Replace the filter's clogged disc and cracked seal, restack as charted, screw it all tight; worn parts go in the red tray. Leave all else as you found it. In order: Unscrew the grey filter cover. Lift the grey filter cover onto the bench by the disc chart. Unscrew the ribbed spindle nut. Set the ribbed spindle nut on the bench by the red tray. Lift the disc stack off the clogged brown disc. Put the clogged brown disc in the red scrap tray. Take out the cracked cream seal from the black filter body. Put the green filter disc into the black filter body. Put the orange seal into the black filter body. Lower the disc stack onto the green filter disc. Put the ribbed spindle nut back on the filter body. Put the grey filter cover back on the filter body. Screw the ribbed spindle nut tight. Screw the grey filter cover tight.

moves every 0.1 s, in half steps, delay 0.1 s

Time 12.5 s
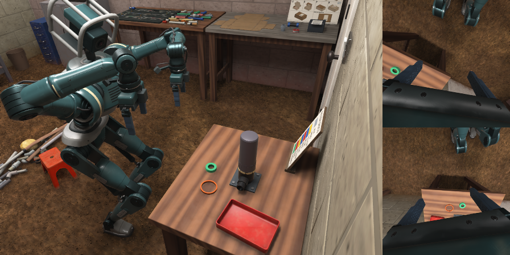C537 R448626433500600500517500599110e379587408 L480648507500600500516500599110e473605581

hold
R500496500 L500496500
R500484500e500484500 L500484500e500484500
R500468500e500466500 L500468500e500466500
R500456500e500456500 L500456500e500456500
R500448500e500454502 L500448500e498454500
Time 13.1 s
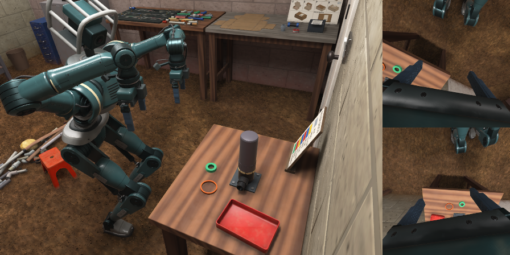C537 R448620433500600500517500599110e379583408 L480643507500600500516500599110e473602581

R500448500e502454502 L500448500e498454498
R500454500e500456502 L500454500e500456500
R500462500e500460500 L500460500e500460500
R500462500e500462500 L500462500e500462500
R500464500e500464498 L500464500e500464500
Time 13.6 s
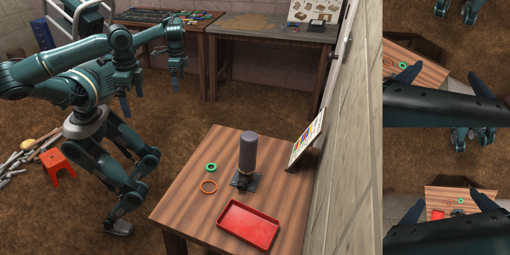C537 R448608433500600500517499599110e379571409 L480630507500600500516500599110e472589580

R500464500e500462500 L500464500e500462500
R500464500e500462500 L500464500e500462500
R500472500e501466496 L500472500e502466500
R500488500e499480496 Le502480500
hold
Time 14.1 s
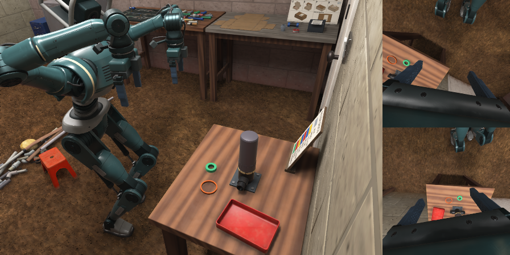C537 R448599433500600500517500599110e379561408 L480621507500600500516500599110e473579580

hold
hold
hold
hold
B505497496
B516493488
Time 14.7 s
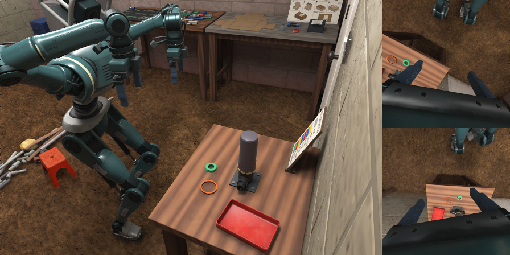C537 R448599433500600500517499599110e379560408 L480621507500600500516500599110e473579581

B528487479
B538481472
B546477466
B552474461
B555472458
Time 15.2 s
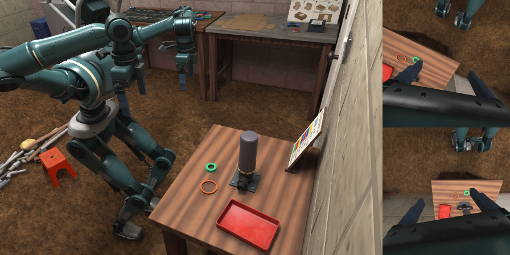C537 R453599417501600500525500597110e383560398 L492621488500600500524500597110e491579562

B555472459
B553473460
B548476464
B541480469
B531485476
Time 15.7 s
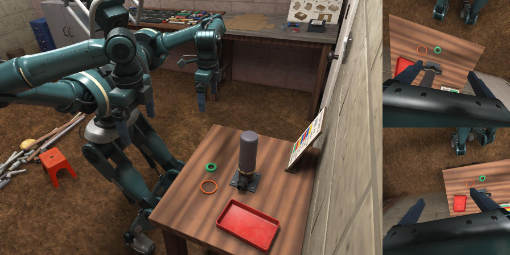C537 R461599386500600501540499592110e388560378 L510621450500600500539500592110e520579524

B520490485
B508496494
hold
hold
B501500500
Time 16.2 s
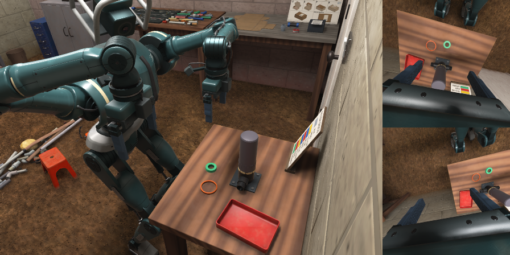C537 R462599376500600501544499590110e389560372 L514621438500600500543500590110e528579510

R499502494500504500500
R494502489502508498500
R486502486503514496500
R483504481503520496500e478514498
R480508474503526496500e474516500
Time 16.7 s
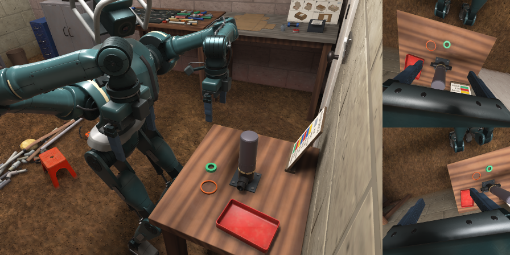C537 R461599374502600501549498587110e387562371 L514621438500600500543500590110e528579510

R477512470505532495500e468524497
R473516467507536495500e466532495
R471522467507540495500e467540493
R471528467509544495500e467548491
R474534472513544496500e471552489
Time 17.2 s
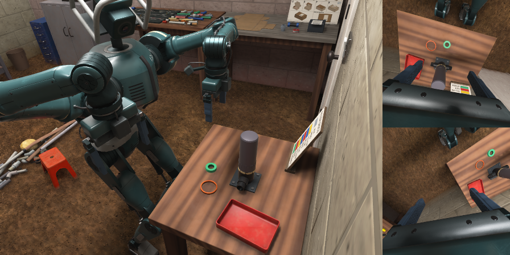C537 R454603366507600506573491567110e379570370 L514621438500600500543500590110e528579510

R478540474515544496500e476558488
R485544479516544499500e480562487
R494548485518544499500e490564484
R504552490518542501500e501566482
R514554498518538503500e509566481
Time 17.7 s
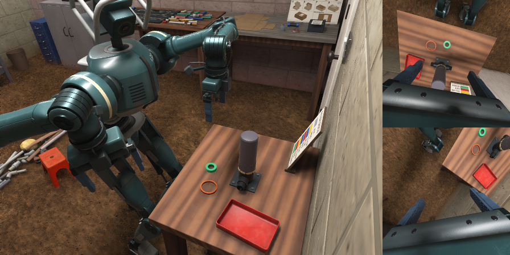C537 R450615359515598516594481529110e373586366 L514621438500600500543500590110e528579510

R525554508517536505500e520562479
R534550514515532508500e532562477
R542544519513530510500e544558477
R549540524510526512500e550546478 Le500502500
R552532529508522511500e558534479
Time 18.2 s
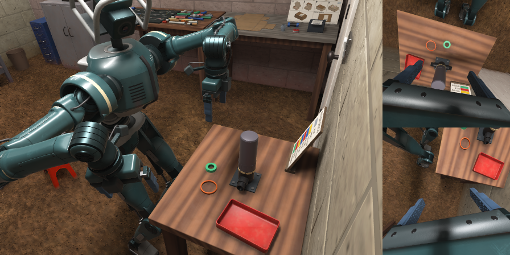C537 R457628362515595526599486494110e380603360 L514621438500600500543500590110e528579510

R561526536504522513500e566528478
R559522536500520514500e564514482
R551514533494518513500e563502486
R550506530490516511500e565496488
R546504530488516510500e562488492
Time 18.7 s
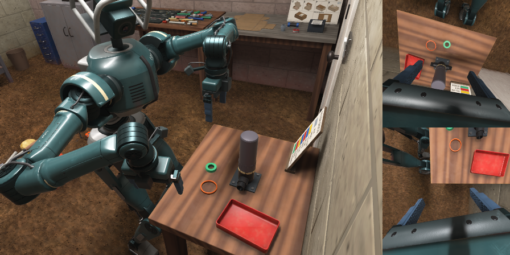C537 R472635370508597525597498475110e397609356 L514621438500600500543500590110e528579510

R540500527488514510500e554486494
R535498524487512508500e549478496
R530496517485512506500e545478497
R526494514485512506500e538478500 Le500500500
R520494511487510504500e530480501
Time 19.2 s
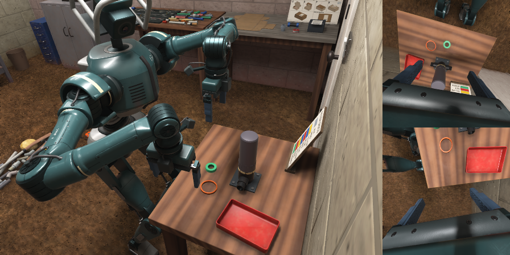C537 R483635377502599511593502463110e412605355 L514621438500600500543500590110e528579510

R517494509488508502500e526480502 Le500496500
R513496506491506503500e522482504
R510496504494504501500e516490503
R504496503496502499500e506494501
hold
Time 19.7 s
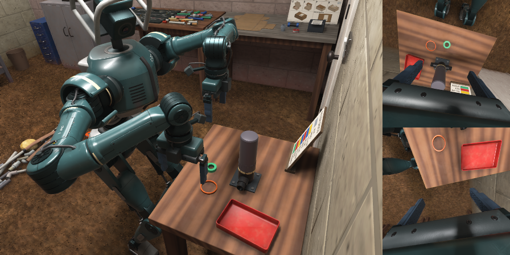C537 R487633379500600501590500456110e419600355 L514621438500600500543500590110e528579510

hold
hold
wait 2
R500500498
hold
hold
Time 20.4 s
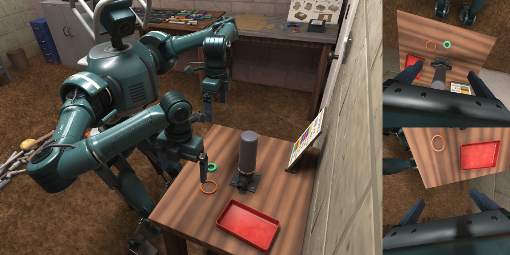C537 R487633380500600500590500456110e419599355 L514621438500600500543500590110e528578510

hold
L507502495500518500467
L516506490500538500500
L520506489500560500500
L520506487500578500500
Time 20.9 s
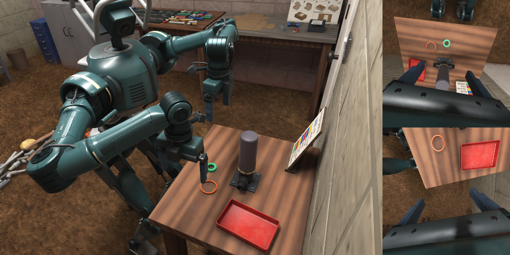C537 R487633379500600500590500456110e418599355 L516622437500600500560500580095e528580510

L520506487500588500500
L520508487500592500500e498512486
L520506487500594500500e498508489
L520506487500594500500e498510488
L520506487500594500500e498512488
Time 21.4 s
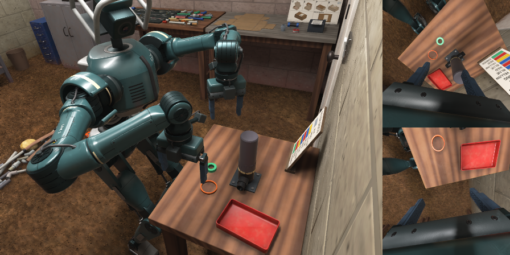C537 R487633379500600500590500456110e418600355 L522623433499600500600501508077e528584506

L522508487500592500500e498512489
L522508487500594498500e497510491
L520506487500594500500
L520506487500594500500
L520506487500592500500
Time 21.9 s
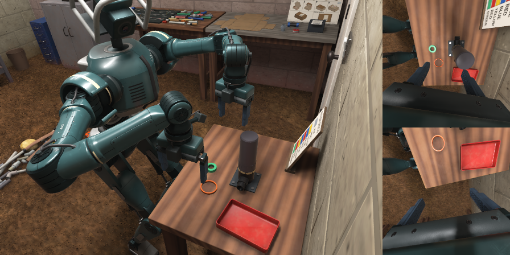C537 R487633379500600500590500456110e418599355 L528625430499600501570501429077e528587503

L520506487498592500500
L520506487500594500500e494502489
L522506487500594500500e492498487
L522506487500592500500e493504491
L522508487498592500500e496506489
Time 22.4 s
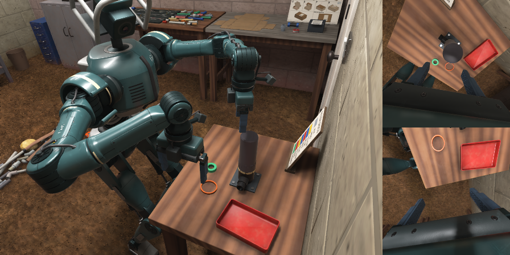C537 R487633379500600500590500456110e419600355 L534627427499600501490501401077e526589499

L520506487498594500500e494504489
L520506487500592498500e490502484
L520506487500586498500e490502484
L520504489500570500500
L518506491500550500500
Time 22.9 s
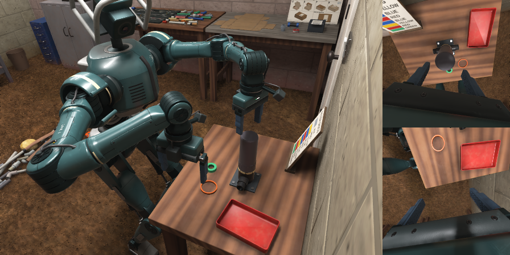C537 R487633379500600500590500456110e419600355 L539629423500600500420500440077e524590495

L511504494500526500500
hold
hold
hold
hold
L498522502
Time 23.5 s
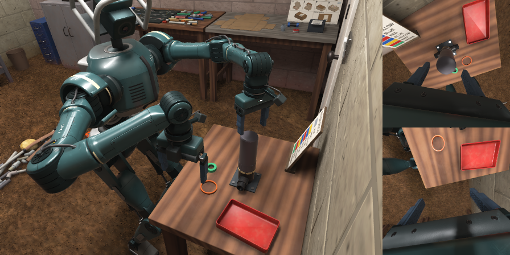C537 R487633379500600500590500456110e419600355 L541630422500600500411500454077e523591493

L497544504
R500500500 L497562506
L497568506
L497564504
L497552504e507522507
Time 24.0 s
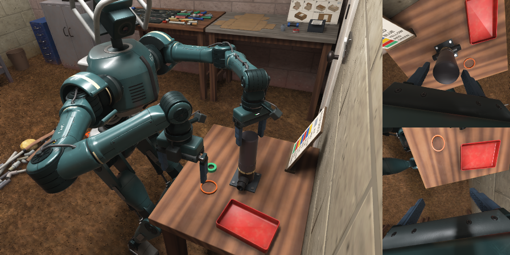C537 R487633379500600500590500456110e418600355 L541644423500600501411500454077e526598496

L498530502
hold
hold
L500498500500500500472
hold
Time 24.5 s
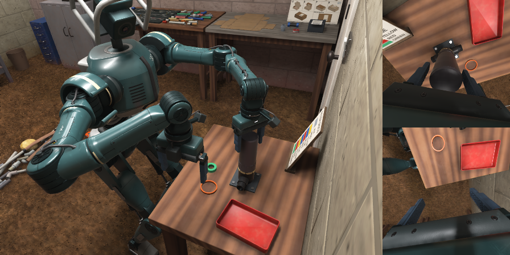C537 R487633379500600500590500456110e419600355 L540649424500600501411500454077e527601497

L500500500
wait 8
L498500498
hold
hold
L498500498498454500500
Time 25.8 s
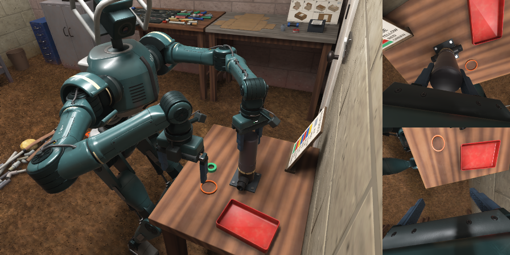C537 R487633380500600500590500456110e419600355 L540649424500600501411500454058e527601497

L498500498498408500500
L498500498498388500500e500496498
L498500498498386500500
L498500498498388500500
L498500498498390500500
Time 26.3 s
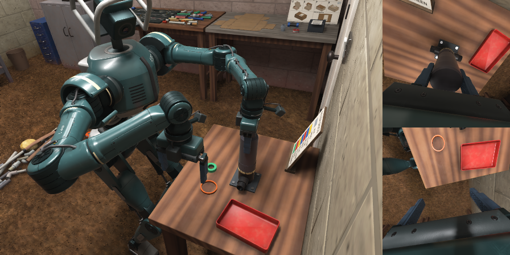C537 R487633379500600500590500456110e419600355 L540649424500600501476501403058e527601497

L498500498498390498500
L498500498498396498500e502498502
L498502498498434498500
hold
hold
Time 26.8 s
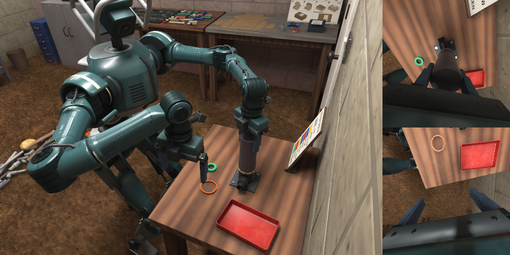C537 R487633380500600500590500456110e419599355 L540649424499600501554501416058e527601497

hold
L498502498498484498500
L498502500498464498500
L498502500500436498500
L498502500500412498500
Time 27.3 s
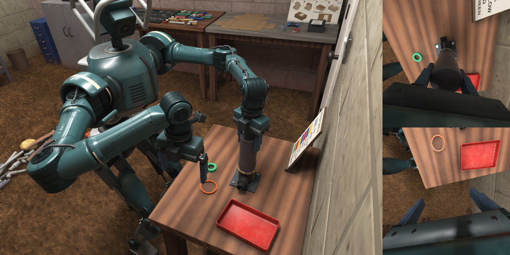C537 R487633379500600500590500456110e418600355 L540649424499600500569501428058e527601497

L498502500500400498500e500496500
L498502500500398498500
L498502500500398498500
L498502500500396498500
L498502500500396498500e500498498
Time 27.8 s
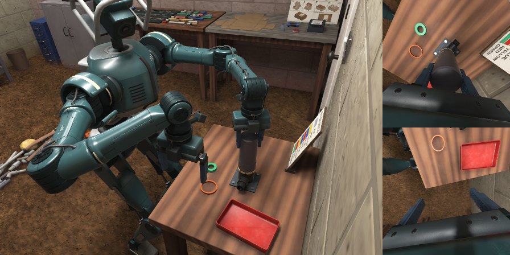C537 R487633379500600500590500456110e419600355 L540649424499600500599501513058e527601497

L498502500500396498500
L498502500500398498500
L498502500500398498500
L498502500502398498500e498496500
L498502500502396500500
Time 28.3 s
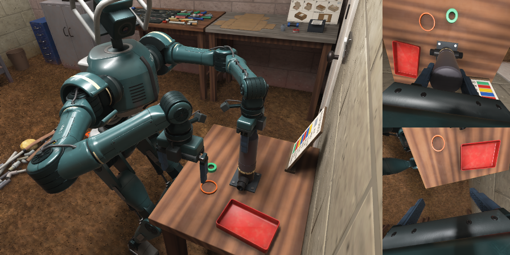C537 R487633379500600500590500456110e419600355 L540649424500600500545501589058e527602497

L498502500502396500500
L498502500502398500500
L498502500502398500500e498496500
L498502500502396500500
L498502500500396500500
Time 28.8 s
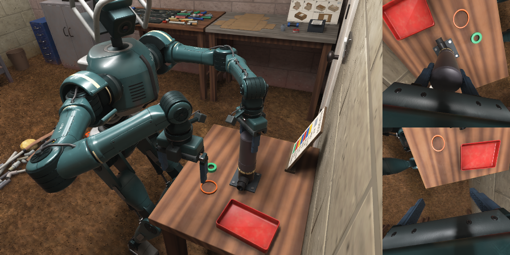C537 R487633379500600500590500456110e418599355 L540648424500600500452500588058e527601497

L498502500500398500500
L498502500500398500500
L498502500500410500510e500498502
L498502500500486500508
L500500500500566500500
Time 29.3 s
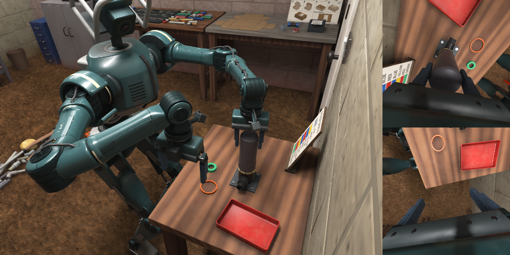C537 R487633379500600500590500456110e418599355 L540649424500600500403500523067e527602497

L502500500500602500500
L502500500500608500500
L500500502502610500500e498494500
L500500502502610500500
L500498500500610500500
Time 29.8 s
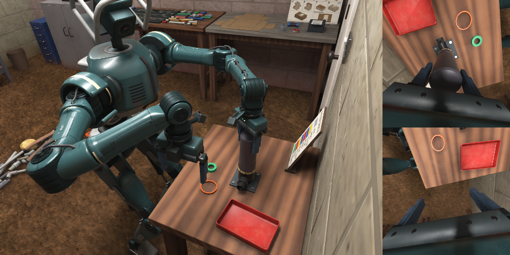C537 R487633379500600500590500456110e418600355 L540649424500600500462500593066e527602497

L500496498500610500500
L500500500500610500500e500496498
L500502500500608500500
L500502500500608500500
L500502500502610500500e498498498
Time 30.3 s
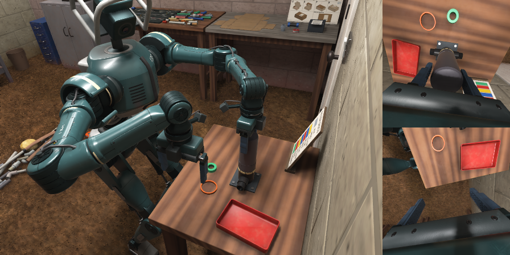C537 R487633379500600500590500456110e419600355 L540649424500600500560500580066e527601497

L500500500502610500500
L500498500500610500500
L500500500500610500500
L500500500500610500500e500496500
L500500500500610500500
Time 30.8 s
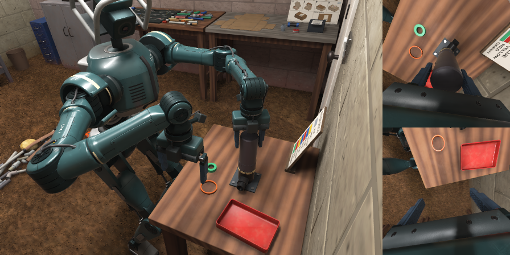C537 R487633379500600500590500456110e418600355 L540649424500600500599500489066e527602497

L502500500500610500500
L502500500500608500500e500494498
L500500500500610500500
L500498500500610500500
L500500500500610500500
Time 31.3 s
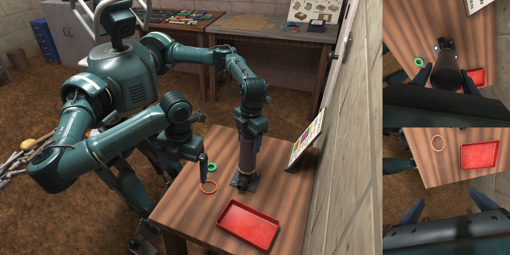C537 R487633379500600500590500456110e419600355 L540649424500600500542500409066e527601497

L500502500500610500500e500498498
L498502500500608500500
L500500500500610500500
L500500500500610500500
L500500500500610500500e500498500
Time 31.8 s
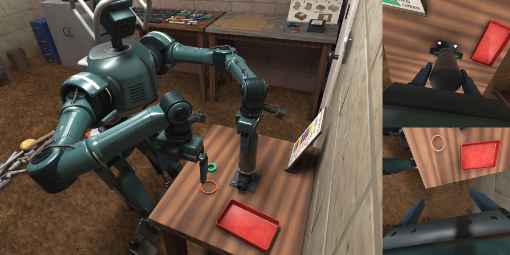C537 R487633379500600500590500456110e419600355 L540649424500600500443500418066e527601497

L500500500500602500484
L500500500500560500500
L500500500500510500500
L498500498500454500500
L498500498500412500500e498496498
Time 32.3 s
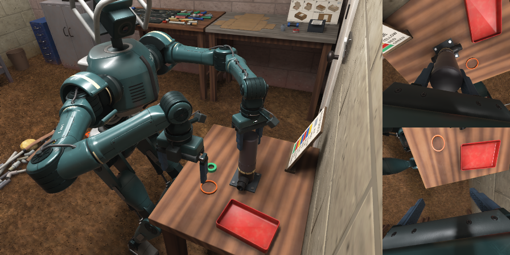C537 R487633379500600500590500456110e418599355 L540649424500600500410500456059e527601497

L498500498500394500500
L500500500500390500500
L500500500500390500500
L500500500500390500500e500496498
L500500500500390500500
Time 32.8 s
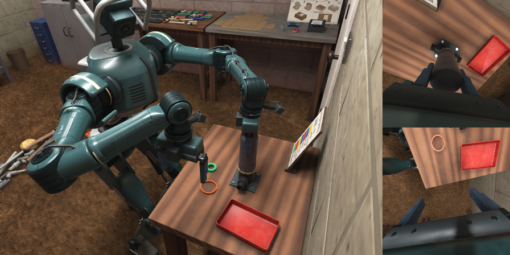C537 R487633379500600500590500456110e419600355 L540649424500600500488500401059e527601497

L500500500500390500500
L500500500500390498500
L500500500500390498500e500496502
L500500500500392498500
L500500500500392498500
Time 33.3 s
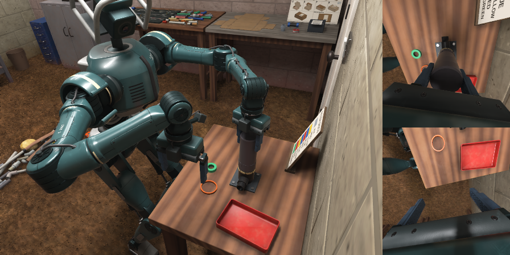C537 R487633379500600500590500456110e418599355 L540648424499600500579500439059e527601497

L500500500500390498500
L498500502500390498500e501496504
L498500502500390498500
L498498502500390500500
L498498502500390500500
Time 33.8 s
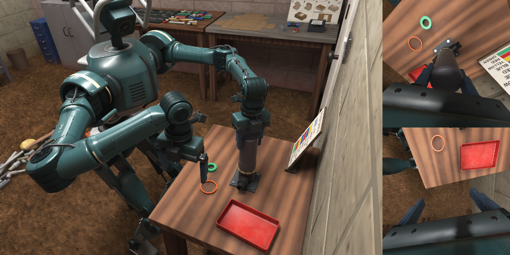C537 R487633379500600500590500456110e418599355 L540648424500600500593500536059e527601497

L498496502500392500500e500494498
L498496502500392500500
L498496500500390500500
L498494500500390500500
L496494499500390500500e499494496
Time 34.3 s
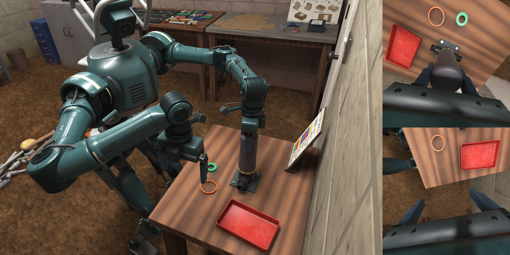C537 R487633379500600500590500456110e418600355 L541648424500600500517500598059e527601497

L496492499500390500500
L496492499500392500500
L496490499500392500500
L496490499500390500500e499492496
L498490500500390500500e499490496
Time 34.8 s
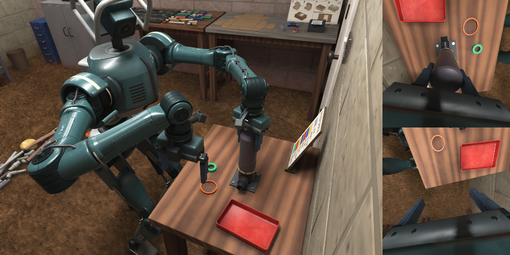C537 R487633379500600500590500456110e419600355 L540648424500600500425500566059e527602497

L498488500500398500500e499492496
L498488498500436500500
hold
L498488498500496500500
hold
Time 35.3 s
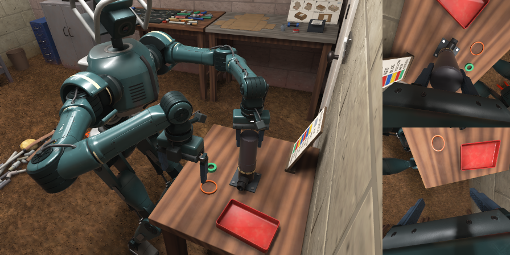C537 R487633379500600500590500456110e418599355 L540648424500600500401500512059e527601497

hold
L498498500500500500500
hold
hold
hold
L500500500500500500500
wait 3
L500498500500508500510
L498494498500548500508
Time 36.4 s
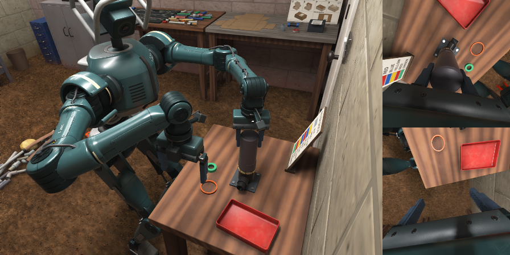C537 R487633379500600500590500456110e418599355 L540648424500600500401500511059e527601497

L496490497500588500500
L498494500500606500500
L500500500500610500500e500494498
L500502500500610500500
L500500500500610500500
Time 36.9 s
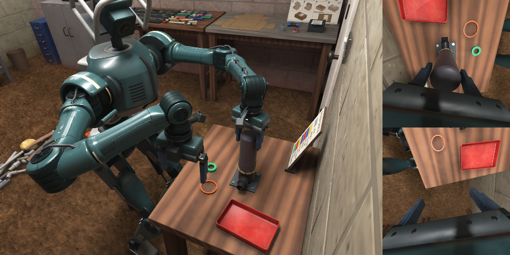C537 R487633379500600500590500456110e418599355 L540647424500600500436500577067e527601497

L500502502502610500500
L502502500500610500500
L500502500500610500500e500494498
L500500500500610500500
L500500500500608500500
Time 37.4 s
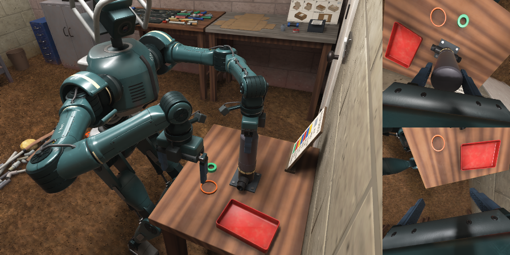C537 R487633379500600500590500456110e418599355 L540647424500600500533500594067e527601497

L500502500500608500500
L500500500500610500500e500496500
L500500500500610500500
L500500500500610500500
L500502500500610500500
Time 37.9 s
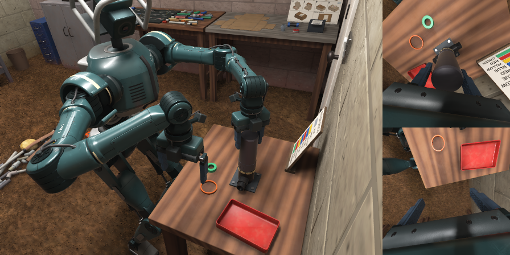C537 R487633379500600500590500456110e418599355 L540647424500600500598500520067e527601497

L500502500500610500500e500496500
L500500500500610498500
L502500500500610498500
L500502500500610500500
L500502500502610500500
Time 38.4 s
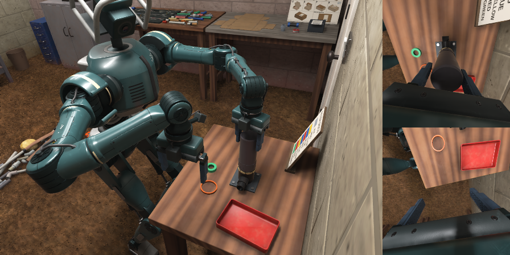C537 R487633379500600500590500456110e418599355 L540648424500600500567500426067e527601497

L500500500500610500500e500494500
L500500500500608500500
L500500500500610500500
L500502500500610500500
L500502500500608500500e500496498
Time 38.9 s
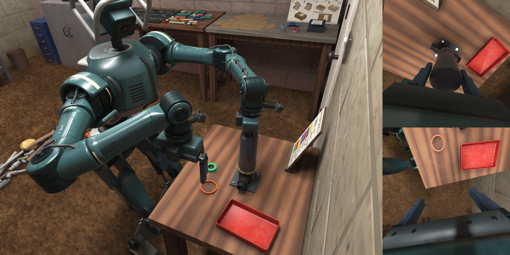C537 R487633379500600500590500456110e418600355 L540648424500600500471500404067e527601497

L500500500500610500500
L500500500500602500484
L500500500500560500500
L500500500500510500500
L498500498500456500500
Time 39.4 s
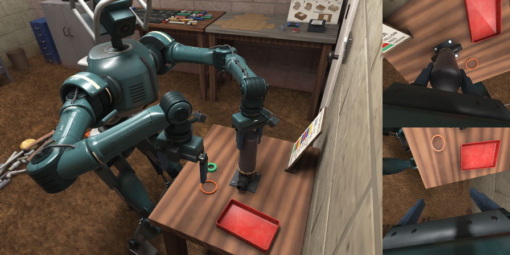C537 R487633379500600500590500456110e419600355 L540648424500600500408500461059e527601497

L498500498500412500500e498496498
L498500498500392500500
L498500498498388500500
L498500498498390500500
L498500498498390500500e502496502
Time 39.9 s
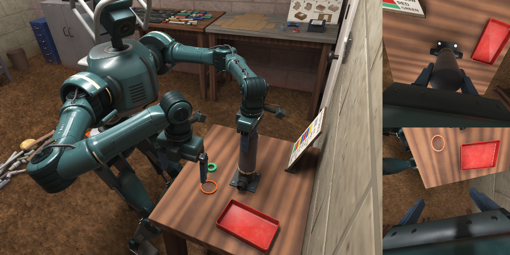C537 R487633379500600500590500456110e419600355 L540648424500600500458500409059e527601497

L498500498498390500500
L498500498500390500500
L498500500500390498500
L498500500500390498500e500498502
L498500500500392498500
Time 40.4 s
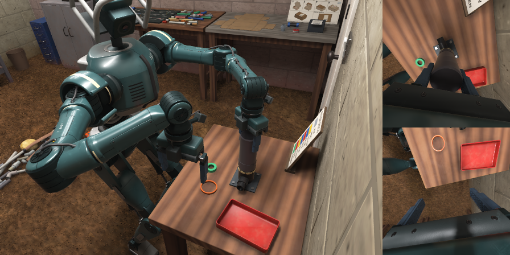C537 R487633379500600500590500456110e418599355 L540648424499600500556501417059e527601497

L498500500500392498500
L498500500500390498500
L498500500500390498500e500496500
L498500500500392498500
L498498500500392498500
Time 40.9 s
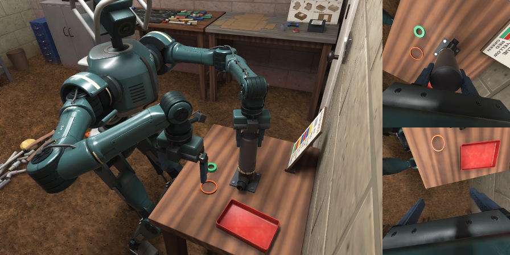C537 R487633379500600500590500456110e419600355 L540648424499600500600501505059e527601497

L498498500500390498500
L496496499500390498500e500494502
L496496499500392498500
L496496499500392500500
L496494499500392500500
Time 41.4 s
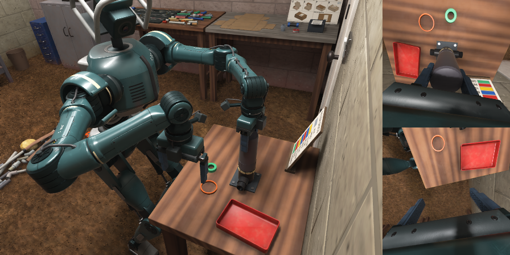C537 R487633379500600500590500456110e418599355 L540648424500600500547500588059e527601497

L496494499500392500500e499494496
L496492499500392500500
L496492499500390500500
L496490499500390500500
L496490497500392500500e497492493
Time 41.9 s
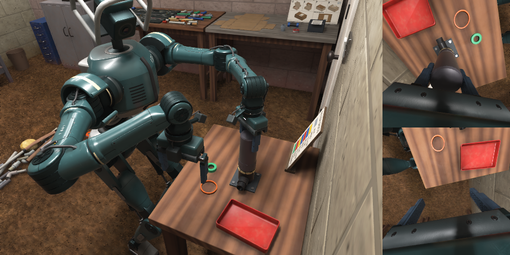C537 R487633379500600500590500456110e419600355 L540648424500600500449500586059e527601497

L496488497500392500500e497490493
L496488497500398500500e498492500
L496488497500436500500
L496488497500478500500
hold
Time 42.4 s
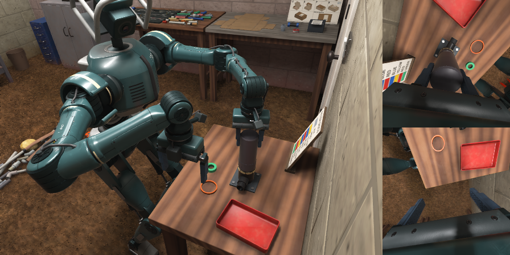C537 R487633379500600500590500456110e418599355 L540648424500600500401500515059e527601497

hold
L498500500500500500500
hold
hold
hold
L500500500500500500500
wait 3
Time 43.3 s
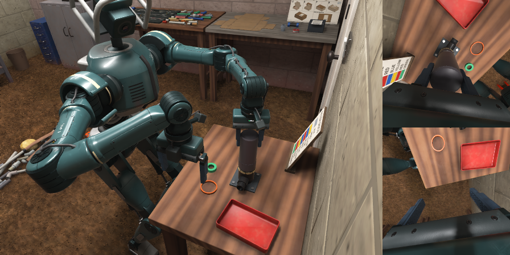C537 R487633379500600500590500456110e418599355 L540648424500600500401500513059e527601497

L500500500500508500510
L498494500500548500508
L496490497500590500500
L498492498500608500500
L500498500500608500500e500496498
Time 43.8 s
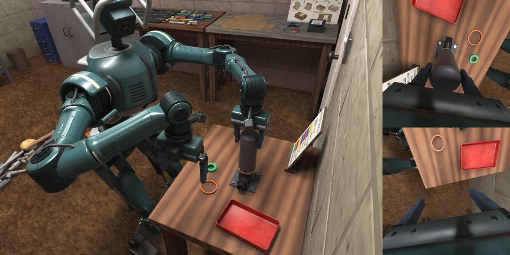C537 R487633379500600500590500456110e418599355 L540646424500600500416500555067e527601497

L500502500500608500500
L500502500500610500500
L500502500502610500500e498496500
L500500500500610500500
L500500500500610500500
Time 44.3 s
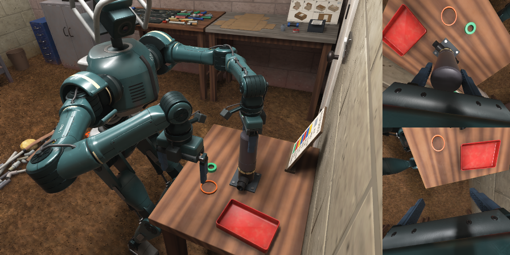C537 R487633379500600500590500456110e418599355 L540647424500600500504500600067e527601497

L500500502500610500500
L500502500502610500500e498496498
L500502500502610500500
L500500500500610500500
L500502500500610500500
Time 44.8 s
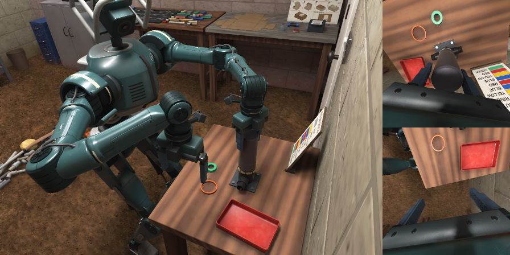C537 R487633379500600500590500456110e418599355 L540647424500600500588500548067e527600497

L502500500500610500500e500496500
L500500500500610500500
L500500500500608500500
L500502500500610500500
L500502500500610500500e500496498
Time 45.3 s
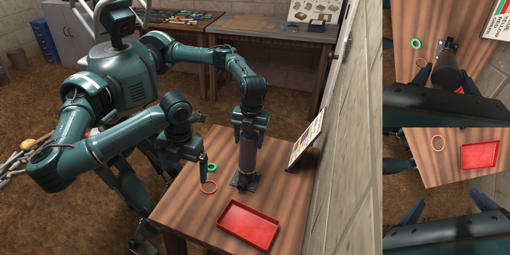C537 R487633379500600500590500456110e418599355 L540647424500600500586500449067e527601497

L500500500500610500500
L500500500500610500500
L500502500500610500500
L500502500500610500500e500496498
L500500500500608500500
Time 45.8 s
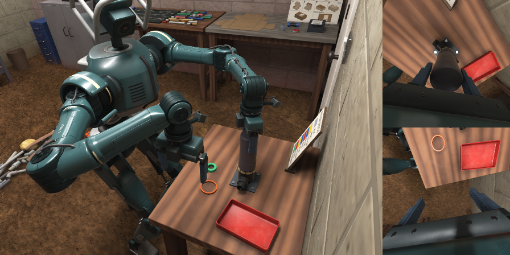C537 R487633379500600500590500456110e418599355 L540647424500600500500500400067e527601497

L500500500500608500500
L500502500500610500500
L500500500500610500500e500496500
L500500500500602500484
L500500500500562500500
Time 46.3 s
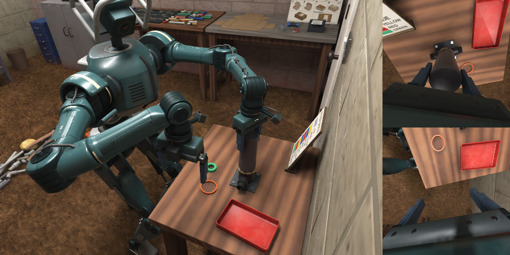C537 R487633379500600500590500456110e418599355 L540647424500600500415500448067e527600497

L500500500500512500500
L498500498500454500500
L498500498500410500500
L498500498498392500500e502496502
L498500498498390500500
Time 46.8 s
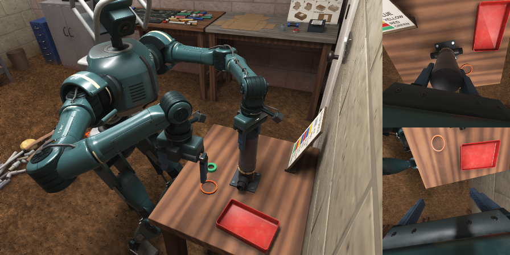C537 R487633380500600500590500456110e418599355 L540647424500600500431500427059e527601497

L498500500500390500500
L500500498500390500500
L500500498498390500500e500496500
L500500500498390500500
L500500500498390500500
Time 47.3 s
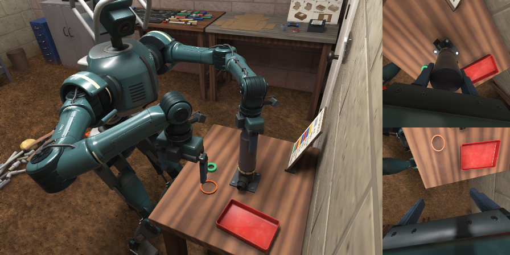C537 R487633379500600500590500456110e418599355 L540647424500600500527500404059e527600497

L500500500500392500500
L500500500500392500500
L500500500500392500500e500496498
L500500500500390500500
L500500500500390500500
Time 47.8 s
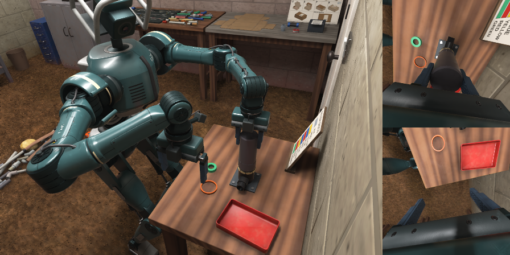C537 R487633379500600500590500456110e419599355 L540647424500600500596500474059e527601497

L500500500500392500500
L500498500500390500500e500496502
L498496502500390500500
L498496502500392500500
L498498500500392500500
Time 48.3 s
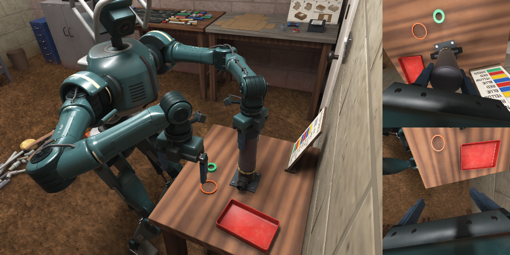C537 R487633379500600500590500456110e418599355 L540647424501600500572499569059e527600497

L498498500500390502500e498498498
L498496500500390502500
L498494500500390502500
L498494500498392502500
L498498500498392502500e502496500
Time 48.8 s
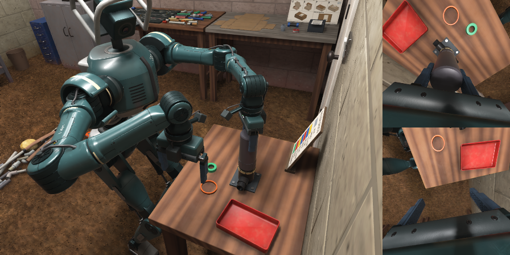C537 R487633379500600500590500456110e419600355 L540646424501600501478500598059e526601496

L498498500500390502500
L498496500500390502500
L498498500498390500500
L498498500498398502500
L500498500500436502500e500494502
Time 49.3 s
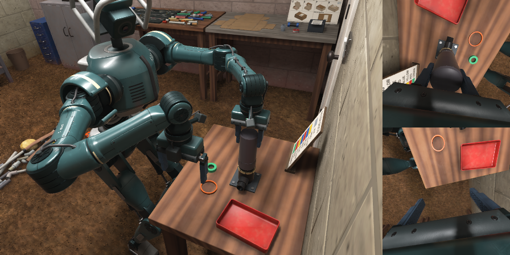C537 R487633379500600500590500456110e418599355 L540646424501600500405501532059e527601497

L500500500500478502500
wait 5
L500498500
hold
hold
L500476500
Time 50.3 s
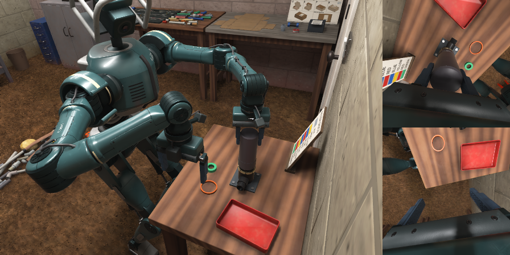C537 R487633379500600500590500456110e418599355 L540646424500600500401500514059e527600497

R502500502500504500460 L500452500
R514500512500516500460 L500428500
R529502523500530500460 L500416500
R538502530500556500460 L502410500
R543504535500578500461 L502410500
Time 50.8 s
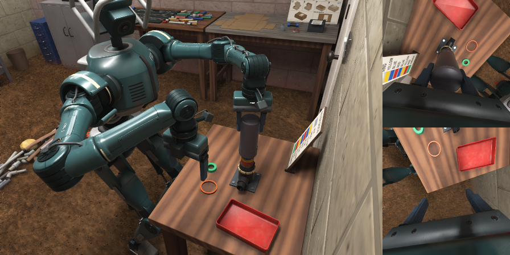C537 R491633383500600500581500441087e422599356 L540629424500600500401500514059e525593495

R547504536500590500500 L503418505
R549502538502594500500 L510432512500500498500
R549502538502594500500 L533458532500502498500
R547502538500594500500e551486520 L554488553500506500500e526494543
R549502538500594500500 L564522565500508500500e539512559
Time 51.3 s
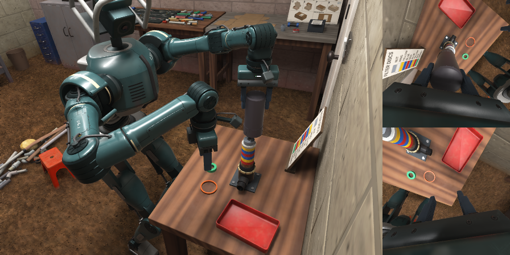C537 R504634393500600500509500400052e437598360 L545612429500600500401500516059e522583494

R549502538500594500500 L564548565500508500500e540526563
R547504538500594500500 L561568559502508500500
R547502538500596500500 L556576554500508502500
R547502536500594500500 L551582549500508500500
R549504536500594500500 L547586546500508500500
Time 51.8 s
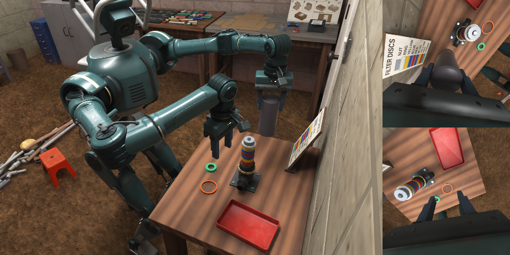C537 R517635404500600500428500431052e450595367 L561628445500600500403500523059e532591510

R549504538500594500500 L544590540500508500500
R547502538500594500500 L541592537500508500500
R547502538500594500500 L533594532500508500500e508542528
R547504536500594500500 L528594525500506500500e502540523
R547504536500594500500 L518582515500504500500e500536512
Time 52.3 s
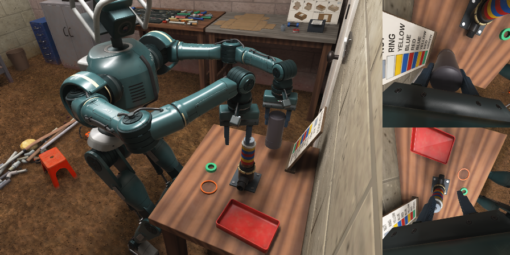C537 R529635414500600500401500512052e463593377 L572653456500600500405500531059e535604520

R545502536500588500500 L507564507
R541500533500566500500 L502542502
R534502528500542500500 L500526500
R520502515500522500500 L500512500
L500502500500500500516
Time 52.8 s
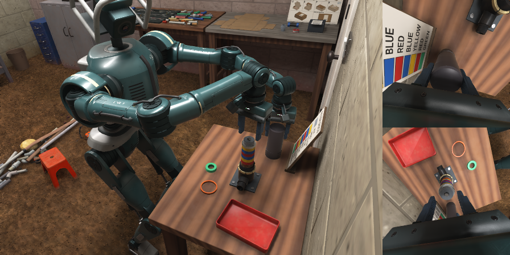C537 R540636423499600500426499567052e473592390 L574667457500600500405500532059e535611521

R500500500500500498500
L500502500500500500500
hold
hold
hold
R498514500
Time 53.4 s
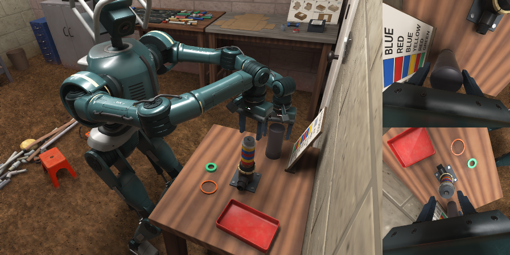C537 R540636423500600500427500568052e473592390 L574667457500600500405500532075e535611522

R496528499
R496534497
R496530497
R496518499
R498506500
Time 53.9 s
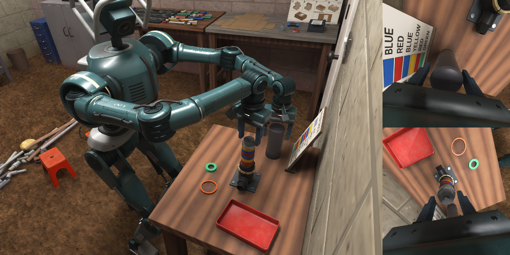C537 R540642423500600500427500568052e473596389 L574667457500600500405500532075e535611522

hold
R500500500500500500475
hold
hold
hold
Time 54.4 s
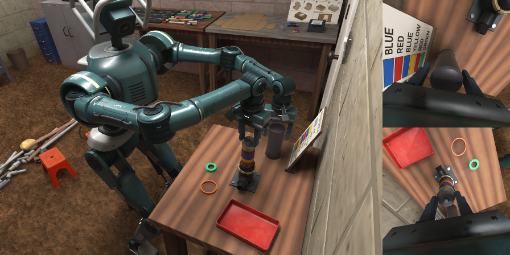C537 R539643423500600500427500568039e473596388 L574667457500600500405500532075e535611522

hold
hold
R500500500500500500492
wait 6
R502500502
hold
hold
L500500500
hold
R502500502500492500500
R502500502500454500500
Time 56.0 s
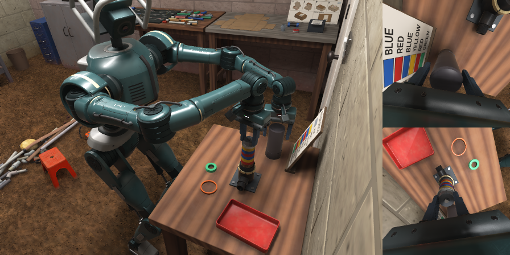C537 R539643423500600500427500568034e473596389 L574667457500600500405500532075e535611522

R502500502500410500500
R502500502500390500500
R500500502500388498500
R500500502500388498500
R500500502500388498500
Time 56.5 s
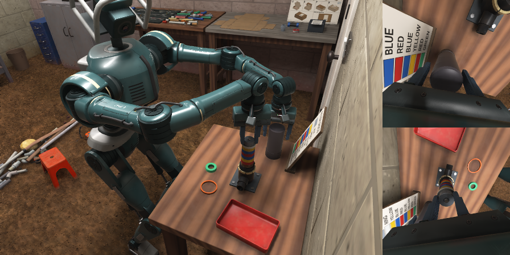C537 R540643423500600500401500490034e473596389 L574667457500600500405500532075e535611522

R500500502500388498500
R498500502502396498500
R498500502502434498500
hold
hold
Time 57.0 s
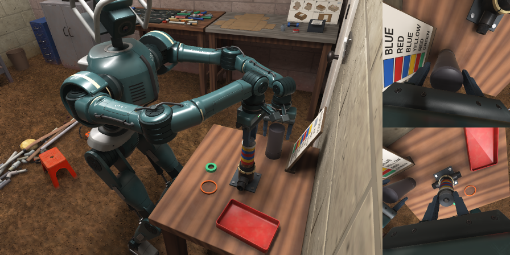C537 R540643423499600499439499421034e473597389 L574667457500600500405500532075e535611522

hold
R500500500502484498500 L500478500
R500500500502464498500 L500454500
R502500500502436498500 L500440500
R502500500502410498500 L499440504500502500500
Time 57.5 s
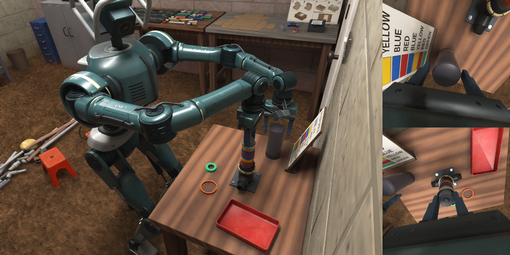C537 R540643423499600499455499411034e473597389 L574661457500600500405500532075e535609522

R502500500502398498500 L503454517498510500500
R500500500502396498500 L509474534498524498492
R500500500502394498500 L514486549495550495500e509490558
R500500500502394498500 L515494555493574493500
R500500500502394498500 L513498559493586491500
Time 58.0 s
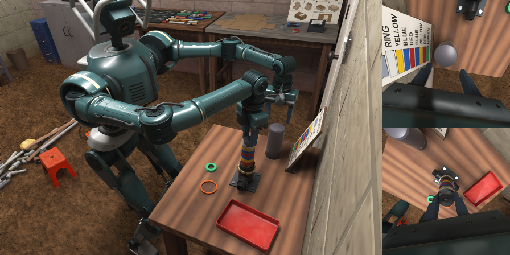C537 R540643423500600499548499412034e474597390 L576652466503600497418504557067e537605530

R500500500502396500500 L511500558494590487500
R500500500502396500500 L511500558494592485500
R500500500502394500500 L507502560497592483500e490500577
R500500498502394500500 L501502559497590481500
R500500498502396500500 L495500556497590481500
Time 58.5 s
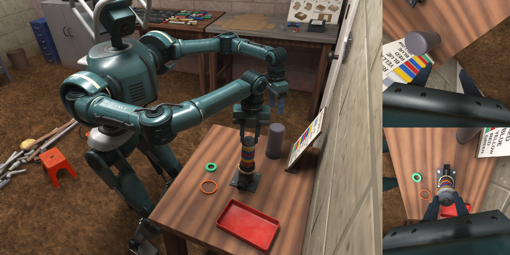C537 R540643424500600499600500492034e473598389 L578652482510599487490514598067e535606551

R500500498502396500500 L482498548500590478500
R500500498502396500500 L466494535502590476500
R500500498502394500500 L453488513502590474500
R500500498502394500500 L447488489502588472500e484494534
R500500498502396500500 L448488471505588470500e493490515
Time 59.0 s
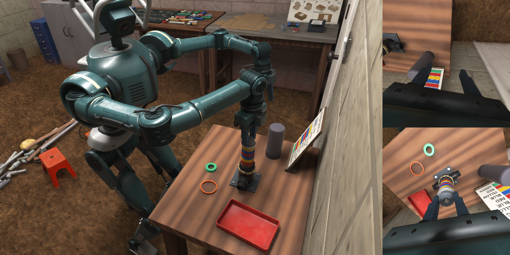C537 R539643424500600500562500578034e473598389 L569650491517596476569506572067e529607570

R500500498500396500500 L451486464505588468500
R500500498500394500500 L454486460507586467500
R502500498500410500510 L456486460508584465500
R502500498500486500508 L456486456508584463500
R500500500500564502500 L456486456508584461500
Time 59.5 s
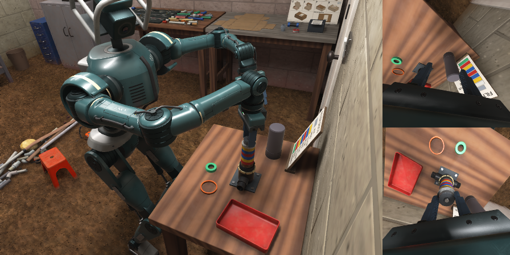C537 R540643423500600500482500598043e473599389 L557646480523591466597475498067e528606571

R500500502500602502500 L457486455511582459500e509488483
R500500502500610500500 L459486455511580457500
R500502502500610500500 L459486453513580456500
R500502500500610500500 L459486455514580454500
R502500500500610500500 L461484455514578452500
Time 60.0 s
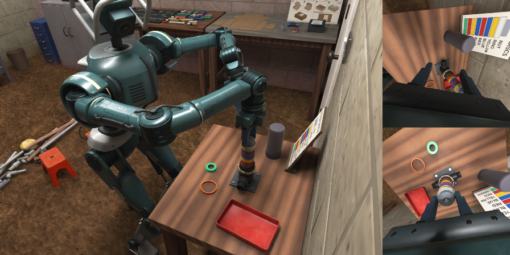C537 R540643423500600500569500572042e473599389 L545642467529586457551448432067e531604566

R502498500500610500500 L461486455516576450500
R502500500502610500500 L461486453517574448500e512480463
R502500500502610500500 L461486453517574448500
R500500500500610502500 L459484455519572446500
R500500500500610502500 L458484457519570444500
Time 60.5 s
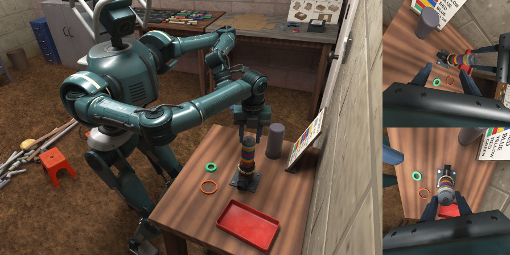C537 R540643423500600500597500477042e473598389 L535638454535578448468458415067e534600556

R500500498500608500500 L458484457519568442500
R500500498500608500500 L456484458521562447500
R502500498500610500500 L457484465515544460500
R502500498500610502500 L462486474508526477500
R500500500500610502500 L478492486504512490500
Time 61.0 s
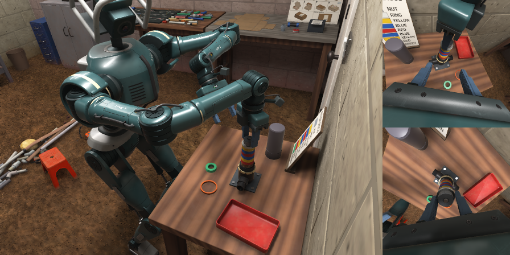C537 R540643423500600500531500405042e473598389 L523633443539571442418498442067e536593543

R500500500500610500500 L493498495
R500500500500610500500e496490497
R498500498500610500500
R498498498500610502500
R498500498500610502500
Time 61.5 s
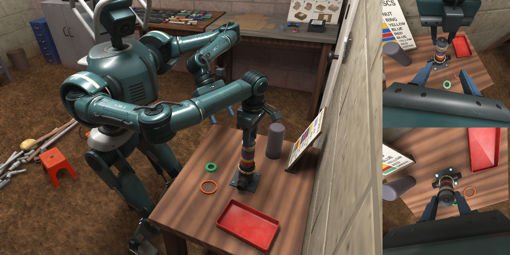C537 R540643423500600500434500425042e473596389 L521633442539571441417500445067e536592540

R500500500500610500500
R498500500500610500500
R498500500500610502500
R498500500500610502500
R500500502500608500500
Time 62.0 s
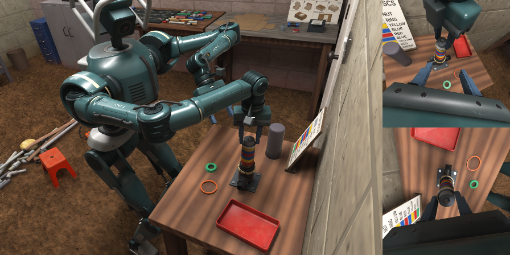C537 R540643423500600500402500519042e473596389 L521633442539571441417500445067e536592540

R500500502500600500485
R500500502500562500500
R500500500500512500500
R502500498500454500500
R502500498500410498500
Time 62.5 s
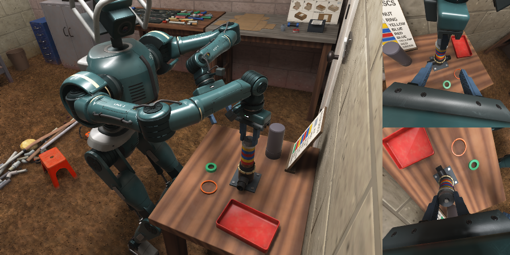C537 R539643423500600500423500564035e473595389 L521633442539571441417500445067e536592540

R502500498500392498500
R502500498500390498500
R502500498500392498500
R502500500500390498500
R502500500500390498500
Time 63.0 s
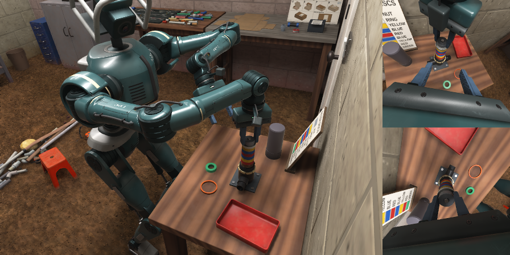C537 R540643423499600500404499471035e473596389 L521633442539571441417500445067e536592540

R502500500502390498500
R502500500502390498500
R502500500502390498500 L500500500
R502500500502390498500
R502500500502392498500
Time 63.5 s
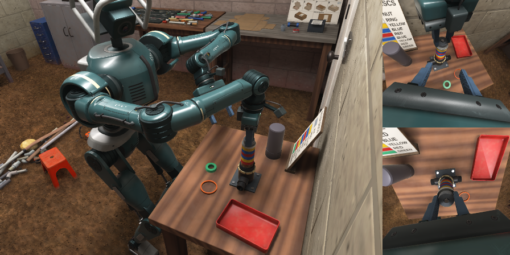C537 R540643423499600499476499403035e474597390 L521633442539571441417500445067e536592540

R502500500502392498500
R500500500502390498500
R500498500504390499500
R500498500504390499500
R500496500504392501500
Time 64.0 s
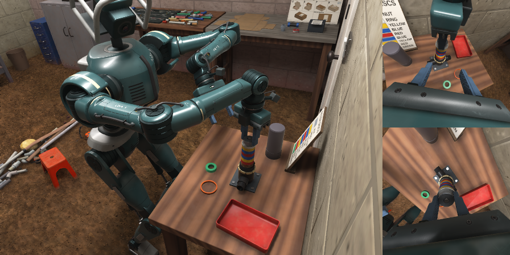C537 R540643424500600499571499429035e474597390 L521633442539571441417500445067e536592540

R500496500502390500500
R500494500502390500500
R500494498502392500500
R500494498502392500500
R500492498502390500500
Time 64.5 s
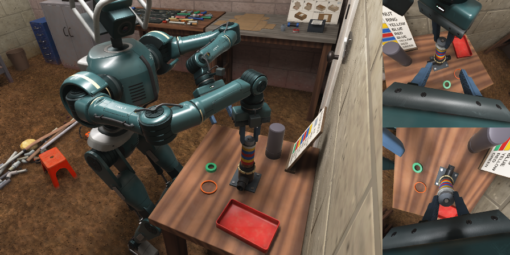C537 R540643424500600499597500524035e473598389 L521633442539571441417500445067e536592540

R500492498502390500500
R500490498502390500500
R500490498500392500500
R500488498500392500500
R502488498500390500500
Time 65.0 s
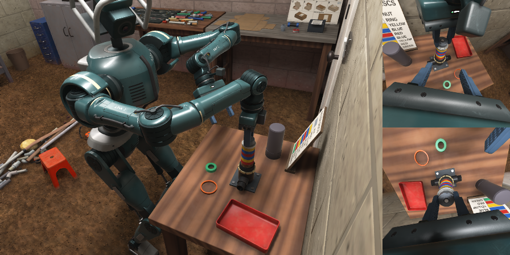C537 R539643423500600500530500595035e473598389 L521633442539571441417500445067e536592540

R502486498500398500500
R502486498500436500500
hold
R502488498500496500500
hold
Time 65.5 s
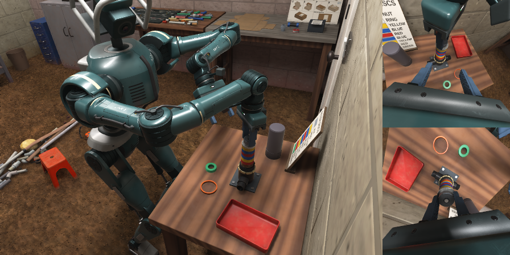C537 R539643423499600500471500596035e473598389 L521633442539571441417500445067e536592540

hold
R500500500500500500500
hold
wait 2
R500494500500548500510
R502490500500594500508
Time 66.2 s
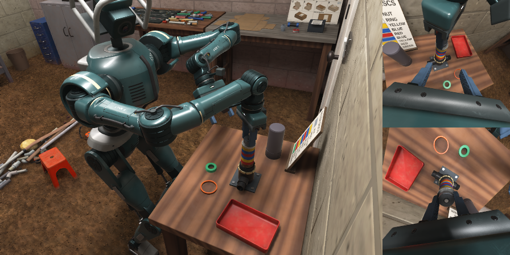C537 R539643423500600500474500597036e473599389 L521633442539571441417500445067e536592540

R502492500500610500500
R502498502500610500500
R500500502500610500500
R500500502500610500500
R502500500502610500500
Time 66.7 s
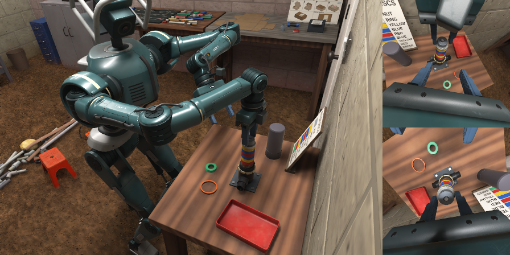C537 R540641423500600500569500572043e473598389 L521633442539571441417500445067e536592540

R502502500502608500500
R502502500500610502500
R500500500500610502500
R500500500500610500500
R500500498500610500500
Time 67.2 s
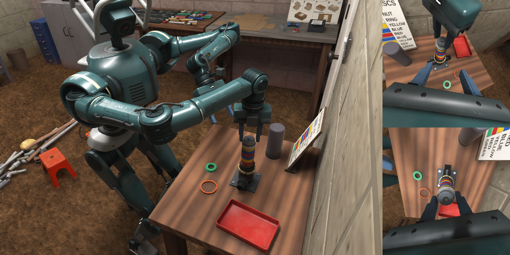C537 R540641424500600500597500478043e474597389 L521633442539571441417500445067e536592540

R502502498500610502500
R502502498500610502500
R500500498500610500500
R500500498500608500500
R500500498500608500500
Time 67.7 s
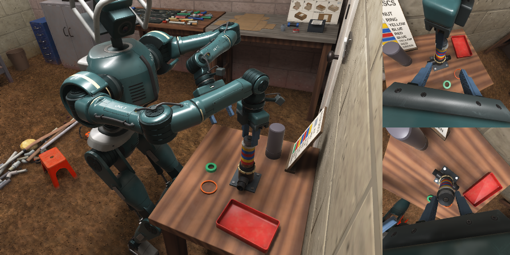C537 R540642423500600500531500405043e474597389 L521633442539571441417500445067e536592540

R500500500500610500500
R500500500500610502500
R498502498500610502500
R498502498500610500500
R498500500500610500500
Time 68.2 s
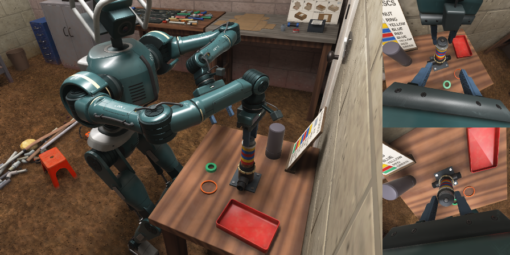C537 R540642423500600500434500425043e473597389 L521633442539571441417500445067e536592540

R500500500500610502500
R500502500500610502500
R498502500500610500500
R498500500500610500500
R498500502500610500500e500490500
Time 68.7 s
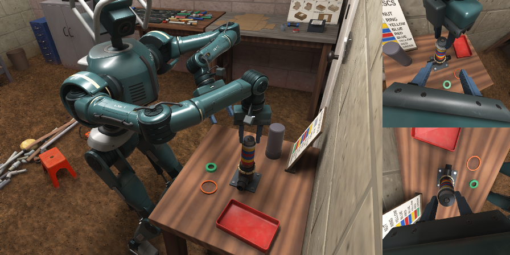C537 R540642423500600500402500519043e473596389 L521633442539571441417500445067e536592540

R500502502500600502485
R500500500500560500500
R500500500502510500500
R502500498500456500500
R502500498500412498500
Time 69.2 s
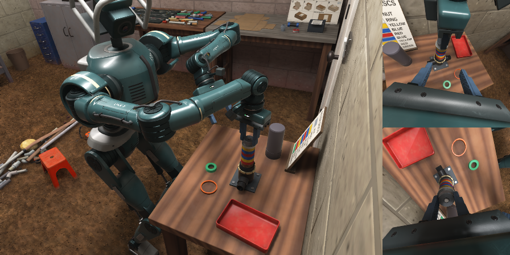C537 R539643423500600500423500564035e473595389 L521633442539571441417500445067e536592540

R502498498500392498492
R502498498500390498500
R502498498500390498500
R502498498500392498500
R502498498500392498500
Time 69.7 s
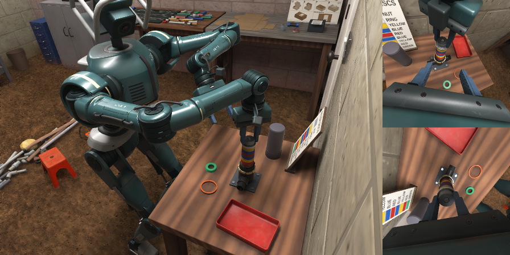C537 R540642423499600500404499470035e473596389 L521633442539571441417500445067e536592540

R502498498500390498500
R502498500502390498500
R502498500502392498500
R502498500502392498500
R502498500502390498500
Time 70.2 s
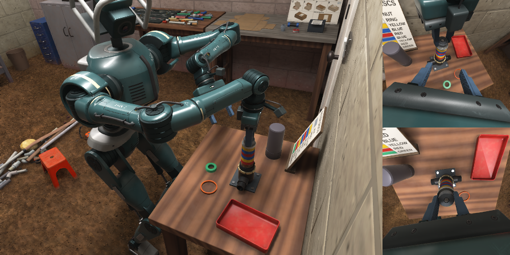C537 R540642423499600499475499403035e474597390 L521633442539571441417500445067e536592540

R502498500502390498500
R502498500502390498500
R500498500502390498500
R500498500502392498500
R500496500504392501500
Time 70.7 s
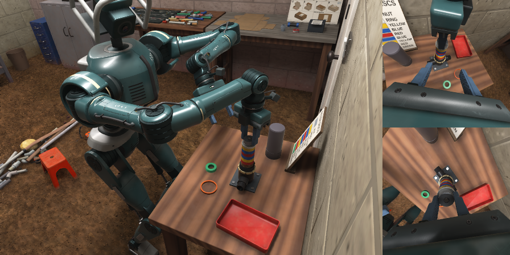C537 R540642424500600499571499429035e474597390 L521633442539571441417500445067e536592540

R500496500504390501500
R500494500502390500500
R500494500502390500500
R500492498502390500500
R500492498502392500500
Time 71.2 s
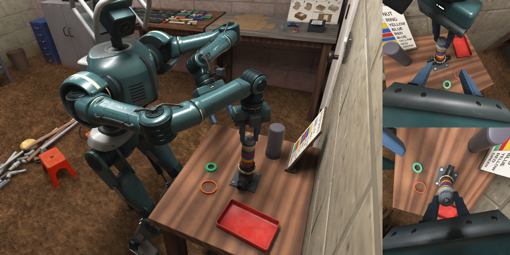C537 R540642424500600499597500524035e473598389 L521633442539571441417500445067e536592540

R500490498502392500500
R500490498502390500500
R500490498500390500500
R500488498500390500500
R500488498500390500500
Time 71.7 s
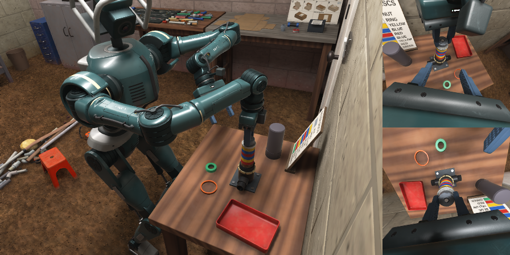C537 R539642423500600500530500595035e473598389 L521633442539571441417500445067e536592540

R500486498500398500500
R500486498500438500500
R500486498500478500500
hold
hold
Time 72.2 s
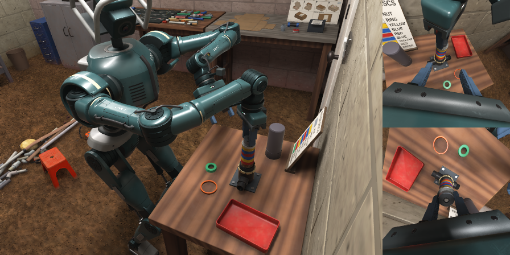C537 R539642423500600500471500596035e473598389 L521633442539571441417500445067e536592540

R498500500500500500500
hold
hold
hold
R500500500500500500500
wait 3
R500498500500508500510
R500494500500548500508
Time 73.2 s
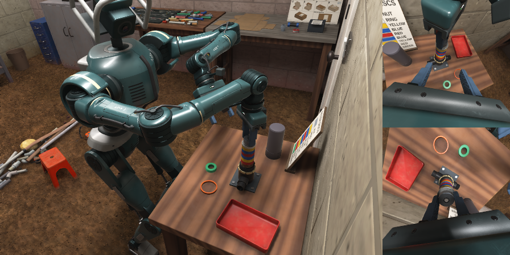C537 R539642423500600500471500596035e473598389 L521633442539571441417500445067e536592540

R500490500500588500500
R502492502500606500500
R502498502502610500500
R502500500502610500500
R500500500500610502500
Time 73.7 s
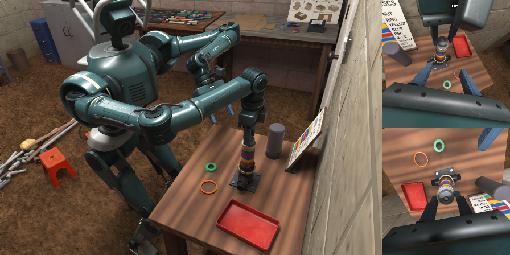C537 R540641423500600500553500585043e473598389 L521633442539571441417500445067e536592540

R500500502500610502500
R502502502500610500500
R502502498500608500500
R502500498500608500500
R502500500500610500500
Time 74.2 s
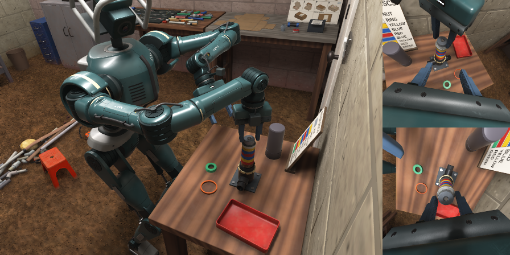C537 R540641423500600500600500498043e473597389 L521633442539571441417500445067e536592540

R500500500500610502500
R500502498500610502500
R500502498500610500500
R500500500500610500500
R500500498500610500500
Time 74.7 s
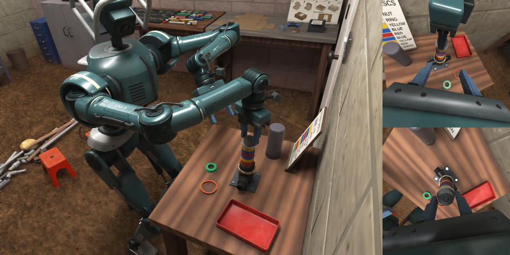C537 R540641423500600500549500413043e474597389 L521633442539571441417500445067e536592540

R500500498500610500500
R500502498500610502500
R500502498500610502500
R500500500500610500500
R498500500500610500500
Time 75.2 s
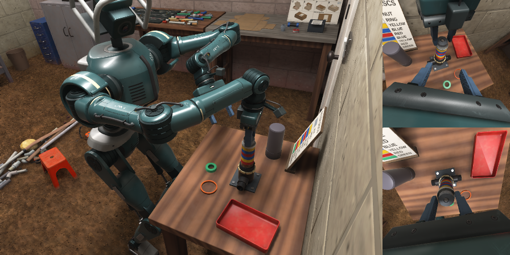C537 R540642423500600500450500413043e474597389 L521633442539571441417500445067e536592540

R498500500500610500500
R498500500500608502500
R498502500500608502500
R498502500500610500500
R498500500500610500500
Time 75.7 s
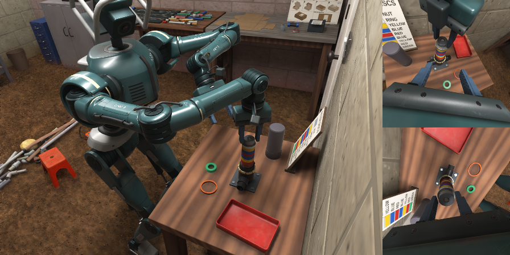C537 R540642423500600500400500498043e473596389 L521633442539571441417500445067e536592540

R500500500500610500500
R500502502500602500484
R500502502502562500500
R500500500502510500500
R500500498500454500500
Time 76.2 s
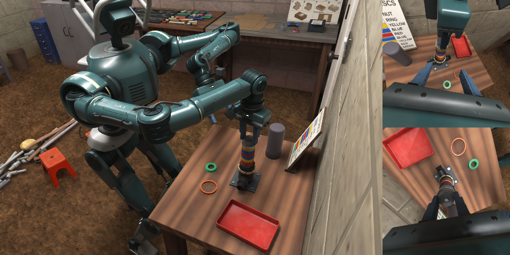C537 R539642423500600500428500569035e473596388 L521633442539571441417500445067e536592540

R502500498500412500500
R502500498500394500500
R502500498500390500500
R502500498500390500500
R502500498500392498500
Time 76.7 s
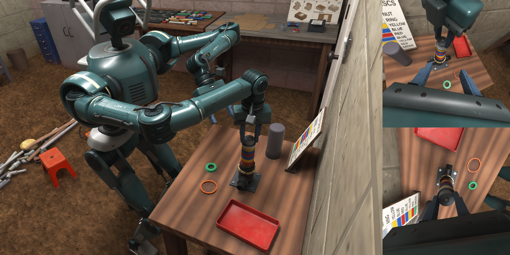C537 R540642423500600500400500491035e473597389 L521633442539571441417500445067e536592540

R502500498500392498500
R502500500500390498500
R502500500500390498500
R502500500500390498500
R502500500500390498500
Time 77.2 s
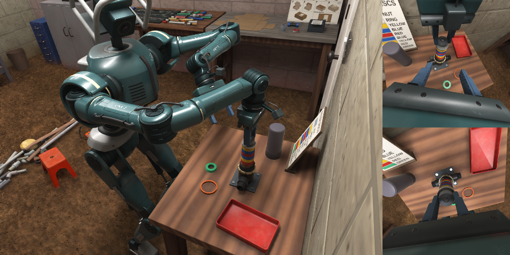C537 R540642423499600500456499410035e474597389 L521633442539571441417500445067e536592540

R502500500502392498500
R502500500502392498500
R502500500502390498500
R500498500502390498500
R500498500502390498500
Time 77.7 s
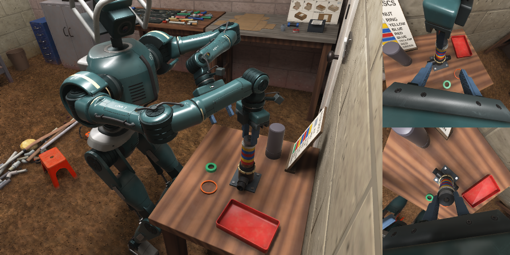C537 R540642423499600499554500416035e474597390 L521633442539571441417500445067e536592540

R500496500502390498500
R500496500502392498500
R500496500502392498500
R500494500502390500500
R500494500502390500500
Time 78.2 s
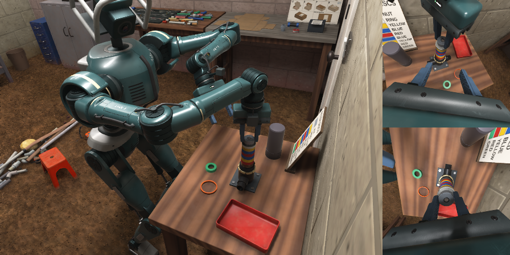C537 R540642424500600499600500503035e474598389 L521633442539571441417500445067e536592540

R500492498502390500500
R500492498502392500500
R500490498502390500500
R500490498502390500500
R500488498502392500500
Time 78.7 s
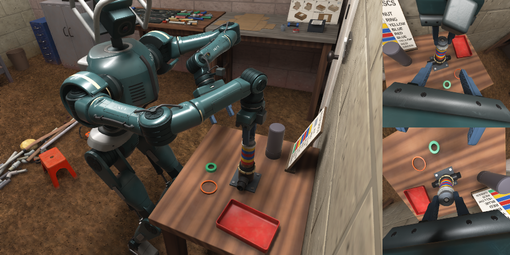C537 R539642423500600500548500587035e473598389 L521633442539571441417500445067e536592540

R500488498500392500500
R500488498500398500500
R500486498500436500500
R500488498500478500500
R500488498500496500500
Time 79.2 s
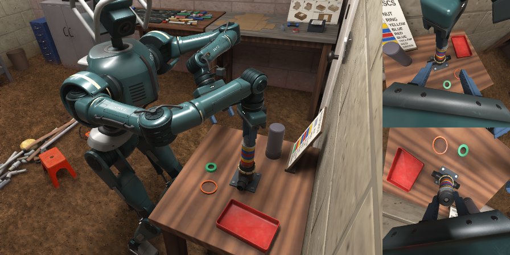C537 R539642423500600500472500596035e473598389 L521633442539571441417500445067e536592540

hold
hold
R500500500500500500500
hold
hold
hold
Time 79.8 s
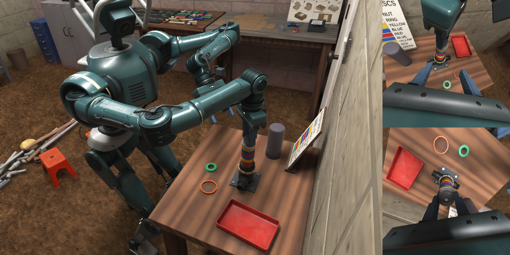C537 R539642423500600500471500596035e473598389 L521633442539571441417500445067e536592540

R500494500500548500510
R500490500500594500507
R500490500502608500500
R502498502502608500500
R502500502500610502500
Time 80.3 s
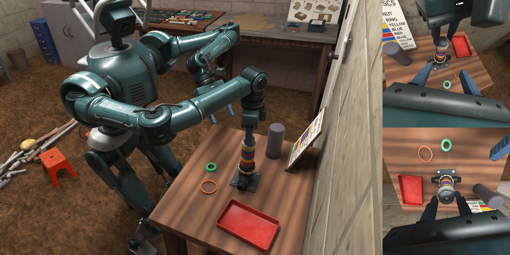C537 R539640423500600500534500594042e473598389 L521633442539571441417500445067e536592540

R500502502500610502500
R500502500500610500500
R502502500500610500500
R502500500500610500500
R502500500500610500500
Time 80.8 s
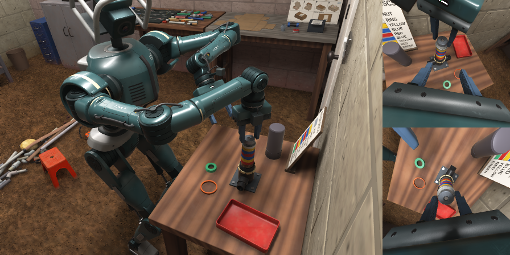C537 R540641423500600500598500518042e473598389 L521633442539571441417500445067e536592540

R502500500500610500500
R502500500502610500500
R500500498502610500500
R500502498500610502500
R500502498500610502500
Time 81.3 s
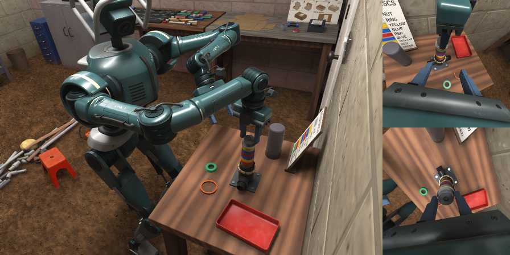C537 R540641423500600500566500425042e473597389 L521633442539571441417500445067e536592540

R500500500500608500500
R500500498500608500500
R500500498500610502500
R500500498500610502500
R498502500500610500500
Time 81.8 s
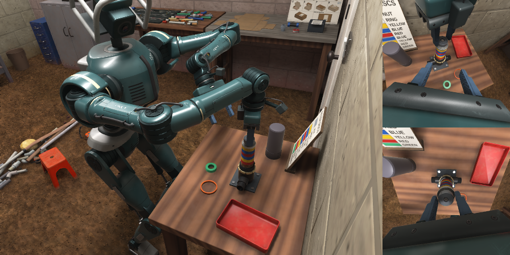C537 R540641423500600500469500405042e474597389 L521633442539571441417500445067e536592540

R498502500500610500500
R498502498500610502500
R498500498500610502500
R498500500500610500500
R498500500500610500500
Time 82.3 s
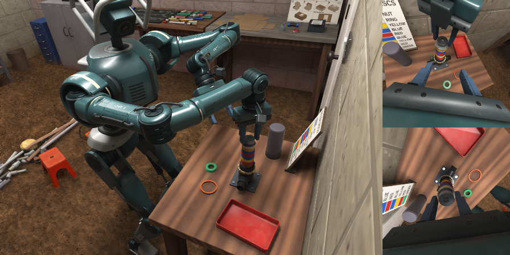C537 R540641423500600500402500478042e473597389 L521633442539571441417500445067e536592540

R500500502500610502500
R500502502500610502500
R500502502500600500485
R498500500500560500500
R498500500500510500500
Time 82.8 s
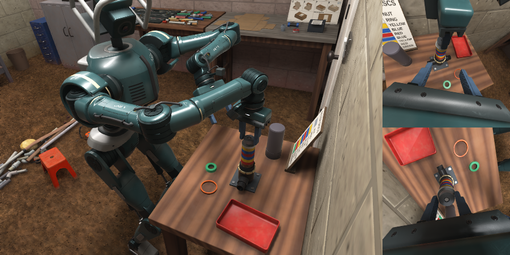C537 R539641423500600500426500567036e473596389 L521633442539571441417500445067e536592540

R500500498500454500500
R502500498500412500500
R502500498500394500500
R502500498500390498500
R502500498500392498500
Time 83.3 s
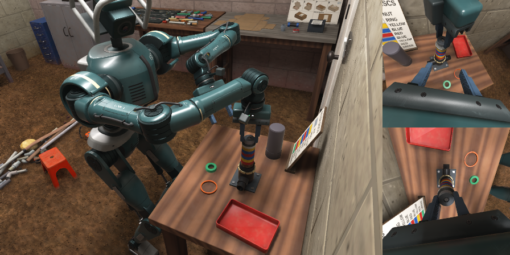C537 R540641423500600500401500512035e473597389 L521633442539571441417500445067e536592540

R502500498500392498500
R502500500500390498500
R502500500500390498500
R502500500500390498500
R502500500502390498500
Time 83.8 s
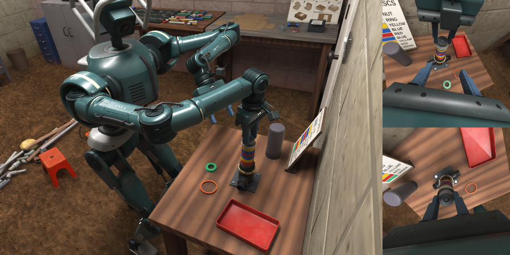C537 R540641423499600499439499421035e474597389 L521633442539571441417500445067e536592540

R502500500502390498500
R502500500502392498500
R502500500502392498500
R500500500502390498500
R500498500502390498500
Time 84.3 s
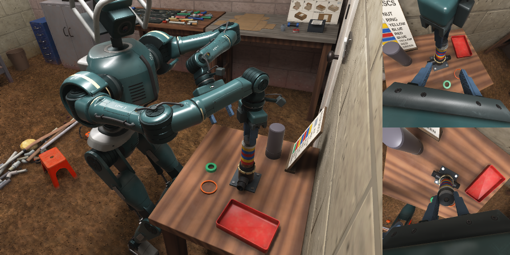C537 R540641423500600499536499407035e474597390 L521633442539571441417500445067e536592540

R500498500502390498500
R500496500502390498500
R500496500502390500500
R500494500502392500500
R500494500502390500500
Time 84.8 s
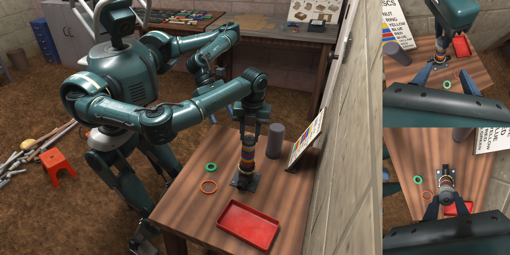C537 R540641424500600499598500483035e474598390 L521633442539571441417500445067e536592540

R500494500502390500500
R500492498502392500500
R500492498502390500500
R500490498502390500500
R500490498500392500500
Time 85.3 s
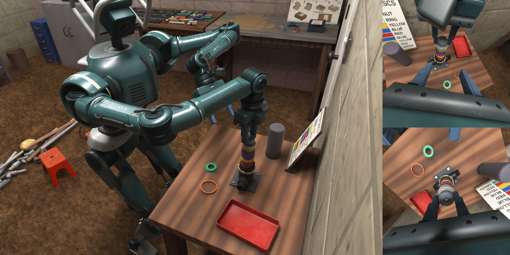C537 R539641424500600500565500576035e473598389 L521633442539571441417500445067e536592540

R500488498500392500500
R500488498500390500500
R500486498500398498500
R500496498500436500500
hold
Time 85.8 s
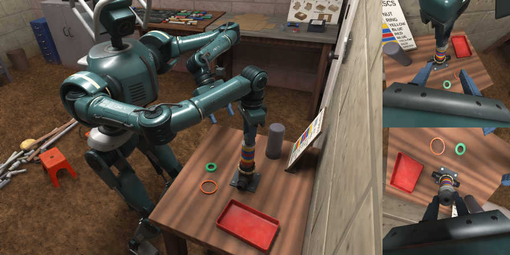C537 R539639423500600500476500597035e473597389 L521633442539571441417500445067e536592540

hold
R500500500500500500500
hold
R500498500
R496484497
R489470492500502500500
R466472474500508500500
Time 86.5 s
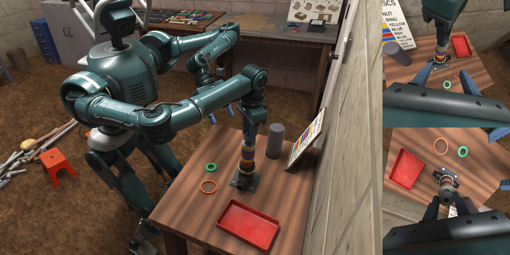C537 R539637423500600500472500596035e473597389 L521633442539571441417500445067e536592540

R444490460500514500500
R431514450500520500500
R425536447500522500500 L502502498
R427552450502522502500 L509508491
R433562453502522502500 L519518481
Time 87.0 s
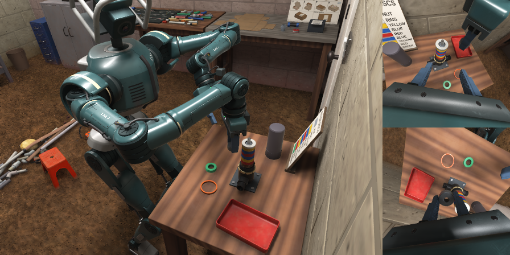C537 R523640410501600500487500599035e461598374 L522633441539571441417500445067e536592540

R436568455500522502500 L533532471
R440570458500522500500 L543544462
R444574460500522500500 L547546459
R446578461500522502500 L545544459
R449580463500522502500 L536534467
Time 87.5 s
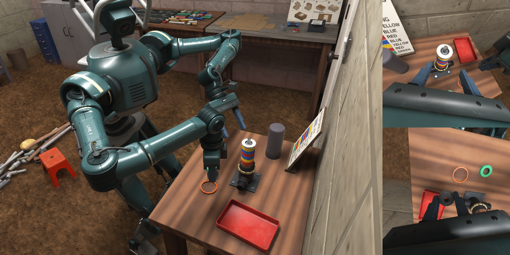C537 R506659398500600500509500600035e442608362 L532643432539571442417500445067e537598535

R452584468500522500500 L526524478
R458586471500520500500 L514512490
R465582476500518500500 L503504496
R478570484500512500500
R489556494e494512501 L500500500
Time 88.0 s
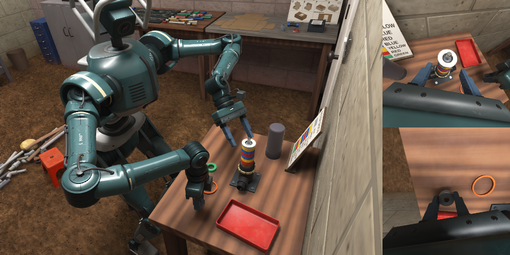C537 R495682390500600500527500596035e428617358 L537648428539571441417500445067e537601532

R496538497
R500522500
R502510500
R502502500500500500515
hold
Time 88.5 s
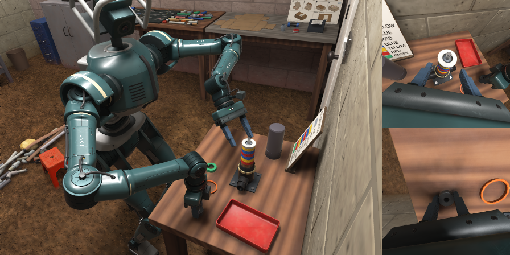C537 R495689390500600500528500596035e428619358 L537648428539571441417500445067e537601532

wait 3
R500500500
hold
hold
L503514494
L508528487
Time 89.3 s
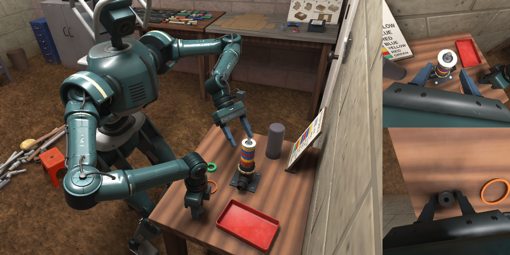C537 R495690390500600500528500596050e428619358 L537648428539571441417500445067e537601532

L511540484
L515544482
L513546482
L513542482
L510532487
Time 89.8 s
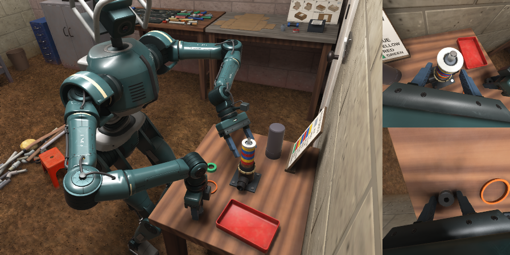C537 R495690390500600500528500596050e428619358 L540658424539571441417500445067e536607528

L506520491
L503510496
hold
hold
L500500500500500500473
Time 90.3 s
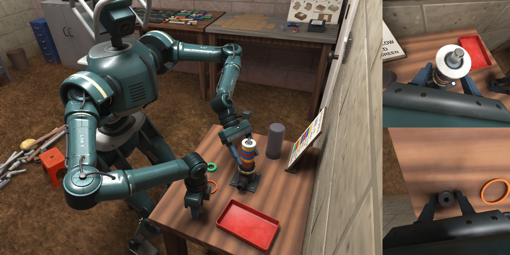C537 R495690390500600500528500596050e428619358 L542663422539571441417500445067e536610526

hold
hold
hold
hold
hold
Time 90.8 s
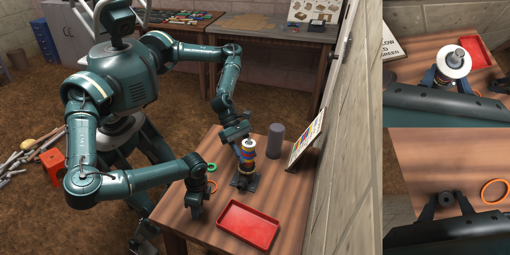C537 R495690390500600500528500596050e428619358 L542663422539571442417500445044e536610526

hold
hold
R502478500500502498513 L500480500
R504458503500510498500 L500460500
R508450511501532492500 L500442500
R515456521503558484500 L500436500
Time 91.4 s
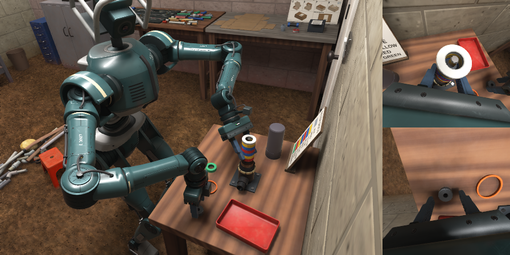C537 R495684390501600500534499594063e427618358 L542658422539571441417500445044e536608526

R524460528505578481500 L500430500
R529464533510588477500 L500430500
R532466538514590476500 L500432500
R532468540518590475500 L504434501
R534470542522590475500 L520440513
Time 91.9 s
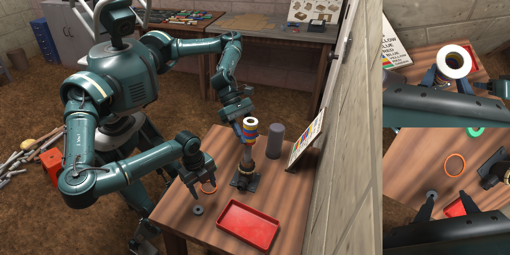C537 R502673399522598500587480544063e427617358 L542639422539571441417500445044e536598527

R536472542528590476500 L540450529
R538474543532588475500 L560466544
R538474541535586473500e519518509 L572482554
R538476541539584474500 L578494557
R540476539545582475500 L572500554
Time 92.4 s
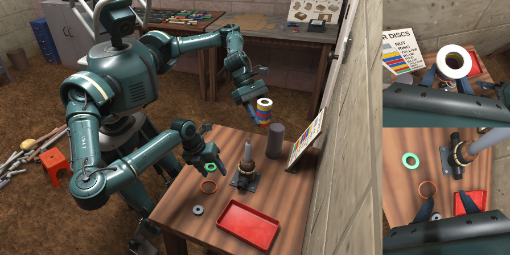C537 R512666410545589499582458460063e431622360 L556629433539571441417500445044e536593538

R542478539549580473500 L558500544
R543478537551578474500 L542498531
R545480534555574474500 L522498516
R548482530555568474500
R551486520544554479500
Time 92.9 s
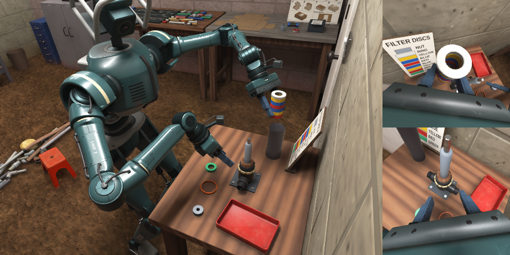C537 R524660421564576499521481404063e438633366 L567629442539571441417500445044e535595548

R555490513531536487500
R556496505517518493500e531508519
R551500500 Le500496502
R531500499
hold
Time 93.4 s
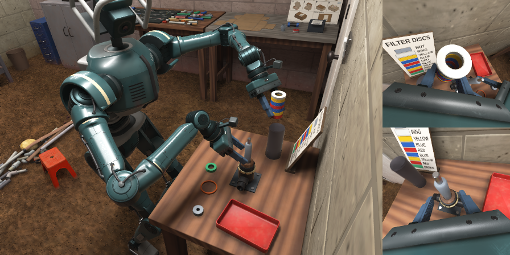C537 R538658423570571498497501400063e445639373 L567629442539571441417500445044e535595548

hold
hold
R504510499
R511522498
R512528498
R512528498
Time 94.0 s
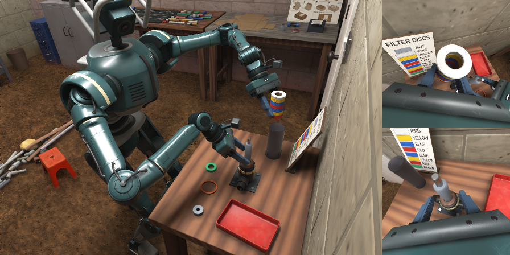C537 R539661423571571498497500400063e446639374 L567629442539571441417500445044e535595548

R510524500
R508518499
R504510499
hold
hold
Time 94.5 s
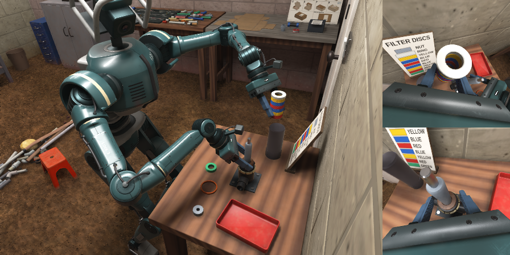C537 R542666423571571498497500400063e446642376 L567629442539571441417500445044e535595548

R500500500500500500477
hold
hold
hold
hold
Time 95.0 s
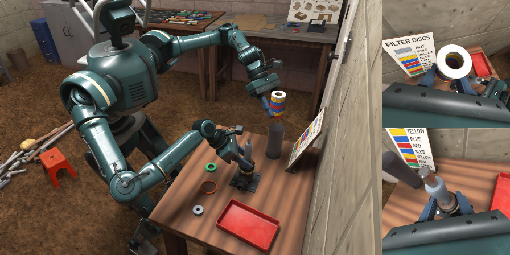C537 R542666423571571498498500400044e446642376 L567629442539571441417500445044e535595548

hold
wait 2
R500478500
R500458500
R500438500
R500426498
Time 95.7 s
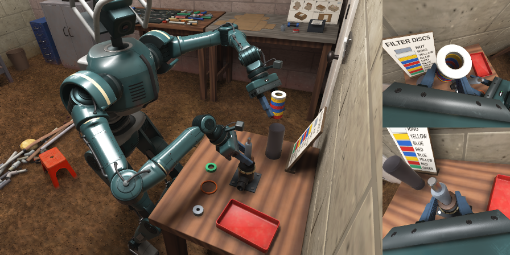C537 R542661423570571498497500400043e447640375 L567629442539571441417500445044e535595548

R500422498
R500426498
R500426498
R501426496
R502434488500502498500
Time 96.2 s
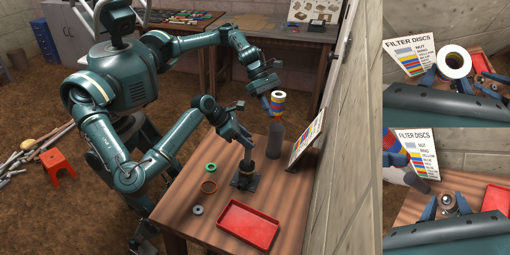C537 R542642423570571499498500400043e452632374 L567629442539571441417500445044e535595548

R502450476500506500500
R503476444500512502500
R504502415500520500500
R501530403500524500500
R501546403500524500500
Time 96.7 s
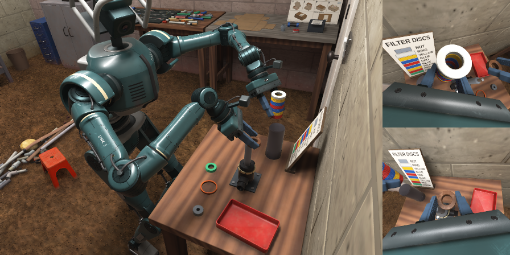C537 R543634409570571491486501401043e451626371 L567629442539571441417500445044e535595548

R503556409498524500500
R502564415498524500500
R501572419500526500500
R500576423500526500500
R499580429500524500500
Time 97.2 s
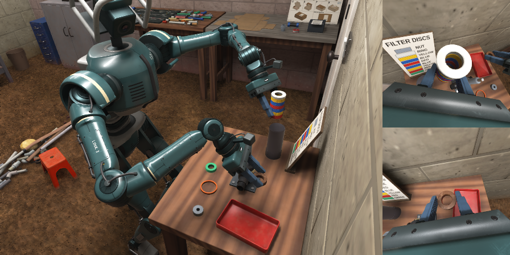C537 R544651384566571474463500407043e442632368 L567629442539571441417500445044e535595548

R498582435500524500500
R499586441498524500500
R500584451498522500500
R499570469500514500500e499520508
R498552486
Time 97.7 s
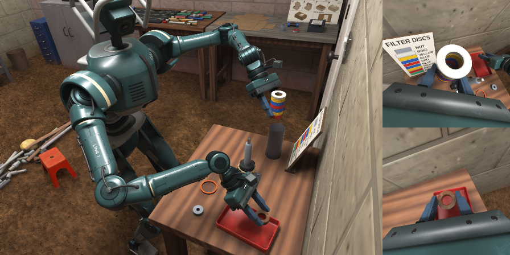C537 R544674368558571461444500417043e439640370 L567629442539571441417500445044e535595548

R499526494
R500508500500500500500
hold
hold
R502512500
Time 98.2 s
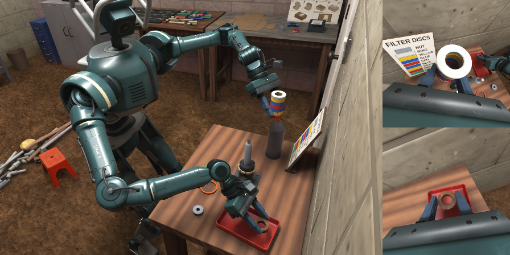C537 R544679367558571460443500417043e438642371 L567629442539571441417500445044e535595548

R502524498
R502530498
R500526500
R500522500
R500518500
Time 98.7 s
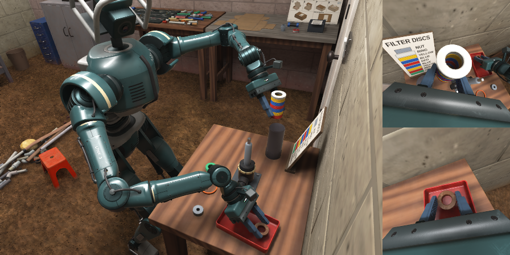C537 R544685367558571460444500417043e438644372 L567629442539571441417500445044e535595548

hold
R500504500500500500510
hold
hold
hold
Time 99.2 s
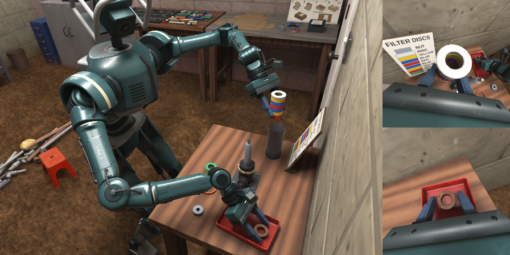C537 R544687367558571460444500417053e438645373 L567629442539571441417500445044e535595548

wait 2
R500478498
R500454502500500500523
R492432513500494500500
R481422529500486500500
R469426552500480500500
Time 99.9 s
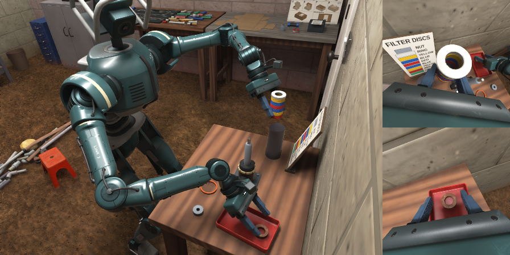C537 R543676369560571462446500416072e438642371 L567629442539571441417500445044e535595548

R460440573500476500500
R457454588500474500500
R460464597500474500500e485488490
R467472602502474500500
R475476605502474500500
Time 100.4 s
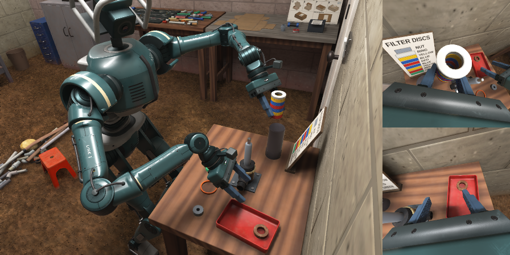C537 R532662391567570476467500406076e431637366 L567629442539571441417500445044e535595548

R491480608500474500500
R507484606500474500500
R531500596502476502500
R548516577502478500500
R549538548500482500500
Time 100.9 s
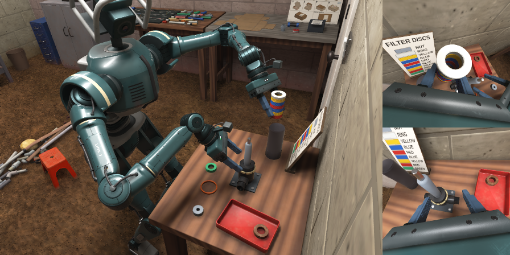C537 R534659418570571493490500401076e441639371 L567629442539571441417500445044e535595548

R537554522500488500500
R521558505
R512552500
R508540499e495510503
R504526501
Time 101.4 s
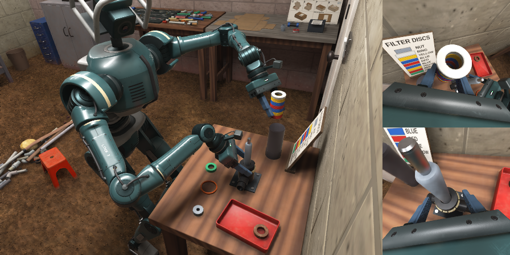C537 R541673423570571498497500400076e445645377 L567629442539571441417500445044e535595548

R502510498
R500504500
hold
R498500500500500500479
hold
R500500500
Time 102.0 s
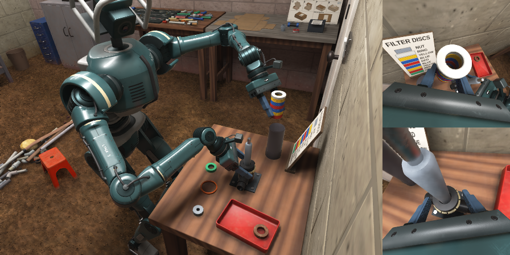C537 R542675423570571498497500400074e445645377 L567629442539571441417500445044e535595548

hold
hold
hold
R500492500
R500482500
R500474500
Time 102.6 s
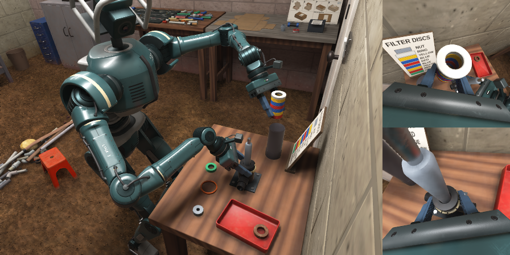C537 R542675423570572498497500400057e445645377 L567629442539571441417500445044e535595548

R502464500
R502454500
R500452500
R496470499
R500486498
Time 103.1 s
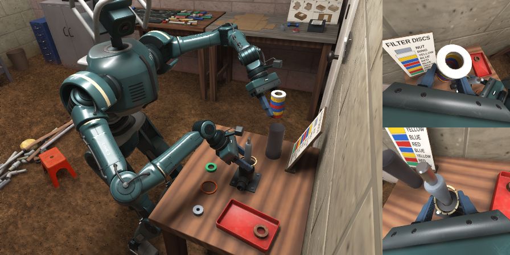C537 R542667423571571498497500400056e446643376 L567629442539571441417500445044e535595548

R500492498
hold
hold
hold
R500496500500500500490
R500488500500500500490
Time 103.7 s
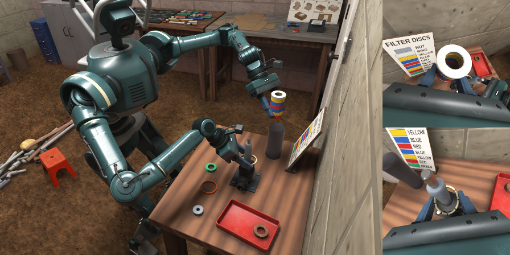C537 R542666423570571498497500400056e447642376 L567629442539571441417500445044e535595548

R500474500500500500490
R500458500
R500444500500500500497
R502434500
R502432500
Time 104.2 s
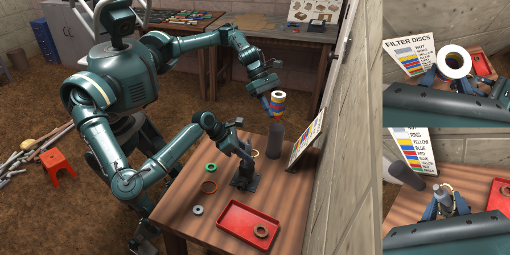C537 R542657423571571498497500400039e449638375 L567629442539571441417500445044e535595548

R500432500
R500434500
R500436498
R495446481500498500500
R490460460500494500500
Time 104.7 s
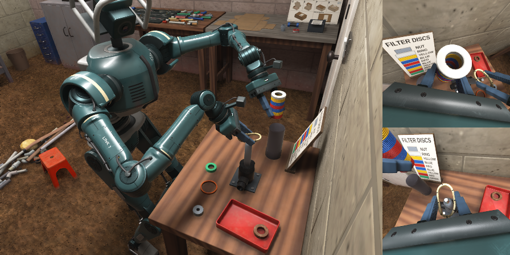C537 R542639423570571498497500400039e454630374 L567629442539571441417500445044e535595548

R484488437500488500500
R479518420500484500500
R477544415500484500500
R480558422500482500500
R483570428498482500500
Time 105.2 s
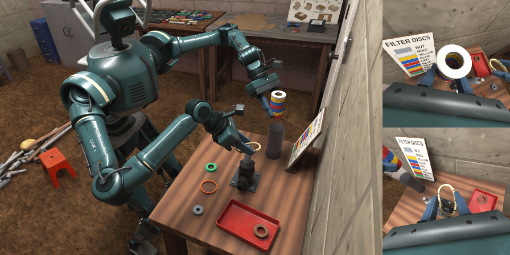C537 R538638405570571506509500400039e440629365 L567629442539571441417500445044e535595548

R485574433498482498500
R484578437500482498500
R485582441500484500500
R486586447500484500500
R488588451498482500500
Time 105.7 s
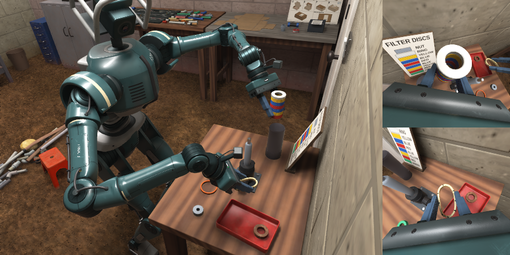C537 R534659387568571518525500403039e423633362 L567629442539571441417500445044e535595548

R490588460498484500500
R493584470500488500500
R496568485
R499552496498498500500
R498538502
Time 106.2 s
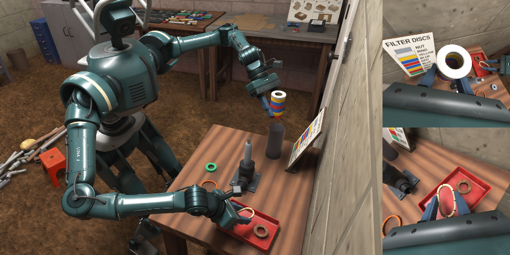C537 R532681378566570527537501407039e420639364 L567629442539571441417500445044e535595548

R500524500
R500510500
R500504500500500500530
hold
hold
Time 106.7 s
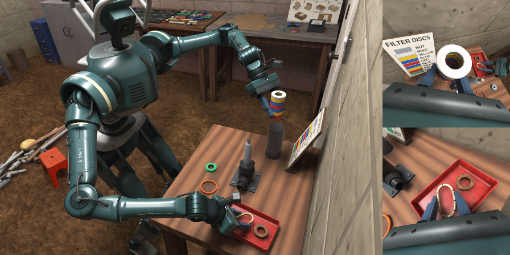C537 R532687378566571526537500407041e420641365 L567629442539571441417500445044e535595548

hold
hold
hold
R500496500
R500478500
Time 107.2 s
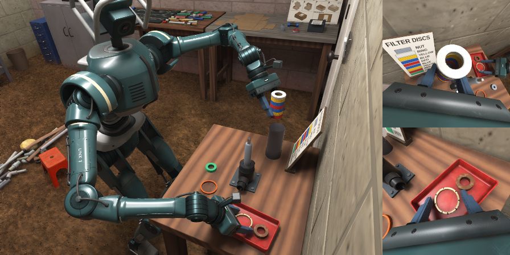C537 R532687378566570526537500407069e420641365 L567629442539571441417500445044e535595548

R500458502
R495444517500508500500
R488440535500516500490
R480450560500524502500
R475462577502532502500
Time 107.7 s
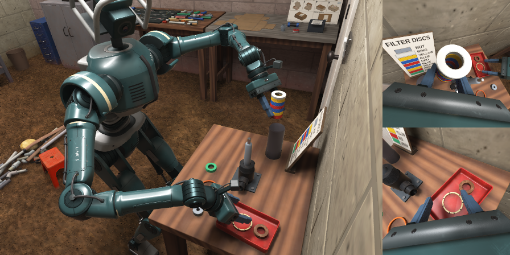C537 R530676382567570522532500405067e418637363 L567629442539571441417500445044e535595548

R472474587502536500500
R472480589502536500500
R472486589502536500500
R472490589500538500500
R471496591500538500500
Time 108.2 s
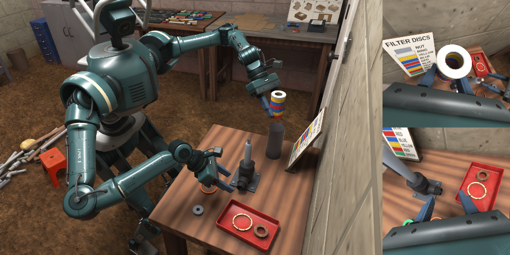C537 R522669404570571500500500400059e419643366 L567629442539571441417500445044e535595548

R472500589502536500500e570532542
R474506575502530500500e586472510
R478508559500526500500e594436493
R480512551500524502500e592444507
R476522559502526502500e592464533
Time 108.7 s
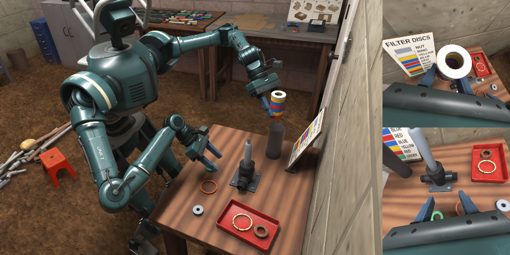C537 R515669426568570478470500405059e440644373 L567629442539571442417500445044e535595548

R473534569502530502500e594484560
R479542553500524502500e570496556
R489546529500514500500e539496533
R494534511e516496513
hold
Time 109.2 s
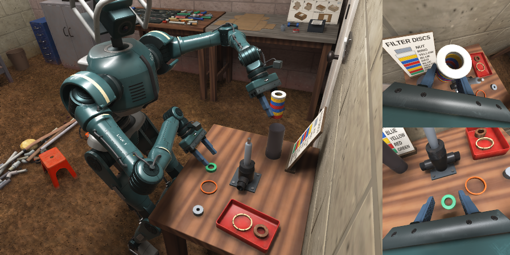C537 R509678439562570464450500413059e459639385 L567629442539571441417500445044e535595548

hold
hold
R505520497e502494498
R507536495e505488497
R507536495e506488499
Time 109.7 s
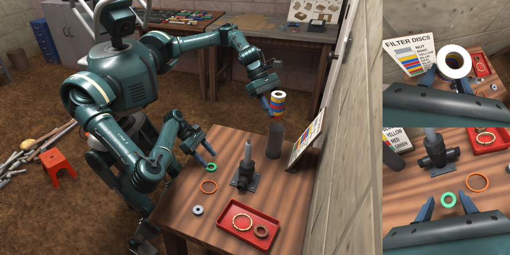C537 R509681439562570464450500413059e460639385 L567629442539571441417500445044e535595548

R505528497e506492501
R503518496e504496501
R502506500502500502500
R500500500
R500498500500500500481
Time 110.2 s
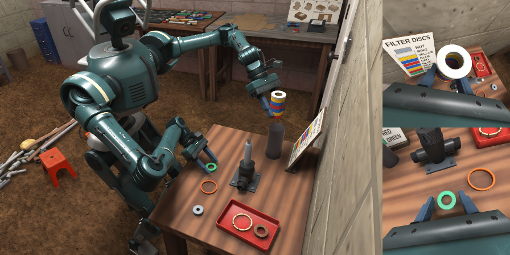C537 R511688438561571465450500414059e461637385 L567629442539571441417500445044e535595548

hold
hold
hold
hold
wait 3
R500480500e511478498
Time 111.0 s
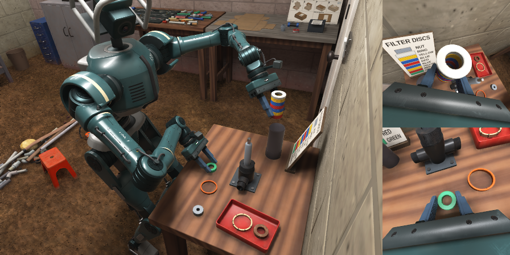C537 R511688438561571465450500414044e461637385 L567629442539571441417500445044e535595548

R502456498500498500500e521450493
R511428496500490500500e527410484
R519410493500482500500e520384475
R526400488500478500500e501388470
R531400485500478500500e480408462
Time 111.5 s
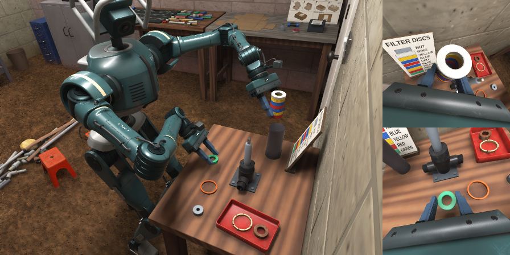C537 R513673438564570469456500410044e466619382 L567629442539571441417500445044e535595548

R537400482500476500500
R544402479500476500500
R549406475500476500500
R553412474500476498500e458464469
R560420469500476498500e465474478
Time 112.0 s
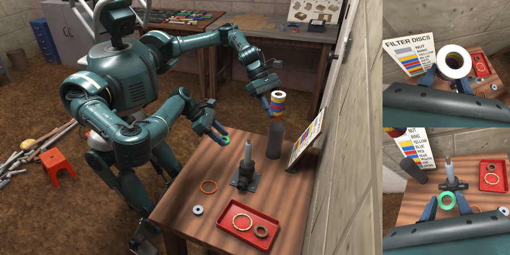C537 R523646433568571484477500403044e458599372 L567629442539571441417500445044e535595548

R567432462500478498500
R567464462498480498500
R558496467498484500500
R536524479500490500500
R515536492
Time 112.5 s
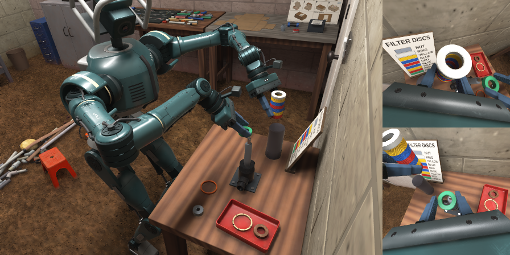C537 R540633424570571497497500400044e452595368 L567629442539571441417500445044e535595548

R502526498
hold
hold
hold
R500510500
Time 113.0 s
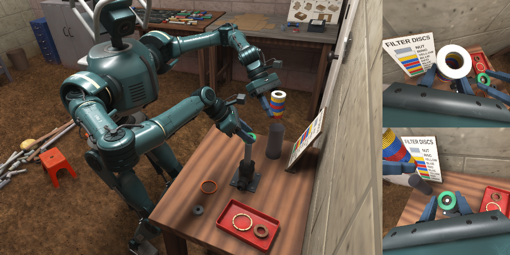C537 R542638423571571499498500400044e452599368 L567629442539571441417500445044e535595548

R500522500
R500530500
R500532500e504510503
R500542500
R500552500
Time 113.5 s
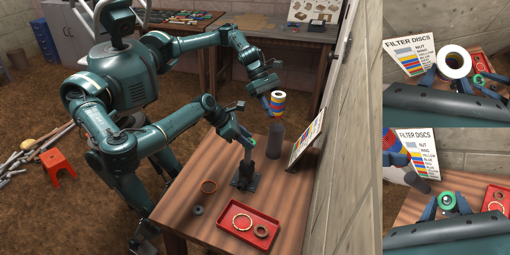C537 R542645423571571499498500400044e452601368 L567629442539571441417500445044e535595548

R498560500
R498562502
R500558502
R500554502e503524505
R498542500
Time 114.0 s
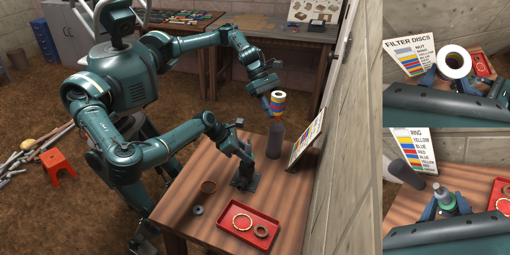C537 R542661423571571499498500400044e453610368 L567629442539571441417500445044e535595548

R498526500
R500512502
R500504502500500500517
hold
hold
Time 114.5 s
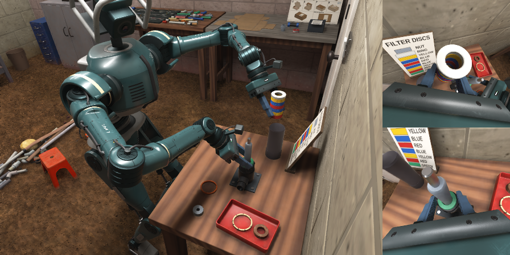C537 R542666423571571499498500400053e453613369 L567629442539571441417500445044e535595548

hold
R498498500
R484492499
R468484499500500500515
R449480500500498500500
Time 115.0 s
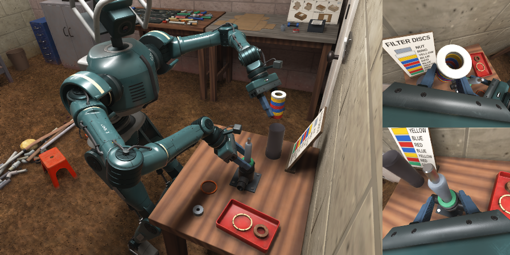C537 R540665423571571499498500400061e452613368 L567629442539571441417500445044e535595548

R435482500500492500500
R424496492500484500500e433488465
R415514484500478500500e413494462
R416530480500476500500e402502464
R420542479500474500500e405504474
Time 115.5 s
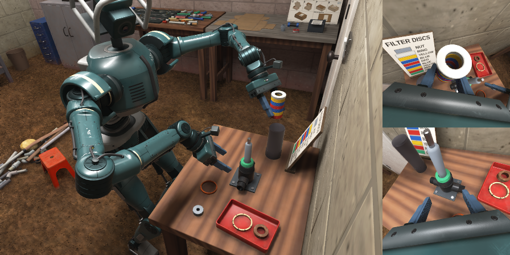C537 R520665420571570508511500401076e437611360 L567629442539571441417500445044e535595548

R432554481500474500500
R444560485500478500500
R465556490500484500500
R485542495
R494524497500498502500
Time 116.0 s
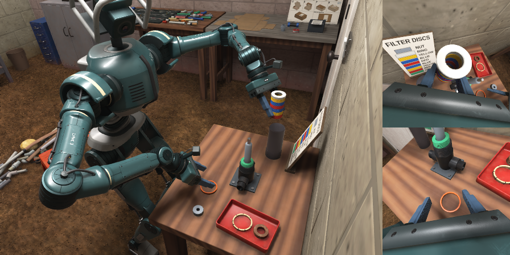C537 R506679416568570521530500405076e417614356 L567629442539571441417500445044e535595548

hold
hold
hold
R506516501
R510534500
R511536498
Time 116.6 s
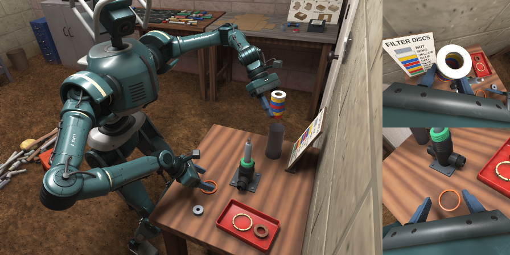C537 R506682416567571521531500405076e417616356 L567629442539571441417500445044e535595548

R507528497
R502514498e508502501
R500504500
hold
R500500500500500500482
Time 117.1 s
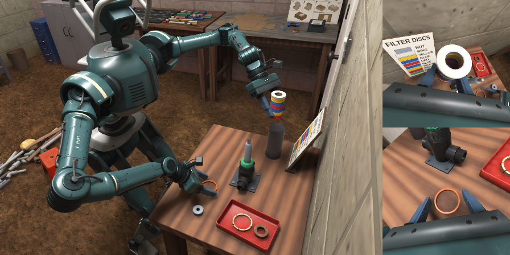C537 R507688415567571521530500405076e420619357 L567629442539571441417500445044e535595548

hold
hold
hold
hold
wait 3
R500480500
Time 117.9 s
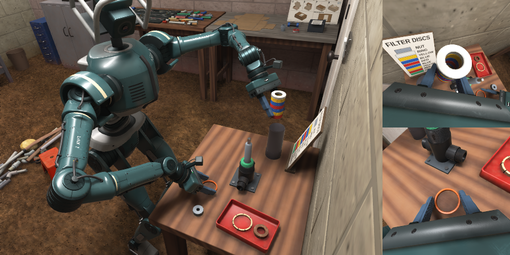C537 R507688415567571521530500405062e420619357 L567629442539571441417500445044e535595548

R504456501
R512430500500506500500
R520412501500512500500e509462495
R528404504500514500500e523454498
R534404505500514500500e532452501
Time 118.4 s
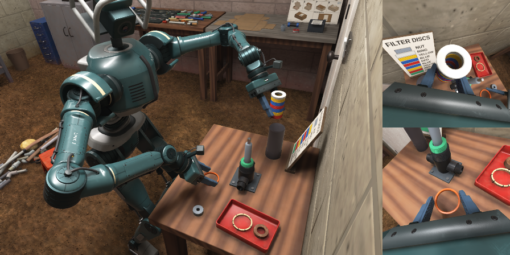C537 R510674415568571518526500403062e420612356 L567629442539571441417500445044e535595548

R538404506500514500500
R541406507500514500500
R547410508500514500500
R555412509500516500500e558450519
R563420512500516500500
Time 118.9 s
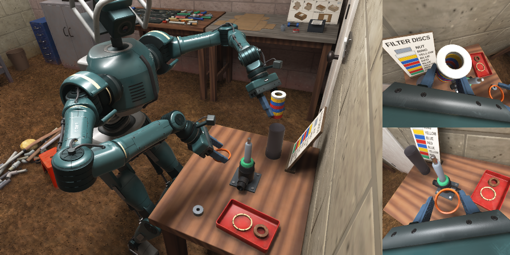C537 R520648417570571509513500401062e430600358 L567629442539571441417500445044e535595548

R568430515500514500500
R574456516500514498500
R572486516500512498500
R551520512
R527546506500504500500e526516512
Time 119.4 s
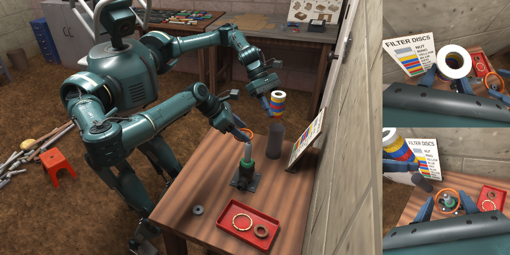C537 R538633422571571500500500400062e449592366 L567629442539571441417500445044e535595548

R510566502
R502576502
R498580500
R498578500
R498566502e507534505
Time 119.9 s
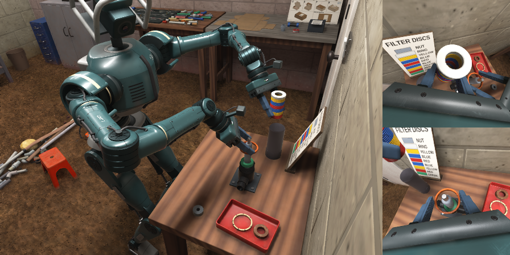C537 R542650423571571499498500400062e453601368 L567629442539571441417500445044e535595548

R498552502e504520503
R500528500e500514500
R500508500
hold
hold
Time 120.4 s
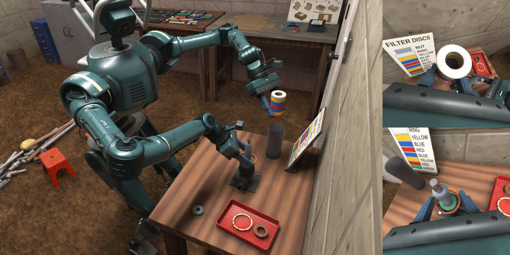C537 R542662423571571499498500400062e454607369 L567629442539571441417500445044e535595548

R498508502
R498518502
R498524502
R500522500
R500522500
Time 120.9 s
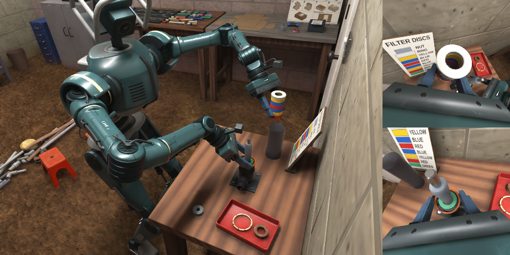C537 R542666423571571499498500400062e454609369 L567629442539571441417500445044e535595548

R500524500
R500534500
R498542502
R498550502
R497538504e505510505
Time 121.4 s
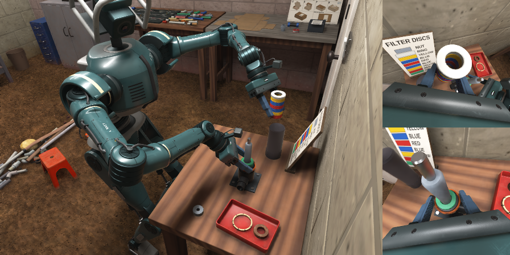C537 R542669423572569498497499400062e454613369 L567629442539571441417500445044e535595548

R497540504
hold
hold
hold
R497530504
R497536504
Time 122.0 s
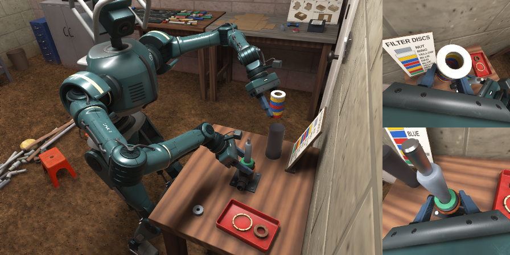C537 R542671423573569498497499400062e454613370 L567629442539571441417500445044e535595548

hold
R497528504
hold
hold
R497532504
R497534504
R497536504
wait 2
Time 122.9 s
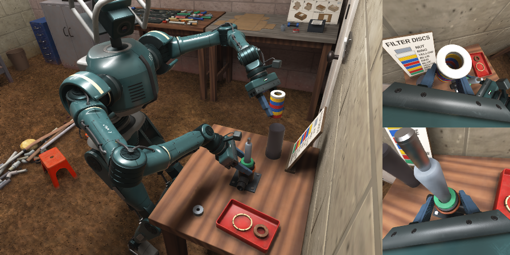C537 R542672423573568498497499400062e454614370 L566629442539571441417500445044e535595548

R497518504
R497504504503498509515
R497502504
R497500504
hold
R496496499
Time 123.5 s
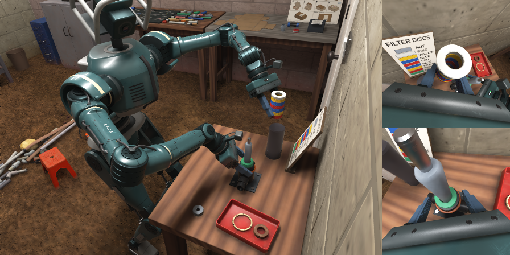C537 R542672423571571499498500400077e454614370 L567629442539571441417500445044e535595548

R482490499
R462482500
R447476500496496501500e471478479
R443476499489490504500e475468482
R449486492474472510500
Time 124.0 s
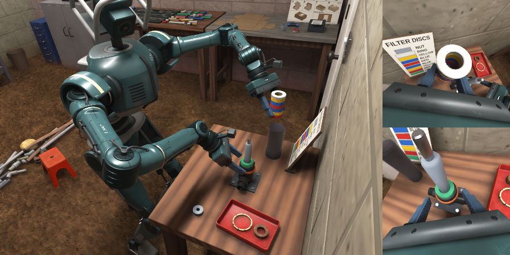C537 R534669423570571499499499400077e450611367 L567629442539571441417500445044e535595548

R456500485459452518475
R459508477450438522500
R458512471447432526500e490434498 L498500498
R459516465449426526500e488434500 L484502489
R461518465453422525500e489440504 L467502476
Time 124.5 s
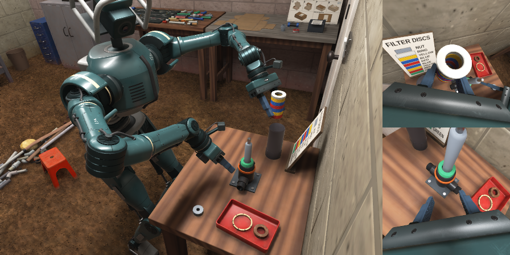C537 R522668418558581499545467417057e445597364 L567629442539571441417500445044e535595548

R463518464455420525500e488452502 L448500461
R465518464459418526500e495458507 L433496449
R466520462464416525500e495464507 L424500443
R466520462466414523500e492486501 L424508443
R466518462470414523500e482518487 L437524453
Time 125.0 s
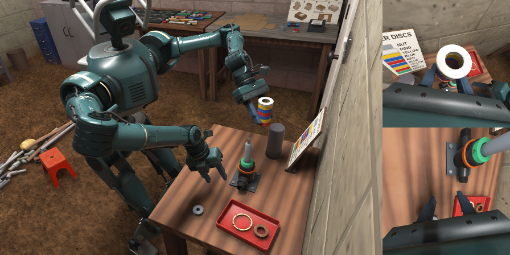C537 R512673408538593500592463488052e443584365 L552629430539571441417500445044e536593537

R465520464476414524500e473544477 L453538466
R468520462480412523500e473540479 L473542481
R466518462482410523500e478536484 L489536492
R465516464486410524500 L498522500
R465518464492412523500
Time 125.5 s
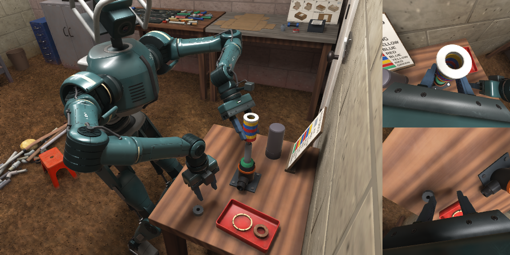C537 R503678397516599500574488566052e437592361 L542638422539571441417500445044e536596527

R469514467495428517500
R472510473498450512500
R482506485499474506500
hold
hold
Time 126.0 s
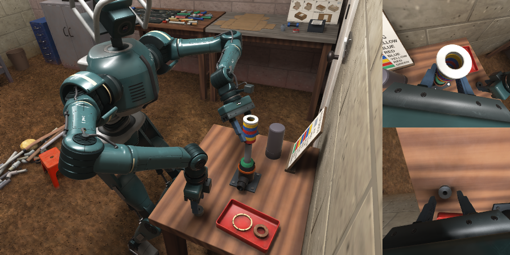C537 R495681390500600500528499596052e434594359 L542639422539571441417500445044e536597528

R500500500
L500500500
L500510500
L500522500
L500528500
L500528500
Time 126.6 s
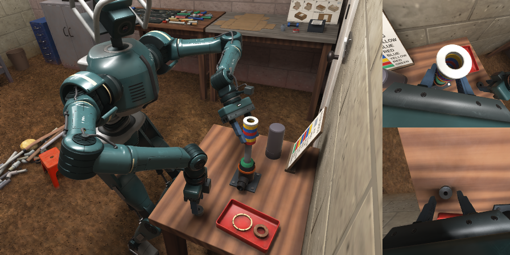C537 R495681390500600500528500596052e434594359 L542641422539571441417500445044e536598527

L498534500
L498544500
L500550500
L500552500
L500550502
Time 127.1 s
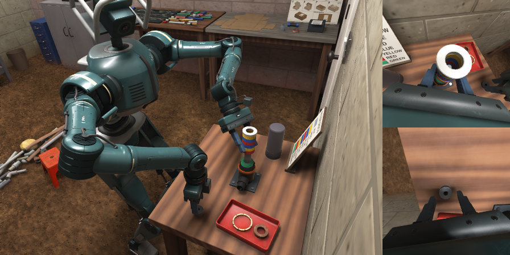C537 R495681390500600500528500596052e434594359 L542652422539571442417500445044e536604527

R500502500 L500546502
R500518500 L500538500
R498536498 L498526500
R498538498 L498514500
R500532500
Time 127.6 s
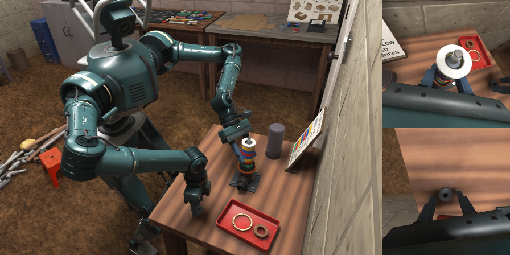C537 R495685389500600500528500596052e435596359 L542663422539571441417500445044e536610526

R500518500
hold
hold
R500500500500500500473 L500502502500500500520
hold
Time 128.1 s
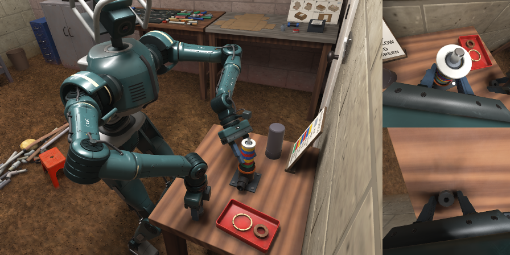C537 R495690389500600500528500596052e436598360 L542663422539571441417500445044e536611526

hold
L500500500
hold
hold
hold
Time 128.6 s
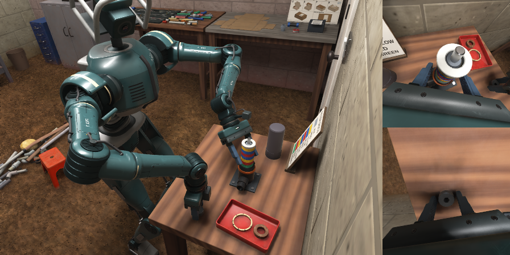C537 R495690389500600500528500596043e436598360 L542664422539571441417500445064e536611526

hold
hold
hold
L489490516
L478480535500500502513
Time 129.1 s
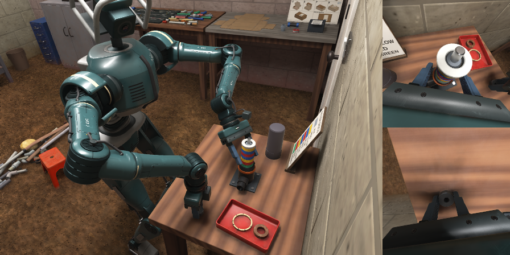C537 R495690389500600500528500596035e436598360 L541664423539571441417500445064e536611526

L472472546499498504500
L470472550498490510500
L475476543492472525500
L482482534485454540500
L489484529482440552500
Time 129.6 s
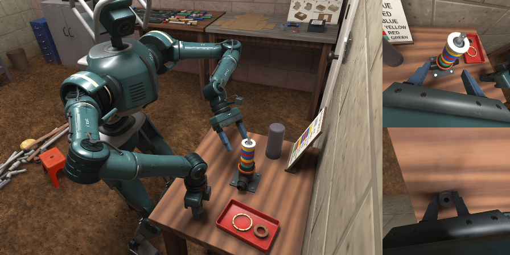C537 R495690389500600500528500596035e436598360 L534657434538573443427486433077e537609536

L492482527481432556500
L496482528481428558500
L500482526481426556500
L506482525483426552500
L510482524483424552500e499506508
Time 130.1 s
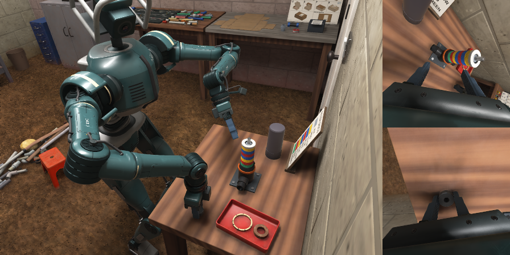C537 R495690389500600500528500596035e436598360 L532652442533581451498449414077e536614540

L517482521484422550500e499504506
L523484520486422548500e499506506
L526488516486420546500
R500500500 L528492513489418545500
L529494511489418543500
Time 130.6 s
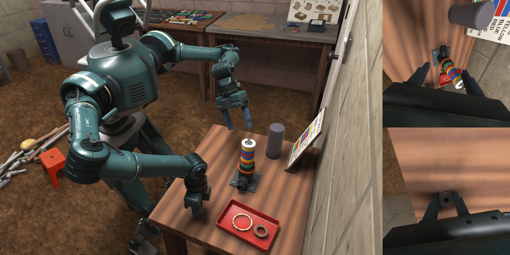C537 R495690389500600500528500596035e436598360 L538648448527588460575455451077e536616541

L531496509489418541500
L533498507490416539500
R500496500 L533500507492414537500
R502478500 L533500507494414536500e500502486
R506454503500498500500 L532502505495414534500e501500484
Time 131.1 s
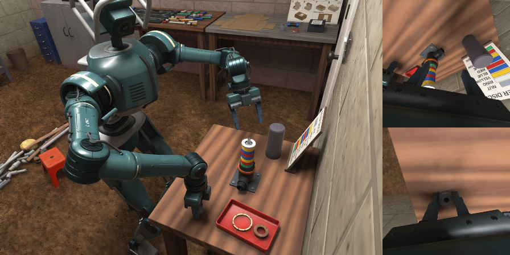C537 R495689389500600500528500596035e436598360 L546647450520593470595488528077e535619538

R516428511500492500500 L532502505495412532500
R527410521500488500500 L532504505497412530500
R538404528500486502500 L532504505498410528500
R544406531500484502500 L534506505498410524500
R549408534500484500500 L534506505500410522500
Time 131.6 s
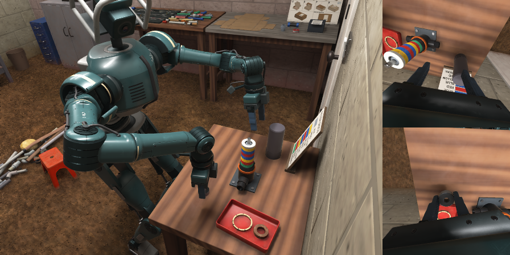C537 R501667394500600500519500598035e437590361 L555648452513597480543512590077e535620533

R551410535500484500500 L532506505500410522500
R553414537500484500500 L532506505503408521500e498494475
R556416540500484500500 L532506505505408519500
R560420542500484500500e552462545 L532504505506408515500
R564424545500484500500 L531506507506408513500
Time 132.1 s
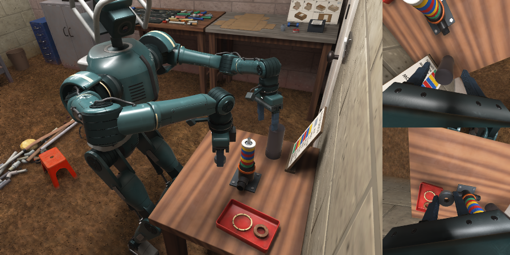C537 R516643405500600500503500600035e448581369 L564650454505599491457510590077e535620525

R569430550500484498500 L533504509506410511500e500482478
R573442552500484498500 L533504509507416507500e501476484
R575462553498484500500 L531500511507434505500e501476484
R571486550498486500500 L529498511506454503500e498484486
R549514534500492498500 L519498507502478500500
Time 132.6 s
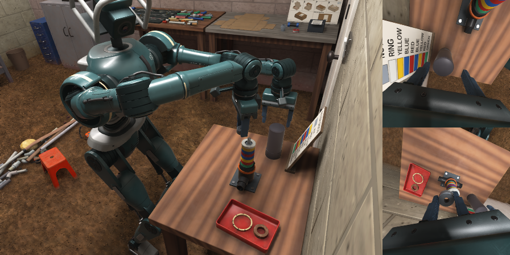C537 R534627420499600500488500599035e465575386 L572650457500600500407500538077e534615519

R526530516 L506500503500494500500
R510524504
hold
L500500500
hold
R500500500 L500502498
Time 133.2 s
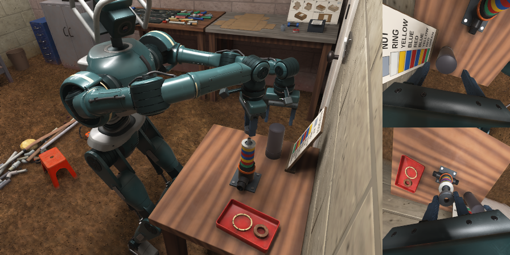C537 R540632423500600500486500599035e471578393 L574650457500600500405500532077e534614518

L500514500
L500530500
L500542500
R500502500 L500548500
R498514500 L500550500
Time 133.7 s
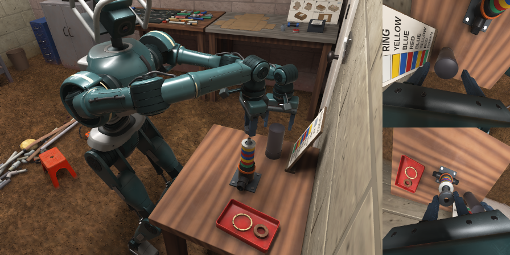C537 R540632423500600500486500599035e471578393 L574657457500600500405500532077e534617518

R498526500 L500546500
R498530500 L500536500
R500528500 L500524500500500500475
R500522500 L500512500
R500518500
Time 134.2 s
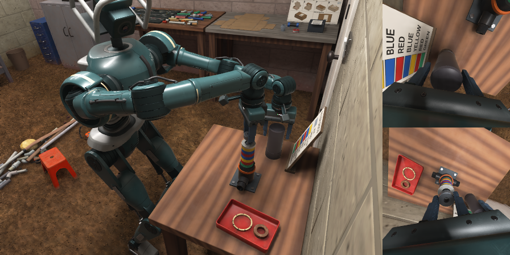C537 R539638423500600500486500599035e471581391 L574667457500600501405499532069e533623519

hold
hold
R500500500
L500500500500500500492
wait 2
R500508500
R500516500500506500500
R500514500500544500500
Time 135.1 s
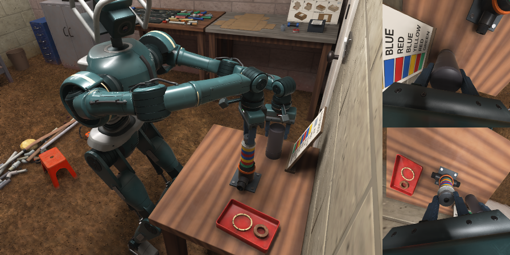C537 R539641423500600500486500599035e471582391 L574667457500600501405500532059e533623519

R500508500500586502500e499490506
R500508500500604502500e501486508
R500508500500608502500e499486508
R498508500500610502500e501488508
R498508500500610502500e501488508
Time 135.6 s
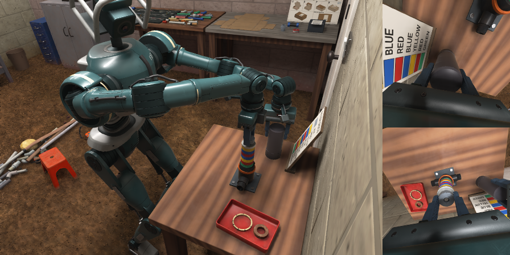C537 R540642423501600500555500584035e471579392 L574667457500600501405500532059e533623519

R498508500502610502500e501488508
R498508500502610502500e501488508
R498508498502610502500e502488511
R498508498502608502500e500488510
R498510498504610503500e500488510
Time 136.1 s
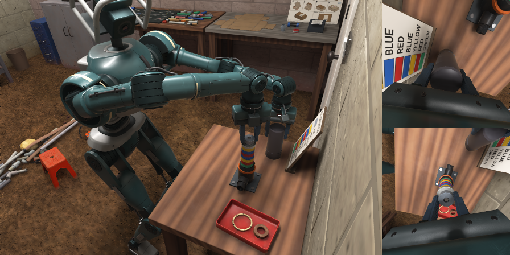C537 R540642423501600499600499497035e471575395 L574667457500600501405500532059e533623519

R498510498504610503500
R498510498504608503500
R498510498504610503500
R496510497504610503500
R496510497504610503500e500498500
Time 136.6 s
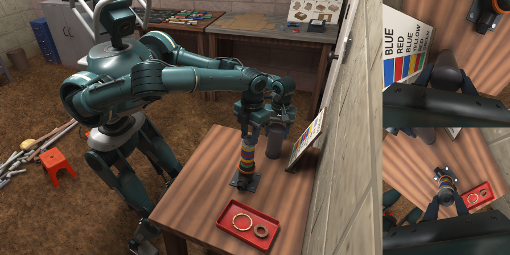C537 R540642423501600499551498414035e471571399 L574667457500600501405500532059e533623519

R496510499504610501500e501504494
R496510499504610501500e499504494
R496510499504610501500e499506492
R496510499504608501500e497504491
R496510499504608501500e497506491
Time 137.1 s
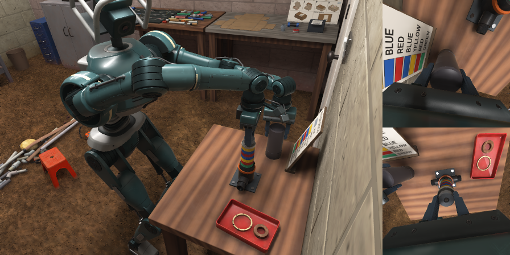C537 R540642423500600498453499412035e471570400 L574667457500600501405500532059e533623519

R496510499504610499500e497504491
R496510499502610498500e497504491
R496510499502610498500e497500493
R496510499502608498500e497500493
R496510499502608498500e497500493
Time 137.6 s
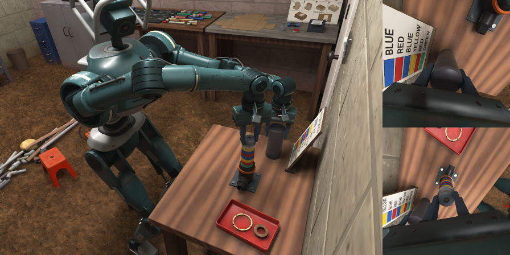C537 R540642423499600499400499493035e471570399 L574667457500600501405500532059e533623519

R498510500502610498500e498494502
R498510500500602500500e498488510
R498510500500564500500
R498510500500524500500
hold
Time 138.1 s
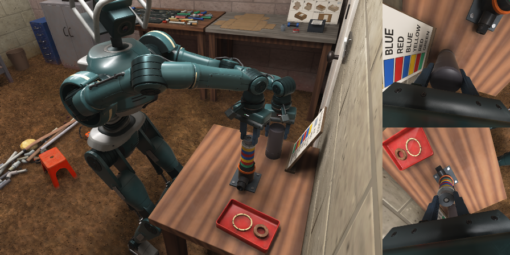C537 R540642423500600500431500572035e471568401 L574667457500600501405500532059e533623519

hold
R500500500
hold
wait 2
R500504500500456500510
R498508500500410498508
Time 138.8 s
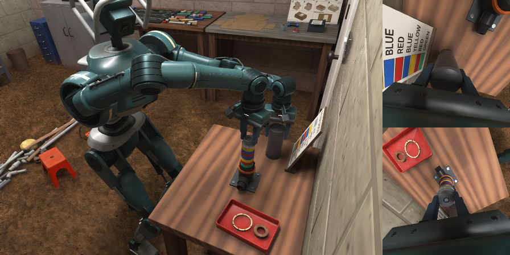C537 R540642423500600500429500571035e471568401 L574667457500600501405500532059e533623519

R498508500500394498500
R500502500500394498500
R502500500500394500500
R502500500500394500500
R500500500500392500500
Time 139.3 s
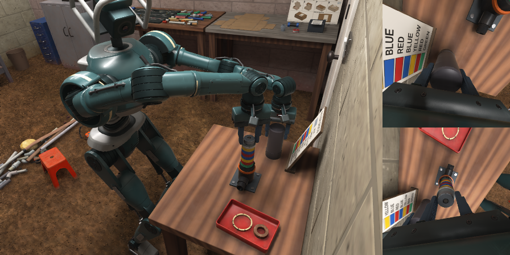C537 R540643423500600500402500480043e471573396 L574667457500600501405500532059e533623519

R500500500500392498500
R500500500500394498500
R500500500500394498500e501510494
R500500500500392500500
R500500500500392500500
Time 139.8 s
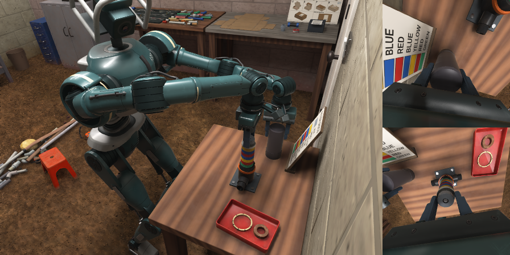C537 R540643423500600500465500406043e471578393 L574667457500600501405500532059e533623519

R500500500500394498500
R500500500500394498500
R500500502500394500500
R500500502500392500500
R500500500500392498500e503508496
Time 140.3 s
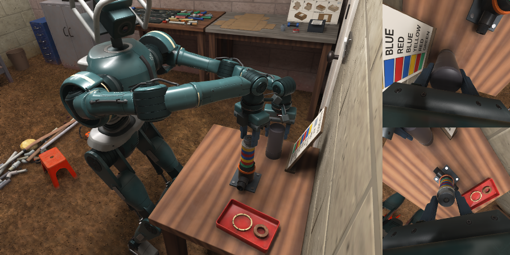C537 R540643423500600500560500420043e472582392 L574667457500600501405500532059e533623519

R500500500500394498500
R500500500500394500500
R500500500500394500500
R500500500500392498500
R498500500500392498500
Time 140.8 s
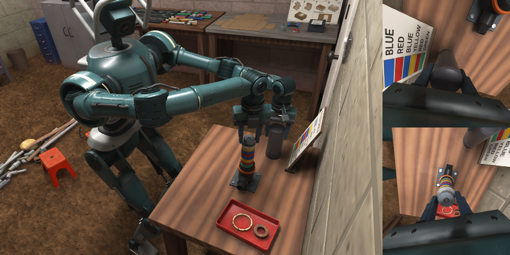C537 R540643423500600500600500508043e472585390 L574667457500600501405500532059e533623519

R500500500500394500500
R500500500500394500500e502506500
R500500500500392498500
R500500500500392498500
R500500500498394500500
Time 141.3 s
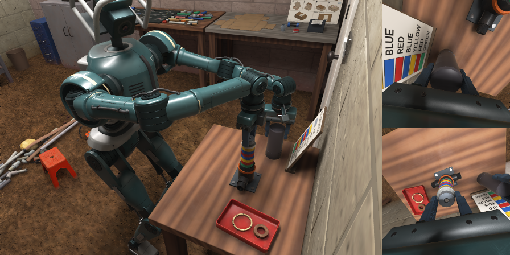C537 R539643423500600501546499589043e472588389 L574667457500600501405500532059e533623519

R500500500498402500483
R500500500500440500500
R500500498500490500500
R500500500500546500500
R500500500500590500500e498488502
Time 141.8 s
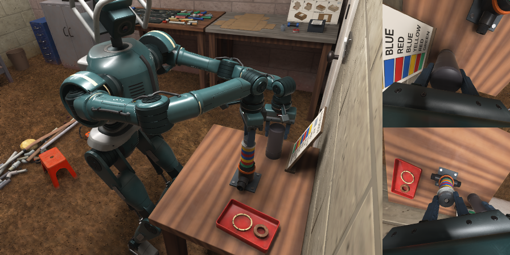C537 R539643423500600500498500600034e472590389 L574667457500600501405500532059e533623519

R500500500500606500500
R500500500500610500500
R500500500502610500500
R500500500502610500500
R500500498502610502500e499486504
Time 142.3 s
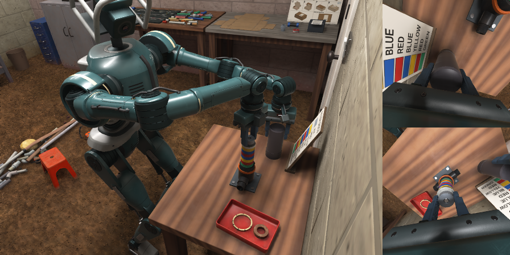C537 R540643423500600500583500556034e472587390 L574667457500600501405500532059e533623519

R500500498502608502500
R500500498502608500500
R498500498502610500500
R498500498502610502500
R498500498502610502500
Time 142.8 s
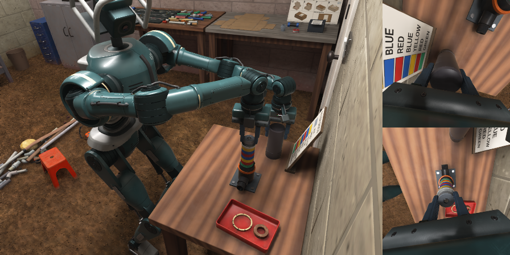C537 R540643423500600499591499458034e472584391 L574667457500600501405499532059e533623519

R498500498502610502500e497484506
R498500498502610502500
R496500497502610500500
R496500497502608500500
R496500499502610502500
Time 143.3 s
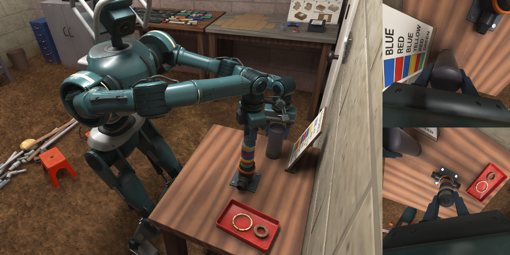C537 R540643423500600499511499401034e472580392 L574667457500600501405499532059e533623519

R496500499502610500500
R496500499502610500500e497480508
R496500499502608500500
R496500499502608500500
R496500499502610500500
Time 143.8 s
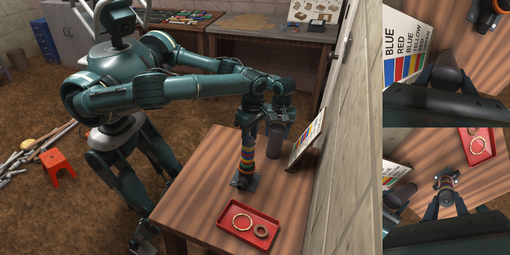C537 R540643423500600499421499439034e471576395 L574667457500600501405500532059e533623519

R496500501502610500500
R496500501502610500500
R496500501502608500500e496478514
R498500502502608500500
R498500502502610500500
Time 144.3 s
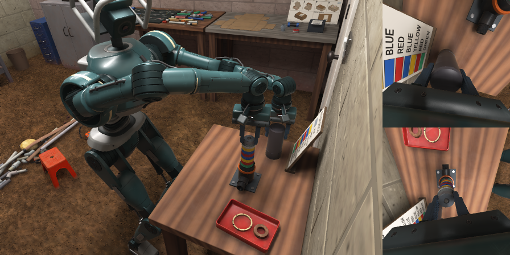C537 R540643423500600499407500536034e471572398 L574667457500600501405500532059e533623519

R498500502502602500500
R498500500500564500500
hold
hold
hold
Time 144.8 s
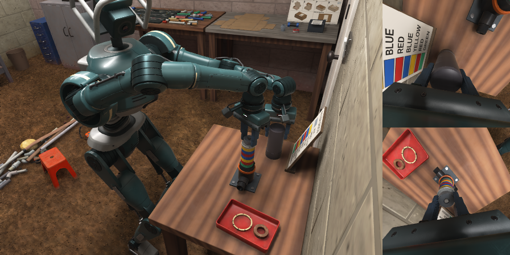C537 R540643423500600500444500583034e471568401 L574667457500600501405500532059e533623519

R498500500500454500510
R498500500500408500508
R498500500502390500500
R502500500502390498500
R502500500500390498500
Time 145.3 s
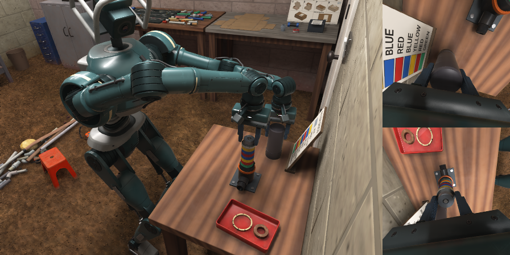C537 R539643423500600500405500532042e471571398 L574667457500600501405500532059e533623519

R500500500500390498500
R500502500500390500500
R502500500500390498500e501510494
R500500500500390498500
R500500500500390498500
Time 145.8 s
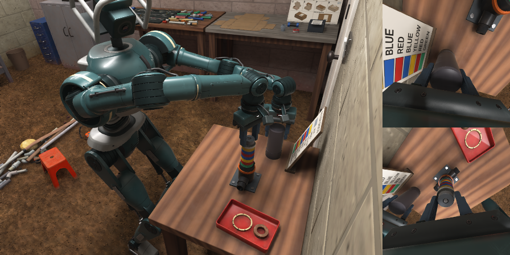C537 R540643423500600500424500435042e471576395 L574667457500600501405500532059e533623519

R500500500500390500500
R500500500498390500500
R502500502500392498500
R500500502500392498500
R500500500500390498500
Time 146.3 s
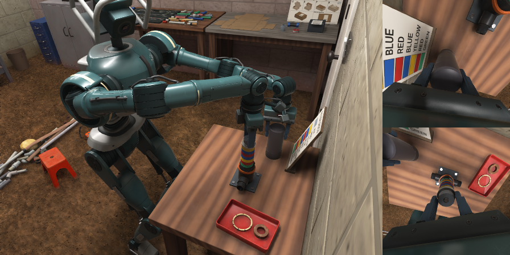C537 R540643423500600500517500401042e472580392 L574667457500600501405500532059e533623519

R500500500500390500500
R500500500500390500500
R500500500500390498500e502504498
R500502500500390500500
R500500500500390500500
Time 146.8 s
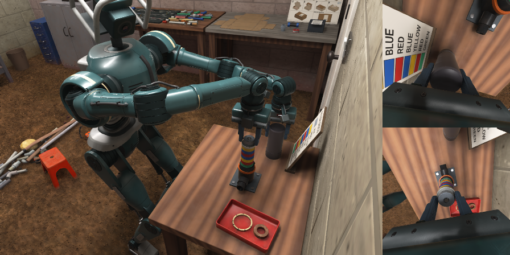C537 R540643423500600500593500464042e472584391 L574667457500600501405500532059e533623519

R500500502500390500500
R500500500500392498500
R498500500500390498500
R498500500500390500500
R500500500500390500500
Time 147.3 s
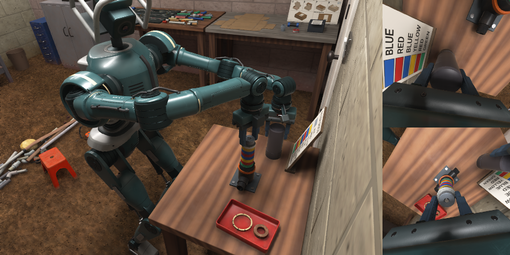C537 R539643423500600500578500562042e472587390 L574667457500600501405500532059e533623519

R500500500500390498500
R500500498500392498500
R500500498500398500483e498500500
R500500500500438500500
R500500502500490500500
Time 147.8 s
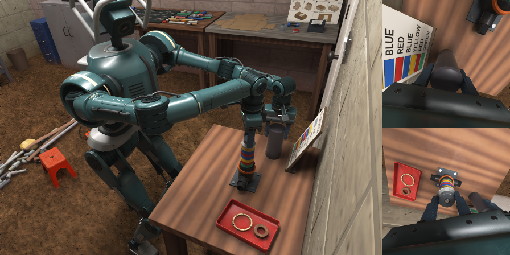C537 R539643423500600501494499600036e472589389 L574667457500600501405500532059e533623519

R500500500500546500500
R500500500500588500500
R500500500500606502500
R500500500500610502500
R500500500500610502500
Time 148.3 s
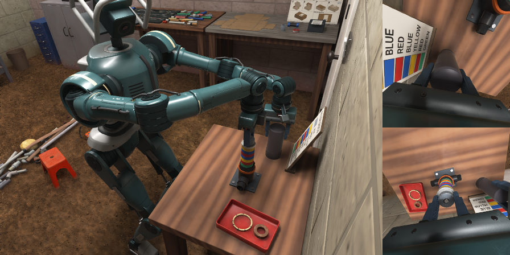C537 R540643423501600500553499585034e472588389 L574667457500600501405500532059e533623519

R500500498500610502500
R500500498500610502500e501486506
R500500498502610502500
R498500498502610502500
R498500498501610504500
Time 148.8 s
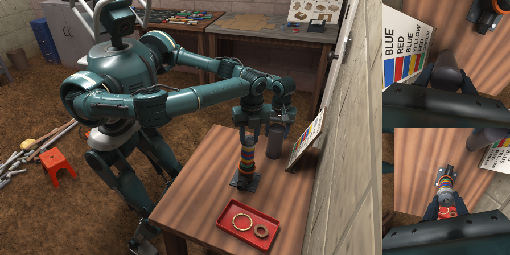C537 R540643424501600500600499498034e472585390 L574667457500600501405500532059e533623519

R498500498502610502500
R498500498504610503500e499484506
R498500498504610503500
R498500498504610503500
R496500497504610503500
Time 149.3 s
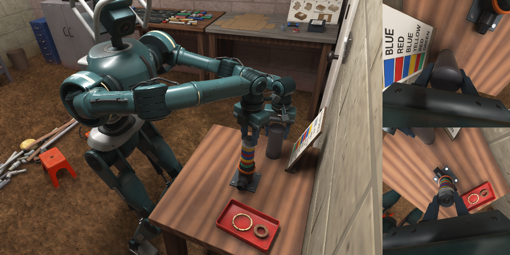C537 R540643423501600498550498413034e472582392 L574667457500600501405500532059e533623519

R496500497504610503500
R496500499504608501500
R496500499504608501500
R496500499504610501500e495484503
R496500499504610499500
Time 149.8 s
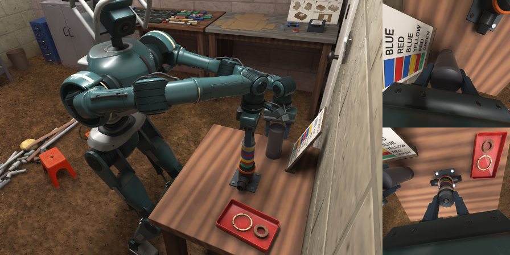C537 R540643423500600498452498412034e472579394 L574667457500600501405499532059e533623519

R496500499504610499500
R496500499504610499500
R496500501502610498500
R496500501502608498500e494478509
R498500502502608498500
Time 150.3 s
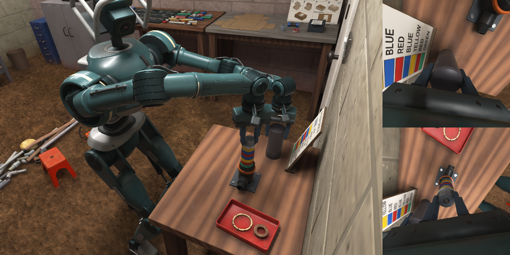C537 R540643423499600499400499497034e472575396 L574667457500600501405500532059e533623519

R498500502500610498500
R498502502500610498500
R498502500500602498500
R498500500500562500500
R498500500500522500500
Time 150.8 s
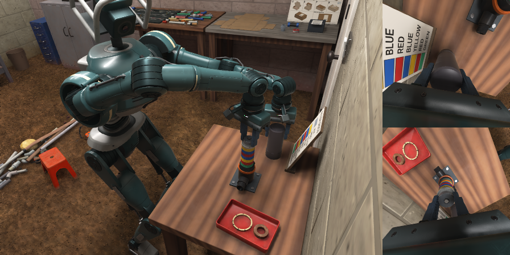C537 R540643423500600500440500580034e471570400 L574667457500600501405500532059e533623519

hold
hold
R498500500500454500510
R498500500500408498508
R500500500500390498500
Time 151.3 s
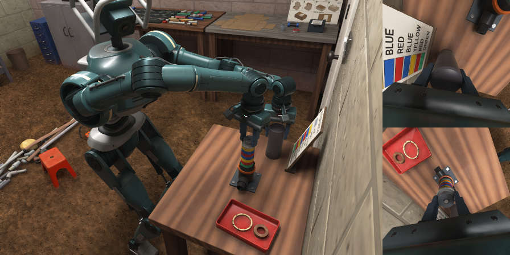C537 R539643423499600500426499568041e471570400 L574667457500600501405500532059e533623519

R502500500500390498500
R502500500500390498500
R500500500500390498500e502512490
R500502500500390500500
R502500500500390500500
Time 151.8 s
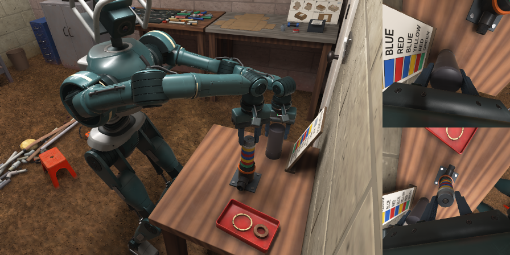C537 R539643423500600500404500471042e471574395 L574667457500600501405500532059e533623519

R500500500500390498500
R500500500500392498500
R500500500500390498500
R502500500500390498500
R500500500500390500500
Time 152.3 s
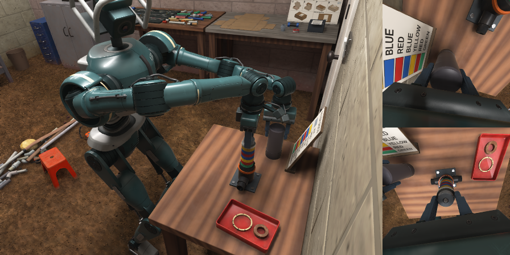C537 R540643423500600500476500403042e471579393 L574667457500600501405500532059e533623519

R500500500498390500500
R500500502500392498500e501508496
R500500502500392498500
R500500500500390498500
R500500500500390500500
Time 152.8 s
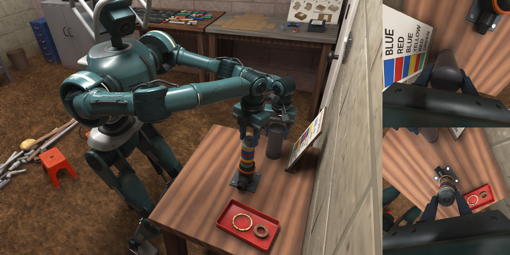C537 R540643423500600500571500430042e472583391 L574667457500600501405500532059e533623519

R500500500500390500500
R500500500500390500500
R500502502500390500500
R500500500500390498500e500504498
R500500500500392498500
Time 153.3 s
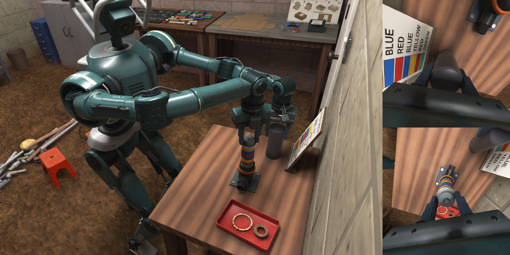C537 R540643423500600500597500525042e472587390 L574667457500600501405500532059e533623519

R498500500500390500500
R498500500500390500500
R500500498500390498500
R500500498500390498500
R500500500500398500484
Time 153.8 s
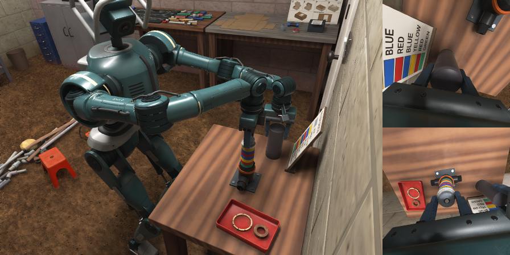C537 R539643423500600500528500596042e472589389 L574667457500600501405500532059e533623519

R500500500498440500500
R500500500498490500500
R500500500500546500500
R500500500500588500500e501484504
R500500500498606502500
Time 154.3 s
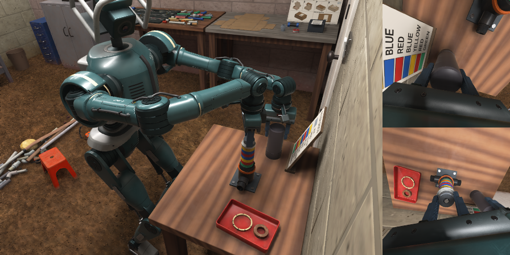C537 R539643423500600501515499599035e472590389 L574667457500600501405500532059e533623519

R500500500500610502500
R500500500500608502500
R500500498500610502500
R500500498500610502500
R500500498502610502500
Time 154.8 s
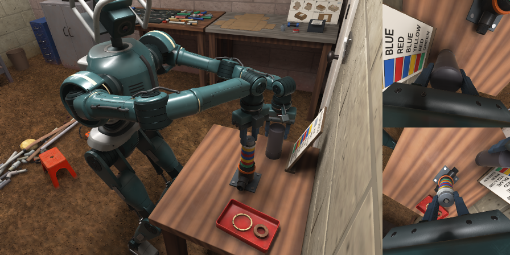C537 R540643423501600500592499538035e472587390 L574667457500600501405500532059e533623519

R498500498502610502500
R498500498502608502500e501486506
R498500498502610502500
R498500498504610503500
R498500498504610503500
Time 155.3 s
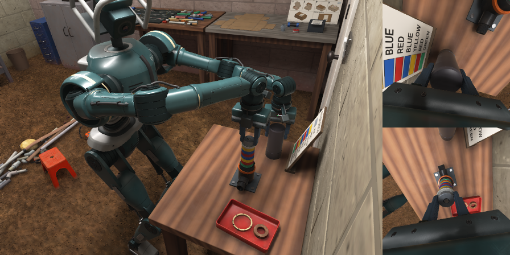C537 R540643423501600499581498441035e472584391 L574667457500600501405500532059e533623519

R498500498504610503500
R496500497504610503500e497486504
R496500497504608503500
R496500499504610501500
R496500499504610501500
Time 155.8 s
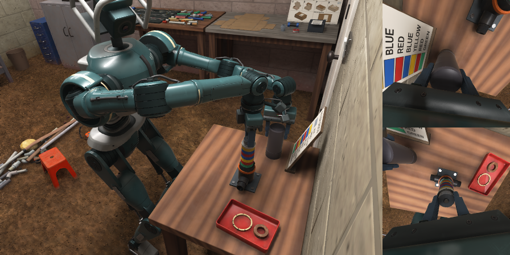C537 R540643423500600498491498400035e472580393 L574667457500600501405500532059e533623519

R496502499504608501500
R496502499504608499500e495482503
R496502499504610499500
R496502499504610499500
R496502499502610498500
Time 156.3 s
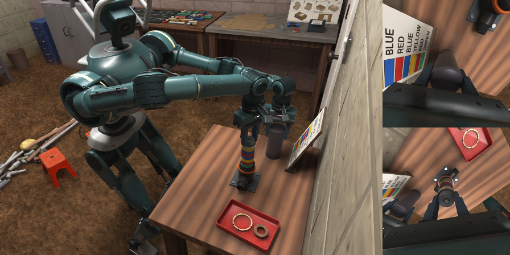C537 R540643423499600498410499456035e472576395 L574667457500600501405500532059e533623519

R496502501502610498500
R496502501502610498500
R498502502502608498500
R498502502500608498500e495476515
R498502500500602498500
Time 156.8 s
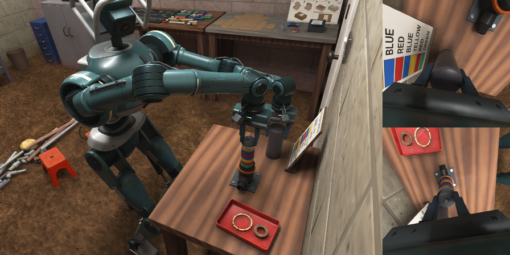C537 R540643423499600500416499554035e471572398 L574667457500600501405500532059e533623519

R498502500500564498500
R498502500500524498500
hold
hold
R500500500500500500500
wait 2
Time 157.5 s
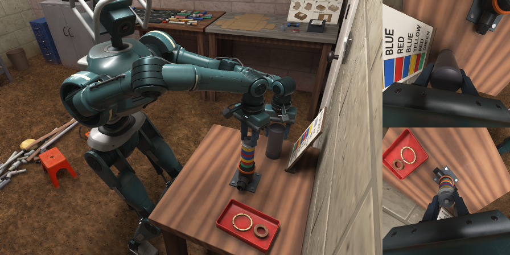C537 R540644423500600500444500583035e471570400 L574667457500600501405500532059e533623519

hold
R498500500500452498510
R498500500500406498508
R500502500500390498500
R502502500500390498500
R500500500500390498500
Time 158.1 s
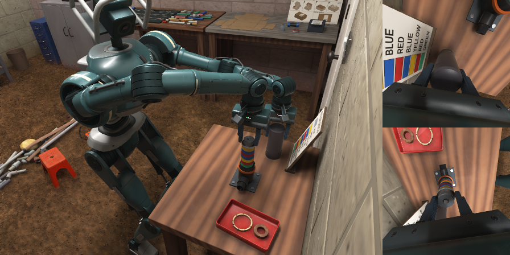C537 R539644423500600500405500532043e471572397 L574667457500600501405500532059e533623519

R500500500500390498500
R500500500498390500500
R500500500498390500500
R500500500500390498500
R500500500502390498500e501512492
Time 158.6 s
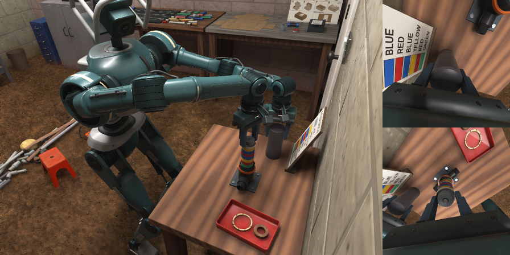C537 R540644423500600500424500434043e471577394 L574667457500600501405500532059e533623519

R502500500500390500500
R502500500500390500500
R500500502500390498500
R500500500500390498500
R500500500500390500500
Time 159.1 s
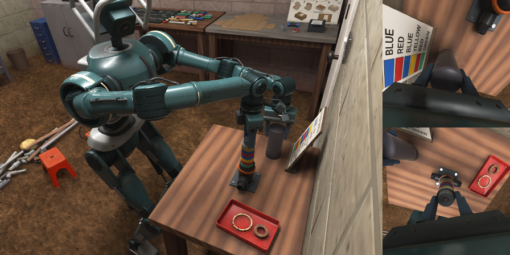C537 R540643423500600500518500402043e471581392 L574667457500600501405500532059e533623519

R500500500500390500500
R500500500500392498500
R500502500500392498500e499506496
R500500500500390498500
R500500502500390500500
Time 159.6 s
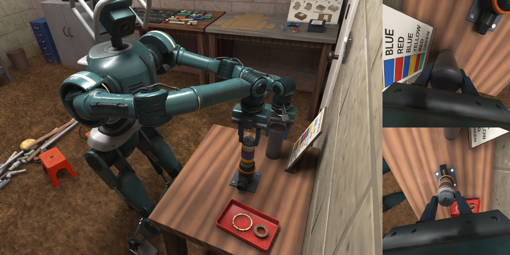C537 R540644423500600500594500465043e472585390 L574667457500600501405500532059e533623519

R498500500500390500500
R500500500500390498500
R500500500500392498500
R500500500498392500500
R500500500498390500500
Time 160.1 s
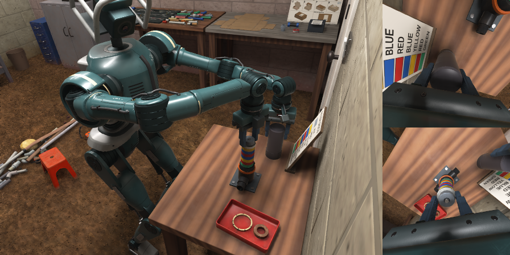C537 R539644423500600500578500562043e472588389 L574667457500600501405500532059e533623519

R500500500500390500500
R500500500500390500500e500502500
R500500498500398498483
R500500500500438500500
R498502500500490500500
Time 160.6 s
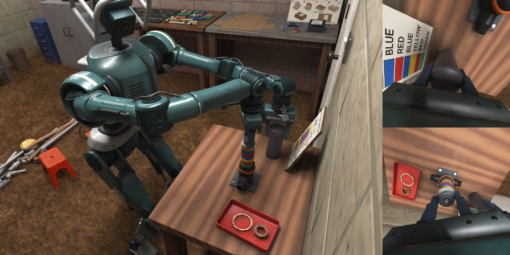C537 R539644423500600500494500600037e472590389 L574667457500600501405500532059e533623519

R500502500500546500500
R500502500500588502500
R500502500500606502500
R500502500500610502500
R500502498500610502500
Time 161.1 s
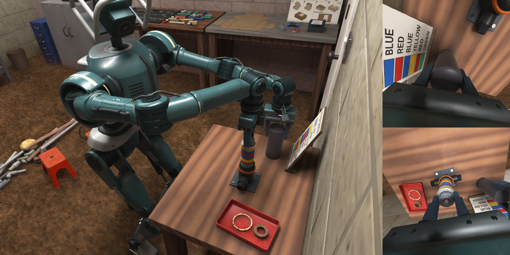C537 R540644423501600500552500585035e472589389 L574667457500600501405500532059e533623519

R500502498502610502500e499486504
R500502498502610502500
R498502498502610502500
R498502498502610502500
R498502498502610502500
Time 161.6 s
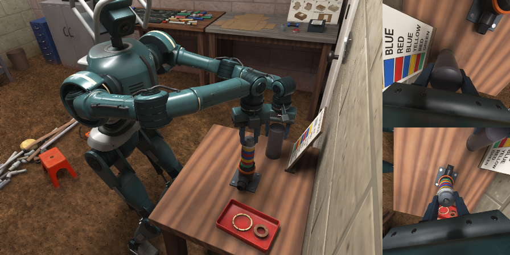C537 R540644423501600499600499499035e472586390 L574667457500600501405500532059e533623519

R498502498504610503500
R498502498504610503500e499484506
R498502498504610503500
R496502497504608503500
R496502497504608503500
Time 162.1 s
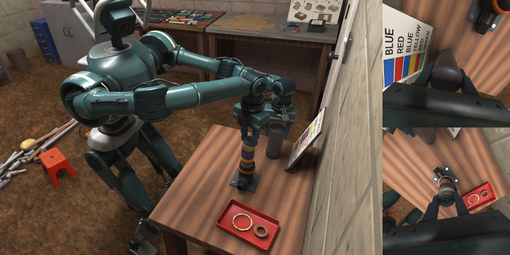C537 R540644423501600499551498414035e472582392 L574667457500600501405500532059e533623519

R496502497504610503500
R496502497504610501500
R496502499504610501500
R496502499504610501500
R496502499504610501500
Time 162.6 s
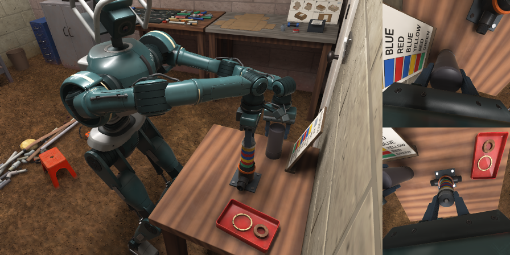C537 R540644423500600498452498412035e472580393 L574667457500600501405500532059e533623519

R496502499504608499500
R496502499504608499500e495480505
R496502499502610498500
R496502499502610498500
R496502501502610498500
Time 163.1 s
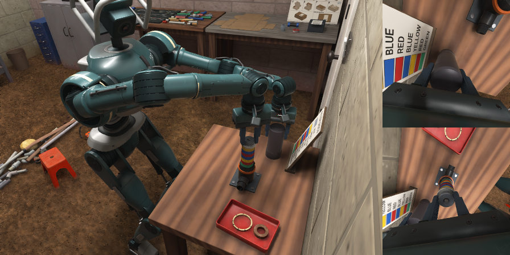C537 R540644423499600499400499495035e471575396 L574667457500600501405500532059e533623519

R496502501502610498500
R498502502500610498500
R498502500500602498500
R498502500500564498500
hold
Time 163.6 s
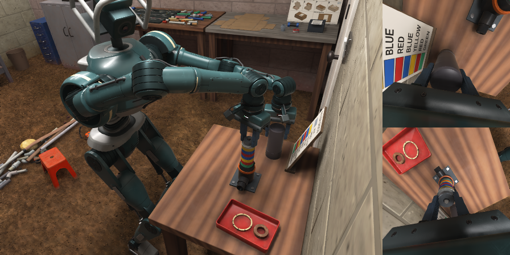C537 R540644423500600500439500579035e471571399 L574667457500600501405500532059e533623519

hold
hold
R500500500500500500500
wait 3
R498500500500454498510
R498500500500408498508
R498502500500390498500
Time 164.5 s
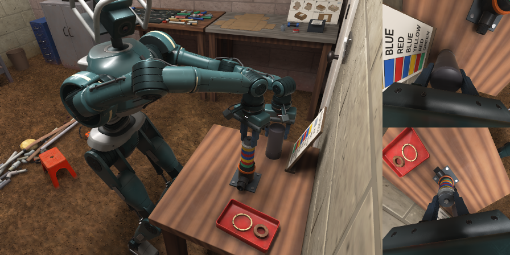C537 R540644423500600500432500573035e471571399 L574667457500600501405500532059e533623519

R498502500500388498500
R498502500500388498500
R498502500502388498500
R500502502502388498500
R502502502500388498500
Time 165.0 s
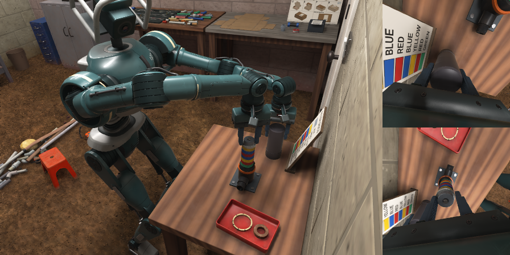C537 R539644423499600500402499480043e471576395 L574667457500600501405500532059e533623519

R502502502500390498500
R500502500500390498500
R500502500500390500500e501510496
R500500500500390500500
R502500502500392500500
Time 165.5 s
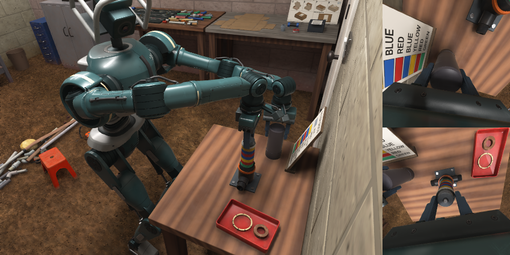C537 R540644423500600500468500405043e471580392 L574667457500600501405500532059e533623519

R500500500500392500500
R500502500500390498500
R500502500500390498500
R500502502500390500500
R500500502500390500500
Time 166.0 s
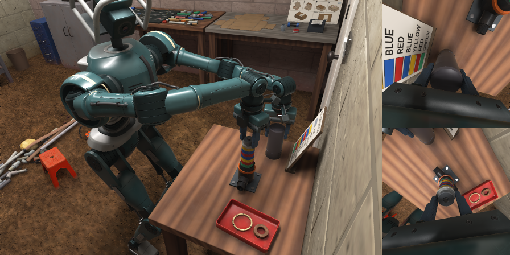C537 R540644423500600500564499424043e472584391 L574667457500600501405500532059e533623519

R500500502500390500500e500506498
R500502500500390500500
R500500500500390500500
R500500500502390500500
R500500500500390500500
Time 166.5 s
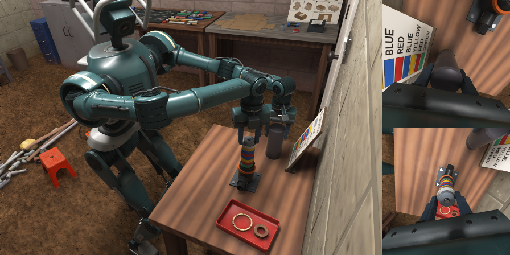C537 R539644423500600500599500516043e472587390 L574667457500600501405500532059e533623519

R500500498500390498500
R500500500500390498500
R500500500500392500500
R500502500500392500500e504502503
R500500500500398500483
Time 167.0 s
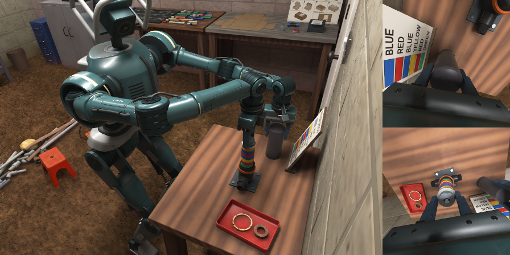C537 R539644423500600500536500593043e472590389 L574667457500600501405500532059e533623519

R500500500500438500500
R500500502500490500500
R500500500500546500500
R500500500500588500500
R500500500500606500500
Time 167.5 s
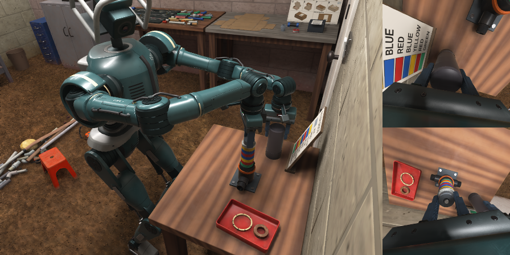C537 R539644423500600500505500600035e472590389 L574667457500600501405500532059e533623519

R500500500500608500500
R500500498500610502500
R500500498500610502500e497486504
R500500498500610502500
R500500498502610502500
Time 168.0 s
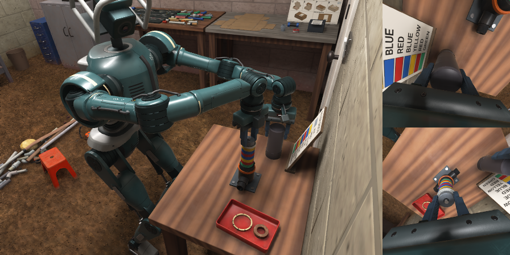C537 R540644424501600500587500549035e472588390 L574667457500600501405500532059e533623519

R498500498502612502500
R498500498502612502500
R498500498502610502500
R498500498502606502500
R498500498502582502500e496490501
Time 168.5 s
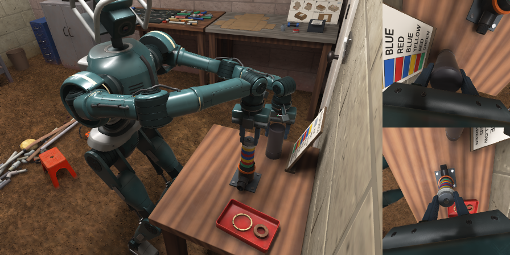C537 R540644424501600499587499451035e472586391 L574667457500600501405499532059e533623519

R496500497502554502500
R496500497502542500500
R496500497502540500500
R496500497502540500500
R500500500500486500500
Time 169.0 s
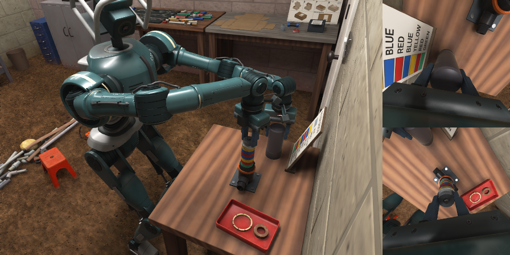C537 R540644423501600499551499414035e472584391 L574667457500600501405499532059e533623519

hold
hold
hold
hold
R498498500500496500510
R498496500500496500505
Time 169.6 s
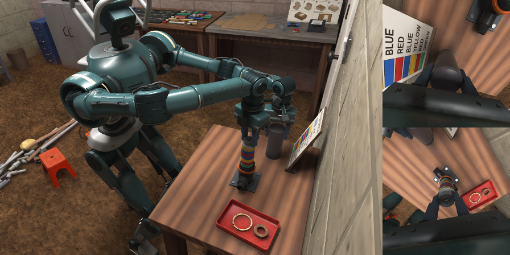C537 R540644423500600499555499416035e472584391 L574667457500600501405500532059e533623519

R500496500
R500496500
hold
hold
R500500500500500500486
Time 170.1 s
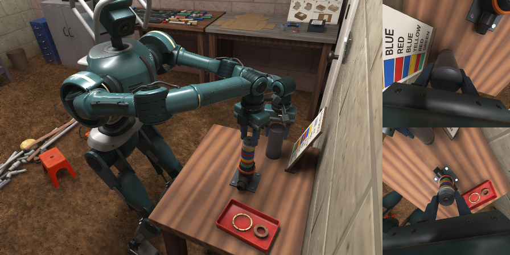C537 R540643423500600499556499417040e472584391 L574667457500600501405500532059e533623519

hold
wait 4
R500500500500502500500
R500500500500510500500
R500500500500520500500
R500500500500530500500
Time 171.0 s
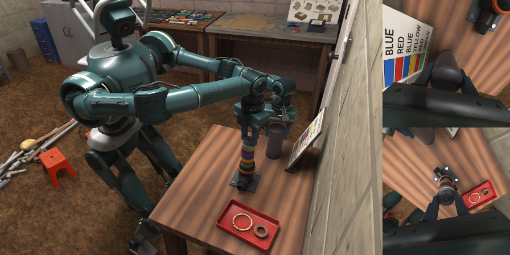C537 R540643423500600499556499417035e472584391 L574667457500600501405500532059e533623519

R500500500500534500500
R500500500500536500500
R500500500500534500500
hold
R500500500500512500500
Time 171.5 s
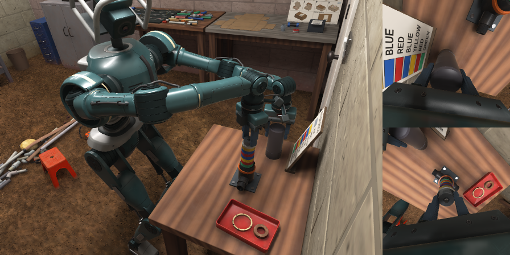C537 R540643423500600499538499407035e472583392 L574667457500600501405500532059e533623519

hold
hold
R500500500500508500500
hold
hold
R500500500500508500518
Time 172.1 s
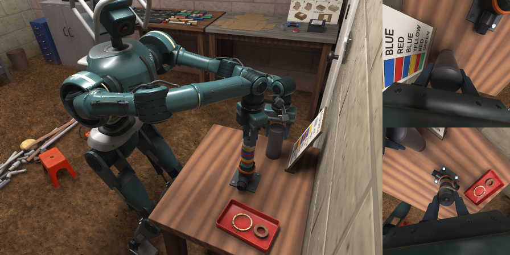C537 R540643423500600499535499406034e472583392 L574667457500600501405500532059e533623519

hold
hold
hold
R500496500
R500476500
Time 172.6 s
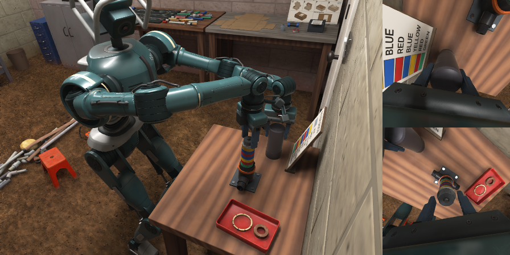C537 R540643423500600499532499405052e472583392 L574667457500600501405500532059e533623519

R496456497 L500496500
R480446485500498500500 L500478500
R458446469 L498456498
R435458453 L490432488500498500500
R418476440500498500500e424478431 L481414479500496500500
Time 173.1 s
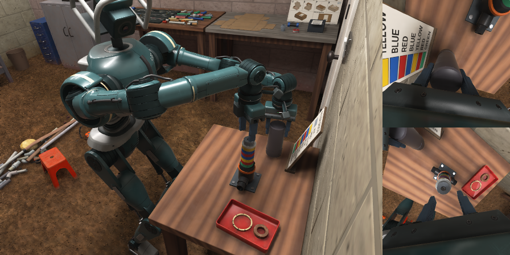C537 R536632420500600499532499405052e467578388 L574663457500600501405500532059e533621519

R412490433502496500500e414486429 L474404472500496500500
R412498433 L469404467500496500500e499442469
R411504435500498502500 L466408462500494500500e497428469
R412508433500496502500e452502470 L462410461502494500500e493416470
R412508433e404520452 L456412458500494500500e487414469
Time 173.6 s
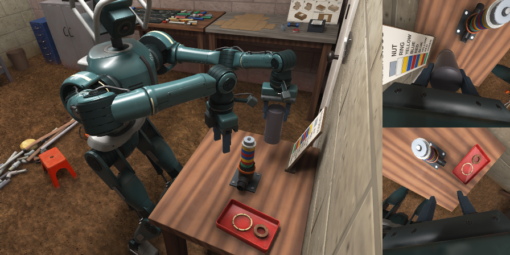C537 R513629402501600499534499406052e445575369 L567638449500600500404499528059e533607511

R413504437502498498500e402530456 L455416454500494500500e477422464
R429502448e420522469 L449420449500494500500e469428456
R451498464 L444428446500494500500e462440449
R477498482 L438444443500494500500e458458445
R493500495 L433462440500496500500e458474447
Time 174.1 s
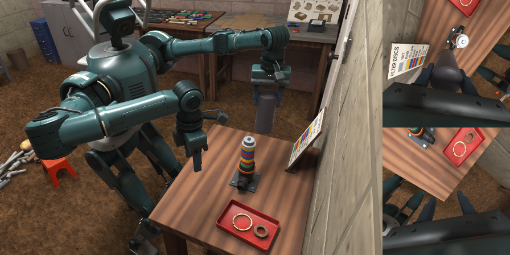C537 R493630387501600500536500407052e422580360 L553616436499600501403499523059e526586500

L442494448500496500500e470494463
L455526462
R502500500 L477542480
L493540495
L500526502
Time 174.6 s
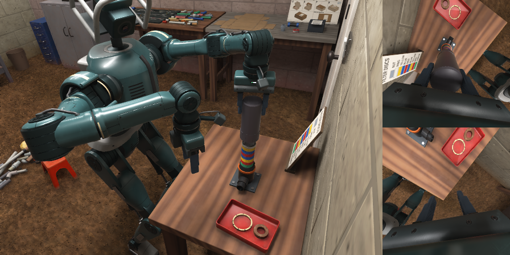C537 R492630386500600500536500407052e422580359 L540616424500600501402499520059e520586491

hold
hold
hold
L502510500
L502522500
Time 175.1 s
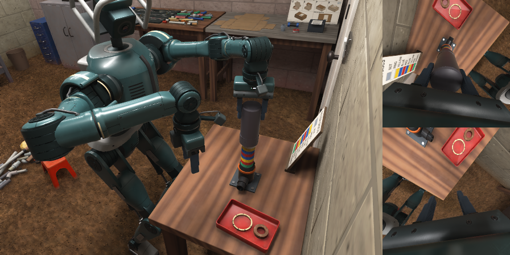C537 R492630386500600500536500407052e422580359 L540620424500600501402499520059e522588492

L502540500
L500554500
L500566500
L500568500
L500562502e510530512
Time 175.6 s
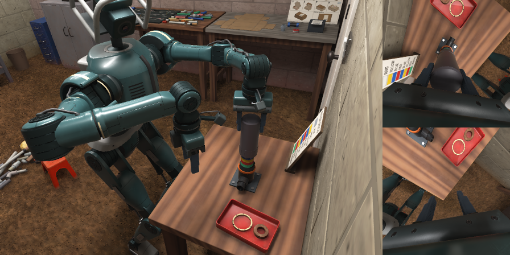C537 R492630386500600500536500407052e422580359 L540634424500600501402499520059e524595494

L498554502
L498540500
L500528500
L500520500
L500518500
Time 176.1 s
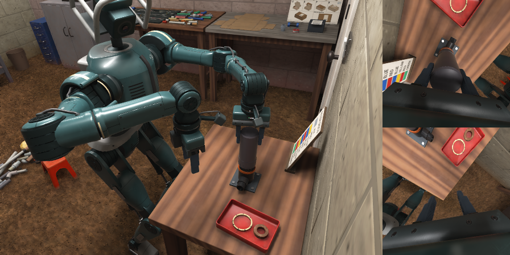C537 R492630386500600500536500407052e422580359 L540645424500600501402499520059e526602496

L500512500
hold
hold
L498502500
L496502499500508500500
L496504501500546502500
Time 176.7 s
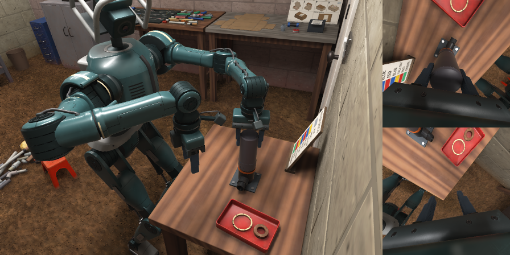C537 R492630386500600500536500407052e422580359 L540648424500600501402500519059e526604496

L496504501500586502500
L496504499500606502500e502496500
L496504499500610502500
L496504501502610502500
L496504501502610502500
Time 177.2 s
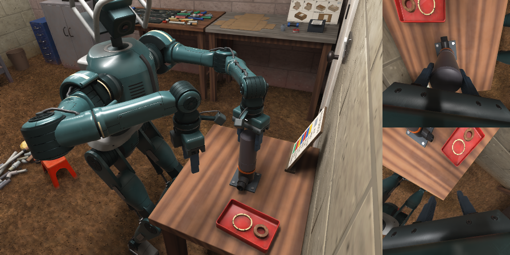C537 R492630386500600500536500407052e422580359 L540648424500600500440500580059e527603496

Re500500502 L496504501502610502500e500496500
L496504501502610502500
L496504501502610502500
L496504501502612502500
L496504501502612502500e499498496
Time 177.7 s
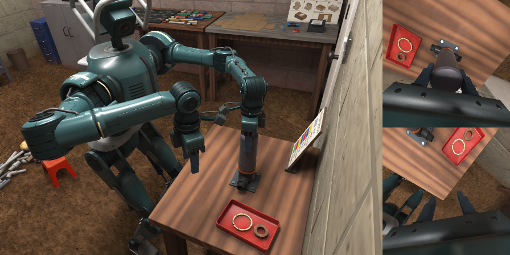C537 R492630386500600500536500407052e422580359 L540648424500600500536500593059e527603497

L496504501502610502500
L496504501504610501500
L496504501504610501500e498496500
Re502498498 L496504501504610501500
L496504501504612501500
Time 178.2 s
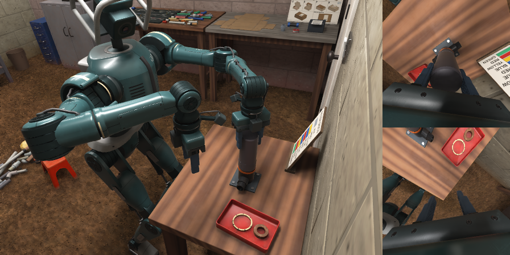C537 R492630386500600500536500407052e422580360 L540648424500600499598500518059e527602497

L496504501502612500500e499500496
L496504501502610500500
L496504501502610500500
L496504499502612500500e497496495
L496504499502610500500
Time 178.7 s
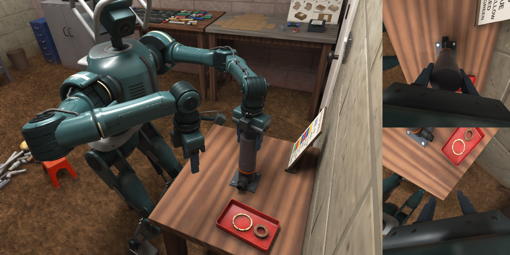C537 R492630386500600500536500407052e422580359 L540648424499600500566500425059e527602497

L496504501502610498500
L496504501502612500500
L496504501502610500500e498496498
L496504499500610500500
L496504499500612500500
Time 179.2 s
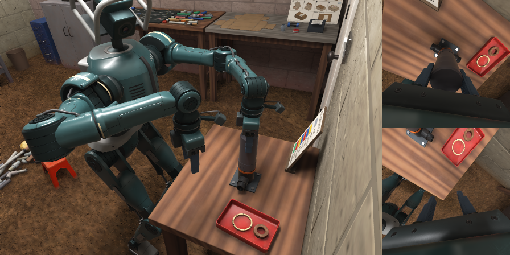C537 R492630386500600500536500407052e422581359 L540648424499600500471500404059e527602497

L496504501500612500500
L496504501500602500500e502496502
L496502501500564500500
L496502501500524500500
L496502501500506500500
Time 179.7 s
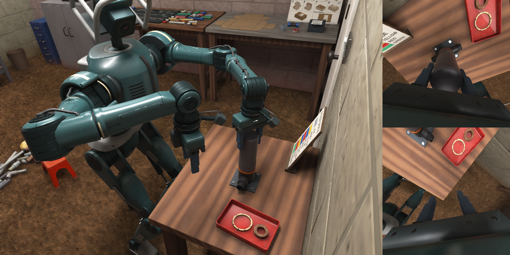C537 R492630386500600500536500407052e422580359 L540648424500600501408500461059e527601497

hold
L500498500500500500500
hold
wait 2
L498500502500456500510
L496502501500410498508
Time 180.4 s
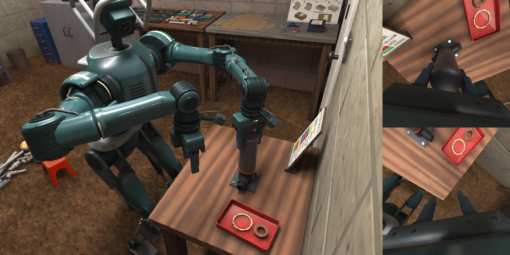C537 R492630386500600500536500407052e422580359 L540648424500600501407500463059e527601497

L496504501500392498500
L500502500500390500500e500500500
L502500500500390500500
L502498500500390498500
L500500500500390498500
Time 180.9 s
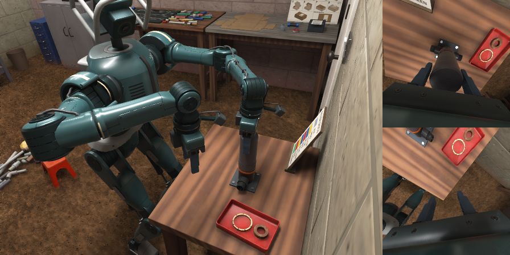C537 R492630386500600500536500407052e422580359 L540648424499600501475501403067e527602497

L498502500500390500500e500496498
L498500500500390500500
L500498500500392498500
L500500500500392498500
L500500500500390500500
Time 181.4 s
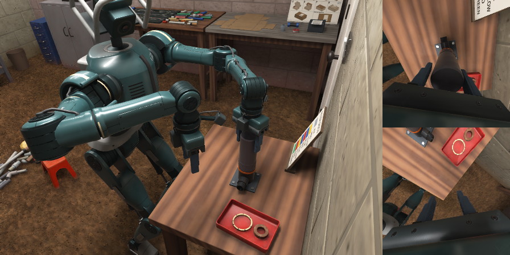C537 R492630386500600500536500407052e422580359 L540648424500600501570501429067e527602497

L500500500498390500500e502498502
L500500500500390500500
L500500500500390500500
L500500500500390500500
L500500500500390500500e500498500
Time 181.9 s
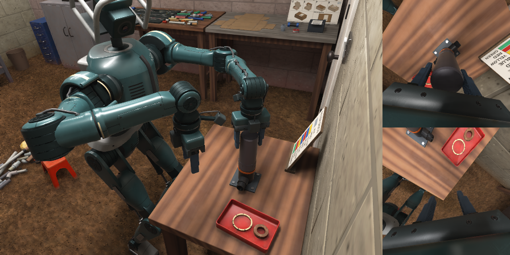C537 R492630386500600500536500407052e422580359 L540648424500600501597500524067e527602497

L500500500500390498500
L500500500500392498500
L498500500500392500500
L500500500500390500500e500502502
L500500500500390500500
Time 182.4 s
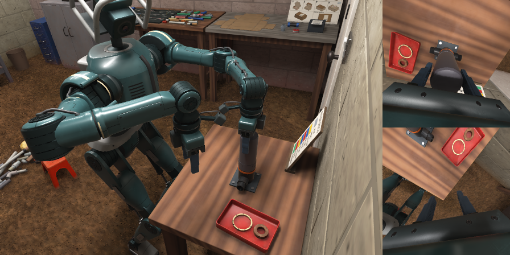C537 R492630386500600500536500407052e422580359 L540648424500600501529499596067e527603496

L500500500500390500500
L500500500500390498500e502500500
L500500500500390498500
L500500500498390500500
Re500500502 L500500500498390500500e500500500
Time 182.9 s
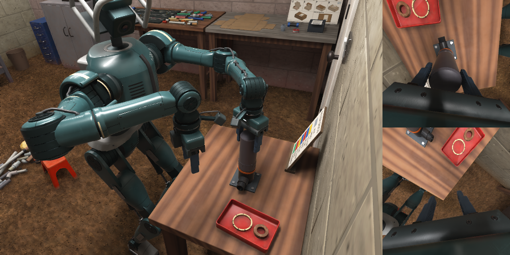C537 R492630386500600500536500407052e422580359 L540648424500600501433499574067e526603496

L502500500500400500484
L500498500500440500500
L500498500500490500500
L496498499500546500500
L496500499500590500500
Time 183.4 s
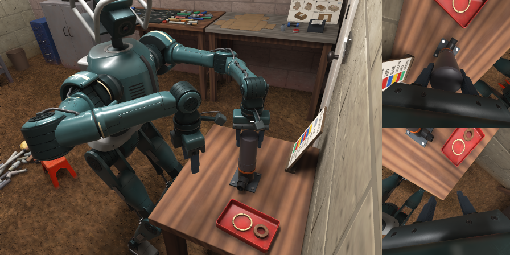C537 R492630386500600500536500407052e422580359 L540648424500600500401500517059e527604497

L496500499500608500492
Re500500500 L496500499500612500500e500492500
L496500501502614500500
L496500501502612500500
L496500501502612500500
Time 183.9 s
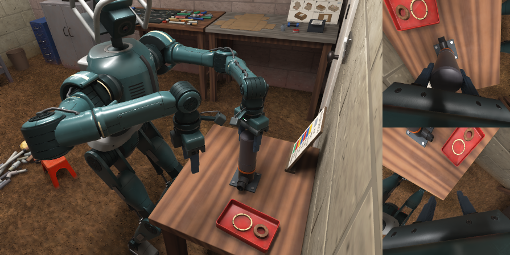C537 R492630386500600500536500407052e422580359 L540648424500600500454500589059e527603497

Re500500500 L496500501502612500500e500494500
L496500501502614500500
L496498501502614500500
L496498501502612500500
L496498501502612500500e498494498
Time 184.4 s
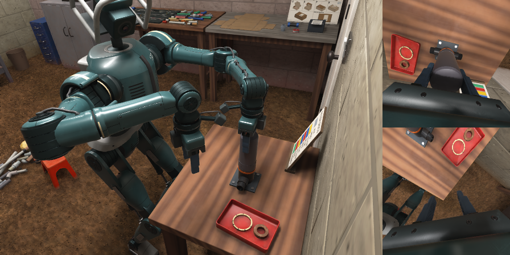C537 R492630386500600500536500407052e422580359 L540648424500600500553500585059e527603497

L496498501502612500500
L496498501502612500500
L496498501502614500500
L496498501502614500500e499492496
L496498501502612500500
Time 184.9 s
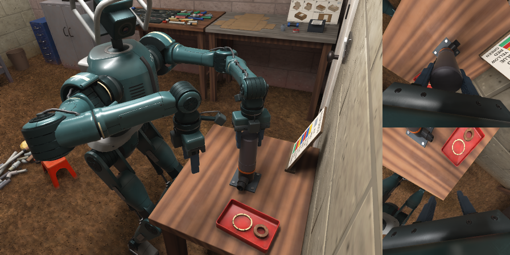C537 R492630386500600500536500407052e422580360 L540648424500600500600500499059e527603497

L496498501502612500500
L498498502502614500500
L498498502502614500500e498496500
L498498502502612500500
L498498502502612500500
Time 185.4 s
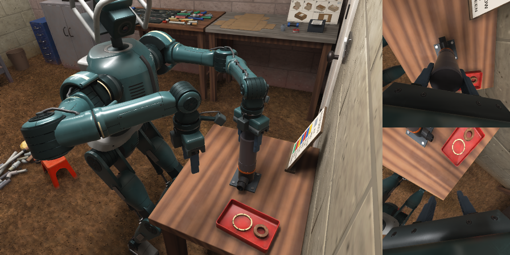C537 R492630386500600500536500407052e422580359 L540649424499600500550500414059e527602497

L498498502502612500500e498494498
L498498502502610500500
L498498502502610500500
L498498502500612500500
L496498501500612500500e500496498
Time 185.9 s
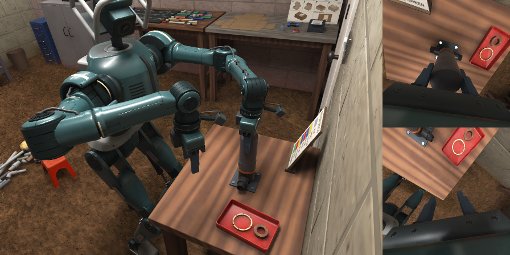C537 R492630386500600500536500407052e422580359 L540649424499600500452500412059e527602497

L496498499500604500500
L496498499500566500500
hold
hold
hold
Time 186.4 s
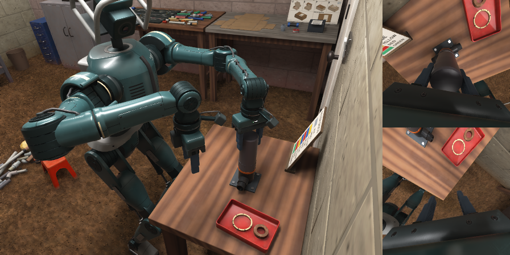C537 R492630386500600500536500407052e422580360 L540649424500600500407500464059e527602497

L500500500500500500500
hold
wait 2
L498498500500456500510
L496498499500410500508
L498500500500392498500
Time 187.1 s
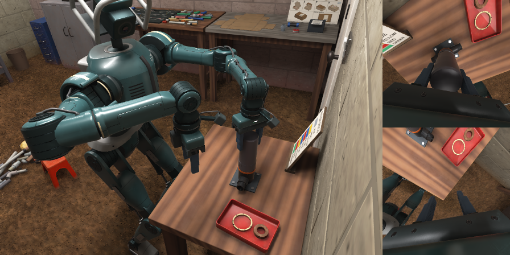C537 R492630386500600500536500407052e422580360 L540649424499600500412500452063e527602497

L500500500500390498500e500500502
L500500500500390500500
L500500500500390500500
L500500500500390500500e500496502
L500500500500390500500
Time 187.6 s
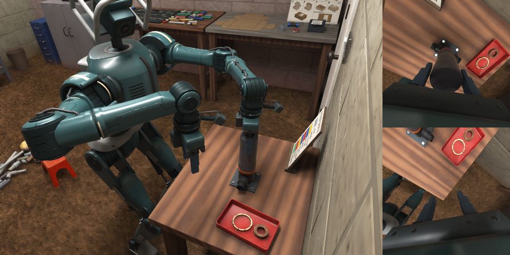C537 R492630386500600500536500407052e422580360 L540648424500600501495501400067e527603497

L500500502500390500500
L500502502500392500500
L500500500500392500500
L500500500500390500500e500496500
L500500500500390500500
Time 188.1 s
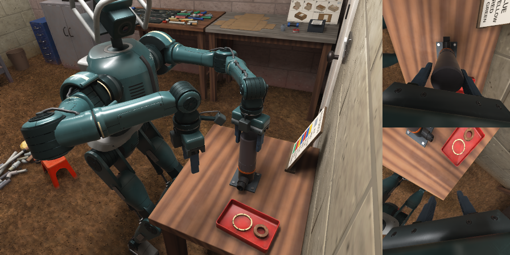C537 R492630386500600500536500407052e422580359 L540648424500600500583501444067e527603497

L500498500500390498500
L500500500500390500500
L500500500500390500500
Re500500502 L500500500500390500500e500498500
L500500500500392500500
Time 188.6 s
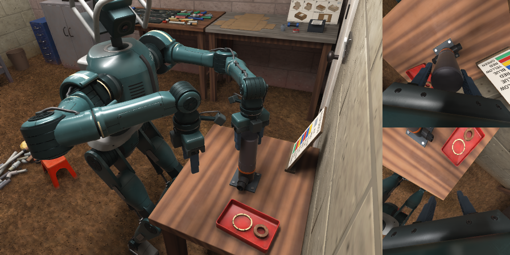C537 R492630386500600500536500407052e422579359 L540648424500600501590500544067e527604497

L500500500500390500500
L500500500500390500500
L500500500500392498500e500500498
L500500500500390498500
L500500500500390500500
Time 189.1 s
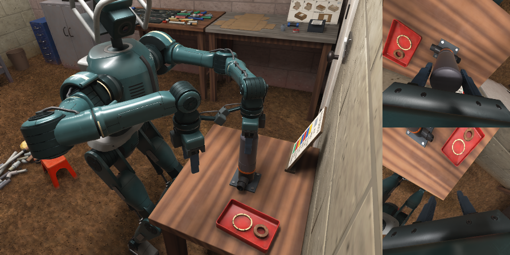C537 R492630386500600500536500407052e421579360 L540648424500600501509499600067e527604496

L500500500500390500500e500500500
L500500500500390500500
L500500500498390500500
L500500500500392500500
L500500500500398500484e500500498
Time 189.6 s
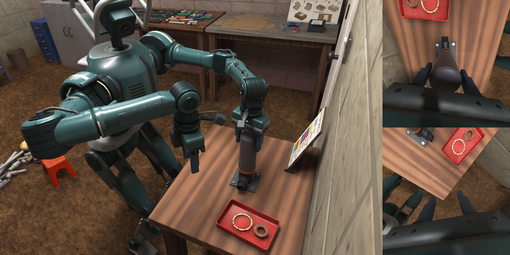C537 R492630386500600500536500407052e421579360 L540648424500600501419499559067e527605496

L500500498500438498500
L500500500500490498500
L496500501500548500500
L496500501500590500500
L496500501500610500500
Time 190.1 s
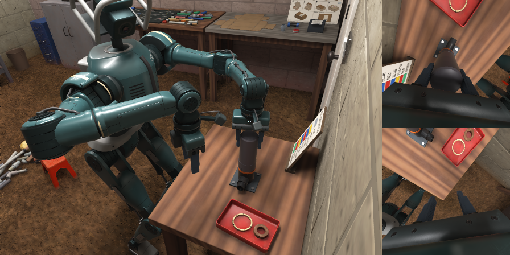C537 R492630386500600500536500407052e422580360 L540649424500600501404500529058e526605496

L496500501500614500500e502494500
L496500501500612500500
L496500501502612500500
L496500501502614500500
L496500501502614500500e500494498
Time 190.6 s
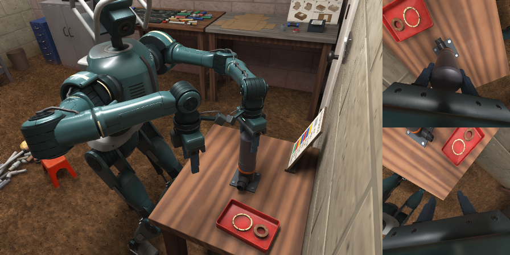C537 R492630386500600500536500407052e422579360 L540649424500600500474500597058e527605497

L496500501502614500500
L496500501502614500500
L496500501502614500500
Re500500502 L496500501502614500500e498492498
L496500499502614500500
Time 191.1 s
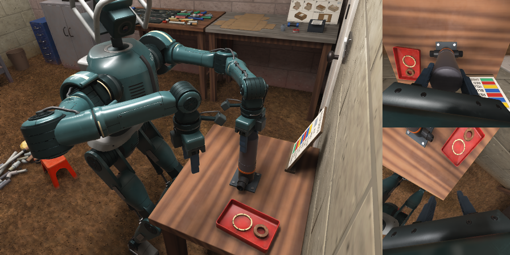C537 R492630386500600500536500407052e422579360 L540649424500600500570500571058e527604497

L496500499502614500500
L496500499502614500500
L496500499502614500500e498492500
Re502506498 L496500499502612500500
L496500499502614500500
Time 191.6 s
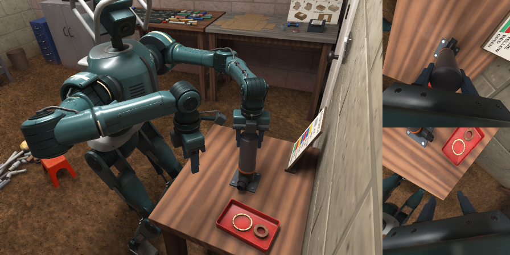C537 R492630386500600500536500407052e421579360 L540649424500600500597500475058e527603497

L496500499502614500500
L496500499502614500500
Re502500500 L496498499502614500500e498492498
L496498501502614500500
L496498501502612500500
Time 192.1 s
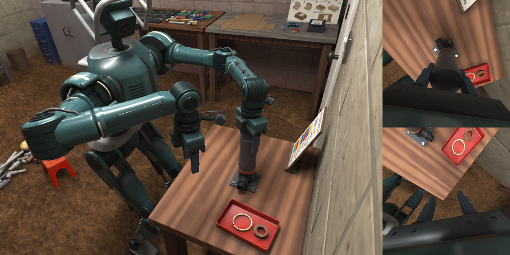C537 R492630386500600500536500407052e422580360 L541649424499600500528500404058e527603497

L496498501502610500500
L496498501500596500500
L496498501500580500500e500494498
L496498501500574500500
L496498501500572500500
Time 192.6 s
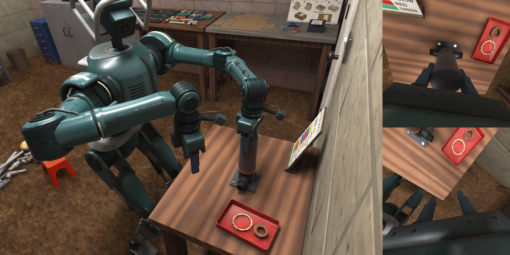C537 R492630386500600500536500407052e422580360 L541649424499600500441500419058e527603497

L496498501500572500500
L496498501500566500500
L496498501500542500500
hold
L496498501500506500500
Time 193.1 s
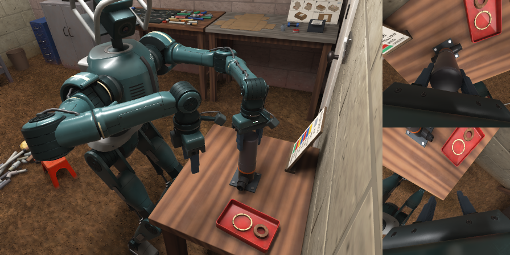C537 R492630386500600500536500407052e422580360 L540649424500600500407500462058e527603497

hold
hold
L500500500500500500500
hold
hold
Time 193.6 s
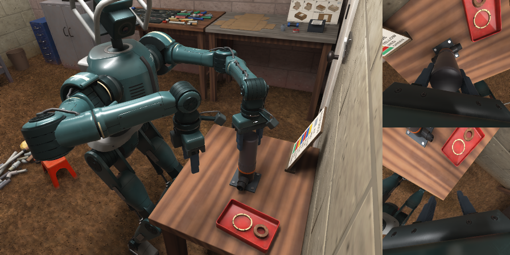C537 R492630386500600500536500407052e422580360 L540649424500600500407500464058e527603497

hold
L498498502500456500510
L496498501500410500508
L498500500500392498500
L500502500500392498500e500498500
L500500500500390500500
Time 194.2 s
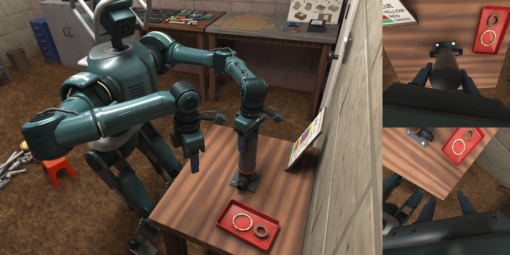C537 R492630386500600500536500407052e422580360 L540649424500600500438500421066e527604497

L500498500500390500500
L500500500500390500500
Re500502500 L500500500500390500500e500500500
L500500502500390500500
L500500502500390500500
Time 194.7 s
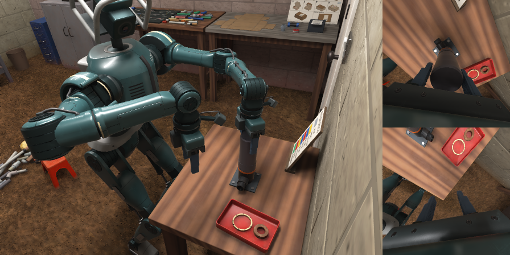C537 R492630386500600500536500407052e422580360 L540649424500600500536501407066e527604497

L500500500500392500500
L500500500500390498500e500500498
L500500500500390498500
L500500500500390500500
L500500500500390500500e500500500
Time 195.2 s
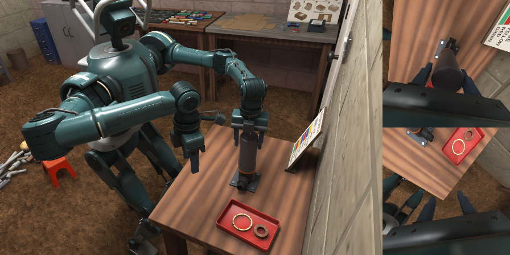C537 R492630386500600500536500407052e422580360 L540649424500600501599500483066e527605497

L500500500500390500500
L500500500500390500500
L500500500500390500500
L500500500500390500500e500498498
L500500500500390500500
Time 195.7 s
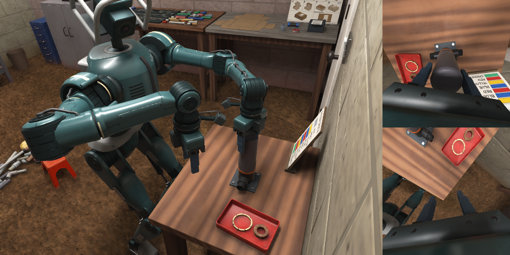C537 R492630386500600500536500407052e422580360 L540649424500600501565500576066e526606496

L500500500500390498500
L498500500500392500500
L500500500498392500500
L500500498498390498500e500502498
L500500500500390498500
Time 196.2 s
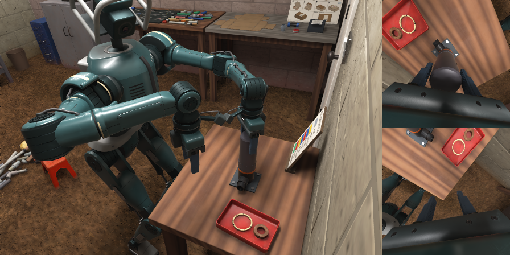C537 R492630386500600500536500407052e422580360 L540649424499600501468499595066e526607496

L500500500500390500500
L500500500500390500500
L500500500500398500485e500502502
L500500500500440500500
L500500500500488500500
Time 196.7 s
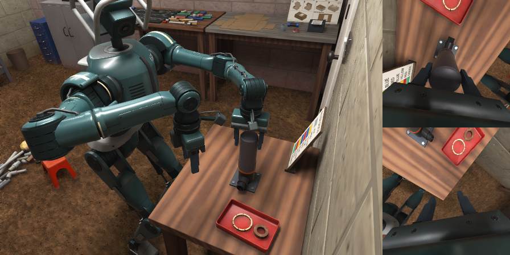C537 R492630386500600500536500407052e422580360 L540649424500600501403499523064e526608496

L496500499500530500500
L496500499500558500500
L496500499500570500491
L496500499500572500500
L496500499500572500500
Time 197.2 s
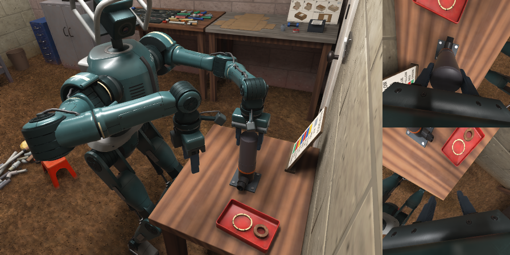C537 R492630386500600500536500407052e422580360 L540649424500600501412500547059e526608496

L496500499500574500500
L496500501500578500500e504488503
L500500500500478500500
hold
hold
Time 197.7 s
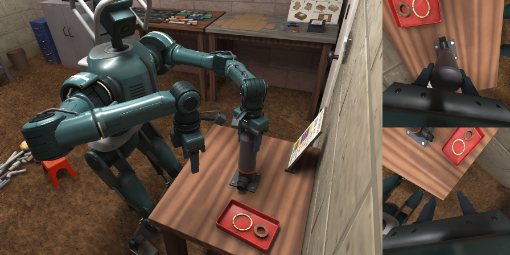C537 R492630386500600500536500407052e422580360 L540649424500600500435500576059e526607496

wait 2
L500500500500496500500
L500500500500506500500
L500500500500516500500
L500500500500526500500
hold
L500500502500526500500
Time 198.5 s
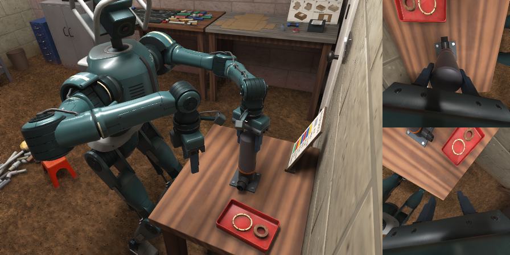C537 R492630386500600500536500407052e422580360 L540649424500600500431500572059e526607496

hold
hold
L500500500500520500518
L500496500500516500500
L502478502
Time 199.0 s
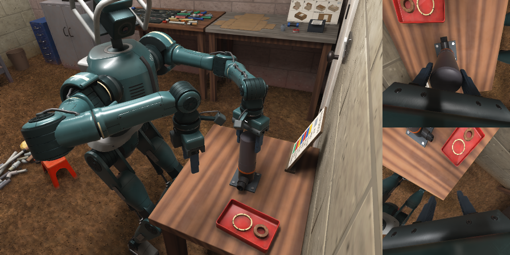C537 R492630386500600500536500407052e422580360 L540649424500600500434500575069e526607496

L500456502500508500500
L500436502
L499428506
L499434532e513458531
L496448562e530446564
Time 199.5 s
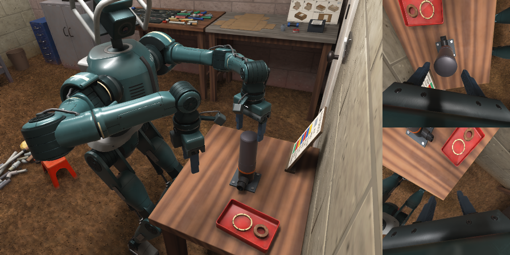C537 R492630386500600500536500407052e422580360 L540634425500600500437500578077e526601495

L496468586e538454593
L494486602e536462605
L493498606e529476610
L493504608e523496609
L493508608e516508604
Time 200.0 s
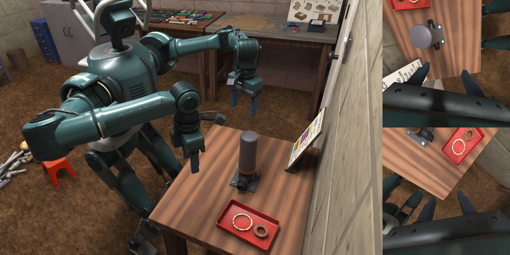C537 R492630386500600500536500407052e422581360 L538628450501600500437501578077e534590520

L493512608
L493510606
L492508600
L493504580
L495502558
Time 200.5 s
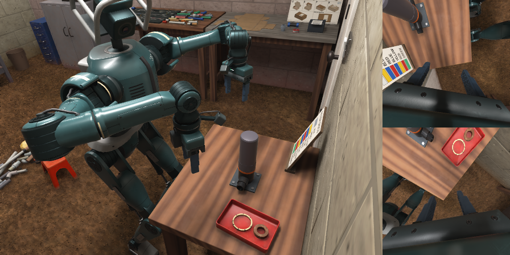C537 R492630386500600500536500407052e422580360 L536630478501600500437501578077e535593548

L499500530
L500500510
hold
hold
hold
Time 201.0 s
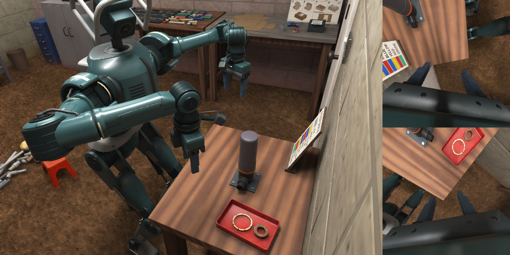C537 R492630386500600500536500407052e422580360 L535630483501600500437500578077e533594556

hold
hold
hold
hold
hold
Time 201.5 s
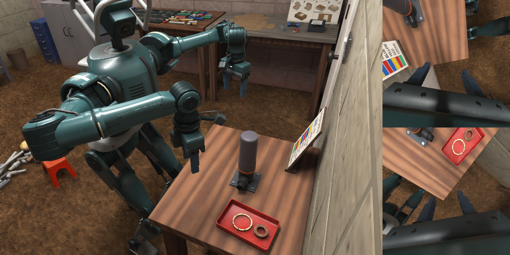C537 R492630386500600500536500407052e422580360 L535630483501600500437500578077e533594556

done
